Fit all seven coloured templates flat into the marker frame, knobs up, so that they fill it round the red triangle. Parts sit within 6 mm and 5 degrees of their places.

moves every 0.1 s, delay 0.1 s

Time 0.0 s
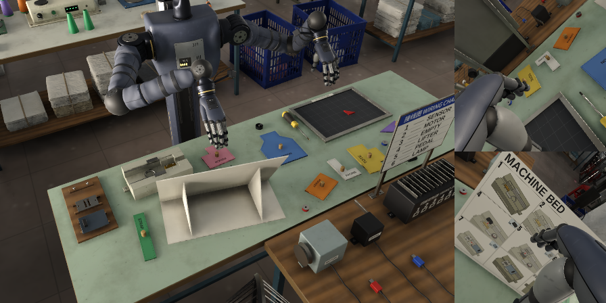C541 R495709516500600500536500407096t515488623i521606624m504606625r487607622l472604602e409687534 L599709607500600500464500593096t515512623i521394624m504394625r487393622l472396602e581715687

hold
Le500503497
Le500507492
Le499510489
R500499500 L500500499t500497501i500503501m500503500r500503500l500502501e499509489
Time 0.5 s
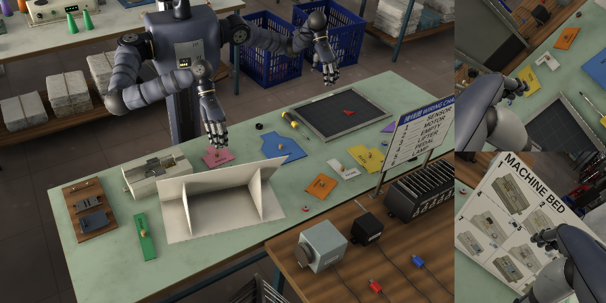C541 R495709516500600500536500407096t515488623i521606624m504606625r487607622l472604602e409687534 L599709607500600500464500593096t515512623i521394624m504394625r487393622l472396602e581716685

R500494500 L499502494t500489501i500511501m500512500r500512500l500509504e501501496
R499487500 L498505487500499500500t500488501i500511501m500512500r500512500e503494501
R499477500 L498510477t500488500i500512500m500512500r500512500
R500470501 L498513468500498500500t500489500i500511500m500512500r500512500l501506503
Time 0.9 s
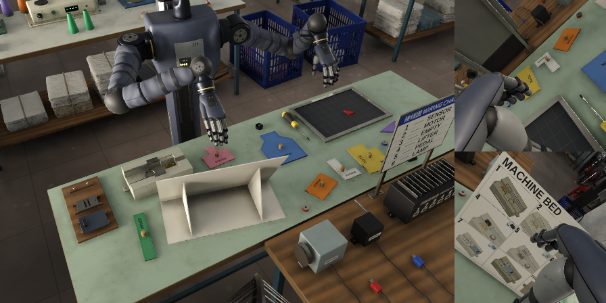C541 R495705516500600500536500407096t515488623i521606624m504606625r487607622l472604602e409685534 L599710603500600500463500593081t515501625i521405626m504405625r487404622l472404606e582717683

R500467500 L497516460t500488500i500511500m500512500r500512500l501513503
R500466499e502471501 L496518455499498500500t500487500i500511500m500512500r500512500l501520503e513481485
R500472500e501472501 L496519454499497500500t500488500i500511500m500512500r500512500l500514501e511490475
R500479500e500479502 L497518453499497500500t500490500i500512500m500512500r500512500l500510500e506506462
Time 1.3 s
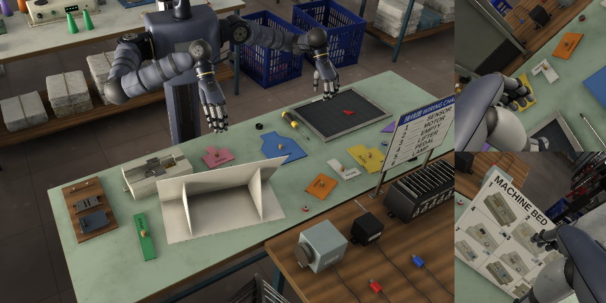C541 R495692516500600500536500407096t515488623i521606624m504606625r487607622l472604602e411676534 L598717588500600501461499592056t515489624i521417626m504418625r488417622l473417609e587709679

R500489500e499488501 L496518451499498500500t500491500i500505500m500505500r500505500l500503500e502516455
L496519451499498499500t500498500i500506500m500505500r500505500l500504500e497519453
L495519451499498499500t500497500i500503500
L495519452499498500500m500502500
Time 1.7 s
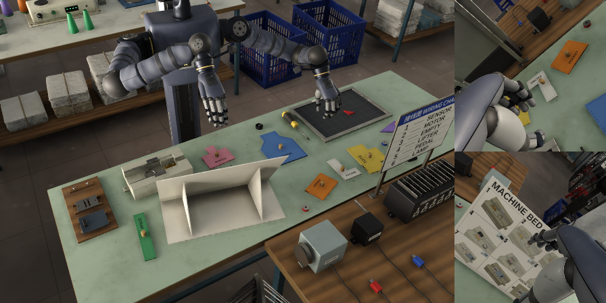C541 R495687516500600500536500407096t515488623i521606624m504606625r487607622l472604602e411670534 L597726565500600501457499590035t515479625i521428626m504428625r488428622l473427609e588713660

L495519452499497500500t500493499i500505499m500502499
L495519452t500499500i500500499m500501500
L496519452499498499500i500499500
L496519452499497499500m500499500
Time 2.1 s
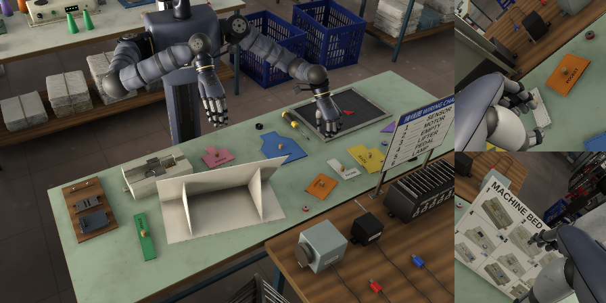C541 R495687516500600500536500407096t515488623i521606624m504606625r487607622l472604602e411670534 L595735544500600501454499589029t515475624i521432625m504431625r488430622l473428609e583720640

L495519452499497500500t500501500
L495520453499498500500
L496523454500498499500
L496525456500498499500
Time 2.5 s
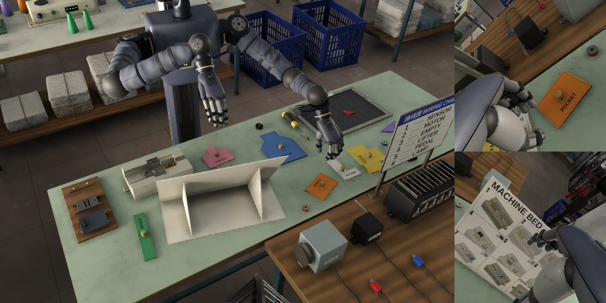C541 R495687516500600500536500407096t515488623i521606624m504606625r487607622l472604602e411670534 L593743526499600500451499587032t515476624i521430625m504430625r488430622l473428609e575721622

L496525464499498500500
L497524474
L498519486
L499512495
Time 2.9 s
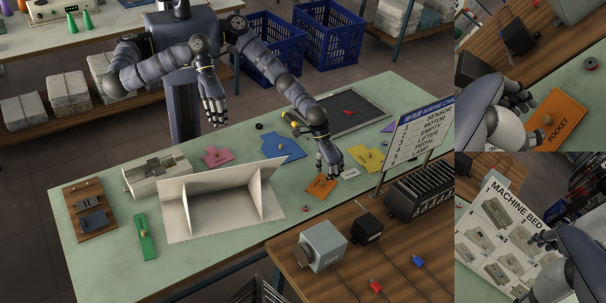C541 R495687516500600500536500407096t515488623i521606624m504606625r487607622l472604602e411670534 L592754510499600501449499586032t515476624i521430625m504430625r488430622l473428609e567720609

L500506499
hold
hold
hold
L499511500500499500500
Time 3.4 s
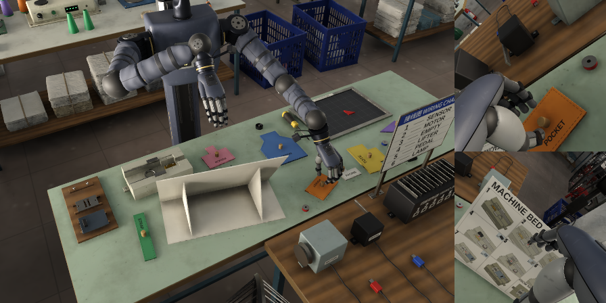C541 R495687516500600500536500407096t515488623i521606624m504606625r487607622l472604602e411670534 L592757508500600500449500586032t515476624i521430625m504430625r488430622l473428609e566720608

L499521500t500496500i500504500m500503500r500504500l500504500
L500519500t500495500i500505500m500504500r500505500l500505500
L500510500t500495500i500505500m500504500r500505500
Lt500496500i500505500m500504500r500505500l500505500
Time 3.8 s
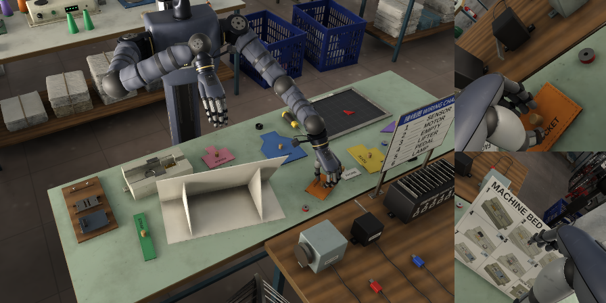C541 R495687516500600500536500407096t515488623i521606624m504606625r487607622l472604602e411670534 L592763509500600500448500586028t515475624i521432626m504431625r488432622l473430609e564722608

Lt500496500i500505500m500504500r500505500l500505500
L500500500t500496500i500506500m500504500r500505500l500506500
Lt500496500i500506500m500504500r500505500l500506500
Lt500496500i500506500m500504500r500505500l500506500
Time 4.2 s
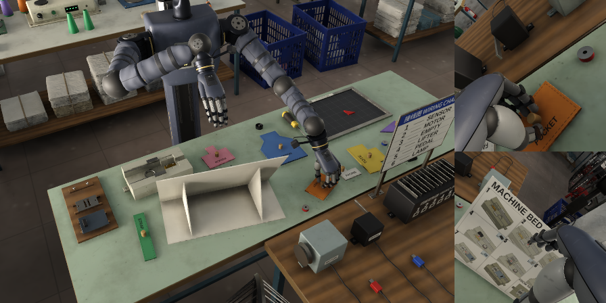C541 R495687516500600500536500407096t515488623i521606624m504606625r487607622l472604602e411670534 L592764508500600500448500586016t515469624i521439626m504437625r488439622l472437610e564723608

Lt500498500m500504500r500505500l500506500
Lt500501499i500501499m500504500r500506500l500506500
Li500500499m500504500r500506500
Lm500504500
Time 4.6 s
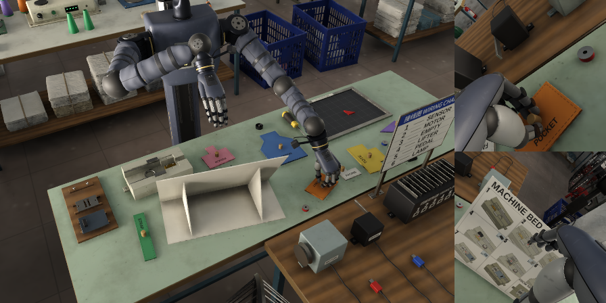C541 R495687516500600500536500407096t515488623i521606624m504606625r487607622l472604602e411670534 L592764508500600500448500586011t515468625i521442626m504441625r487445622l472444610e564722608

Lm500505500
L500498500t500497500i500501500m500499500r500499500l500499500
L500491500t500492499i500504499m500500499
L500483501t500493499i500503499m500499499
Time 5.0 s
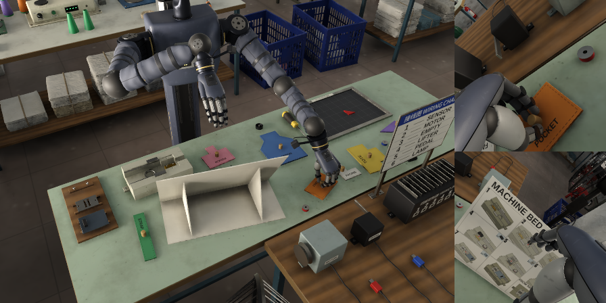C541 R495687516500600500536500407096t515488623i521606624m504606625r487607622l472604602e411670534 L592764508500600500448500586011t515470624i521442625m504445626r488449622l472446610e564722608

L502473506t500495499m500501499
L504467513500502499500t501495499i499503499m500502499
L508469527500504500500t501494498i499504499m500503499
L512477541500505500500t501493498i499505499e526502537
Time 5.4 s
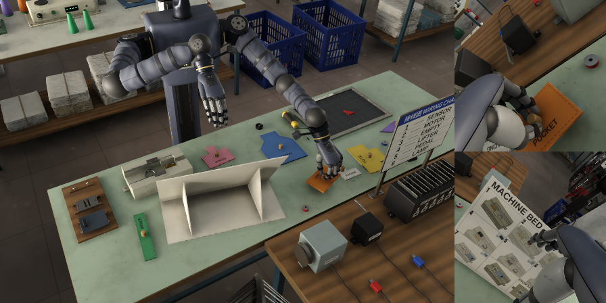C541 R495687516500600500536500407096t515488623i521606624m504606625r487607622l472604602e411670534 L592756510500600500449500586010t515467624i521442625m504443625r487448622l472445610e567721610

L515486549500506500500t501492498i500506498
L515492551500507500500t501491497
L515497551501507501500
L515499551501507501500t501489497i499507498m500505498r500502500l500502500
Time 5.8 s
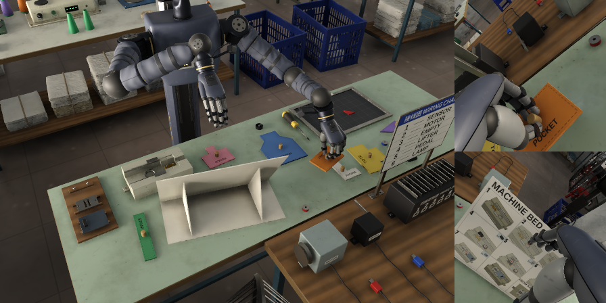C541 R495687516500600500536500407096t515488623i521606624m504606625r487607622l472604602e411670534 L599746531501600499457501590009t515467624i521443625m504443625r487448622l472445610e578722629

L515500552501507500500t500490497
L516500552501506500500
L516501552500506500500
L516501552500507500500
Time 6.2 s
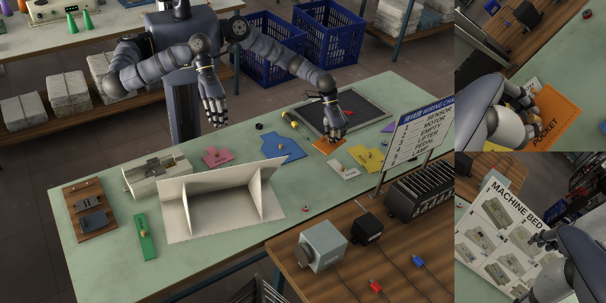C541 R495687516500600500536500407096t515488623i521606624m504606625r487607622l472604602e411670534 L605746553501600500466500594008t515466624i521443626m503444625r487449622l472447610e585720652

L515501550501507501500
L514501548501506501500
L514504547501506500500e494489542
L514508547501506500500e486506535
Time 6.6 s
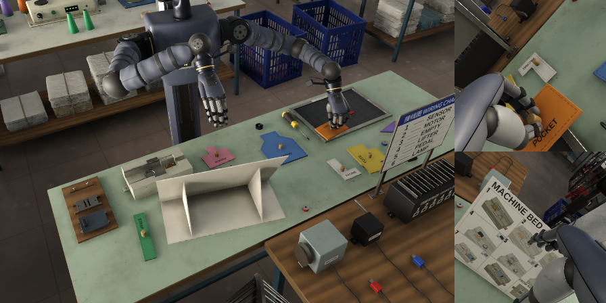C541 R495687516500600500536500407096t515488623i521606624m504606625r487607622l472604602e411670534 L612747576501600500476500597008t515466624i521443626m503444625r487450622l472447610e587709676

L512515541501505500500e484513528
L509519532501504500500e486513520
L505519519e490511511
L503514508e495506504
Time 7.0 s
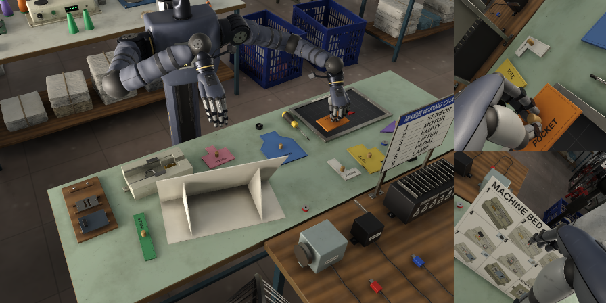C541 R495687516500600500536500407096t515488623i521606624m504606625r487607622l472604602e411670534 L617752593502600500484500599008t515466624i521443626m503444625r487450622l472447610e581714688

L501507502
hold
hold
hold
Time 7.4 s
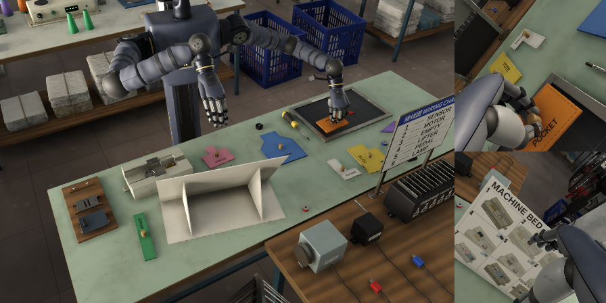C541 R495687516500600500536500407096t515488623i521606624m504606625r487607622l472604602e411670534 L618756595501600501484499599008t515466624i521443626m503444625r487450622l472447610e580715689

L500508500495500502500
L501516500490499504500
L501517500493499503500
L500514499
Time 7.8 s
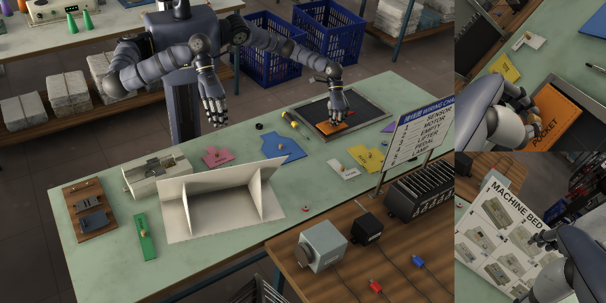C541 R495687516500600500536500407096t515488623i521606624m504606625r487607622l472604602e411670534 L618760595498600492483507598008t515466624i521443626m503444625r487450622l472447610e577720690

L498507497
L497501494
hold
L499499498
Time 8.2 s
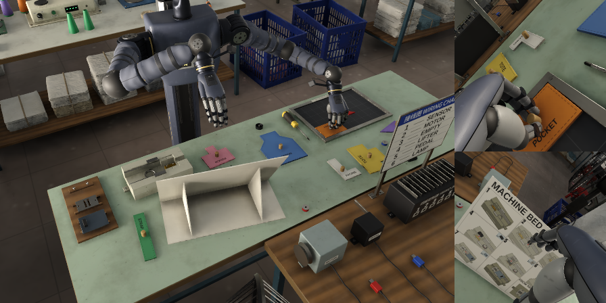C541 R495687516500600500536500407096t515488623i521606624m504606625r487607622l472604602e411670534 L617763593498600492483508598008t515466624i521443626m503444625r487450622l472447610e576722689

hold
L500500500t500492498i500506498m501503499
L500501500t500497500i500502500m500501500
Lt500501500i500499500m500499500r500499500l500499500
Lt500502500i500498500m500498500r500497500l500497500
Lt500503500i500496500m500496500r500496500l500496500
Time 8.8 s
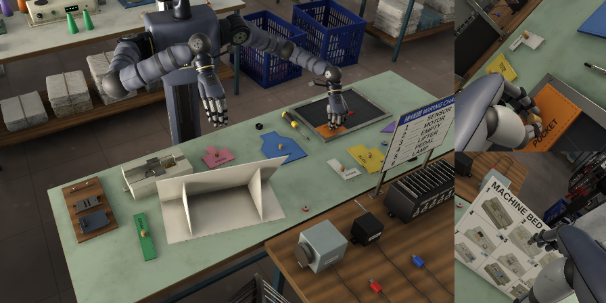C541 R495687516500600500536500407096t515488623i521606624m504606625r487607622l472604602e411670534 L617763593498600492483508598009t515467624i521443626m503444625r487450622l472447610e576722689

Lt500504500i500495500m500495500r500495500l500495500
Lt500509500i500489500m500488500r500484500l500484500
Lt500506500r500487500
hold
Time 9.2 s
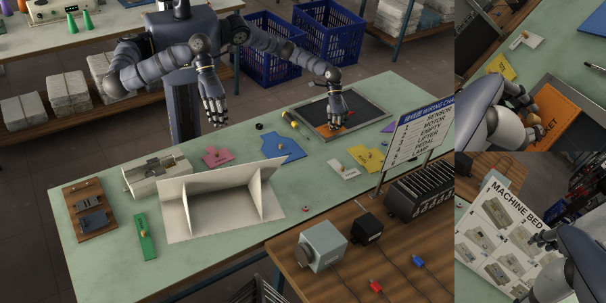C541 R495687516500600500536500407096t515488623i521606624m504606625r487607622l472604602e411670534 L617763593498600492483508598020t515472624i521436626m503437625r487442622l472440610e576722689

Lr500494500l501495499
hold
hold
hold
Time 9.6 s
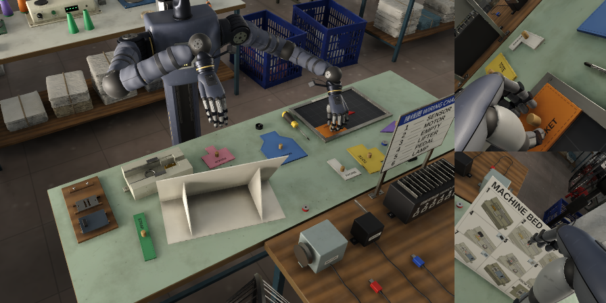C541 R495687516500600500536500407096t515488623i521606624m504606625r487607622l472604602e411670534 L617763593498600492483508598031t515476624i521430626m503430625r487430622l473428609e576722689

hold
L500493500
L500484499
L499477492
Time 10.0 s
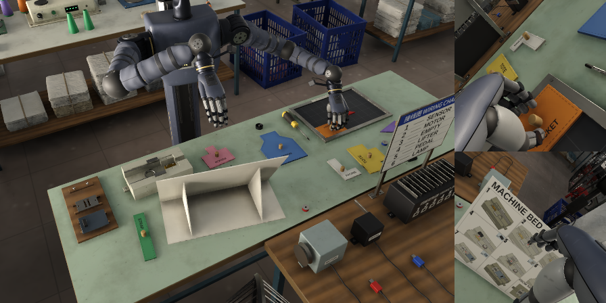C541 R495687516500600500536500407096t515488623i521606624m504606625r487607622l472604602e411670534 L617762593498600492483508598031t515476624i521430626m503430625r487429622l473428609e576722689

L499474483501500500500
L499478469
L499484457502499500500
L500490452
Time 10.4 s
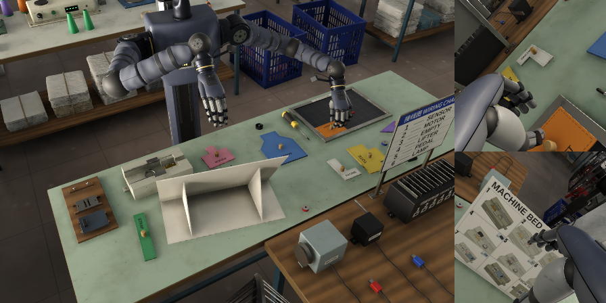C541 R495687516500600500536500407096t515488623i521606624m504606625r487607622l472604602e411670534 L617752583498600493483506598031t515476624i521430626m503430625r487429622l473428609e582716683

L500494451501499499500
L498498450501500499500
L498499450501500499500
L498500449501499499500
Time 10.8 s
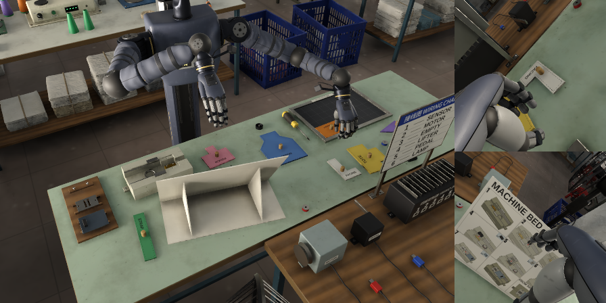C541 R495687516500600500536500407096t515488623i521606624m504606625r487607622l472604602e411670534 L617749564498600496482504598031t515476624i521430626m503430625r487429622l473428609e586717662

L498501449502499499500
L498503450
L498507453501500499500
L499511461501500499500
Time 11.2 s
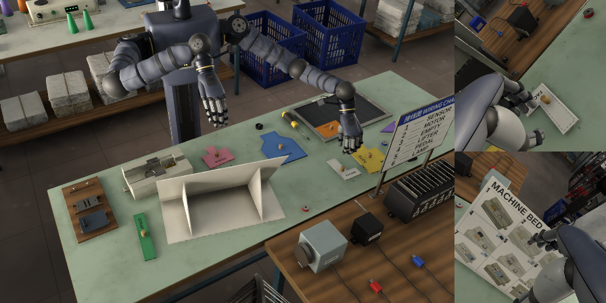C541 R495687516500600500536500407096t515488623i521606624m504606625r487607622l472604602e411670534 L616750539499600499481501598031t515476624i521430626m503430625r487429622l473428609e583718637

L499514471
L499514484
L500511495
L500506500
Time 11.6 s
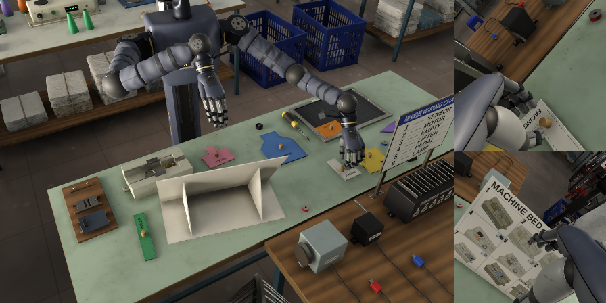C541 R495687516500600500536500407096t515488623i521606624m504606625r487607622l472604602e411670534 L616756528499600500481500598031t515476624i521430626m503430625r487429622l473428609e578717623

hold
hold
L500500500
L500502500
L501511501501499500500
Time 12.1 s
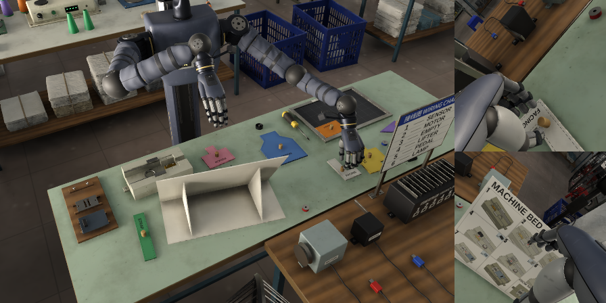C541 R495687516500600500536500407096t515488623i521606624m504606625r487607622l472604602e411670534 L616757529500600500481500598031t515476624i521430626m503430625r487429622l473428609e578718623

L501520501501499499500t500495500i500506500m501504500r500505500l500504500
L500518500t500494500i500507500m501505500r500506500l500505500
L500510500i500507499m500505500r500506500
L500504500t500495500i500507499m500505500r500506500l500504500
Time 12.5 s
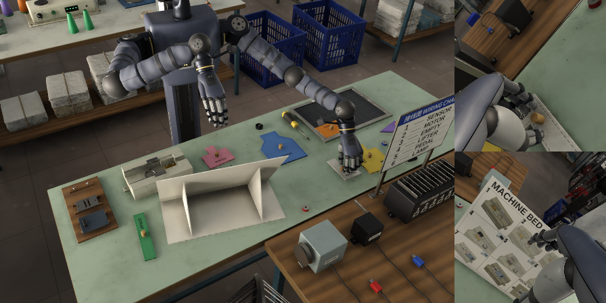C541 R495687516500600500536500407096t515488623i521606624m504606625r487607622l472604602e411670534 L616763529500600501480499598024t515473624i521434626m504433625r487433622l473431609e577719622

Lt500496500i500506500m500505500r500506500l500504500
Lt500496500m500505500r500506500l500504500
Lt500496500m500505500r500506500l500504500
Lt500501500i500499500m500505500r500506500l500504500
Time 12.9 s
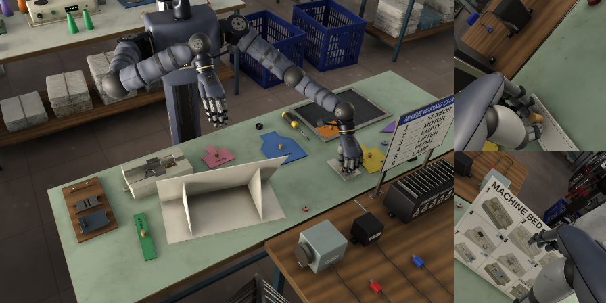C541 R495687516500600500536500407096t515488623i521606624m504606625r487607622l472604602e411670534 L616764529500600501480500598014t515469624i521440626m504438625r487439622l473435609e576720622

Lm500505500r500506500l500504500
Lm500505500r500505499l500504500
Lm500505500l500504500
Lt500497499i500503499m500500499l500506500
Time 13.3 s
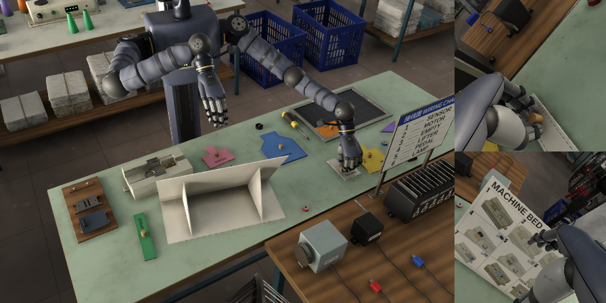C541 R495687516500600500536500407096t515488623i521606624m504606625r487607622l472604602e411670534 L616764529500600501480500598012t515469625i521440626m504445626r487447622l473440609e576720622

Lt501492498i500505498m500501499r500501500l500505500
L500498500t501491498i500506498l500504500
L500492500t501494499i500504499
L500484501
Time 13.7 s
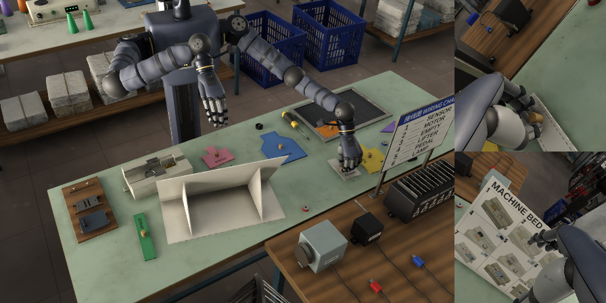C541 R495687516500600500536500407096t515488623i521606624m504606625r487607622l472604602e411670534 L616765529500600501480500598009t515467624i521441625m504446625r487449621l472446609e576720622

L499475504t501495499i499505499
L497469510t501493498i499506498
L495470524i499507498
L493476537t501492498i500507498m500501499
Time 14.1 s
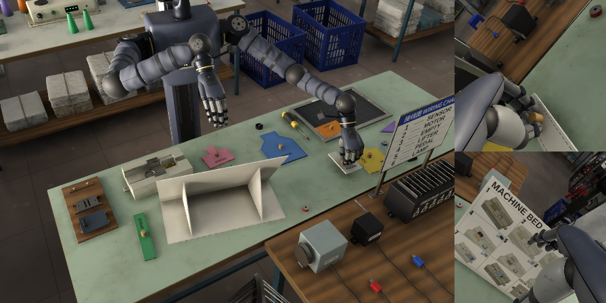C541 R495687516500600500536500407096t515488623i521606624m504606625r487607622l472604602e411670534 L616754531501600500480500598008t515467624i521441626m504447625r487449621l472447609e579718625

L491484544500499501500t501491498m500502499
L489490547t501490497i500508497
L489495548501499500500t501490497
L490498549501499500500t501489497i499510497m500502499r500501500l500501500
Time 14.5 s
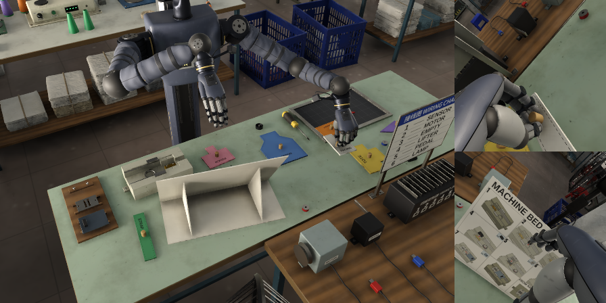C541 R495687516500600500536500407096t515488623i521606624m504606625r487607622l472604602e411670534 L612747546501600500479500598007t515466624i521441626m504447624r487449621l472447609e584719645

L490500549t502489497
L490500548501499501500
L490500546
L490500542e494489544
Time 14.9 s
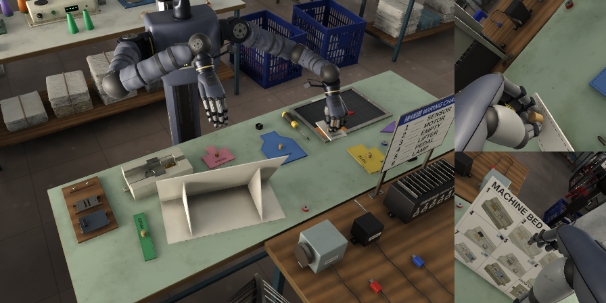C541 R495687516500600500536500407096t515488623i521606624m504606625r487607622l472604602e411670534 L607746570501600501478499597006t514466624i521441626m504448624r487450621l472448609e587714670

L489501542e482513537
L490503546e474524536
L491505549501499500500e470524536
L491509549501498500500
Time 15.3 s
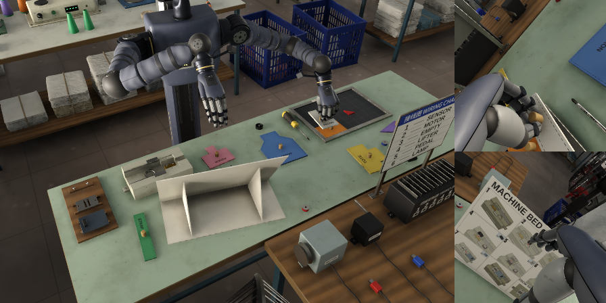C541 R495687516500600500536500407096t515488623i521606624m504606625r487607622l472604602e411670534 L603746586501600501478499598006t514466624i521441626m504448624r487450621l472448609e580716688

L493514541
L495518531
L497517518
L499513508
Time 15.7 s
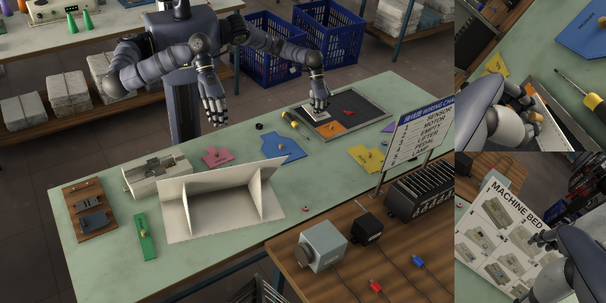C541 R495687516500600500536500407096t515488623i521606624m504606625r487607622l472604602e411670534 L599752607501600501476499597006t514466624i521441626m504448624r487450621l472448609e566725701

L499507502501500500500
L499503501
hold
hold
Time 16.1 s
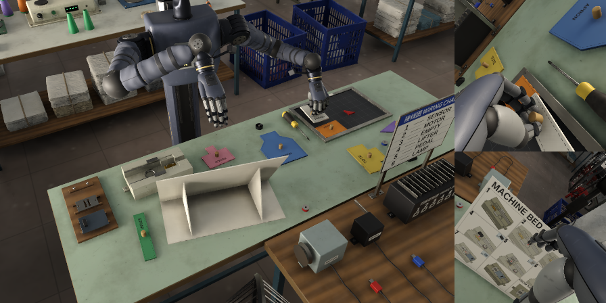C541 R495687516500600500536500407096t515488623i521606624m504606625r487607622l472604602e411670534 L599756609501600502476498597006t514466624i521441626m504448624r487450621l472448609e564726702

L501509500497495500500
L502517501494491499500
L501517501495493499500
L500513500
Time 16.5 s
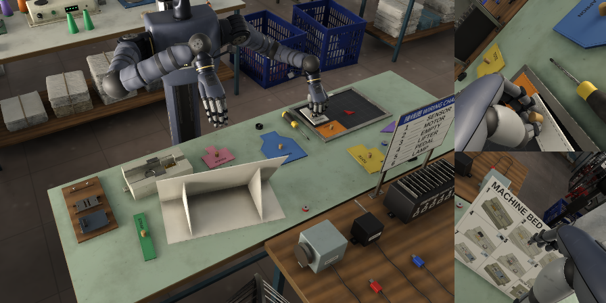C541 R495687516500600500536500407096t515488623i521606624m504606625r487607622l472604602e411670534 L599760609501600498470502595006t514466624i521441626m504448624r487450621l472448609e559730703

L499507498
L498503496
L499500497t503489497i499511496m500501500
L500499499
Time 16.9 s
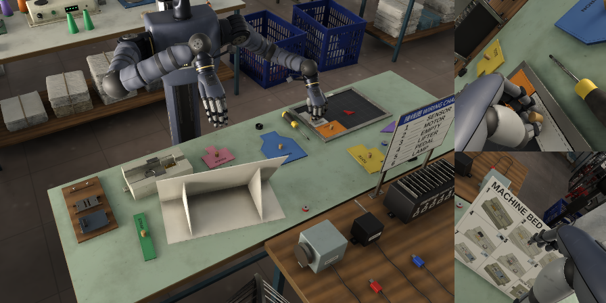C541 R495687516500600500536500407096t515488623i521606624m504606625r487607622l472604602e411670534 L599763608502600496467504594006t514466624i521441626m504448624r487450621l472448609e557732703

hold
L500500500t502492498i499508498
L499501500t501497499i500503499m501500500
L499501500t500501500i500499500m500499500r500499500l500499500
Lt500502500i500498500m500497500r500497500l500497500
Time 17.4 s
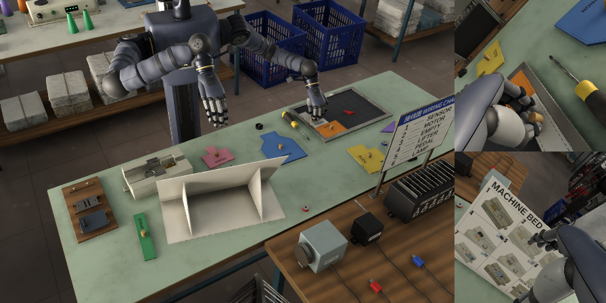C541 R495687516500600500536500407096t515488623i521606624m504606625r487607622l472604602e411670534 L599763608502600496468504594007t514466624i521441626m504448625r487450621l472448609e558732703

L500501500t500503500i500497500m499496500r500496500l500496500
L500501500t500504500i500496500m500495500r500495500l500495500
Lt501510500i500490499m500486500r500483500l500483500
Lt501507500i500492499m500486500r500485500
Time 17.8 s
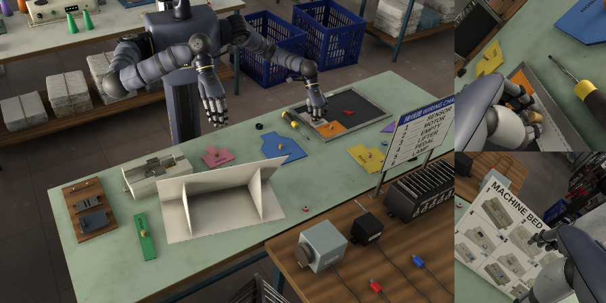C541 R495687516500600500536500407096t515488623i521606624m504606625r487607622l472604602e411670534 L599764608502600496468504594014t514469624i521437626m504444625r487446621l472444609e557732703

Ll500488500
Li500499500m500496501r500495500l500495500
L500499500
L500493500r500498500
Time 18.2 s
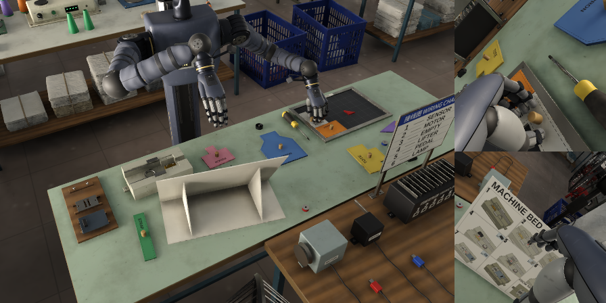C541 R495687516500600500536500407096t515488623i521606624m504606625r487607622l472604602e411670534 L599764608502600496468504594031t515476624i521430625m504430625r487431621l472429609e557732703

L499486499
L497478497500499500500
L494471492500497500500
L489469484500493500500
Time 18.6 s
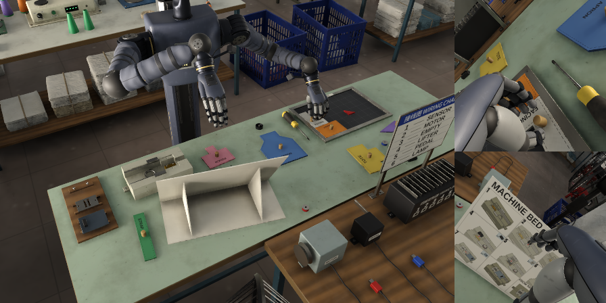C541 R495687516500600500536500407096t515488623i521606624m504606625r487607622l472604602e411670534 L598758607502600496467504594031t515477624i521430625m504430625r487429621l472428609e559731702

L483470476500490501500
L479473471501489501500
L478476469501488501500
L477478467501487501500
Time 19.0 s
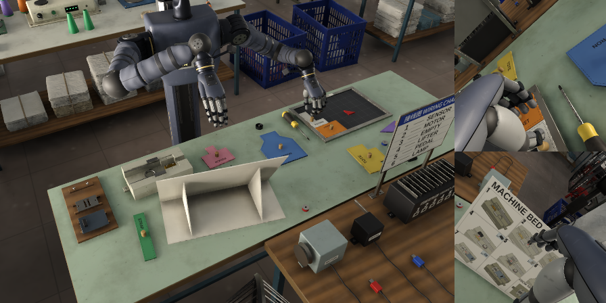C541 R495687516500600500536500407096t515488623i521606624m504606625r487607622l472604602e411670534 L592745598502600497455503589031t515477624i521430625m504430625r487429621l472428609e569727694

L476480467501487501500
L478483470501488501500
L481485473500489501500
L485487479500491501500
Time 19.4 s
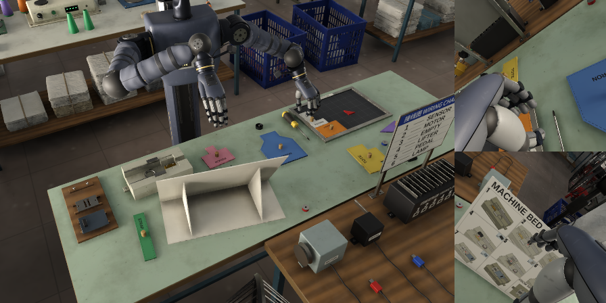C541 R495687516500600500536500407096t515488623i521606624m504606625r487607622l472604602e411670534 L582736584501600499438501579031t515477624i521430625m504430625r487429621l472428609e582720676

L489491485500494501500
L494496492
L498499497
hold
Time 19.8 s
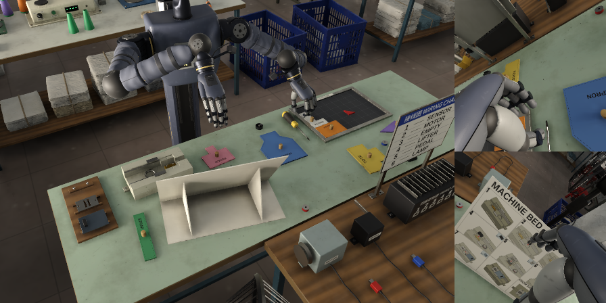C541 R495687516500600500536500407096t515488623i521606624m504606625r487607622l472604602e411670534 L577732577500600500431500572031t515477624i521430625m504430625r487429621l472428609e584721663

hold
hold
B500500495
B500500485
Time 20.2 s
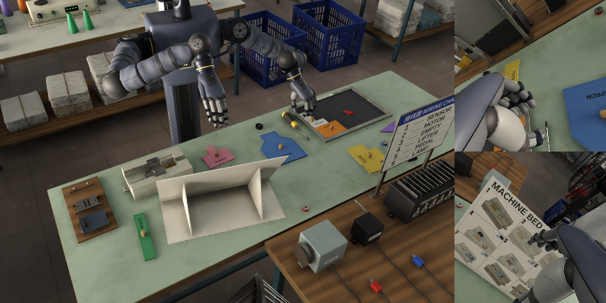C541 R495687516500600500536500407096t515488623i521606624m504606625r487607622l472604602e411670534 L577732577500600499431501572031t515477624i521430625m504430625r487429621l472428609e584721663

B500500474
R498500499 B500500465
L498499499 B500500456
B500500447
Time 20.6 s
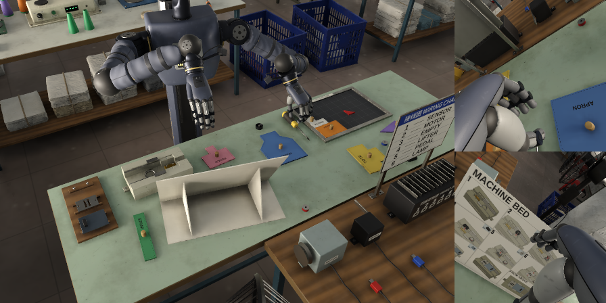C541 R483687513500600500528500404096t515488623i521606624m504606625r487607622l472604602e403670538 L570732566500600499438501578031t515477624i521430625m504430625r487429621l472428609e584721654

R499500500 B500500440
L499500500 B500500435
B500500430
R499499501 B500500425
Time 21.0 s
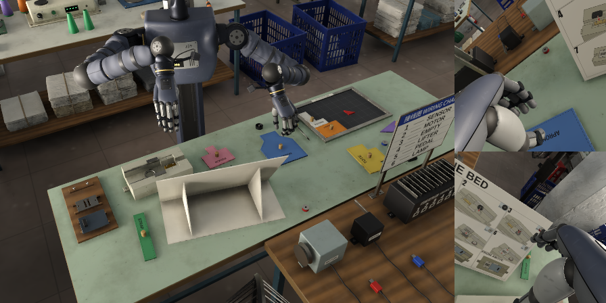C541 R456687510500600500509500400096t515488623i521606624m504606625r487607622l472604602e383670549 L551732546500600499453501588031t515477624i521430625m504430625r487429621l472428609e582721630

L499500500 B500500422
B500500421
R499500500 B500500422
B500500423
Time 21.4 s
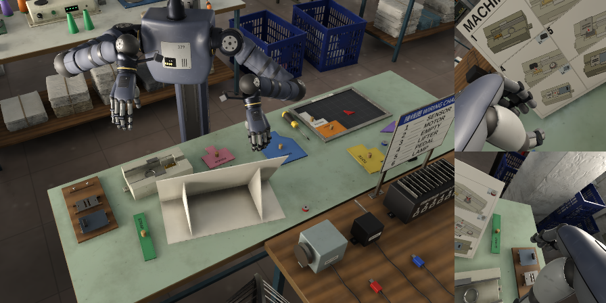C541 R421687514500600500485500401096t515488623i521606624m504606625r487607622l472604602e360670568 L522732526500600499476500597031t515477624i521430625m504430625r487429621l472428609e573721600

B500500426
B500500430
B500500436
B500500443
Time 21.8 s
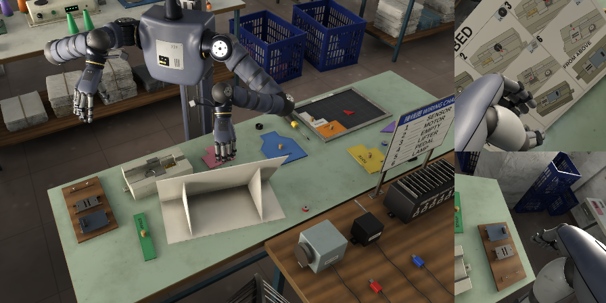C541 R391687525500600500463500407096t515488623i521606624m504606625r487607622l472604602e343670592 L492732514500600500498500600031t515477624i521430625m504430625r487429621l472428609e558721574

L501500500 B500500450
R502500500 B500500459
B500500468
L502500500 B500500478
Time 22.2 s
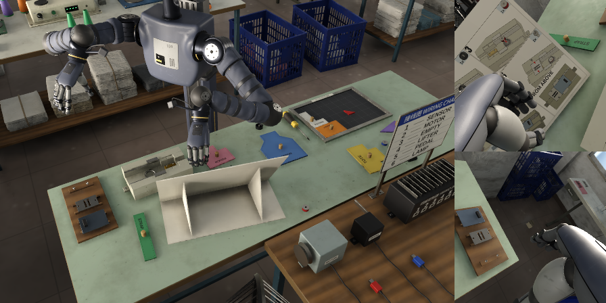C541 R373687535500600500450500413096t515488623i521606624m504606625r487607622l472604602e335670610 L472732510500600499513501599031t515477624i521430625m504430625r487429621l472428609e545721559

B500500488
R502499499
L501499500
hold
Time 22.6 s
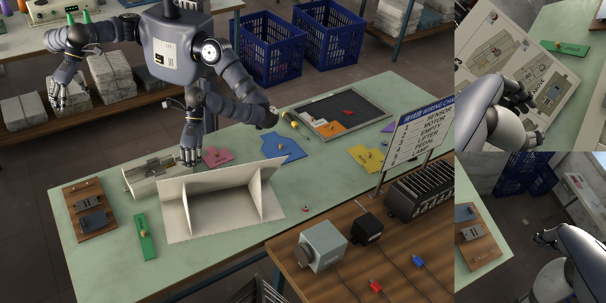C541 R370687538500600500448500415096t515488623i521606624m504606625r487607622l472604602e334670615 L468732509500600500516501599031t515477624i521430625m504430625r487429621l472428609e541721555

hold
hold
L492500498
L484501495
L475503491500499500500
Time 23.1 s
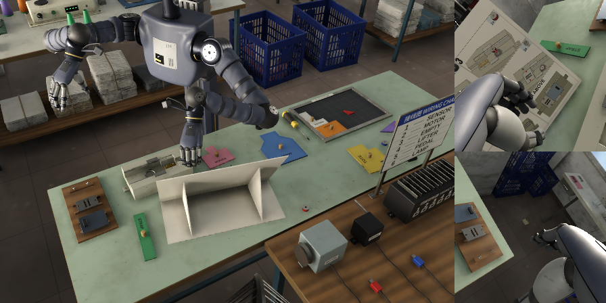C541 R370686537500600500448500415096t515488623i521606624m504606625r487607622l472604602e334670615 L467732509500600499516501599031t515477624i521430625m504430625r487429621l472428609e540722554

L466503488
L458503486500499500500
L454504484500498500500
L452504482500498500500
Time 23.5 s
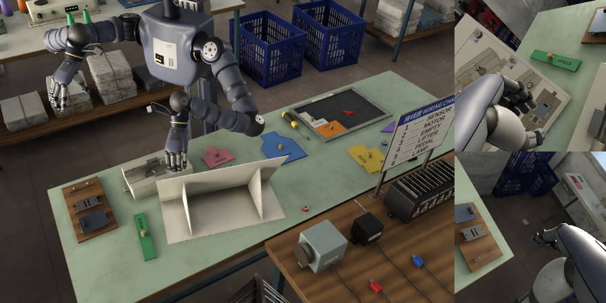C541 R370687537500600500448500415096t515488623i521606624m504606625r487607622l472604602e334670615 L453734504500600500514500599031t515477624i521430625m504430625r487429621l472428609e524726547

L453504480499498500500
L455504477499496500500
L457504474500495501500
L461504469500493501500
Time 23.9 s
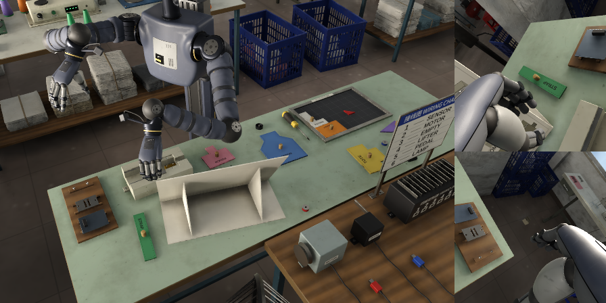C541 R370687537500600500448500415096t515488623i521606624m504606625r487607622l472604602e334670615 L432735495500600500510500600031t515476624i521430625m504430625r487429621l472428609e502726541

L469504463499490500500
L485503457499487500500
L501503453499484501500
L516506453499483501500
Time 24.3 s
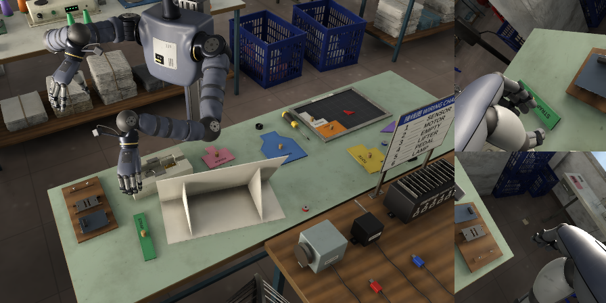C541 R370687537500600500448500415096t515488623i521606624m504606625r487607622l472604602e334670615 L419737479501600500495500600031t515476624i521430625m504430625r487429621l472428609e484721537

L525510456500483501500e495485493
L525521462500485501500
L521532469499488500500
L513536480499492500500
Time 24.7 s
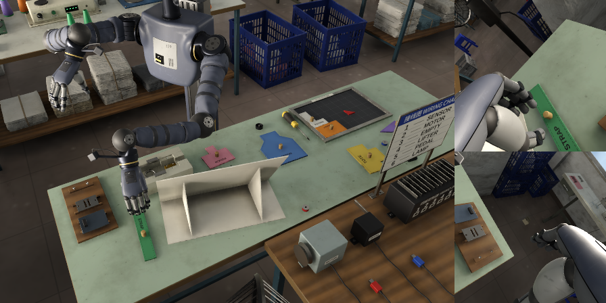C541 R370687537500600500448500415096t515488623i521606624m504606625r487607622l472604602e334670615 L425740462500600501474499597031t515476624i521430625m504430625r487429621l472428609e479715534

L507533490
L504524496
L502514499499499500500
L501506500
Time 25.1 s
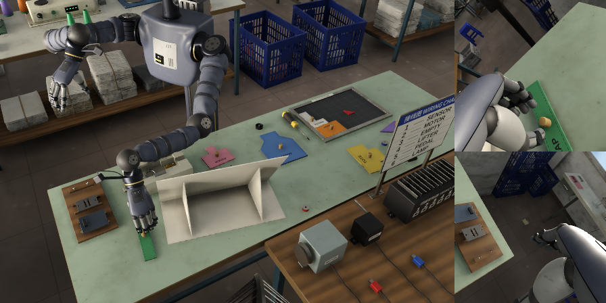C541 R370687537500600500448500415096t515488623i521606624m504606625r487607622l472604602e334670615 L430755454500600500465500594031t515476624i521430625m504430625r487429621l472428609e477717536

hold
L501500500
hold
L501502500
L501511500501500501500
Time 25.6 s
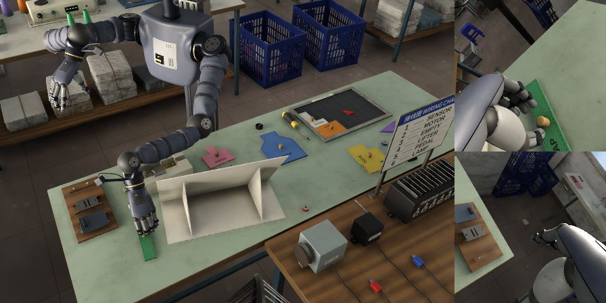C541 R370687537500600500448500415096t515488623i521606624m504606625r487607622l472604602e334670615 L430757454500600500464501593031t515476624i521430625m504430625r487429621l472428609e477717536

L501520500t500496500i500504500m500505500r500504500l500504500
L500518500t500495500i500505500r500505500l500505500
L500510500t500495500i500505500m500506500l500505500
L500504500t500496500i500505500m500506500r500505500l500505500
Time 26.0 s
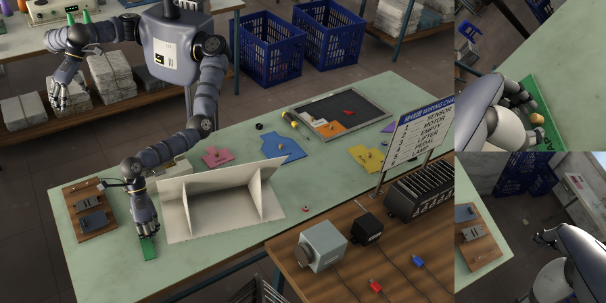C541 R370687537500600500448500415096t515488623i521606624m504606625r487607622l472604602e334670615 L431763454500600501464499593027t515475624i521432625m504433626r487431621l472430609e477719537

Lt500496500i500505500m500506500r500505500l500505500
Lt500496500i500505500m500506500r500505500l500505500
Lt500496500i500505500m500506500r500505500l500505500
Lt500496500i500506500m500506500r500505500l500505500
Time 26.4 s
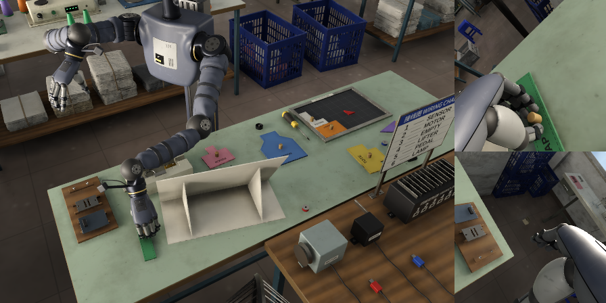C541 R370687537500600500448500415096t515488623i521606624m504606625r487607622l472604602e334670615 L431765454500600500464499593014t515469624i521439626m504441626r487438621l472437609e476719537

Lt500498500i500504500m500506500r500505500l501505500
Li500502499m500501499r500507500l501507500
Lt500493498i500503499m501501499r500506500
Lt501488496i500505498m501501498
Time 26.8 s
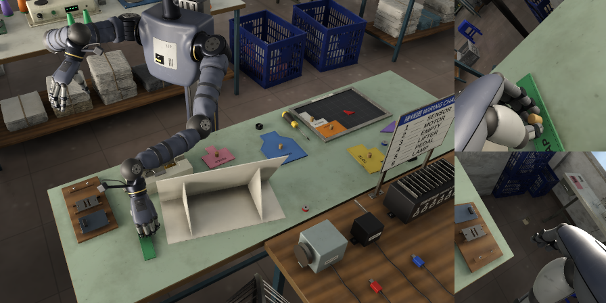C541 R370687537500600500448500415096t515488623i521606624m504606625r487607622l472604602e334670615 L431764454500600500464499593010t515469625i521442626m504445626r487444622l472443609e476719537

Lt501487496i499506498m500503498
L500498500m500504498
L500491500i499508497m500505498r500501500l500501500
L500482500
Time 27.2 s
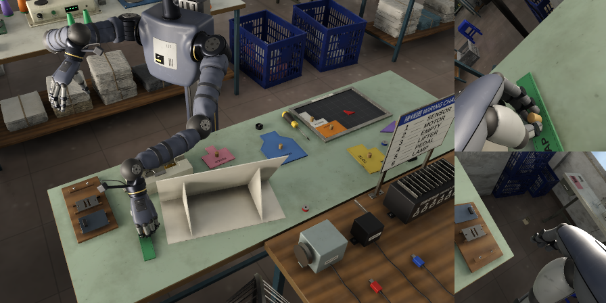C541 R370687537500600500448500415096t515488623i521606624m504606625r487607622l472604602e334670615 L431764454500600500464499593008t515466624i521442626m504444625r487449622l473447609e476719537

L500471501r500501500
L499462503
L497454508500502500500e506488493
L494450515500504500500e507488493
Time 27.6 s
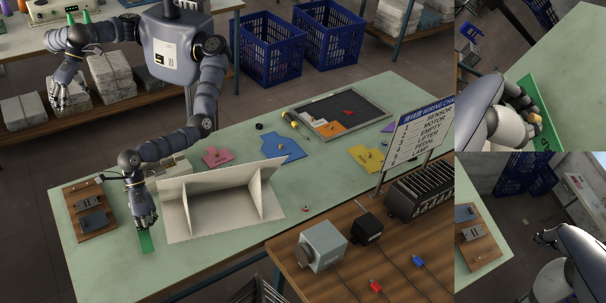C541 R370687537500600500448500415096t515488623i521606624m504606625r487607622l472604602e334670615 L431753454500600500464500593008t515466624i521442626m504445625r487450622l473448609e477716536

L490453524500507500500e507492495
L486460532500509500500
L482470540501511500500
L480479545501512500500
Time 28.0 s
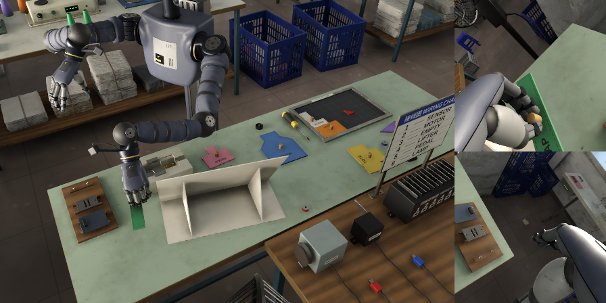C541 R370687537500600500448500415096t515488623i521606624m504606625r487607622l472604602e334670615 L427734462499600500472500596008t515466624i521442626m504445625r487450622l473448609e481713534

L479489548501513500500
L479495550501514499500
L482498551500516500500
L486500551500518500500
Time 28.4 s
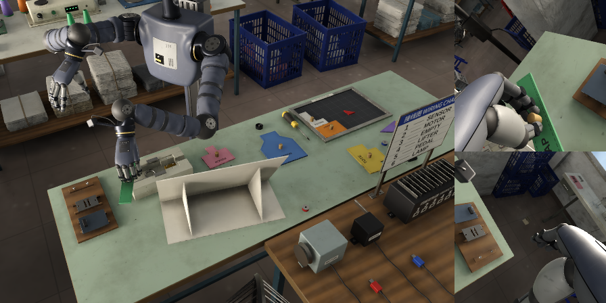C541 R370687537500600500448500415096t515488623i521606624m504606625r487607622l472604602e334670615 L419726482499600500490500599008t515466624i521442626m504445625r487450622l473448609e481718536

L495501547501519500500
L503501541501519500500e518510504
L511501535501519500500
L516501531501520500500
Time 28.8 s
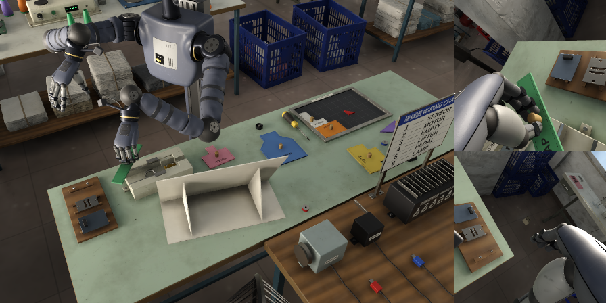C541 R370687537500600500448500415096t515488623i521606624m504606625r487607622l472604602e334670615 L415726505500600499520501598008t515466624i521442626m504445625r487450622l473448609e486723538

L520500526501520500500e533505503
L524500522501519500500e543496500
L529500519501519500500e548494502
L532500517501519500500
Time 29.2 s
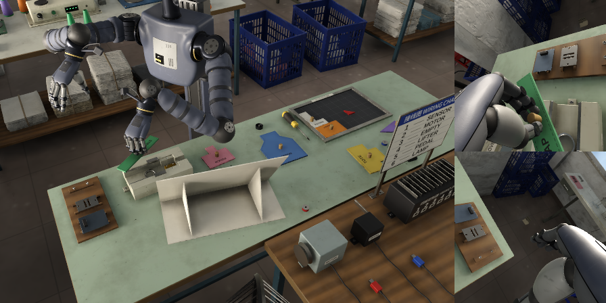C541 R370687537500600500448500415096t515488623i521606624m504606625r487607622l472604602e334670615 L424726517500600500548500588008t515466624i521442626m504445625r487450622l473448609e501725539

L535500514501519500500
L537501512500519500500
L538500511500519500500
L539500510501519500500
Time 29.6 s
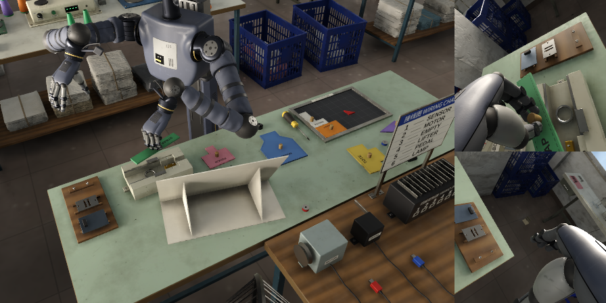C541 R370687537500600500448500415096t515488623i521606624m504606625r487607622l472604602e334670615 L437726523500600500569500573008t515466624i521442626m504445625r487450622l473448609e523723544

L539500509501519500500
L539500510500519500500
L539500510500519500500e543482533
L538500510500519500500e529497533
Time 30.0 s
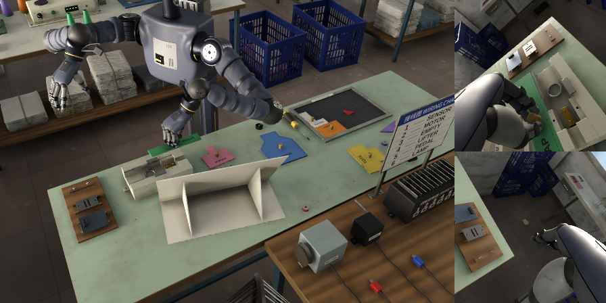C541 R370687537500600500448500415096t515488623i521606624m504606625r487607622l472604602e334670615 L456726528500600500589500546008t515466624i521442626m504445625r487450622l473448609e547714556

L538500510501519500500e516513531
L540500510501519500500e508520529
L540501510500519500500
L540501510500519499500
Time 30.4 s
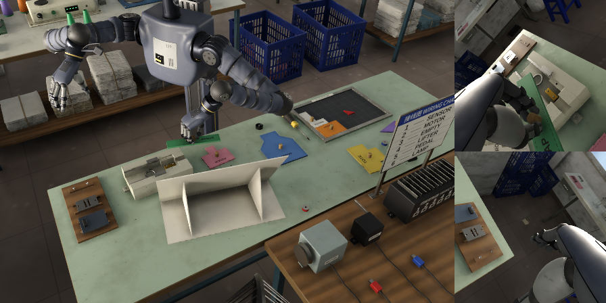C541 R370687537500600500448500415096t515488623i521606624m504606625r487607622l472604602e334670615 L471726532499600500598501522008t515466624i521442626m504445625r487450622l473448609e556717570

L540502510501519499500
L539505511501519499500e505505518
L539511511501520499500e513494522
L539517510501519499500e518486525
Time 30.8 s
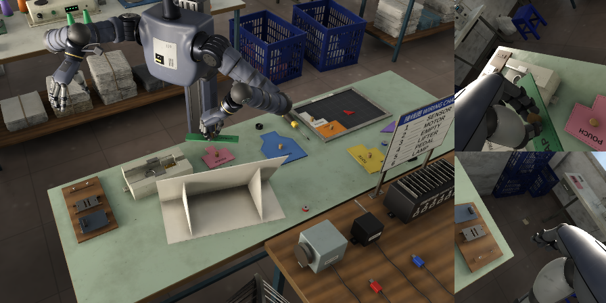C541 R370687537500600500448500415096t515488623i521606624m504606625r487607622l472604602e334670615 L490727537499600500599501489008t515466624i521442626m504445625r487450622l473448609e557723580

L532526508500515499500e518483526
L524533507500511499500e513488523
L514530504500507499500e505498516
L505523502e500503508
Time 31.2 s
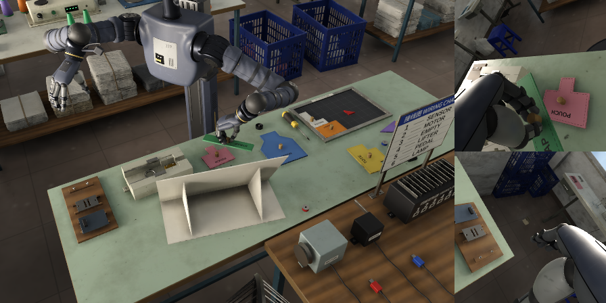C541 R370687537500600500448500415096t515488623i521606624m504606625r487607622l472604602e334670615 L504737541499600500594501466008t515466624i521442626m504445625r487450622l473448609e564717591

L501513500
hold
hold
hold
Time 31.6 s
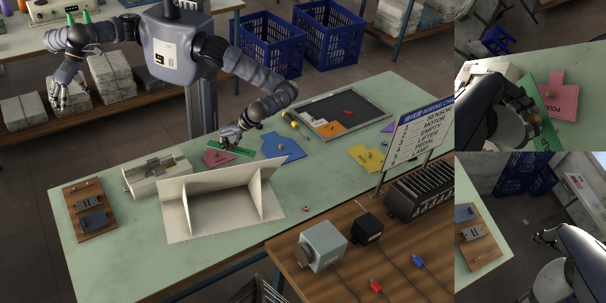C541 R370687537500600500448500415096t515488623i521606624m504606625r487607622l472604602e334670615 L506744541500600500593500464008t515466624i521442626m504445625r487450622l473448609e564718593

hold
B499500498
B491500489
B478501472
R500498504 L500498503500501500500 B465501455
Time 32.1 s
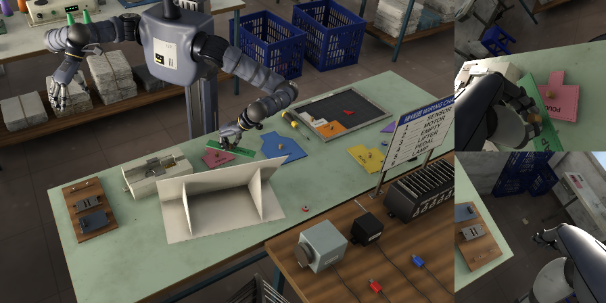C541 R369687539500600500447500415096t515488623i521606624m504606625r487607622l472604602e334670617 L505744541500600500593500463008t515466624i521442626m504445625r487450622l473448609e564718593

L500497505 B458502446
B458502446
R500500501 B465502455
R500502497 B477501472
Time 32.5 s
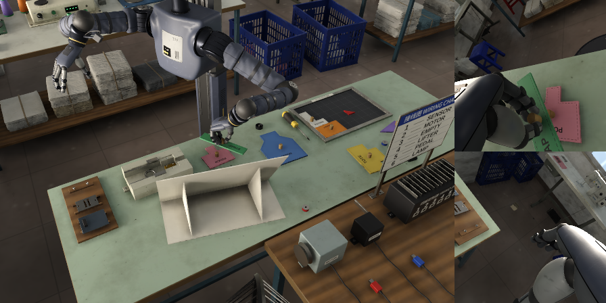C541 R363686568500600500434500425096t515488623i521606624m504606625r487607622l472604602e340670650 L497743550500600500586500448008t515466624i521442626m504445625r487450622l473448609e564718590

B489500491
R499502495 L500501497 B489500501
B476500502
B460500501
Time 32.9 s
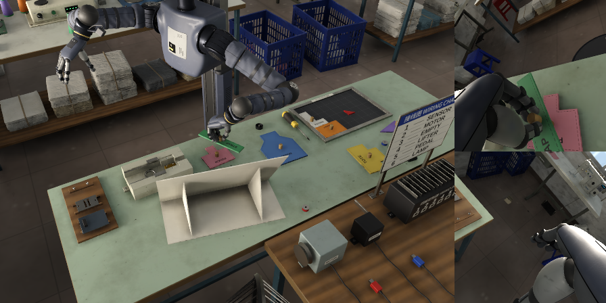C541 R363687578500600500431500428096t515488623i521606624m504606625r487607622l472604602e345670662 L496744553500600500583500444008t515466624i521442626m504445625r487450622l473448609e565718591

B450500500
B447500500
B449500500
B457500500
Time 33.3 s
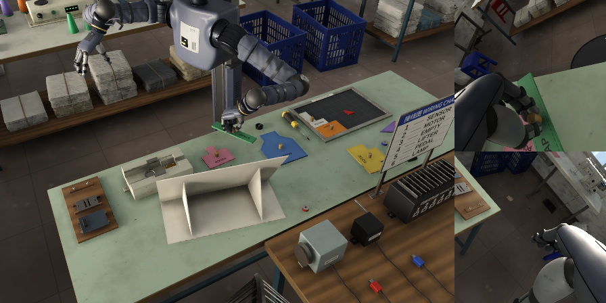C541 R378686594500600500431500428096t515488623i521606624m504606625r487607622l472604602e359670676 L512743568500600500583500444008t515466624i521442626m504445625r487450622l473448609e579718606

B469500500
B485500500
B497500503
L497501498 B503500510
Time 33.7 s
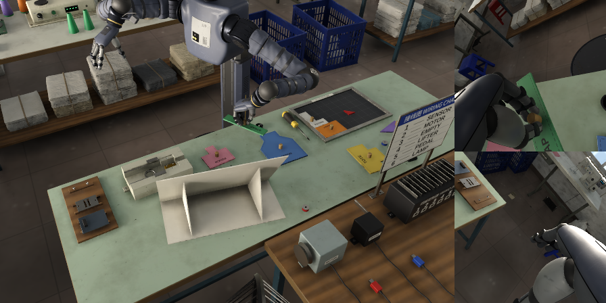C541 R388686603500600500431500428096t515488623i521606624m504606625r487607622l472604602e368670686 L521744578500600500583500444008t515466624i521442626m504445625r487450622l473448609e589718616

B504500519
B505500528
R504498501 L503499501 B507500537
L502500501500499500500 B508501545
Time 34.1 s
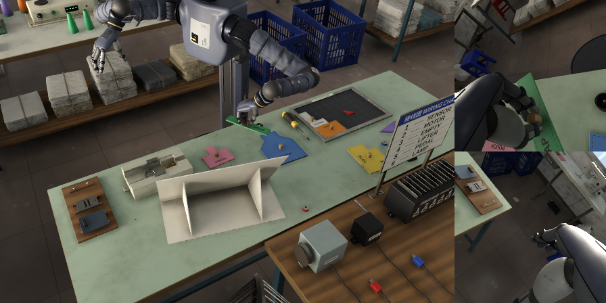C541 R391687596500600500435500424096t515488623i521606624m504606625r487607622l472604602e368670679 L526744578500600500586500449008t515466624i521442626m504445625r487450622l473448609e592718620

B509501552
B511501558
L501499500 B512501563
R501500500 B513501569
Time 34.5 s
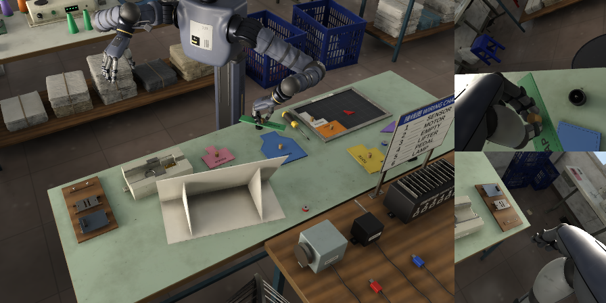C541 R406687578500600500447500415096t515488623i521606624m504606625r487607622l472604602e370670656 L542744582500600500593500464008t515466624i521442626m504445625r487450622l473448609e601718634

L501500501 B513501573
R501500499 B514501576
B514501578
B514501580
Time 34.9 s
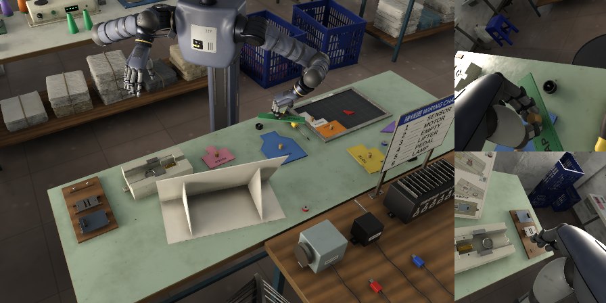C541 R432687557500600500468500405096t515488623i521606624m504606625r487607622l472604602e379670624 L563744591500600500599500486008t515466624i521442626m504445625r487450622l473448609e608718655

B514501580
B514501579
B514501577
B514501574
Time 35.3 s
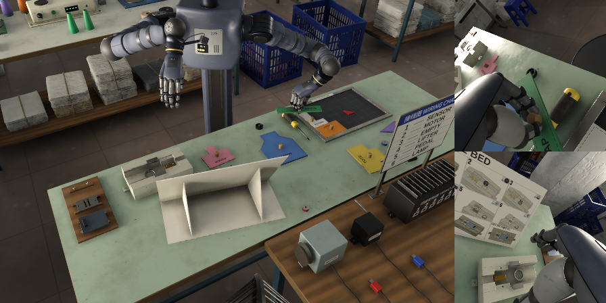C541 R465687541500600500492500400096t515488623i521606624m504606625r487607622l472604602e397670593 L583744606500600500599500510008t515466624i521442626m504445625r487450622l473448609e612718679

B513501569
B511501564
R499499501 B510501559
B510501553
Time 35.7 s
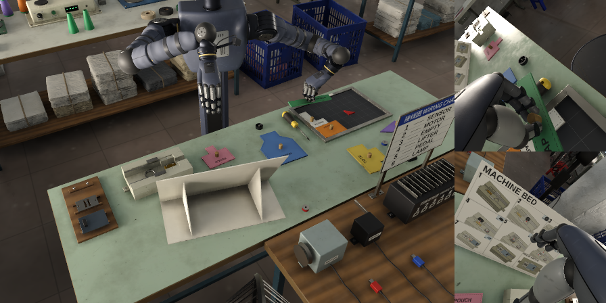C541 R496687534500600500514500401096t515488623i521606624m504606625r487607622l472604602e418670571 L598744623500600500595500532008t515466624i521442626m504445625r487450622l473448609e609718701

B509501546
B507501537
R498500500 L499499499 B505501529
B503501520
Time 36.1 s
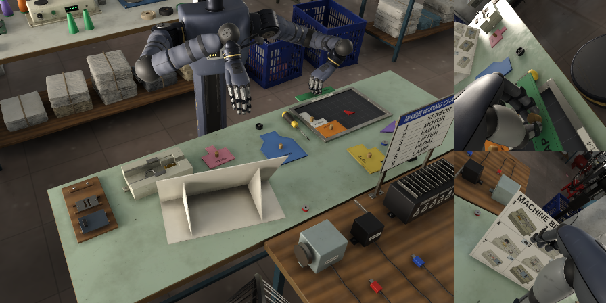C541 R517687533500600500528500404096t515488623i521606624m504606625r487607622l472604602e435670558 L605744636500600500589500545008t515466624i521442626m504445625r487450622l473448609e605718714

L499499500m500503499 B502501512
R499500500 L499500499
hold
hold
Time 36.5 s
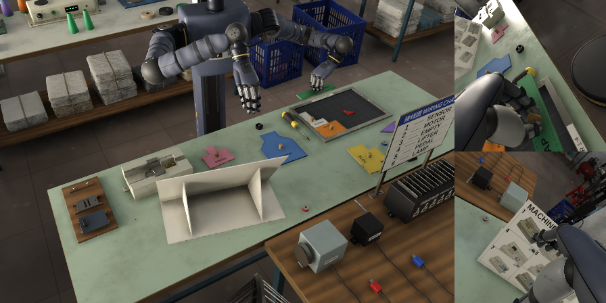C541 R523686533500600500532500405096t515488623i521606624m504606625r487607622l472604602e440670555 L607744640500600500587500549008t515466624i521442626m503445626r487450622l473448609e604718718

hold
hold
hold
L499504499495500498500 B500500500
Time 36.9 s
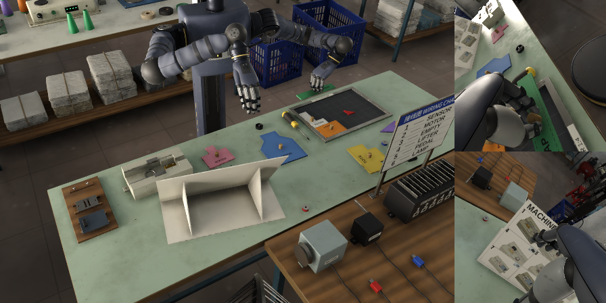C541 R523687533500600500532500405096t515488623i521606624m504606625r487607622l472604602e440670555 L606744640500600500587500549008t515466624i521442626m503445626r487450622l473448609e604718718

L499511499491499497500
L499524500492499498500
L499534500494500498500
L499531499
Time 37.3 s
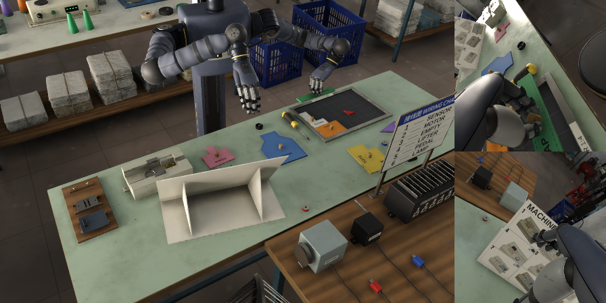C541 R522687533500600500532500405096t515488623i521606624m504606625r487607622l472604602e440670555 L606749639502600491587502549008t515466624i521442626m503445626r487450622l473448609e598723720

L500522499
L500516500
L499513501
L497507502499500501500
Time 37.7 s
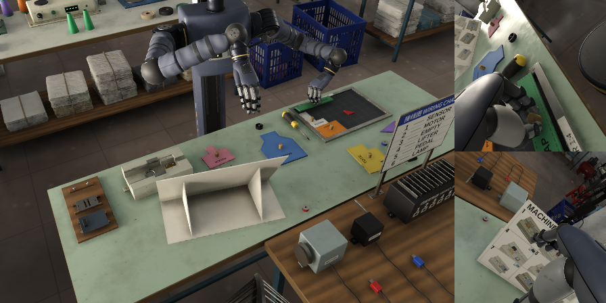C541 R523687533500600500532500405096t515488623i521606624m504606625r487607622l472604602e440670555 L606760638504599488587503549008t515466624i521442626m503445626r487450622l473448609e594727722

L495501502500500501500
L497500499506500502500
L499501496511500504500
L500502496509500503500
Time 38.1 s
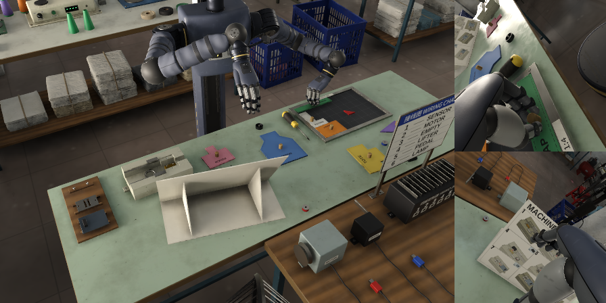C541 R522686533500600500532500405096t515488623i521606624m504606625r487607622l472604602e440670555 L605763639502600491587503549008t515466624i521442626m503445626r487450622l473448609e594727721

Lt501491498i500506498
L500501501t500497499i500502499m500501499
Lt500501500i500499500m500499500r500499500l500499500
Lt500502500i500498500m500498500r500497500l500497500
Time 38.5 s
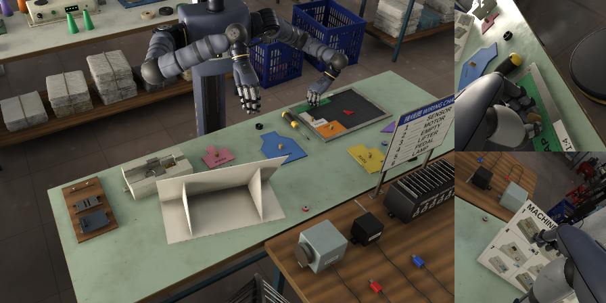C541 R523687533500600500532500405096t515488623i521606624m504606625r487607622l472604602e440670555 L605763638499600499587501549008t515466624i521442626m503445626r487450622l473448609e598725719

L500501500t500503500i500497500m500497500r500496500l500496500
L500501500t500504500i500496500m500495500r500495500l500495500
Lt500510500i500490500m500487500r500483500l500487500
Lt500507500r500485500l500489500
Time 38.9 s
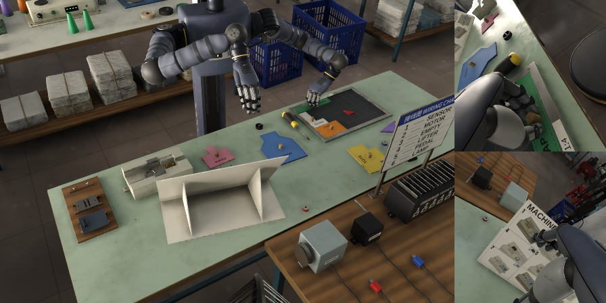C541 R523687533500600500532500405096t515488623i521606624m504606625r487607622l472604602e440670555 L605764638499600499587501549015t515469624i521438626m503441626r487446621l473444609e598725719

Lm501492500l499488500
Lr500495500l500492500
R500499500 L500499500
R500495500 L500492500
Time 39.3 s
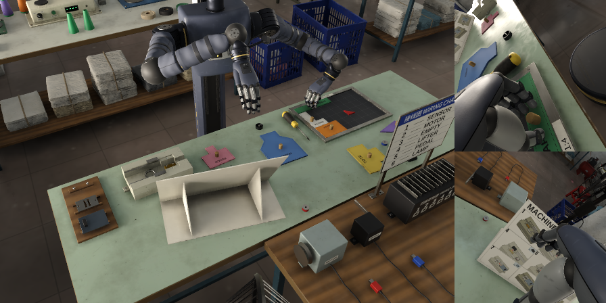C541 R523687533500600500532500405096t515488623i521606624m504606625r487607622l472604602e440670555 L605764638499600499587501549031t515476624i521430626m504430626r487431621l472430609e598725719

R500490500 L499484499
R500484500e500486502 L495477494500498500500
R499481500e498478504 L489473487500495500500
R499482500 L480477476500492500500
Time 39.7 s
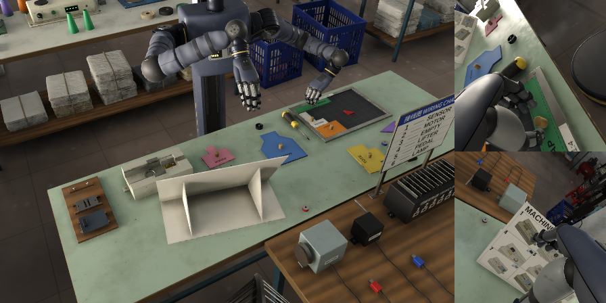C541 R523682533500600500532500405096t515488623i521606624m504606625r487607622l472604602e440666555 L604757637499600499586501550032t515477624i521430626m504430626r487430622l473427609e600724718

R499487500 L472484466500490500500
R500493500 L469490461500489500500e519493481
L469495460500488500500e520491478
L468498460500488500500e520493473
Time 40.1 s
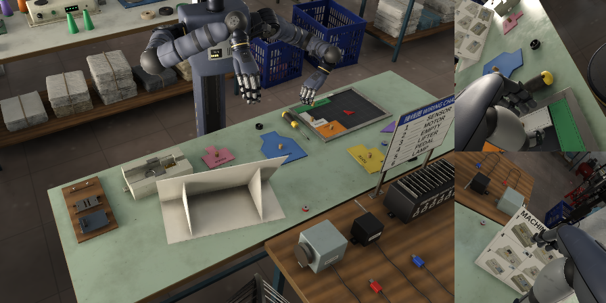C541 R522677533500600500532500405096t515488623i521606624m504606625r487607622l472604602e440661557 L595750626500600499580501560032t515477624i521430626m504430626r487430622l473427609e606722712

L467499460499488501500
L467499460499487501500
L467500461499487500500e507513457
L465500462499487500500e496528452
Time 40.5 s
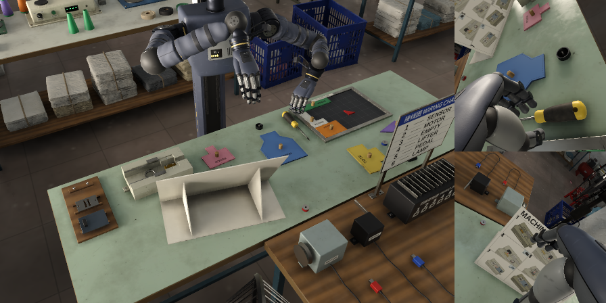C541 R522677533500600500532500405096t515488623i521606624m504606625r487607622l472604602e440661557 L579749607500600500566500576032t515476624i521430626m504430626r487430622l473427609e615719697

L463500463499488500500e487534449
L462500464499488500500e480534447
L460500466499487500500
L459499468500487500500
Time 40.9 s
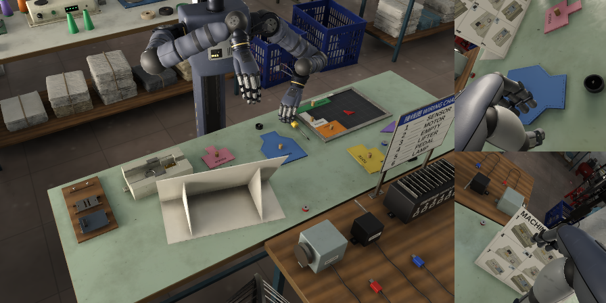C541 R523676533500600500532500405096t515488623i521606624m504606625r487607622l472604602e440661557 L563749590500600500550500587032t515477624i521430626m504430626r487430622l473427609e610732675

L458499470500488500500
L458499472499488500500
L457499474499488500500
L455500475500488500500
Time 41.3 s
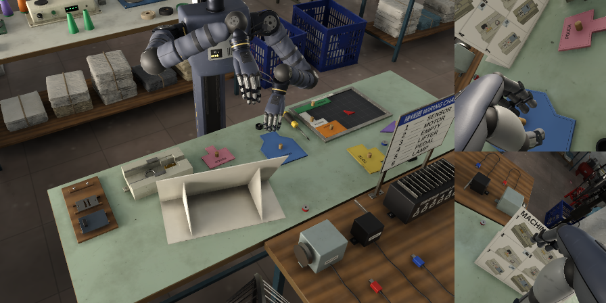C541 R523677533500600500532500405096t515488623i521606624m504606625r487607622l472604602e440661557 L547749578500600500535500594032t515476624i521430626m504430626r487430622l473427609e597743652

L454500477500488500500
L454500479500488500500
L454500479499488500500e466495463
L454500480499488500500e477483460
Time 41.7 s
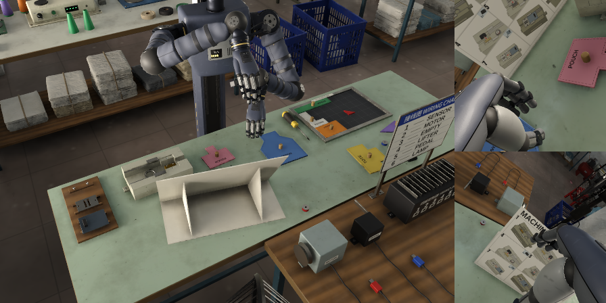C541 R522677533500600500532500405096t515488623i521606624m504606625r487607622l472604602e440661557 L524749566500600501514500599032t515476624i521430626m504430626r487430622l473427609e578746634

L454501480500488500500e478478460
L454504480500488500500e467484467
L455507481500488500500e463487474
L463511484500490500500e473485478
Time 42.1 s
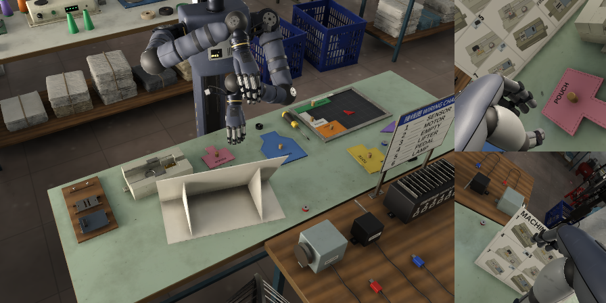C541 R523677533500600500532500405096t515488623i521606624m504606625r487607622l472604602e440661557 L504750557500600500496500600032t515476624i521430626m504430626r487430622l473427609e565739617

L473514488499493500500e485484483
L486513494e496490490
L495510498500499501500e502495496
L500506500
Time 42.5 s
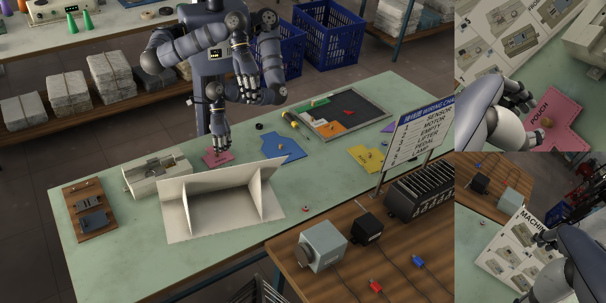C541 R522677533500600500532500405096t515488623i521606624m504606625r487607622l472604602e440661557 L491756552501600500485500599032t515476624i521430626m504430626r487430622l473427609e557733610

hold
L500500501
hold
L500502501
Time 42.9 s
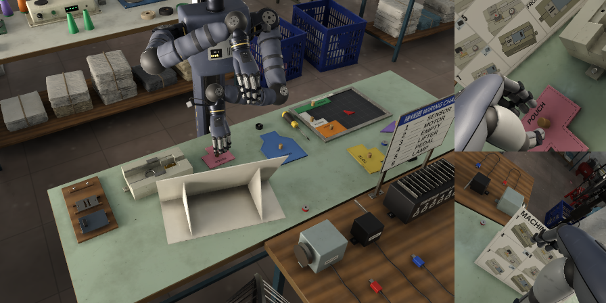C541 R522677533500600500532500405096t515488623i521606624m504606625r487607622l472604602e440661557 L491757552500600500484500599032t515476624i521430626m504430626r487430622l473427609e557732610

L499511501e504499500
L499520501t500495500i500505500m500505500r500504500l500504500e508497499
L500517500t500494500i500506500m500506500r500505500l500505500e506499500
L500509500i500506500m500506500r500505500l500505500e503501501
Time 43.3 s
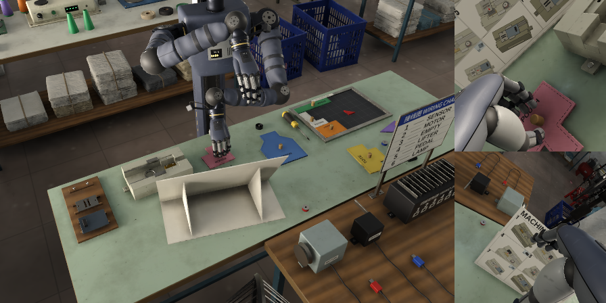C541 R522677533500600500532500405096t515488623i521606624m504606625r487607622l472604602e440661557 L491762552500600500484500599030t515476624i521431626m504431626r487430622l473428609e559732609

L500504501t500495500i500506500m500506500r500505500l500505500
Lt500496500i500506500m500506500r500505500l500505500
Lt500496500i500506500m500506500r500505500l500505500
Lt500496500i500506500m500506500r500505500l500505500
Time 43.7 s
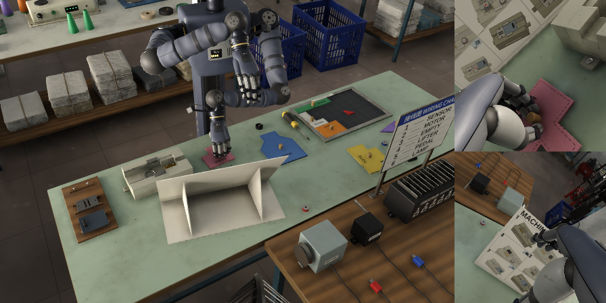C541 R522677533500600500532500405096t515488623i521606624m504606625r487607622l472604602e440661557 L491765552500600500484500599014t515468624i521439626m504440626r487438622l472436609e560732610

Lt500496500i500507499m500506499r500505500l500505500
Lt500499499i499502499m500502499r500507500l500507500
Lt500494498i499503499r500507500l500507500
Lt501489496i499504498m500501498
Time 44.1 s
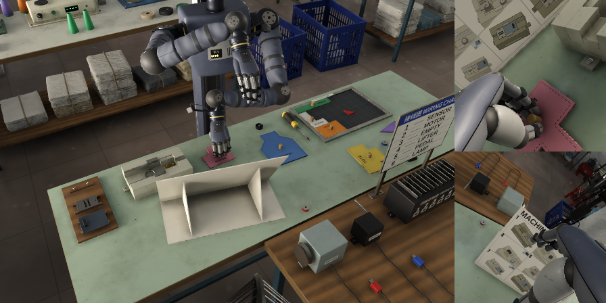C541 R522677533500600500532500405096t515488623i521606624m504606625r487607622l472604602e440661557 L491764552500600500484500599010t515468625i521443626m504443626r487445622l472443609e560732610

Lt501487496i500506498m500503498
hold
L500498500i500507498m500504499
L500491500e503491494
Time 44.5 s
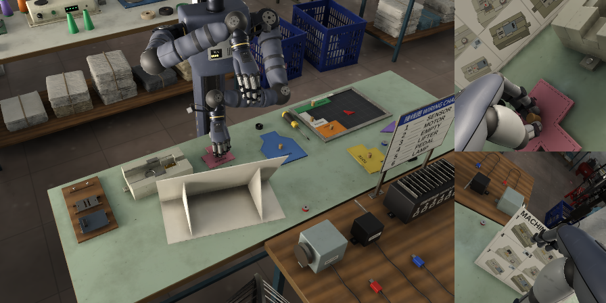C541 R522677533500600500532500405096t515488623i521606624m504606625r487607622l472604602e440661557 L491765552500600500484500599008t515466624i521443626m504442625r487448622l472446609e560732610

L500483500t501490497e506483489
L505474502e508484490
L512468505e511487493
L527470511e524491500
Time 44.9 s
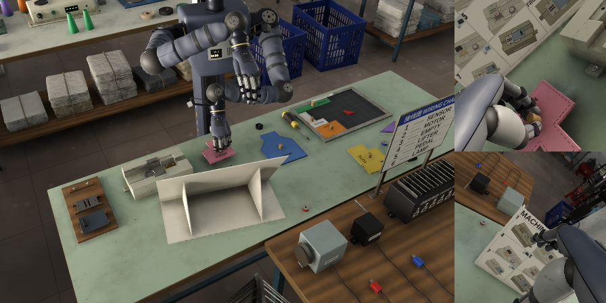C541 R522677533500600500532500405096t515488623i521606624m504606625r487607622l472604602e440661556 L492758552500600500484500599008t515466624i522443626m504443626r487448622l472446609e562727606

L540477515
L547485518501501500500e544497515
L550492519e551488517
L550497519e552487522
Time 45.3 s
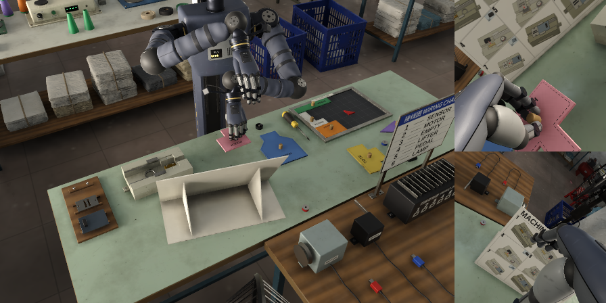C541 R523677533500600500532500405096t515488623i521606624m504606625r487607622l472604602e440661557 L510747559500600500485500599008t515466624i522443626m504443626r487448622l472446609e576724609

L550499520501500500500e548492529
L549500520e545495535
L549500519
L550500519501501500500
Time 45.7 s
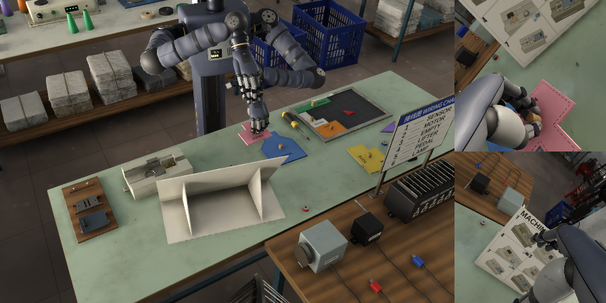C541 R522677533500600500532500405096t515488623i521606624m504606625r487607622l472604602e440661557 L530746567500600501485499599008t515466624i522443626m504443626r487448622l472446609e598720622

L550500519
L549500519501500500500
L549500520
L549500520501500500500
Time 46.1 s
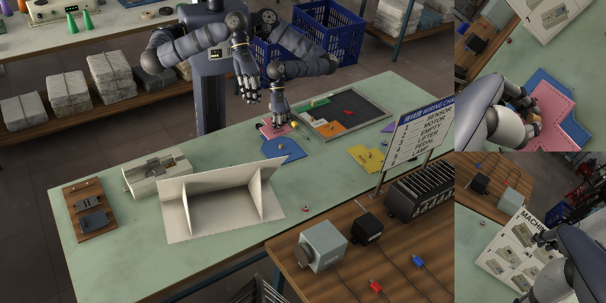C541 R523677533500600500532500405096t515488623i521606624m504606625r487607622l472604602e440661557 L554746577499600502486498599008t515466624i522443626m504443626r487448622l472446609e615715643

L549500519
L550500519501501500500
L550499519
L550499519501500500500
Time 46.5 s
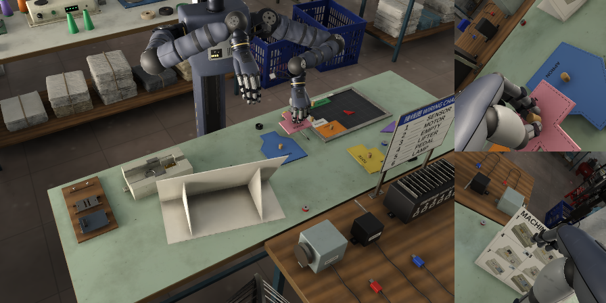C541 R523677533500600500532500405096t515488623i521606624m504606625r487607622l472604602e440661557 L577747585499600503487497599008t515466624i522443626m504443626r487448622l472446609e625704667

L549500520
L549500519
L550500519
L550500519501501500500
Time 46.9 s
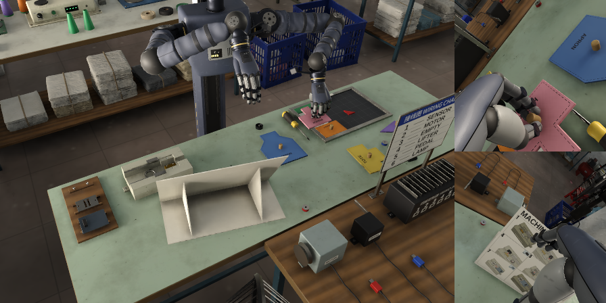C541 R523677533500600500532500405096t515488623i521606624m504606625r487607622l472604602e440661557 L598747594499600504487496599008t515466624i522443626m504443626r487448622l472446609e627688688

L550500519t501491498i499508497m501505498
L549500519
L549502520
L549505520
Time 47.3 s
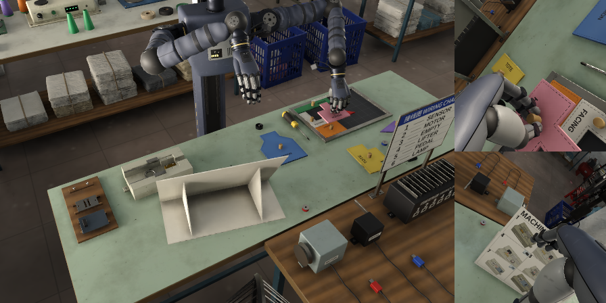C541 R523677533500600500532500405096t515488623i521606624m504606625r487607622l472604602e440661557 L621747602499600505488495599008t515466624i522444626m504443626r487448622l472446609e624675700

L547508518501500500500
L539513515
L529516511
L516515506
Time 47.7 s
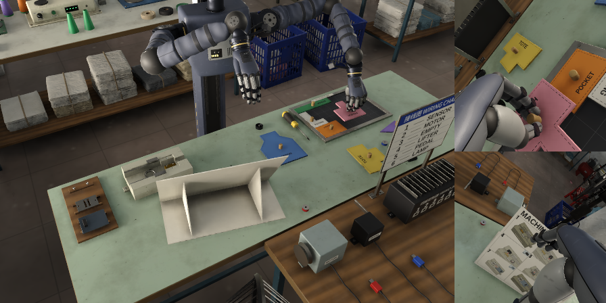C541 R523677533500600500532500405096t515488623i521606624m504606625r487607622l472604602e440661557 L638750609499600505487494599008t515466624i522444625m504443626r487448622l472446609e623671703

L506511503
hold
L499501500
hold
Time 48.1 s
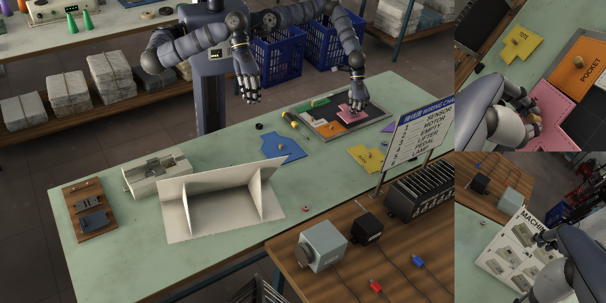C541 R523677533500600500532500405096t515488623i521606624m504606625r487607622l472604602e440661557 L643755611499600506488494599008t515466624i522444625m504443626r487448622l472446609e623672702

L499500500500501500500
Lt502489497i499506498m500504498
L500499500
L500500500500499499500
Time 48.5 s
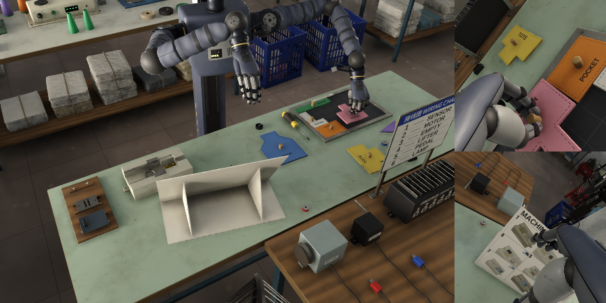C541 R523677533500600500532500405096t515488623i521606624m504606625r487607622l472604602e440661557 L642756611499600506488494599008t515466624i521443626m504443626r487448622l472446609e623672702

L500507499500497497500
L500513498499496496500
L499514499499497497500
L499512499
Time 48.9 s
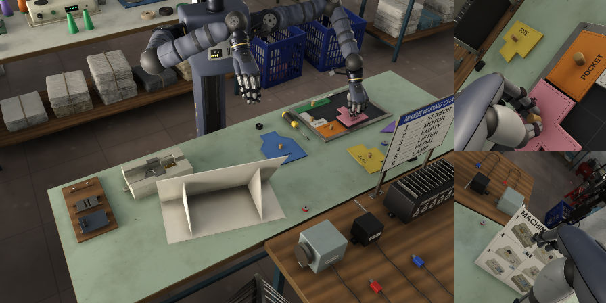C541 R523677533500600500532500405096t515488623i521606624m504606625r487607622l472604602e440661557 L643759610503600505484496599008t515466624i521443626m504443626r487448622l472446609e624673701

L499507497
L499503495499500500500
L499501498497500500500
L500502502495500501500
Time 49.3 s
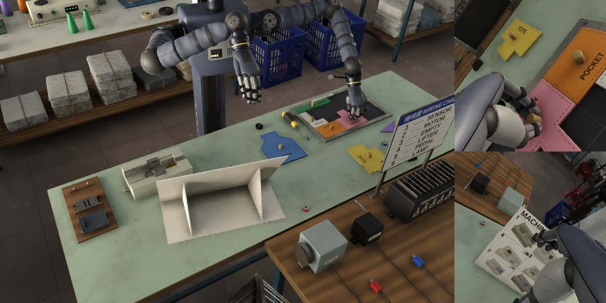C541 R523677533500600500532500405096t515488623i521606624m504606625r487607622l472604602e440661557 L642762609503600504484496599008t515466624i521443626m504443626r487448622l472446609e624675700

hold
L500501500t501492498i499505498m500502499
L500501500t500497499i500502499m500501499
L500502500t500501500i500499500m500499500r500499500l500499500
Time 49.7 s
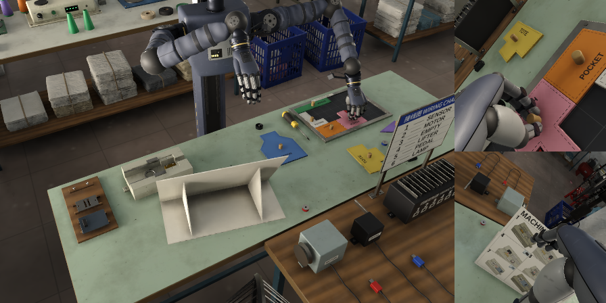C541 R523677533500600500532500405096t515488623i521606624m504606625r487607622l472604602e440661557 L642763609502600500484501599008t515466624i521443626m504443626r487448622l472446609e624674700

Lt500502500i500498500m500498500r500497500l500497500
Lt500503500i500497500m500497500r500496500l500496500
Lt500504500i500495500m500495500r500495500l500495500
Lt500510500i500488500m500489500r500488500l500485500
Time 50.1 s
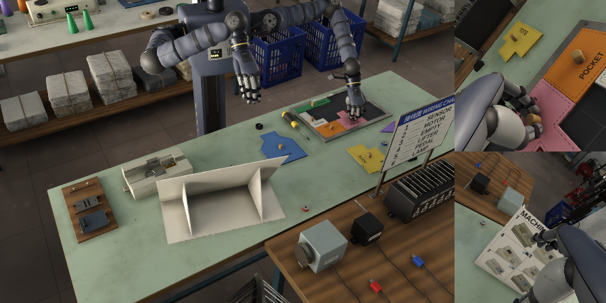C541 R522677533500600500532500405096t515488623i521606624m504606625r487607622l472604602e440661557 L642764609502600500484501599014t515469625i521441626m504441625r487445622l472443609e624674700

Lt500507500i500490500
Lr500491500l500489500
Lr500493500l500495500
L500499500
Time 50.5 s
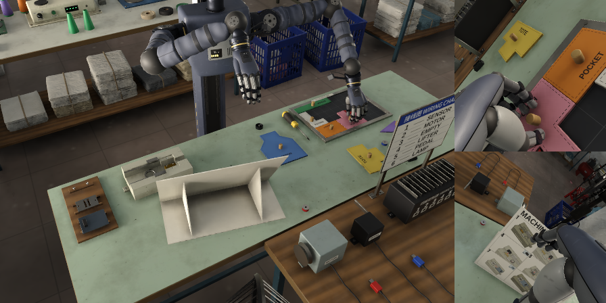C541 R522677533500600500532500405096t515488623i521606624m504606625r487607622l472604602e440661557 L642764609502600500484500599031t515477624i521430626m504430625r487434622l472429609e624674700

L500493500
L500485499t500499500
L500477493500498500500
L501473485500495500500
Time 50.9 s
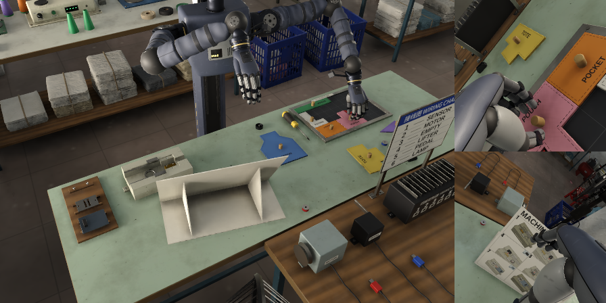C541 R523677533500600500532500405096t515488623i521606624m504606625r487607622l472604602e440661557 L642761609502600500484501599032t515477624i521430626m504430625r487430622l472428610e624673701

L502477472500491501500
L503484460499487501500
L504490454499485500500
L504494452500484500500
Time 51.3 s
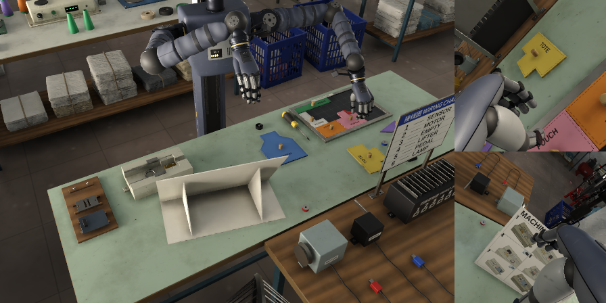C541 R522676533500600500532500405096t515488623i521606624m504606625r487607622l472604602e440661557 L643751598501600500471501596031t515476624i521430626m504430625r487430622l472428610e625679697

L504497452500484500500e505536456
L503499452500485500500
L503500452500485500500
L503503453500485500500
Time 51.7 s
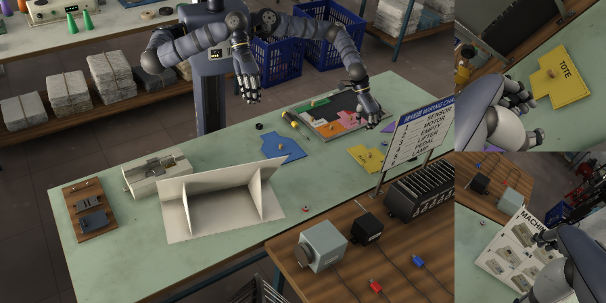C541 R523677533500600500532500405096t515488623i521606624m504606625r487607622l472604602e440661557 L645749574500600500446500584031t515476624i521430626m504430625r487430622l472428610e628695678

L504504453499485500500
L503507454499485500500
L502512462500488500500
L502515472500492499500
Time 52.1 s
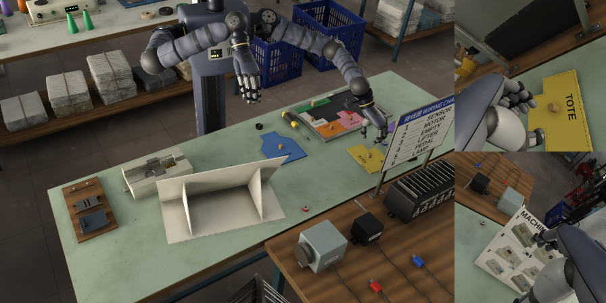C541 R523677533500600500532500405096t515488623i521606624m504606625r487607622l472604602e440661557 L647751553499600499429500570031t515476624i521430626m504430625r487430622l472428610e623705654

L501514485500495499500
L500510495
L500505500
L500502501
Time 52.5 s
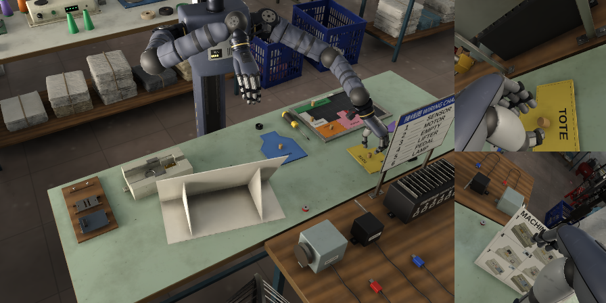C541 R523677533500600500532500405096t515488623i521606624m504606625r487607622l472604602e440661557 L647757548500600500424500565031t515476624i521430626m504430625r487430622l472428610e619708644

hold
hold
L501511500
L501522500t500495500i500505500m500505500r500504500l500504500
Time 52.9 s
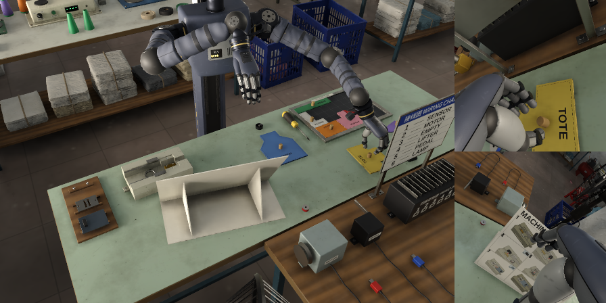C541 R522677533500600500532500405096t515488623i521606624m504606625r487607622l472604602e440661557 L647757548500600500424500565031t515476624i521430626m504430625r487430622l472428610e619708645

L500519500r500505500l500505500
L500510500t500495500i500506500m500506500r500505500l500505500
L500504500t500495500i500506500m500506500r500505500l500506500
Lt500496500i500506500m500506500r500505500l500506500
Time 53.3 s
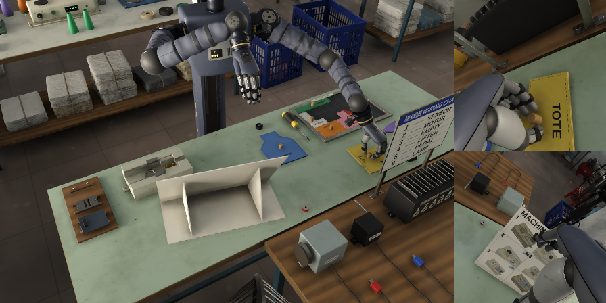C541 R523677533500600500532500405096t515488623i521606624m504606625r487607622l472604602e440661557 L648764548500600500424500565020t515471624i521436626m504436626r487435622l472433610e618711644

Lt500496500i500506500m500506500r500505500l500506500
Lt500495500i500506500m500506500r500505500l501506500
Lt500495500i500506500m500506500r500505500l501506500
Lt500500499i500501500m500506500r500505500l500506500
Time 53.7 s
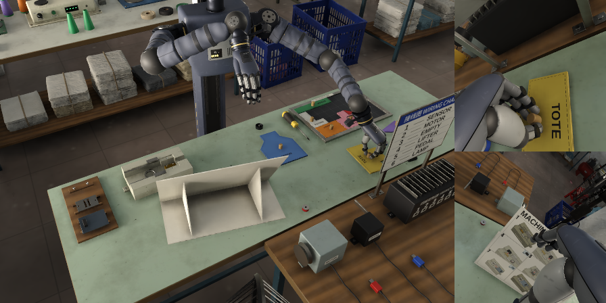C541 R523677533500600500532500405096t515488623i521606624m504606625r487607622l472604602e440661557 L647765548500600500424500565011t515467625i521441626m504442626r487440622l472439610e618711644

Lt500495498i499504498m500501499r500507500l500506500
Lt501489497i499505498m500501498
Lt501488497
hold
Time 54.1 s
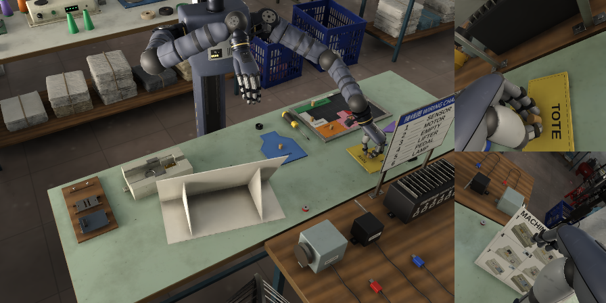C541 R523677533500600500532500405096t515488623i521606624m504606625r487607622l472604602e440661557 L647765548500600500424500565009t515467624i521443626m504444626r487448622l472447610e618711644

L500498500t501491498i500506498m501503499
L500491500
L500482501t501491497e505490501
L498472504500502500500
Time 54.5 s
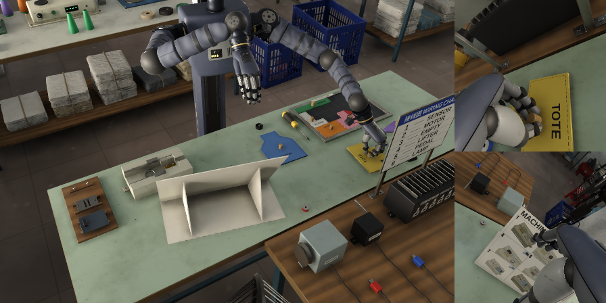C541 R523677533500600500532500405096t515488623i521606624m504606625r487607622l472604602e440661557 L647763548500600500424500565008t515466625i522442626m504443626r487449622l473447610e618711644

L495465510500506500500t501490497i499507498m500504498
L492468521500512500500t501489497i499508497
L489478531500517500500
L488487536500519499500
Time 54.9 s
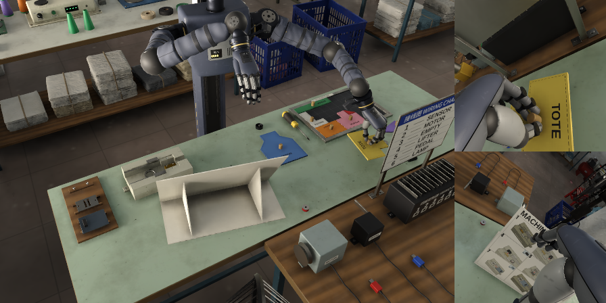C541 R522677533500600500532500405096t515488623i521606624m504606625r487607622l472604602e440661557 L645749554500600500434501575008t515466624i522443626m504443626r487449622l473447610e622705651

L487493536500519499500
L487497535500519500500
L486499535500519500500
L487500535500519500500
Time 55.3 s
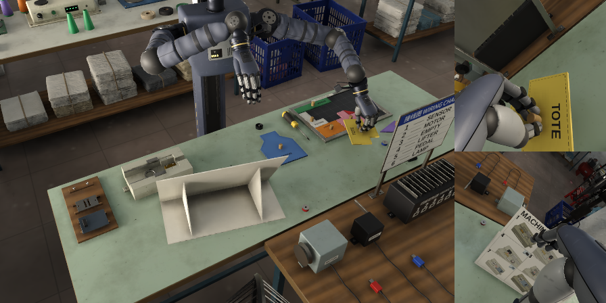C541 R523677533500600500532500405096t515488623i521606624m504606625r487607622l472604602e440661557 L639746570502600499458502591008t515466624i522443626m504443626r487449622l473447610e627699671

L487500535500520500500
L487500535500520500500
L487500535500519500500
L487500535500519500500
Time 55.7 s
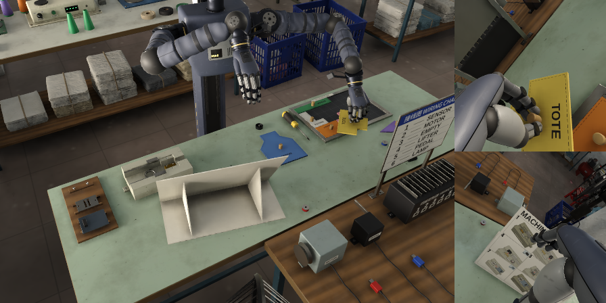C541 R523677533500600500532500405096t515488623i521606624m504606625r487607622l472604602e440661557 L634746585503600498486502599008t515466624i522443626m504443626r487449622l473447610e627688687

L488500535500519500500
L488500535500519500500
L487500535501519499500
L487501535501519499500
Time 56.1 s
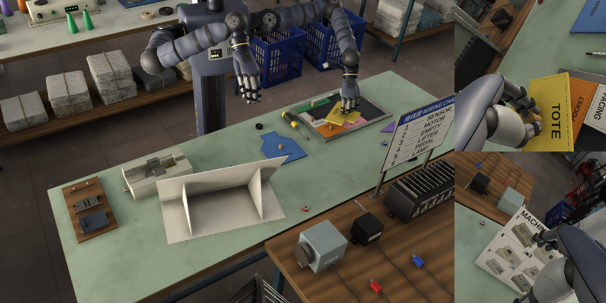C541 R523677533500600500532500405096t515488623i521606624m504606625r487607622l472604602e440661557 L629746599503600497512502599008t515466624i522443626m504443626r487449622l473447610e624675699

L487502535501519500500e490484520
L488504534500519500500
L488507533500519499500
L490513529501517499500
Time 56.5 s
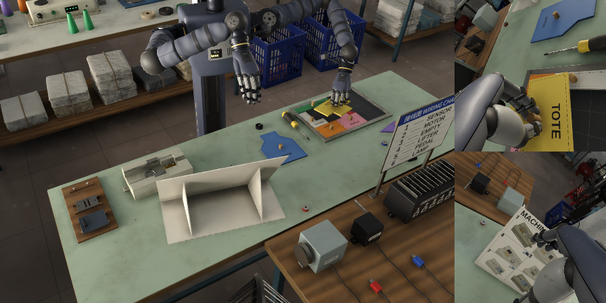C541 R523677533500600500532500405096t515488623i521606624m504606625r487607622l472604602e440661557 L622748616504600497543501590008t515466624i522443626m504443626r487449622l473447610e620667707

L492516523501513499500
L495515513501508500500
L498512505
hold
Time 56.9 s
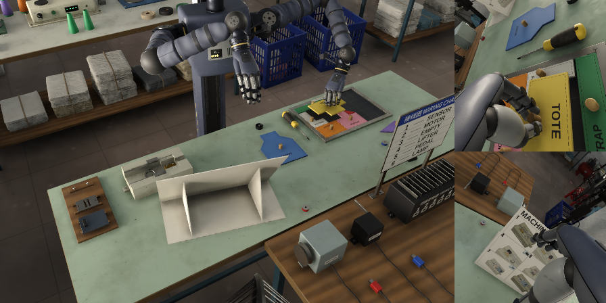C541 R523677533500600500532500405096t515488623i521606624m504606625r487607622l472604602e440661557 L619754624504600497557500582008t515466624i522443626m504443626r487449622l473447610e619666710

hold
hold
hold
L500508501
L501516501499500501500
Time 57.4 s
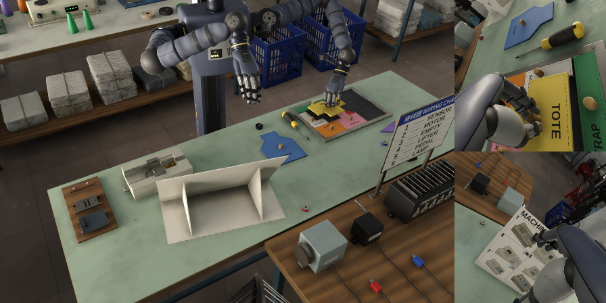C541 R523677533500600500532500405096t515488623i521606624m504606625r487607622l472604602e440661557 L619755624504600497557500582008t515466624i522443626m504443626r487449622l473447610e619667710

L501516501
L500512500
L495506501500500499500
L491501501499500498500
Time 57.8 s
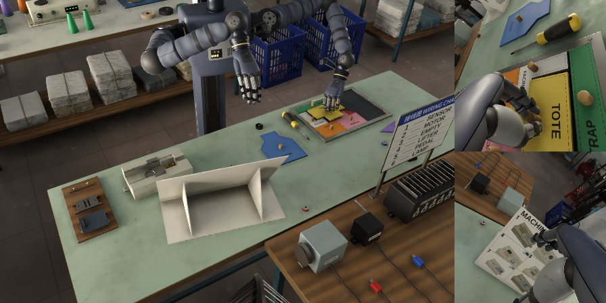C541 R523677533500600500532500405096t515488623i521606624m504606625r487607622l472604602e440661557 L620762625503600496557501582008t515466624i522443626m504443626r487449622l473447610e620669708

L494501500501500502500
L499503498504500507500
L501503498
L501503499501500502500t501491497i499505498
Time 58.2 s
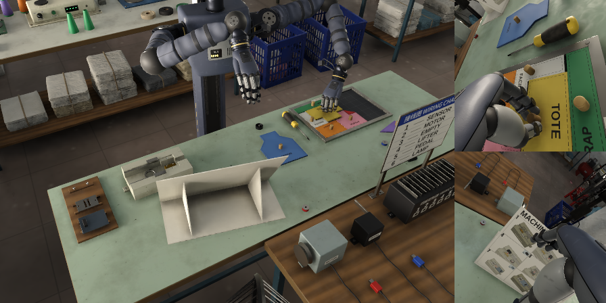C541 R522677533500600500532500405096t515488623i521606624m504606625r487607622l472604602e440661557 L617763625499600499557501582008t515466624i522443626m504443626r487449622l473447610e621671707

Lt500497499i500502499m500501499
L500501501t500501500i500499500m500499500r500499500l500499500
L500502500t500502500i500498500m500498500r500497500l500497500
Lt500503500i500497500m500496500r500496500l500496500
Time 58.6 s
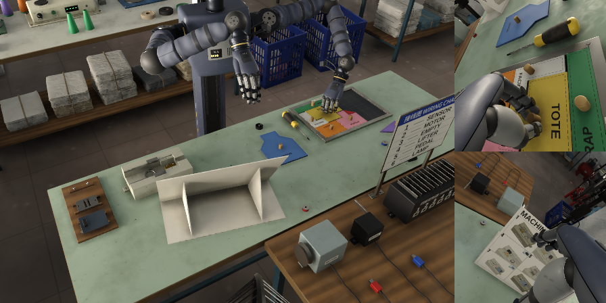C541 R522677533500600500532500405096t515488623i521606624m504606625r487607622l472604602e440661557 L617763624498600499557502582009t515467624i522442626m504443625r487449622l473447610e621671706

Lt500504500i500496500m500495500r500495500l500495500
Lt500510500i500489500m500489500r500487500l499485500
Lt500508500r501489500l500485500
Li500493500r501491500
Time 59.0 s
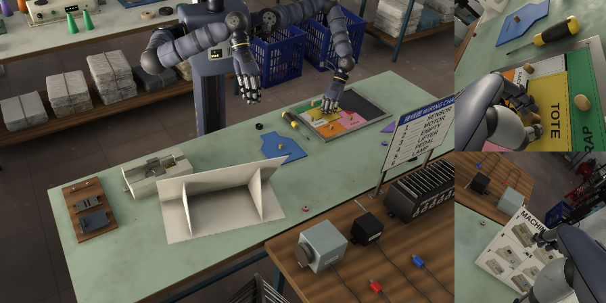C541 R523677533500600500532500405096t515488623i521606624m504606625r487607622l472604602e440661557 L618764624498600500557502582020t515472624i522436626m504437625r487442622l472440610e622672706

Lt500501500r500493500l501495499
L500498500
L500492500i499500500
L499485500
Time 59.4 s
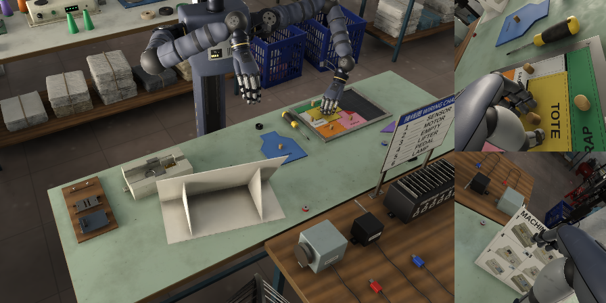C541 R523677533500600500532500405096t515488623i521606624m504606625r487607622l472604602e440661557 L618764624498600500557502582032t515477624i522430626m504430625r488431622l473428609e621671706

L495477496500502500500
L489473489500504500500
L480477479500508500500
L471484470500511500500
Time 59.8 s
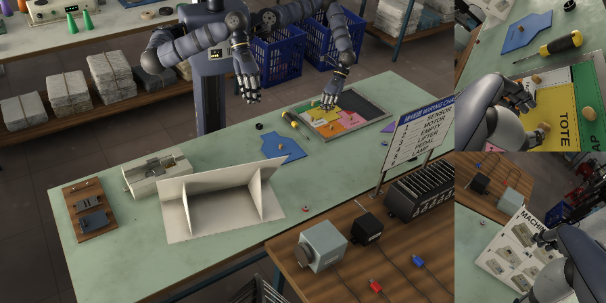C541 R522677533500600500532500405096t515488623i521606624m504606625r487607622l472604602e440661557 L615754622498600499559502580032t515477625i521430626m504430625r487429622l473428609e620669708

L467491465500513500500
L466495465500514500500
L466497465499513499500
L466498465499513499500
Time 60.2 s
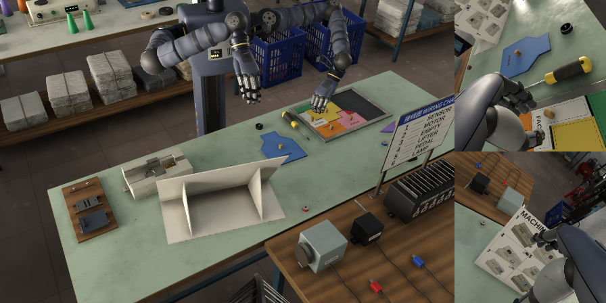C541 R523677533500600500532500405096t515488623i521606624m504606625r487607622l472604602e440661557 L602750608498600500574501567032t515477625i521430626m504430625r487429622l473428609e625679697

L466499465500513500500
L466499465500513500500
L466500465500513500500e499525451
L466500465499513500500
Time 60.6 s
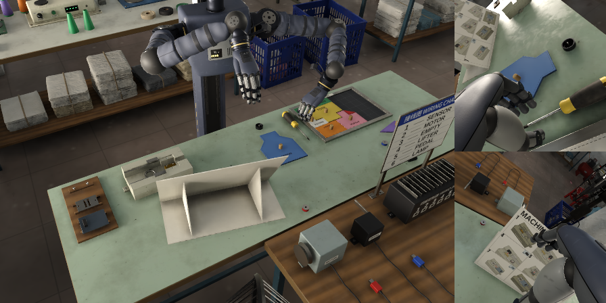C541 R523677533500600500532500405096t515488623i521606624m504606625r487607622l472604602e440661557 L587749592499600500586501551032t515477625i521430626m504430625r487429622l473428609e628694678

L465500465499513499500
L465502465500513499500
L466504465500513500500
L468507467500513500500
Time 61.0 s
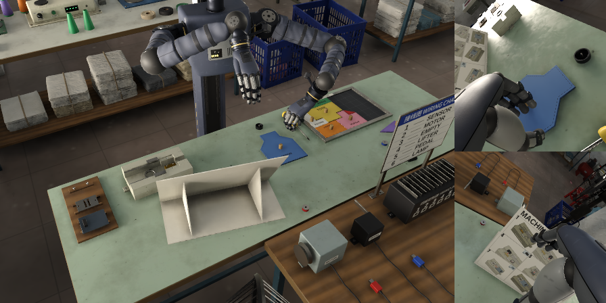C541 R523677533500600500532500405096t515488623i521606624m504606625r487607622l472604602e440661557 L571750577500600500594500533032t515477625i521430626m504430625r487429622l473428609e624703655

L473511473499511500500
L480514480499508500500
L489512490
L497509497500501500500
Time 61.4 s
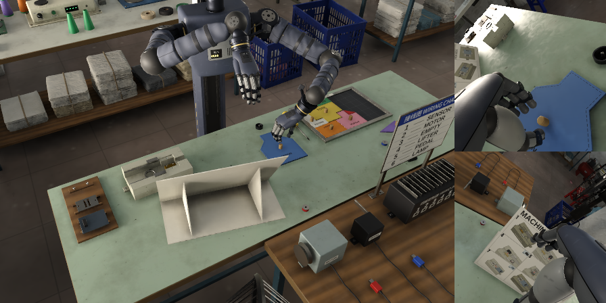C541 R522677533500600500532500405096t515488623i521606624m504606625r487607622l472604602e440661557 L559754564500600500599500517032t515477625i521430626m504430625r487429622l473428609e615709637

L500506500
hold
hold
hold
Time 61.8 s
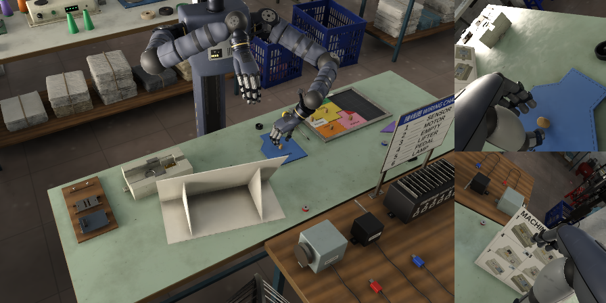C541 R523677533500600500532500405096t515488623i521606624m504606625r487607622l472604602e440661557 L559757564500600500599500516032t515477625i521430626m504430625r487429622l473428609e614710636

L500511500499500500500e500500501
L500521500499500499500t500495500i500505500m500505500r500504500l500504500
L501518501t500494500i500506500r500505500l500505500
L500510501i500507500m500505500r500505500l500505500
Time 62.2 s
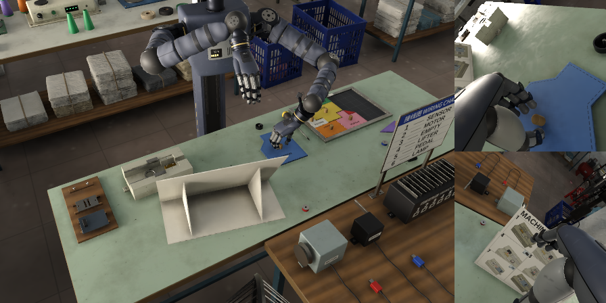C541 R522676533500600500532500405096t515488623i521606624m504606625r487607622l472604602e440661557 L559762563500600499599500516030t515476625i521430626m504431625r487430622l473429609e614711636

L500504500t500495500i500507500m500506500r500505500l500505500
Lt500496500i500507500m500505500r500505500l500504500
Lt500496500i500507500m500506500r500505500l500504500
Lt500495500m500506500r500505500l500504500
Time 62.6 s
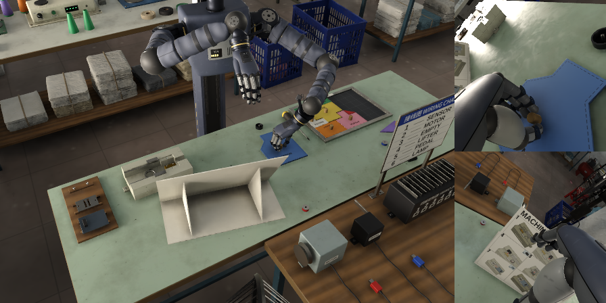C541 R522677533500600500532500405096t515488623i521606624m504606625r487607622l472604602e440661556 L559764564500600499599500516015t515469625i521439626m504438626r487437622l473435609e613712636

Lt500499500i500501499m500506500r500505500l500504500
Lm500506500r500505500l500504500
Lt500496499i500504499m500501499r500508500l500506500
Lt501491498i500506499m500501499r500507500l500508500
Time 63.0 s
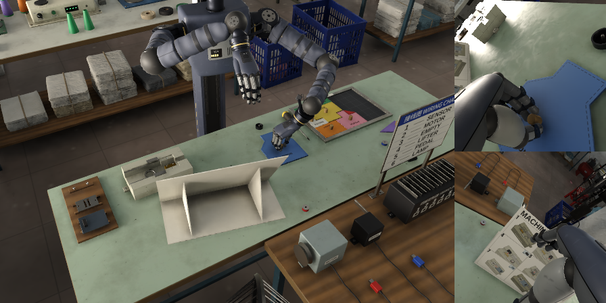C541 R522677533500600500532500405096t515488623i521606624m504606625r487607622l472604602e440661556 L559764564500600499599500516010t515469625i521442625m504445626r487444622l473441609e613712636

Lt501488497i500507499
Lm500502499
L500498500i500507498m501503499
L500492500m501503498
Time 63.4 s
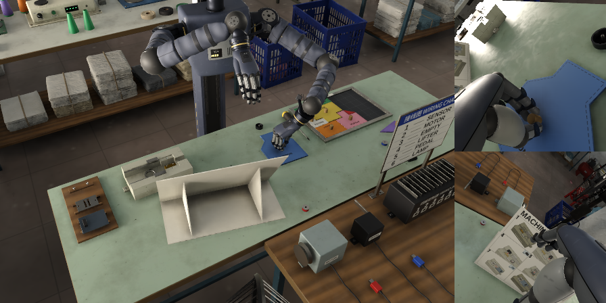C541 R523677533500600500532500405096t515488623i521606624m504606625r487607622l472604602e440661556 L559764564500600499599500516008t515467625i521443626m504444626r487450622l472448609e613712636

L500483500
L502472503500498500500
L505464506500494500500
L511468510500488500500t501489496i499508497m500504498
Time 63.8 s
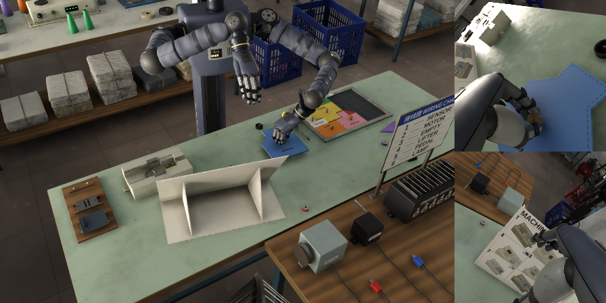C541 R522677533500600500532500405096t515488623i521606624m504606625r487607622l472604602e440661557 L559755564500600499598500518008t515466625i522443626m504443625r487450622l473448609e615709637

L517477515500484500500t502487496
L519486517500482501500i499509497
L519493517500481501500
L519497516499481500500
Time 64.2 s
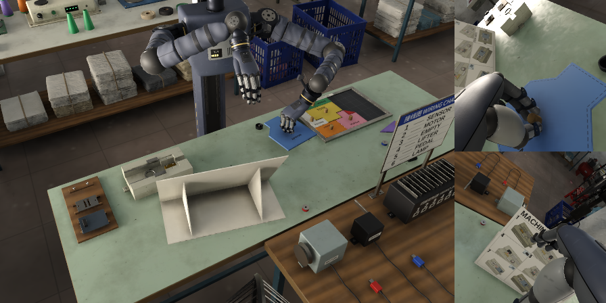C541 R523677533500600500532500405096t515488623i521606624m504606625r487607622l472604602e440661556 L567747571500600499591500542008t515466624i522443626m504444625r487450622l473448609e622704648

L519499516499481500500
L519500517500481500500
L519499517500482500500
L519499516500482500500
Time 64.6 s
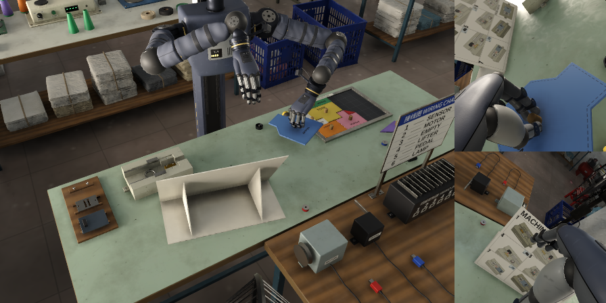C541 R523677533500600500532500405096t515488623i521606624m504606625r487607622l472604602e440661556 L574746577500600499577501564008t515466624i522443626m504444625r487450622l473448609e626700663

L519500517500481500500
L519499517500481500500
L519499516500482500500
L519499516499482500500
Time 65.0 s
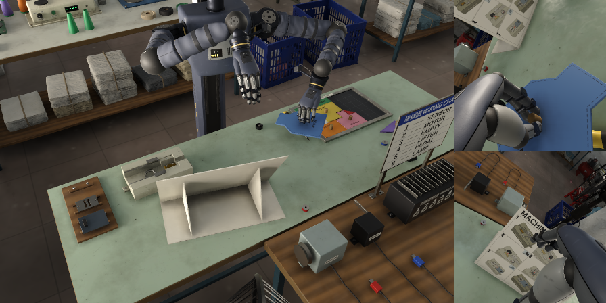C541 R523677533500600500532500405096t515488623i521606624m504606625r487607622l472604602e440661556 L584746585501600498553501585008t515466624i522443626m504444625r487450622l473448609e628693677

L519500517499481500500
L519500517500481500500
L519499516500481500500
L519499516500481500500
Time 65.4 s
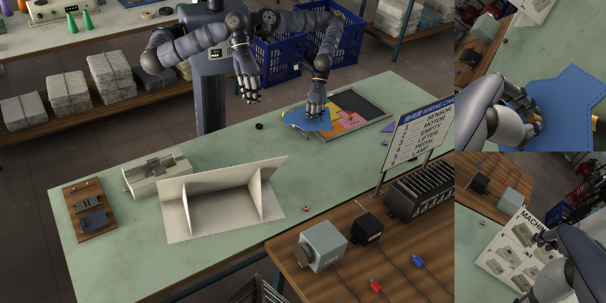C541 R523677533500600500532500405096t515488623i521606624m504606625r487607622l472604602e440661556 L593746592501600498526502597008t515466624i522443626m504444625r487450622l473448609e627686689

L518500517500481500500
L518500517499481500500
L519500516499481501500
L519499516500481501500
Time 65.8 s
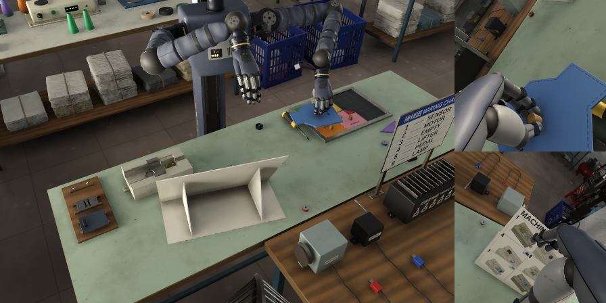C541 R523677533500600500532500405096t515488623i521606624m504606625r487607622l472604602e440661556 L601746600502600497497503600008t515466624i522443626m504444625r487450622l473448609e625678698

L519499516500482500500e494490515
L519500517500482500500e493493514
L519499517500481500500
L519499517500481500500t503488496i499510496
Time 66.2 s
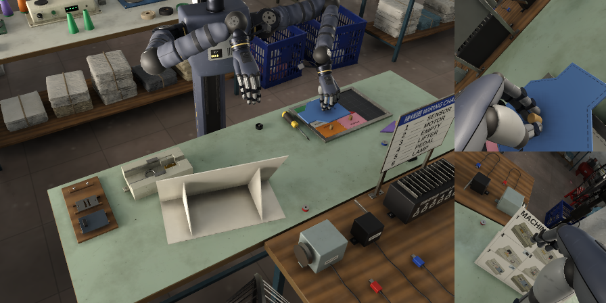C541 R523677533500600500532500405096t515488623i521606624m504606625r487607622l472604602e440661557 L610747607501600497469503595008t515466624i522443626m504444625r487450622l473448609e622673705

L519499516499481500500
L519499516499481501500
L519500516500481501500
L519500516500481500500
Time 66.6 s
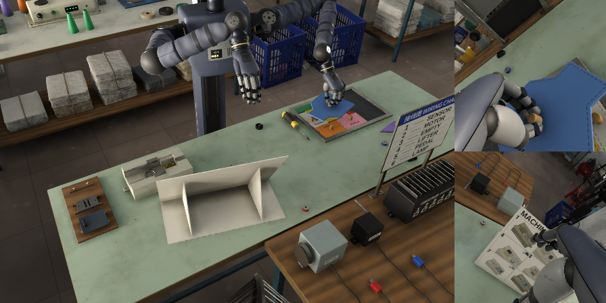C541 R523677533500600500532500405096t515488623i521606624m504606625r487607622l472604602e440661557 L617746613501600496446504584008t516466624i522443626m504444625r487450622l473448609e619669709

L519499517500481500500
L518499517499482500500
L519499516499482500500
L519500516500481501500
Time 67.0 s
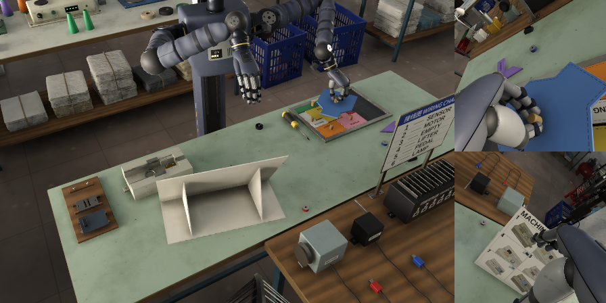C541 R523677533500600500532500405096t515488623i521606624m504606625r487607622l472604602e440661557 L627746622502600496422504562008t516466624i522443626m504444625r487450622l473448609e618667712

L519500516500481501500
L519499517500481500500
L519499517499481500500
L519499516499481500500
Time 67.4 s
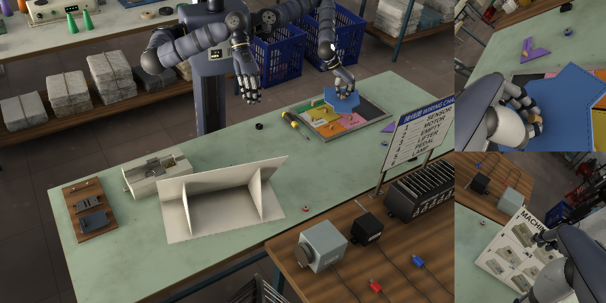C541 R523677533500600500532500405096t515488623i521606624m504606625r487607622l472604602e440661557 L634747628502600496409504540008t516466624i522443626m504444625r487450622l473448609e616666714

L519499516500482501500
L518500516500482501500
L519501516499481500500
L519504516499481501500
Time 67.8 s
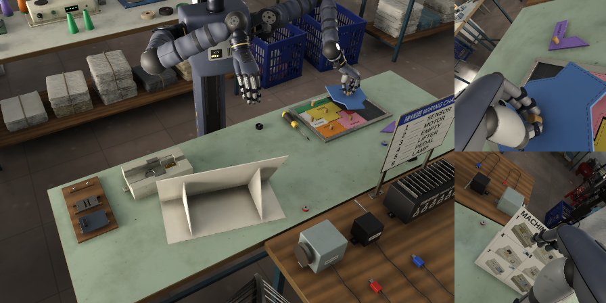C541 R523677533500600500532500405096t515488623i521606624m504606625r487607622l472604602e440661557 L644747636502600495400503509008t516466624i522443626m504444625r487450622l473448609e616665715

L518507516500482501500
L515512514500485500500
L512516511500488500500
L507514506500493500500
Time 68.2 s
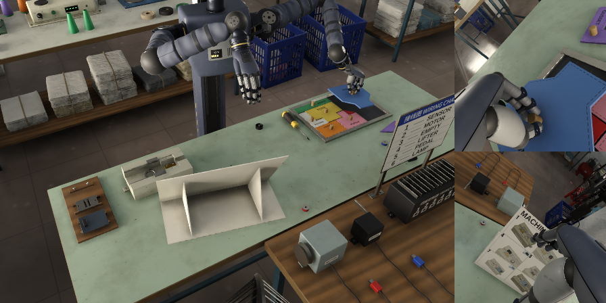C541 R523677533500600500532500405096t515488623i521606624m504606625r487607622l472604602e440661557 L651750642503600495401502486008t516466624i522443626m504444625r487450622l473448609e617667713

L503510503500497500500
L500505501
hold
hold
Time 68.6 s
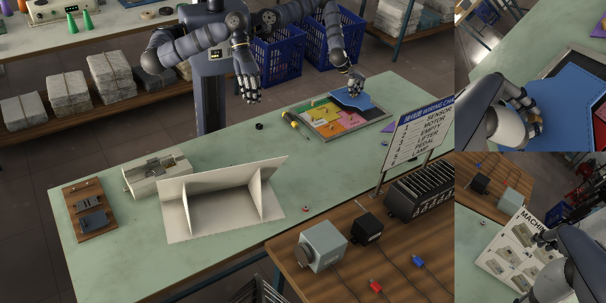C541 R523677533500600500532500405096t515488623i521606624m504606625r487607622l472604602e440661557 L653755644503600495402502479008t516466624i522443626m504444625r487450622l473448609e618668711

hold
hold
L500507499500498498500
L500514498499497496500
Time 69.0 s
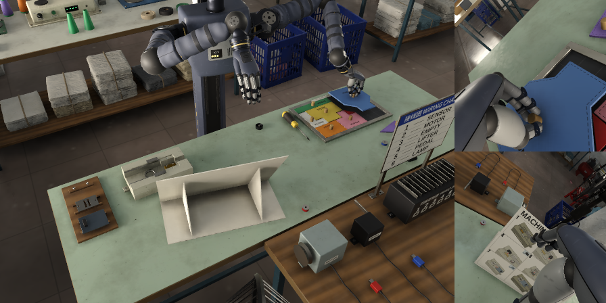C541 R523677533500600500532500405096t515488623i521606624m504606625r487607622l472604602e440661557 L653755644503600495402502478008t516466624i522443626m504444625r487450622l473448609e618668711

L500514499
L500511500
L499506504500500499500
L497502507
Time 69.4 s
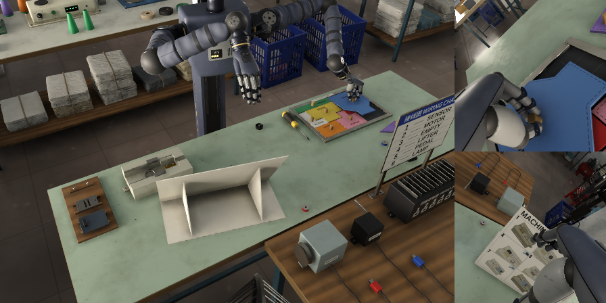C541 R523677533500600500532500405096t515488623i521606624m504606625r487607622l472604602e440661557 L653762643507600494403505476008t516466624i522443626m504444625r487450622l473448609e620671708

L497501503502500501500
L499502498505500502500
L500502498504500502500
L500501499t501491497i499508497m500502499
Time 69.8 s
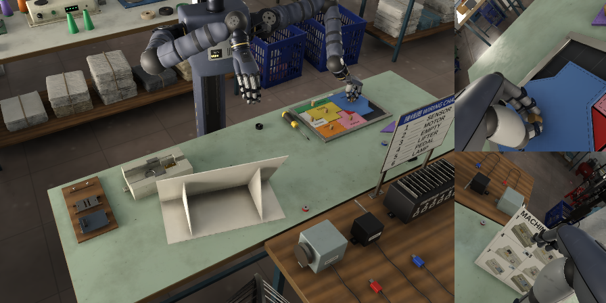C541 R523677533500600500532500405096t515488623i521606624m504606625r487607622l472604602e440661557 L652763644505600498403505476007t516466624i522443626m504444625r487450622l473448609e621672707

L499501500t501497499i499503499m500501500
L499501500t500501500i500499500m500499500r500499500l500499500
Lt500502500i500498500m500498500r500497500l500497500
Lt500503500i500497500m500496500r500496500l500496500
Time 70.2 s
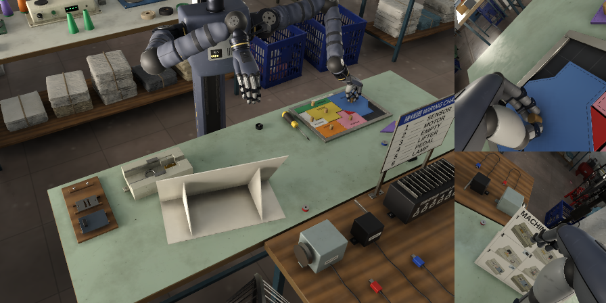C541 R522676533500600500532500405096t515488623i521606624m504606625r487607622l472604602e440661557 L652763644505600499403504476010t516468624i522442626m504444625r487450622l473448609e621672706

Lt500504500i500496500m500495500r500495500l500495500
Lt500509500i500488499m500488500r500483500l500485500
Lt500507500i500490499r500486500
Lr500490500l500491500
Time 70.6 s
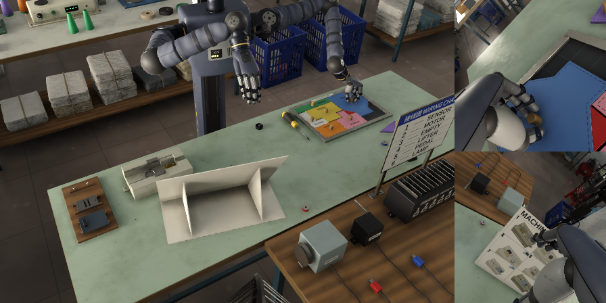C541 R523677533500600500532500405096t515488623i521606624m504606625r487607622l472604602e440661557 L652763644505600499403504476024t516474624i522434626m504435625r487438622l472437609e621672706

L500500500i499498500r500495500l500494500
L500499500r500497500
L500492500t499500500
L501483499
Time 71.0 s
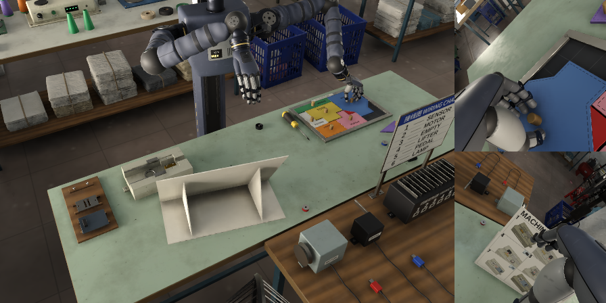C541 R523677533500600500532500405096t515488623i521606624m504606625r487607622l472604602e440661557 L652763644505600499403504476032t516477624i521430625m504430625r487431622l472429609e621672706

L506476493501499500500
L514473484501499501500
L525478473500498501500
L533486464500498501500
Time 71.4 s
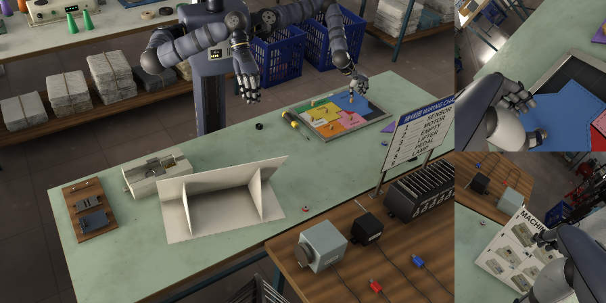C541 R522676533500600500532500405096t515488623i521606624m504606625r487607622l472604602e440661557 L656754641504600499403504475032t515477624i521430625m504430625r487430622l472428609e621672707

L536493460500498501500
L537497460500497501500
L536499460500497501500
L536501460500498500500e508522453
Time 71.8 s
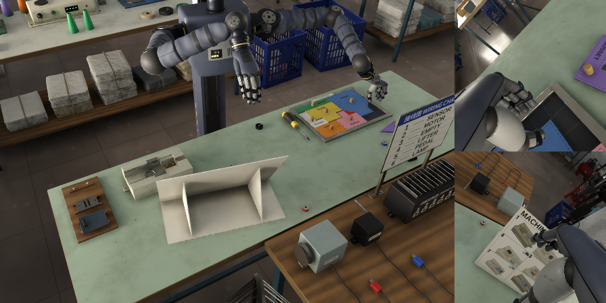C541 R523677533500600500532500405096t515488623i521606624m504606625r487607622l472604602e440661557 L673750622501600500404501471032t515477624i521430625m504430625r487430622l472428609e626682694

L537504460500498500500e504520450
L536506461500498500500e501518446
L530512468501498500500
L523514476
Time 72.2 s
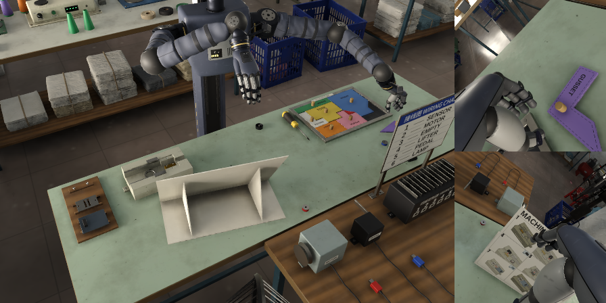C541 R523677533500600500532500405096t515488623i521606624m504606625r487607622l472604602e440661557 L687751607499600500405499469032t515477624i521430625m504430625r487430622l472428609e628692671

L513513487500499499500
L505510496
L501506500
hold
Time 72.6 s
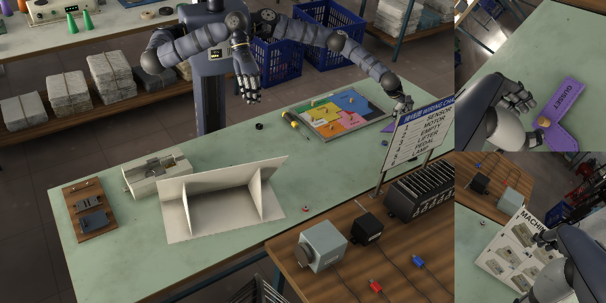C541 R523677533500600500532500405096t515488623i521606624m504606625r487607622l472604602e440661557 L693757600499600501406499467032t515477624i521430625m504430625r487430622l472428609e626696659

L500500500
hold
L500501500
L500510500499500499500
L500519500t500496500i500504500m500504500r500505500l500504500
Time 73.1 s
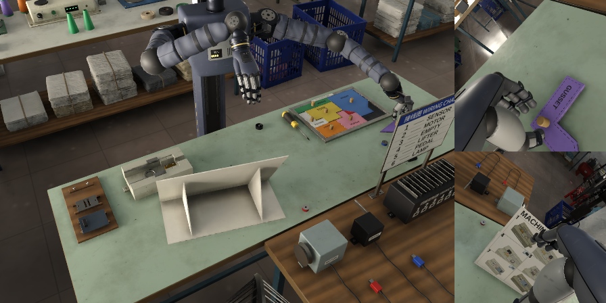C541 R522677533500600500532500405096t515488623i521606624m504606625r487607622l472604602e440661557 L693758600500600500406500467032t515477624i521430625m504430625r487430622l472428609e626696659

L500517500t500495500l500505500
L501509500t500495500i500505500m500505500r500506500l500505500
L500503500t500496500i500505500m500505500r500506500l500505500
Lt500496500i500505500m500505500r500506500l500505500
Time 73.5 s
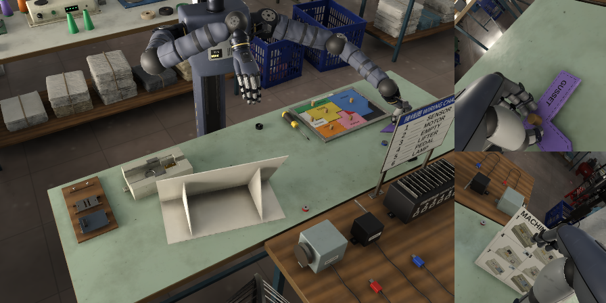C541 R523677533500600500532500405096t515488623i521606624m504606625r487607622l472604602e440661557 L693764600500600500406500467023t515472624i521434625m504434625r487435622l472433609e626699658

Lt500496500i500505500m500505500r500506500l500505500
Lt500496500i500505500m500505500r500506500l500505500
Lt500496500i500505500m500505500r500506500l500505500
Lt500496500i500505500m500505500r500506500l500505500
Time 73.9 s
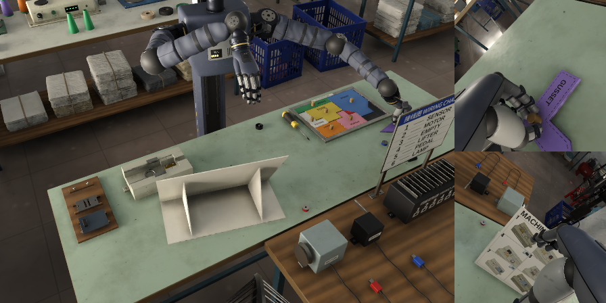C541 R523677533500600500532500405096t515488623i521606624m504606625r487607622l472604602e440661557 L693764600500600500406500467012t515468624i521440626m504441625r487443622l472439609e626699658

Lt500501500i500500499m500505500r500505500l500505500
Lt500496499i500502499m500500499r500502500
Lt501491497i500504498m500500499
Lt501489497i500505499
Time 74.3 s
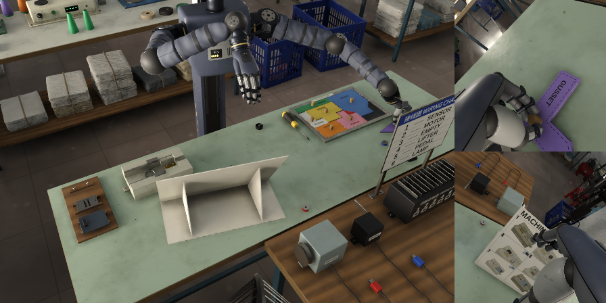C541 R523677533500600500532500405096t515488623i521606624m504606625r487607622l472604602e440661557 L693764600500600500406500467010t515468625i521442625m504443625r487448622l472445609e626699658

L500499500m500502499
L500492500t500492498
L500483500t500493498
L499473502500503500500
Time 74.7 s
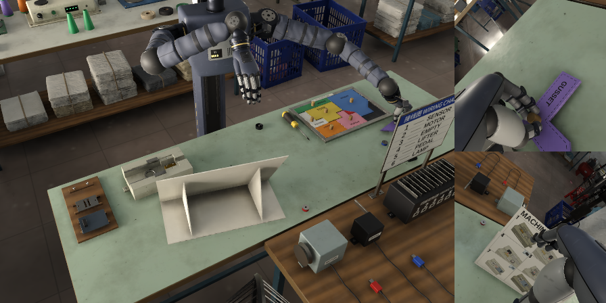C541 R523677533500600500532500405096t515488623i521606624m504606625r487607622l472604602e440661557 L693762600500600500406500467009t515465624i522441626m504442625r487448622l472445609e626698658

L498466503500506500500
L497469505500510501500
L496477507500515501500t501492498i499506498m501503499
L495486508500518501500t501491498i499507498
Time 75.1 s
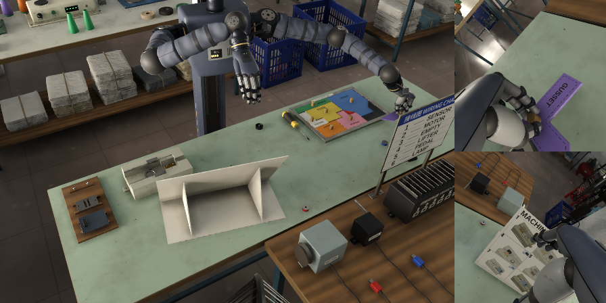C541 R522677533500600500532500405096t515488623i521606624m504606625r487607622l472604602e440661557 L692749601500600500402500479009t515466624i522442626m504442625r487448622l472445609e628693665

L495493508500519501500t501490497m500504499
L496497508500518501500
L496498508500518501500
L495499508500518501500
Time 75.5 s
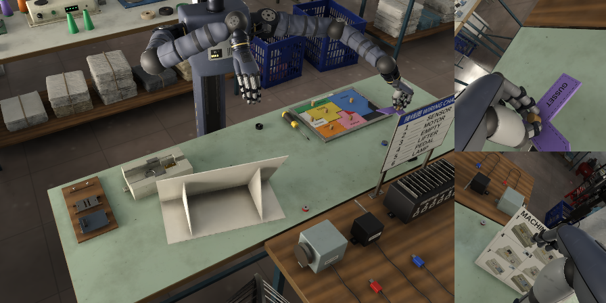C541 R523677533500600500532500405096t515488623i521606624m504606625r487607622l472604602e440661557 L691746604499600501400499503008t515465624i521442626m504443626r487448622l472445609e628689677

L495499508500518501500
L495500508500518502500
L496500508500517502500
L496500508500517501500
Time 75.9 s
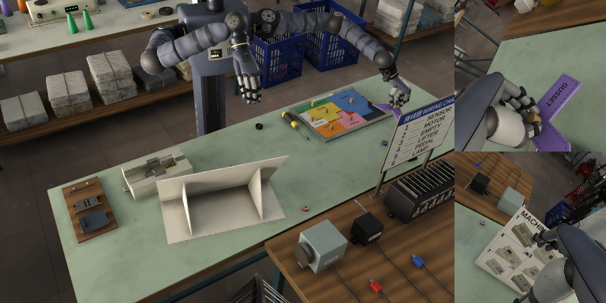C541 R523677533500600500532500405096t515488623i521606624m504606625r487607622l472604602e440661557 L688746608497600502406497534008t515465624i521442626m503443626r487448622l472445609e628686685

L495500508499518501500
L495500508499518502500
L495499508500518502500
L496499508500518501500
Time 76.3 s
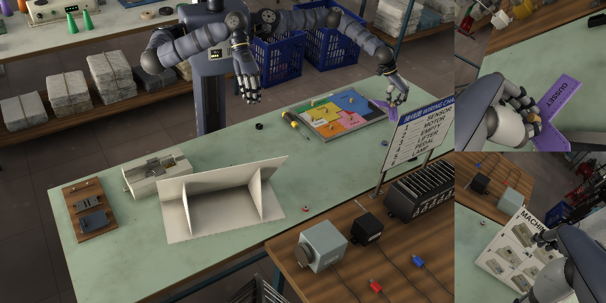C541 R523677533500600500532500405096t515488623i521606624m504606625r487607622l472604602e440661557 L686747612495600502419495558008t515465624i521442626m503443626r487448622l472445609e627683692

L496500508499518501500
L496500509499518501500i499508497
L495500508499518501500
L495499508500518502500
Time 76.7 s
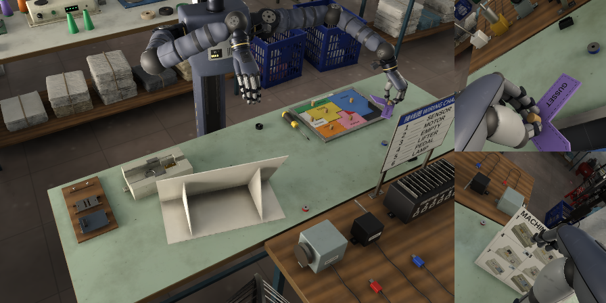C541 R523677533500600500532500405096t515488623i521606624m504606625r487607622l472604602e440661557 L684747615495600502438495578008t515465624i521442626m503443626r487448622l472445609e626681695

L495499508500518502500
L495500508499518501500
L495502508499518501500
L496505508499519502500
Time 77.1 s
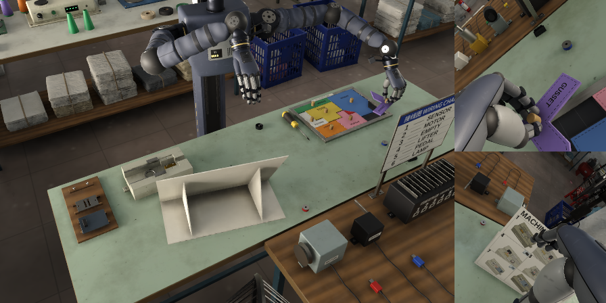C541 R523677533500600500532500405096t515488623i521606624m504606625r487607622l472604602e440661557 L682747619493600503461494592008t515466624i521442625m503443626r487448622l472445609e625680697

L496508507499518502500
L496513506499515501500
L497517505499512501500
L498515503500507501500
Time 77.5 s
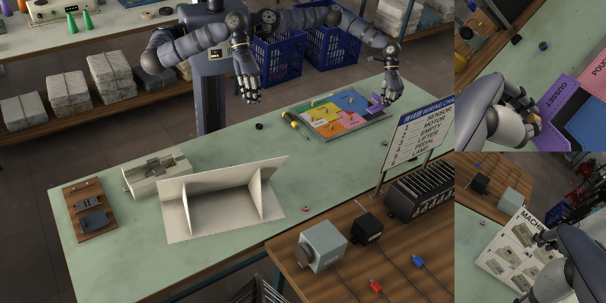C541 R523677533500600500532500405096t515488623i521606624m504606625r487607622l472604602e440661557 L681751622492600504485495599008t515466624i521442625m503443626r487448622l472445609e626682695

L499511501
L499506501
hold
L500499500
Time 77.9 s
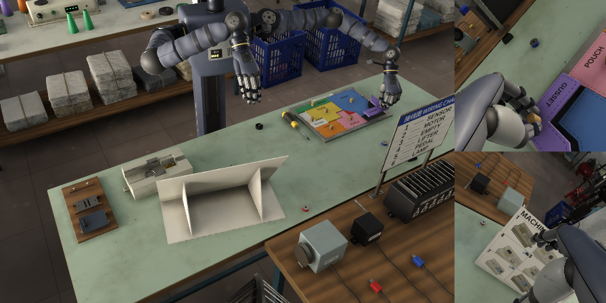C541 R523677533500600500532500405096t515488623i521606624m504606625r487607622l472604602e440661557 L680756623491600504489495599008t515466624i521442625m503443626r487448622l472445609e627683692

hold
L500501500
L499507500497500504500
L499513501495499508500
L500515501
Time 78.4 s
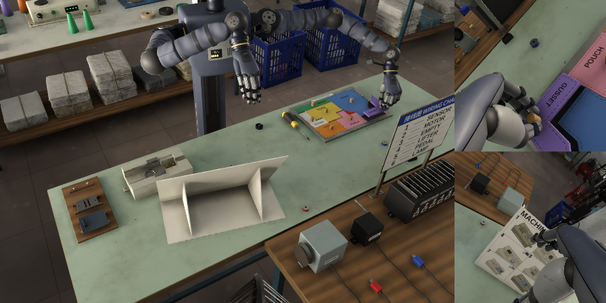C541 R522677533500600500532500405096t515488623i521606624m504606625r487607622l472604602e440661557 L680757622489599502489497599008t515466624i521442625m503443626r487448622l472445609e627684692

L500512500
L501506500499500500500
L502502501498500498500
L500501501497500495500
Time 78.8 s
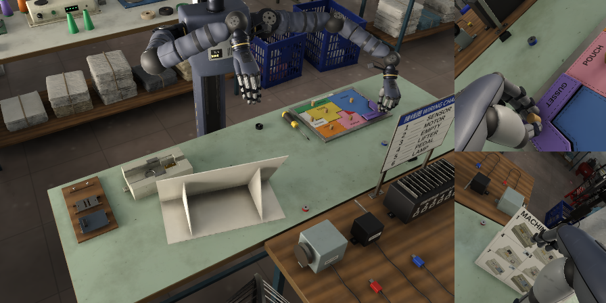C541 R523677533500600500532500405096t515488623i521606624m504606625r487607622l472604602e440661557 L680762622484599499489499599008t515466624i521442625m503443626r487448622l472445609e627687689

L497502501497500492500
L497501501498500494500
L499501500t501493498i500506498m501502499
L500502500t500497499i500502499m500501499
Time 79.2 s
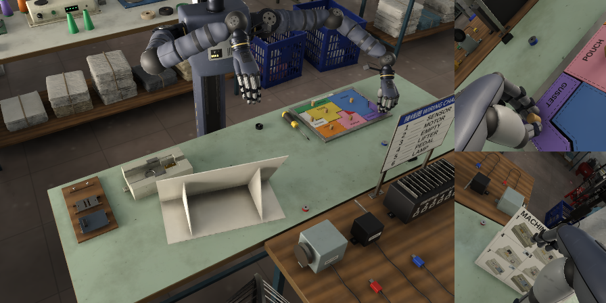C541 R523677533500600500532500405096t515488623i521606624m504606625r487607622l472604602e440661557 L680763623493600495489504599008t515466624i521442625m503443625r487448622l472445609e626684693

Lt500501500i500499500m500499500r500499500l500499500
L499501500t500502500i500498500m500498500r500497500l500497500
Lt500503500i500497500m500496500r500496500l500496500
L500501500t500504500i500496500m500495500r500495500l500495500
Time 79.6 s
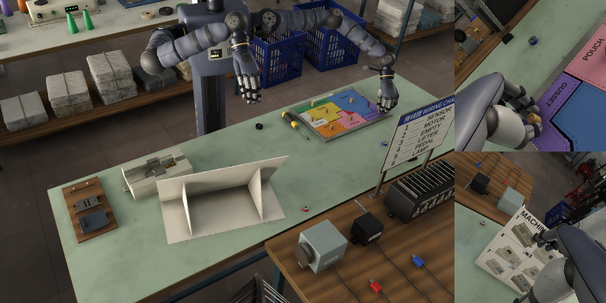C541 R522677533500600500532500405096t515488623i521606624m504606625r487607622l472604602e440661557 L680763623493600495489504599011t515468624i521441626m504442625r487447622l472444609e626685693

Lt500509500i500490500m500488500r500488500l500486500
Lt500507500m500490500r501489499l500488500
Lm500494500r500491499l500491500
Lr500493500l501496500
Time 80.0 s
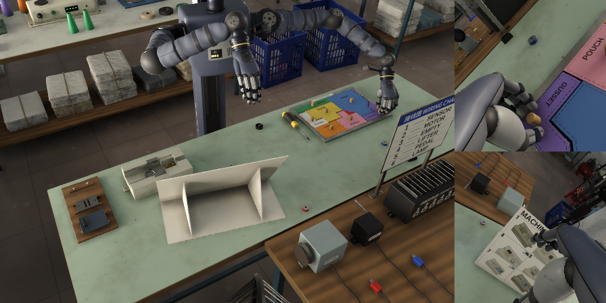C541 R523677533500600500532500405096t515488623i521606624m504606625r487607622l472604602e440661557 L680764623493600495489504599028t515475624i521432625m504431625r487436622l472432609e626685693

L500498500
L500493500
L499485500t500503500i500497500m500497500r500496500l500496500
L497476496500498500500t500511500i500488500m500488500r500488500l500491500
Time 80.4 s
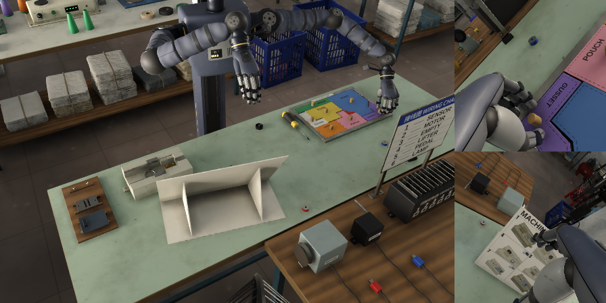C541 R523677533500600500532500405096t515488623i521606624m504606625r487607622l472604602e440661557 L680762623493600495489504599031t515476624i521430625m504430625r487429622l473428609e626684693

L495470490501496499500t500513500i500487500m500487500r500488500l500487500
L489469481502493499500
L484471472502489499500
L482473466501487499500i500499500
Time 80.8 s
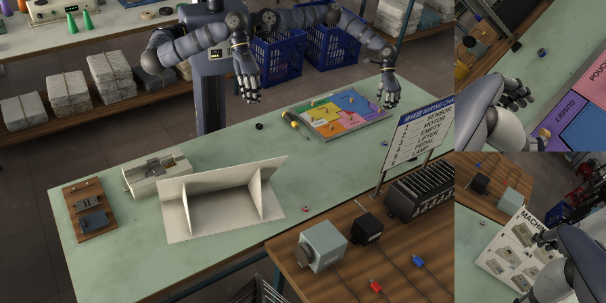C541 R523677533500600500532500405096t515488623i521606624m504606625r487607622l472604602e440661557 L677751618494600496483503598055t514488624i521418626m504418625r487418622l473416609e625680697

L481476464502487498500
L480480463502486498500
L480481463502485498500
L481483465501486499500
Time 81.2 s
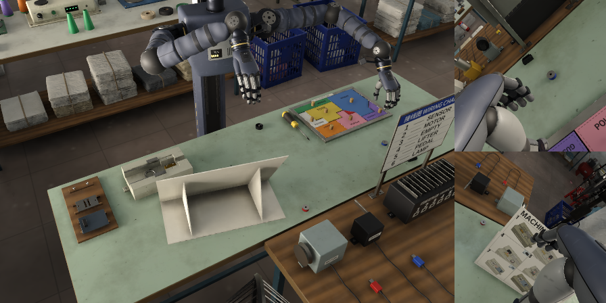C541 R522677533500600500532500405096t515488623i521606624m504606625r487607622l472604602e440661557 L670741605497600498467501594058t514490624i521417626m504417625r487417622l473414609e626680695

L484485469501488499500e505509480
L488489476501491498500e505505483
L491492483501493498500
L495496492
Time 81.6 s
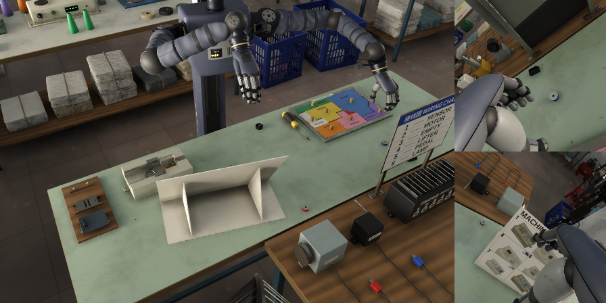C541 R523676533500600500532500405096t515488623i521606624m504606625r487607622l472604602e440661556 L662734590499600500449500586058t514490624i521417626m504417625r487417622l473414609e628684687

L499499498
hold
hold
hold
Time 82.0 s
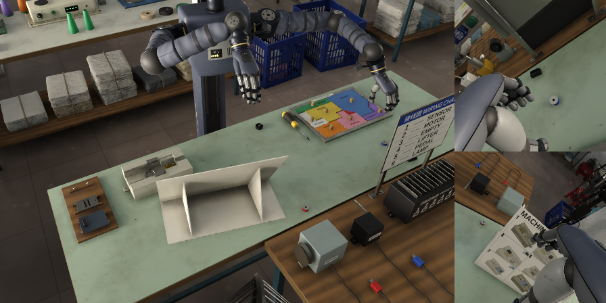C541 R523677533500600500532500405096t515488623i521606624m504606625r487607622l472604602e440661557 L661732587501600500445500583058t514490624i521417626m504417625r487417622l473414609e628684685

hold
hold
hold
hold
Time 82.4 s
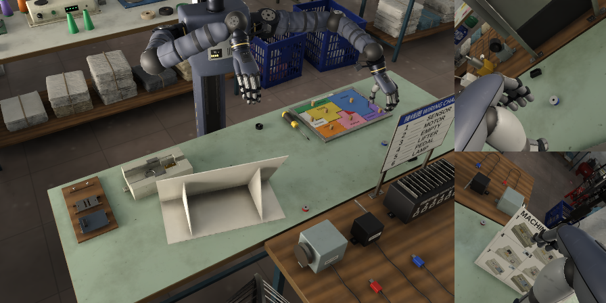C541 R523677533500600500532500405096t515488623i521606624m504606625r487607622l472604602e440661557 L661732587501600500445500584058t514490624i521417626m504417625r487417622l473414609e628684685

hold
hold
hold
hold
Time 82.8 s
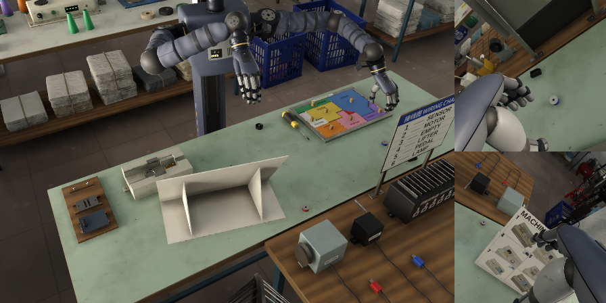C541 R523677533500600500532500405096t515488623i521606624m504606625r487607622l472604602e440661557 L661732587501600500445500584058t514490624i521417626m504417625r487417622l473414609e628684685

done
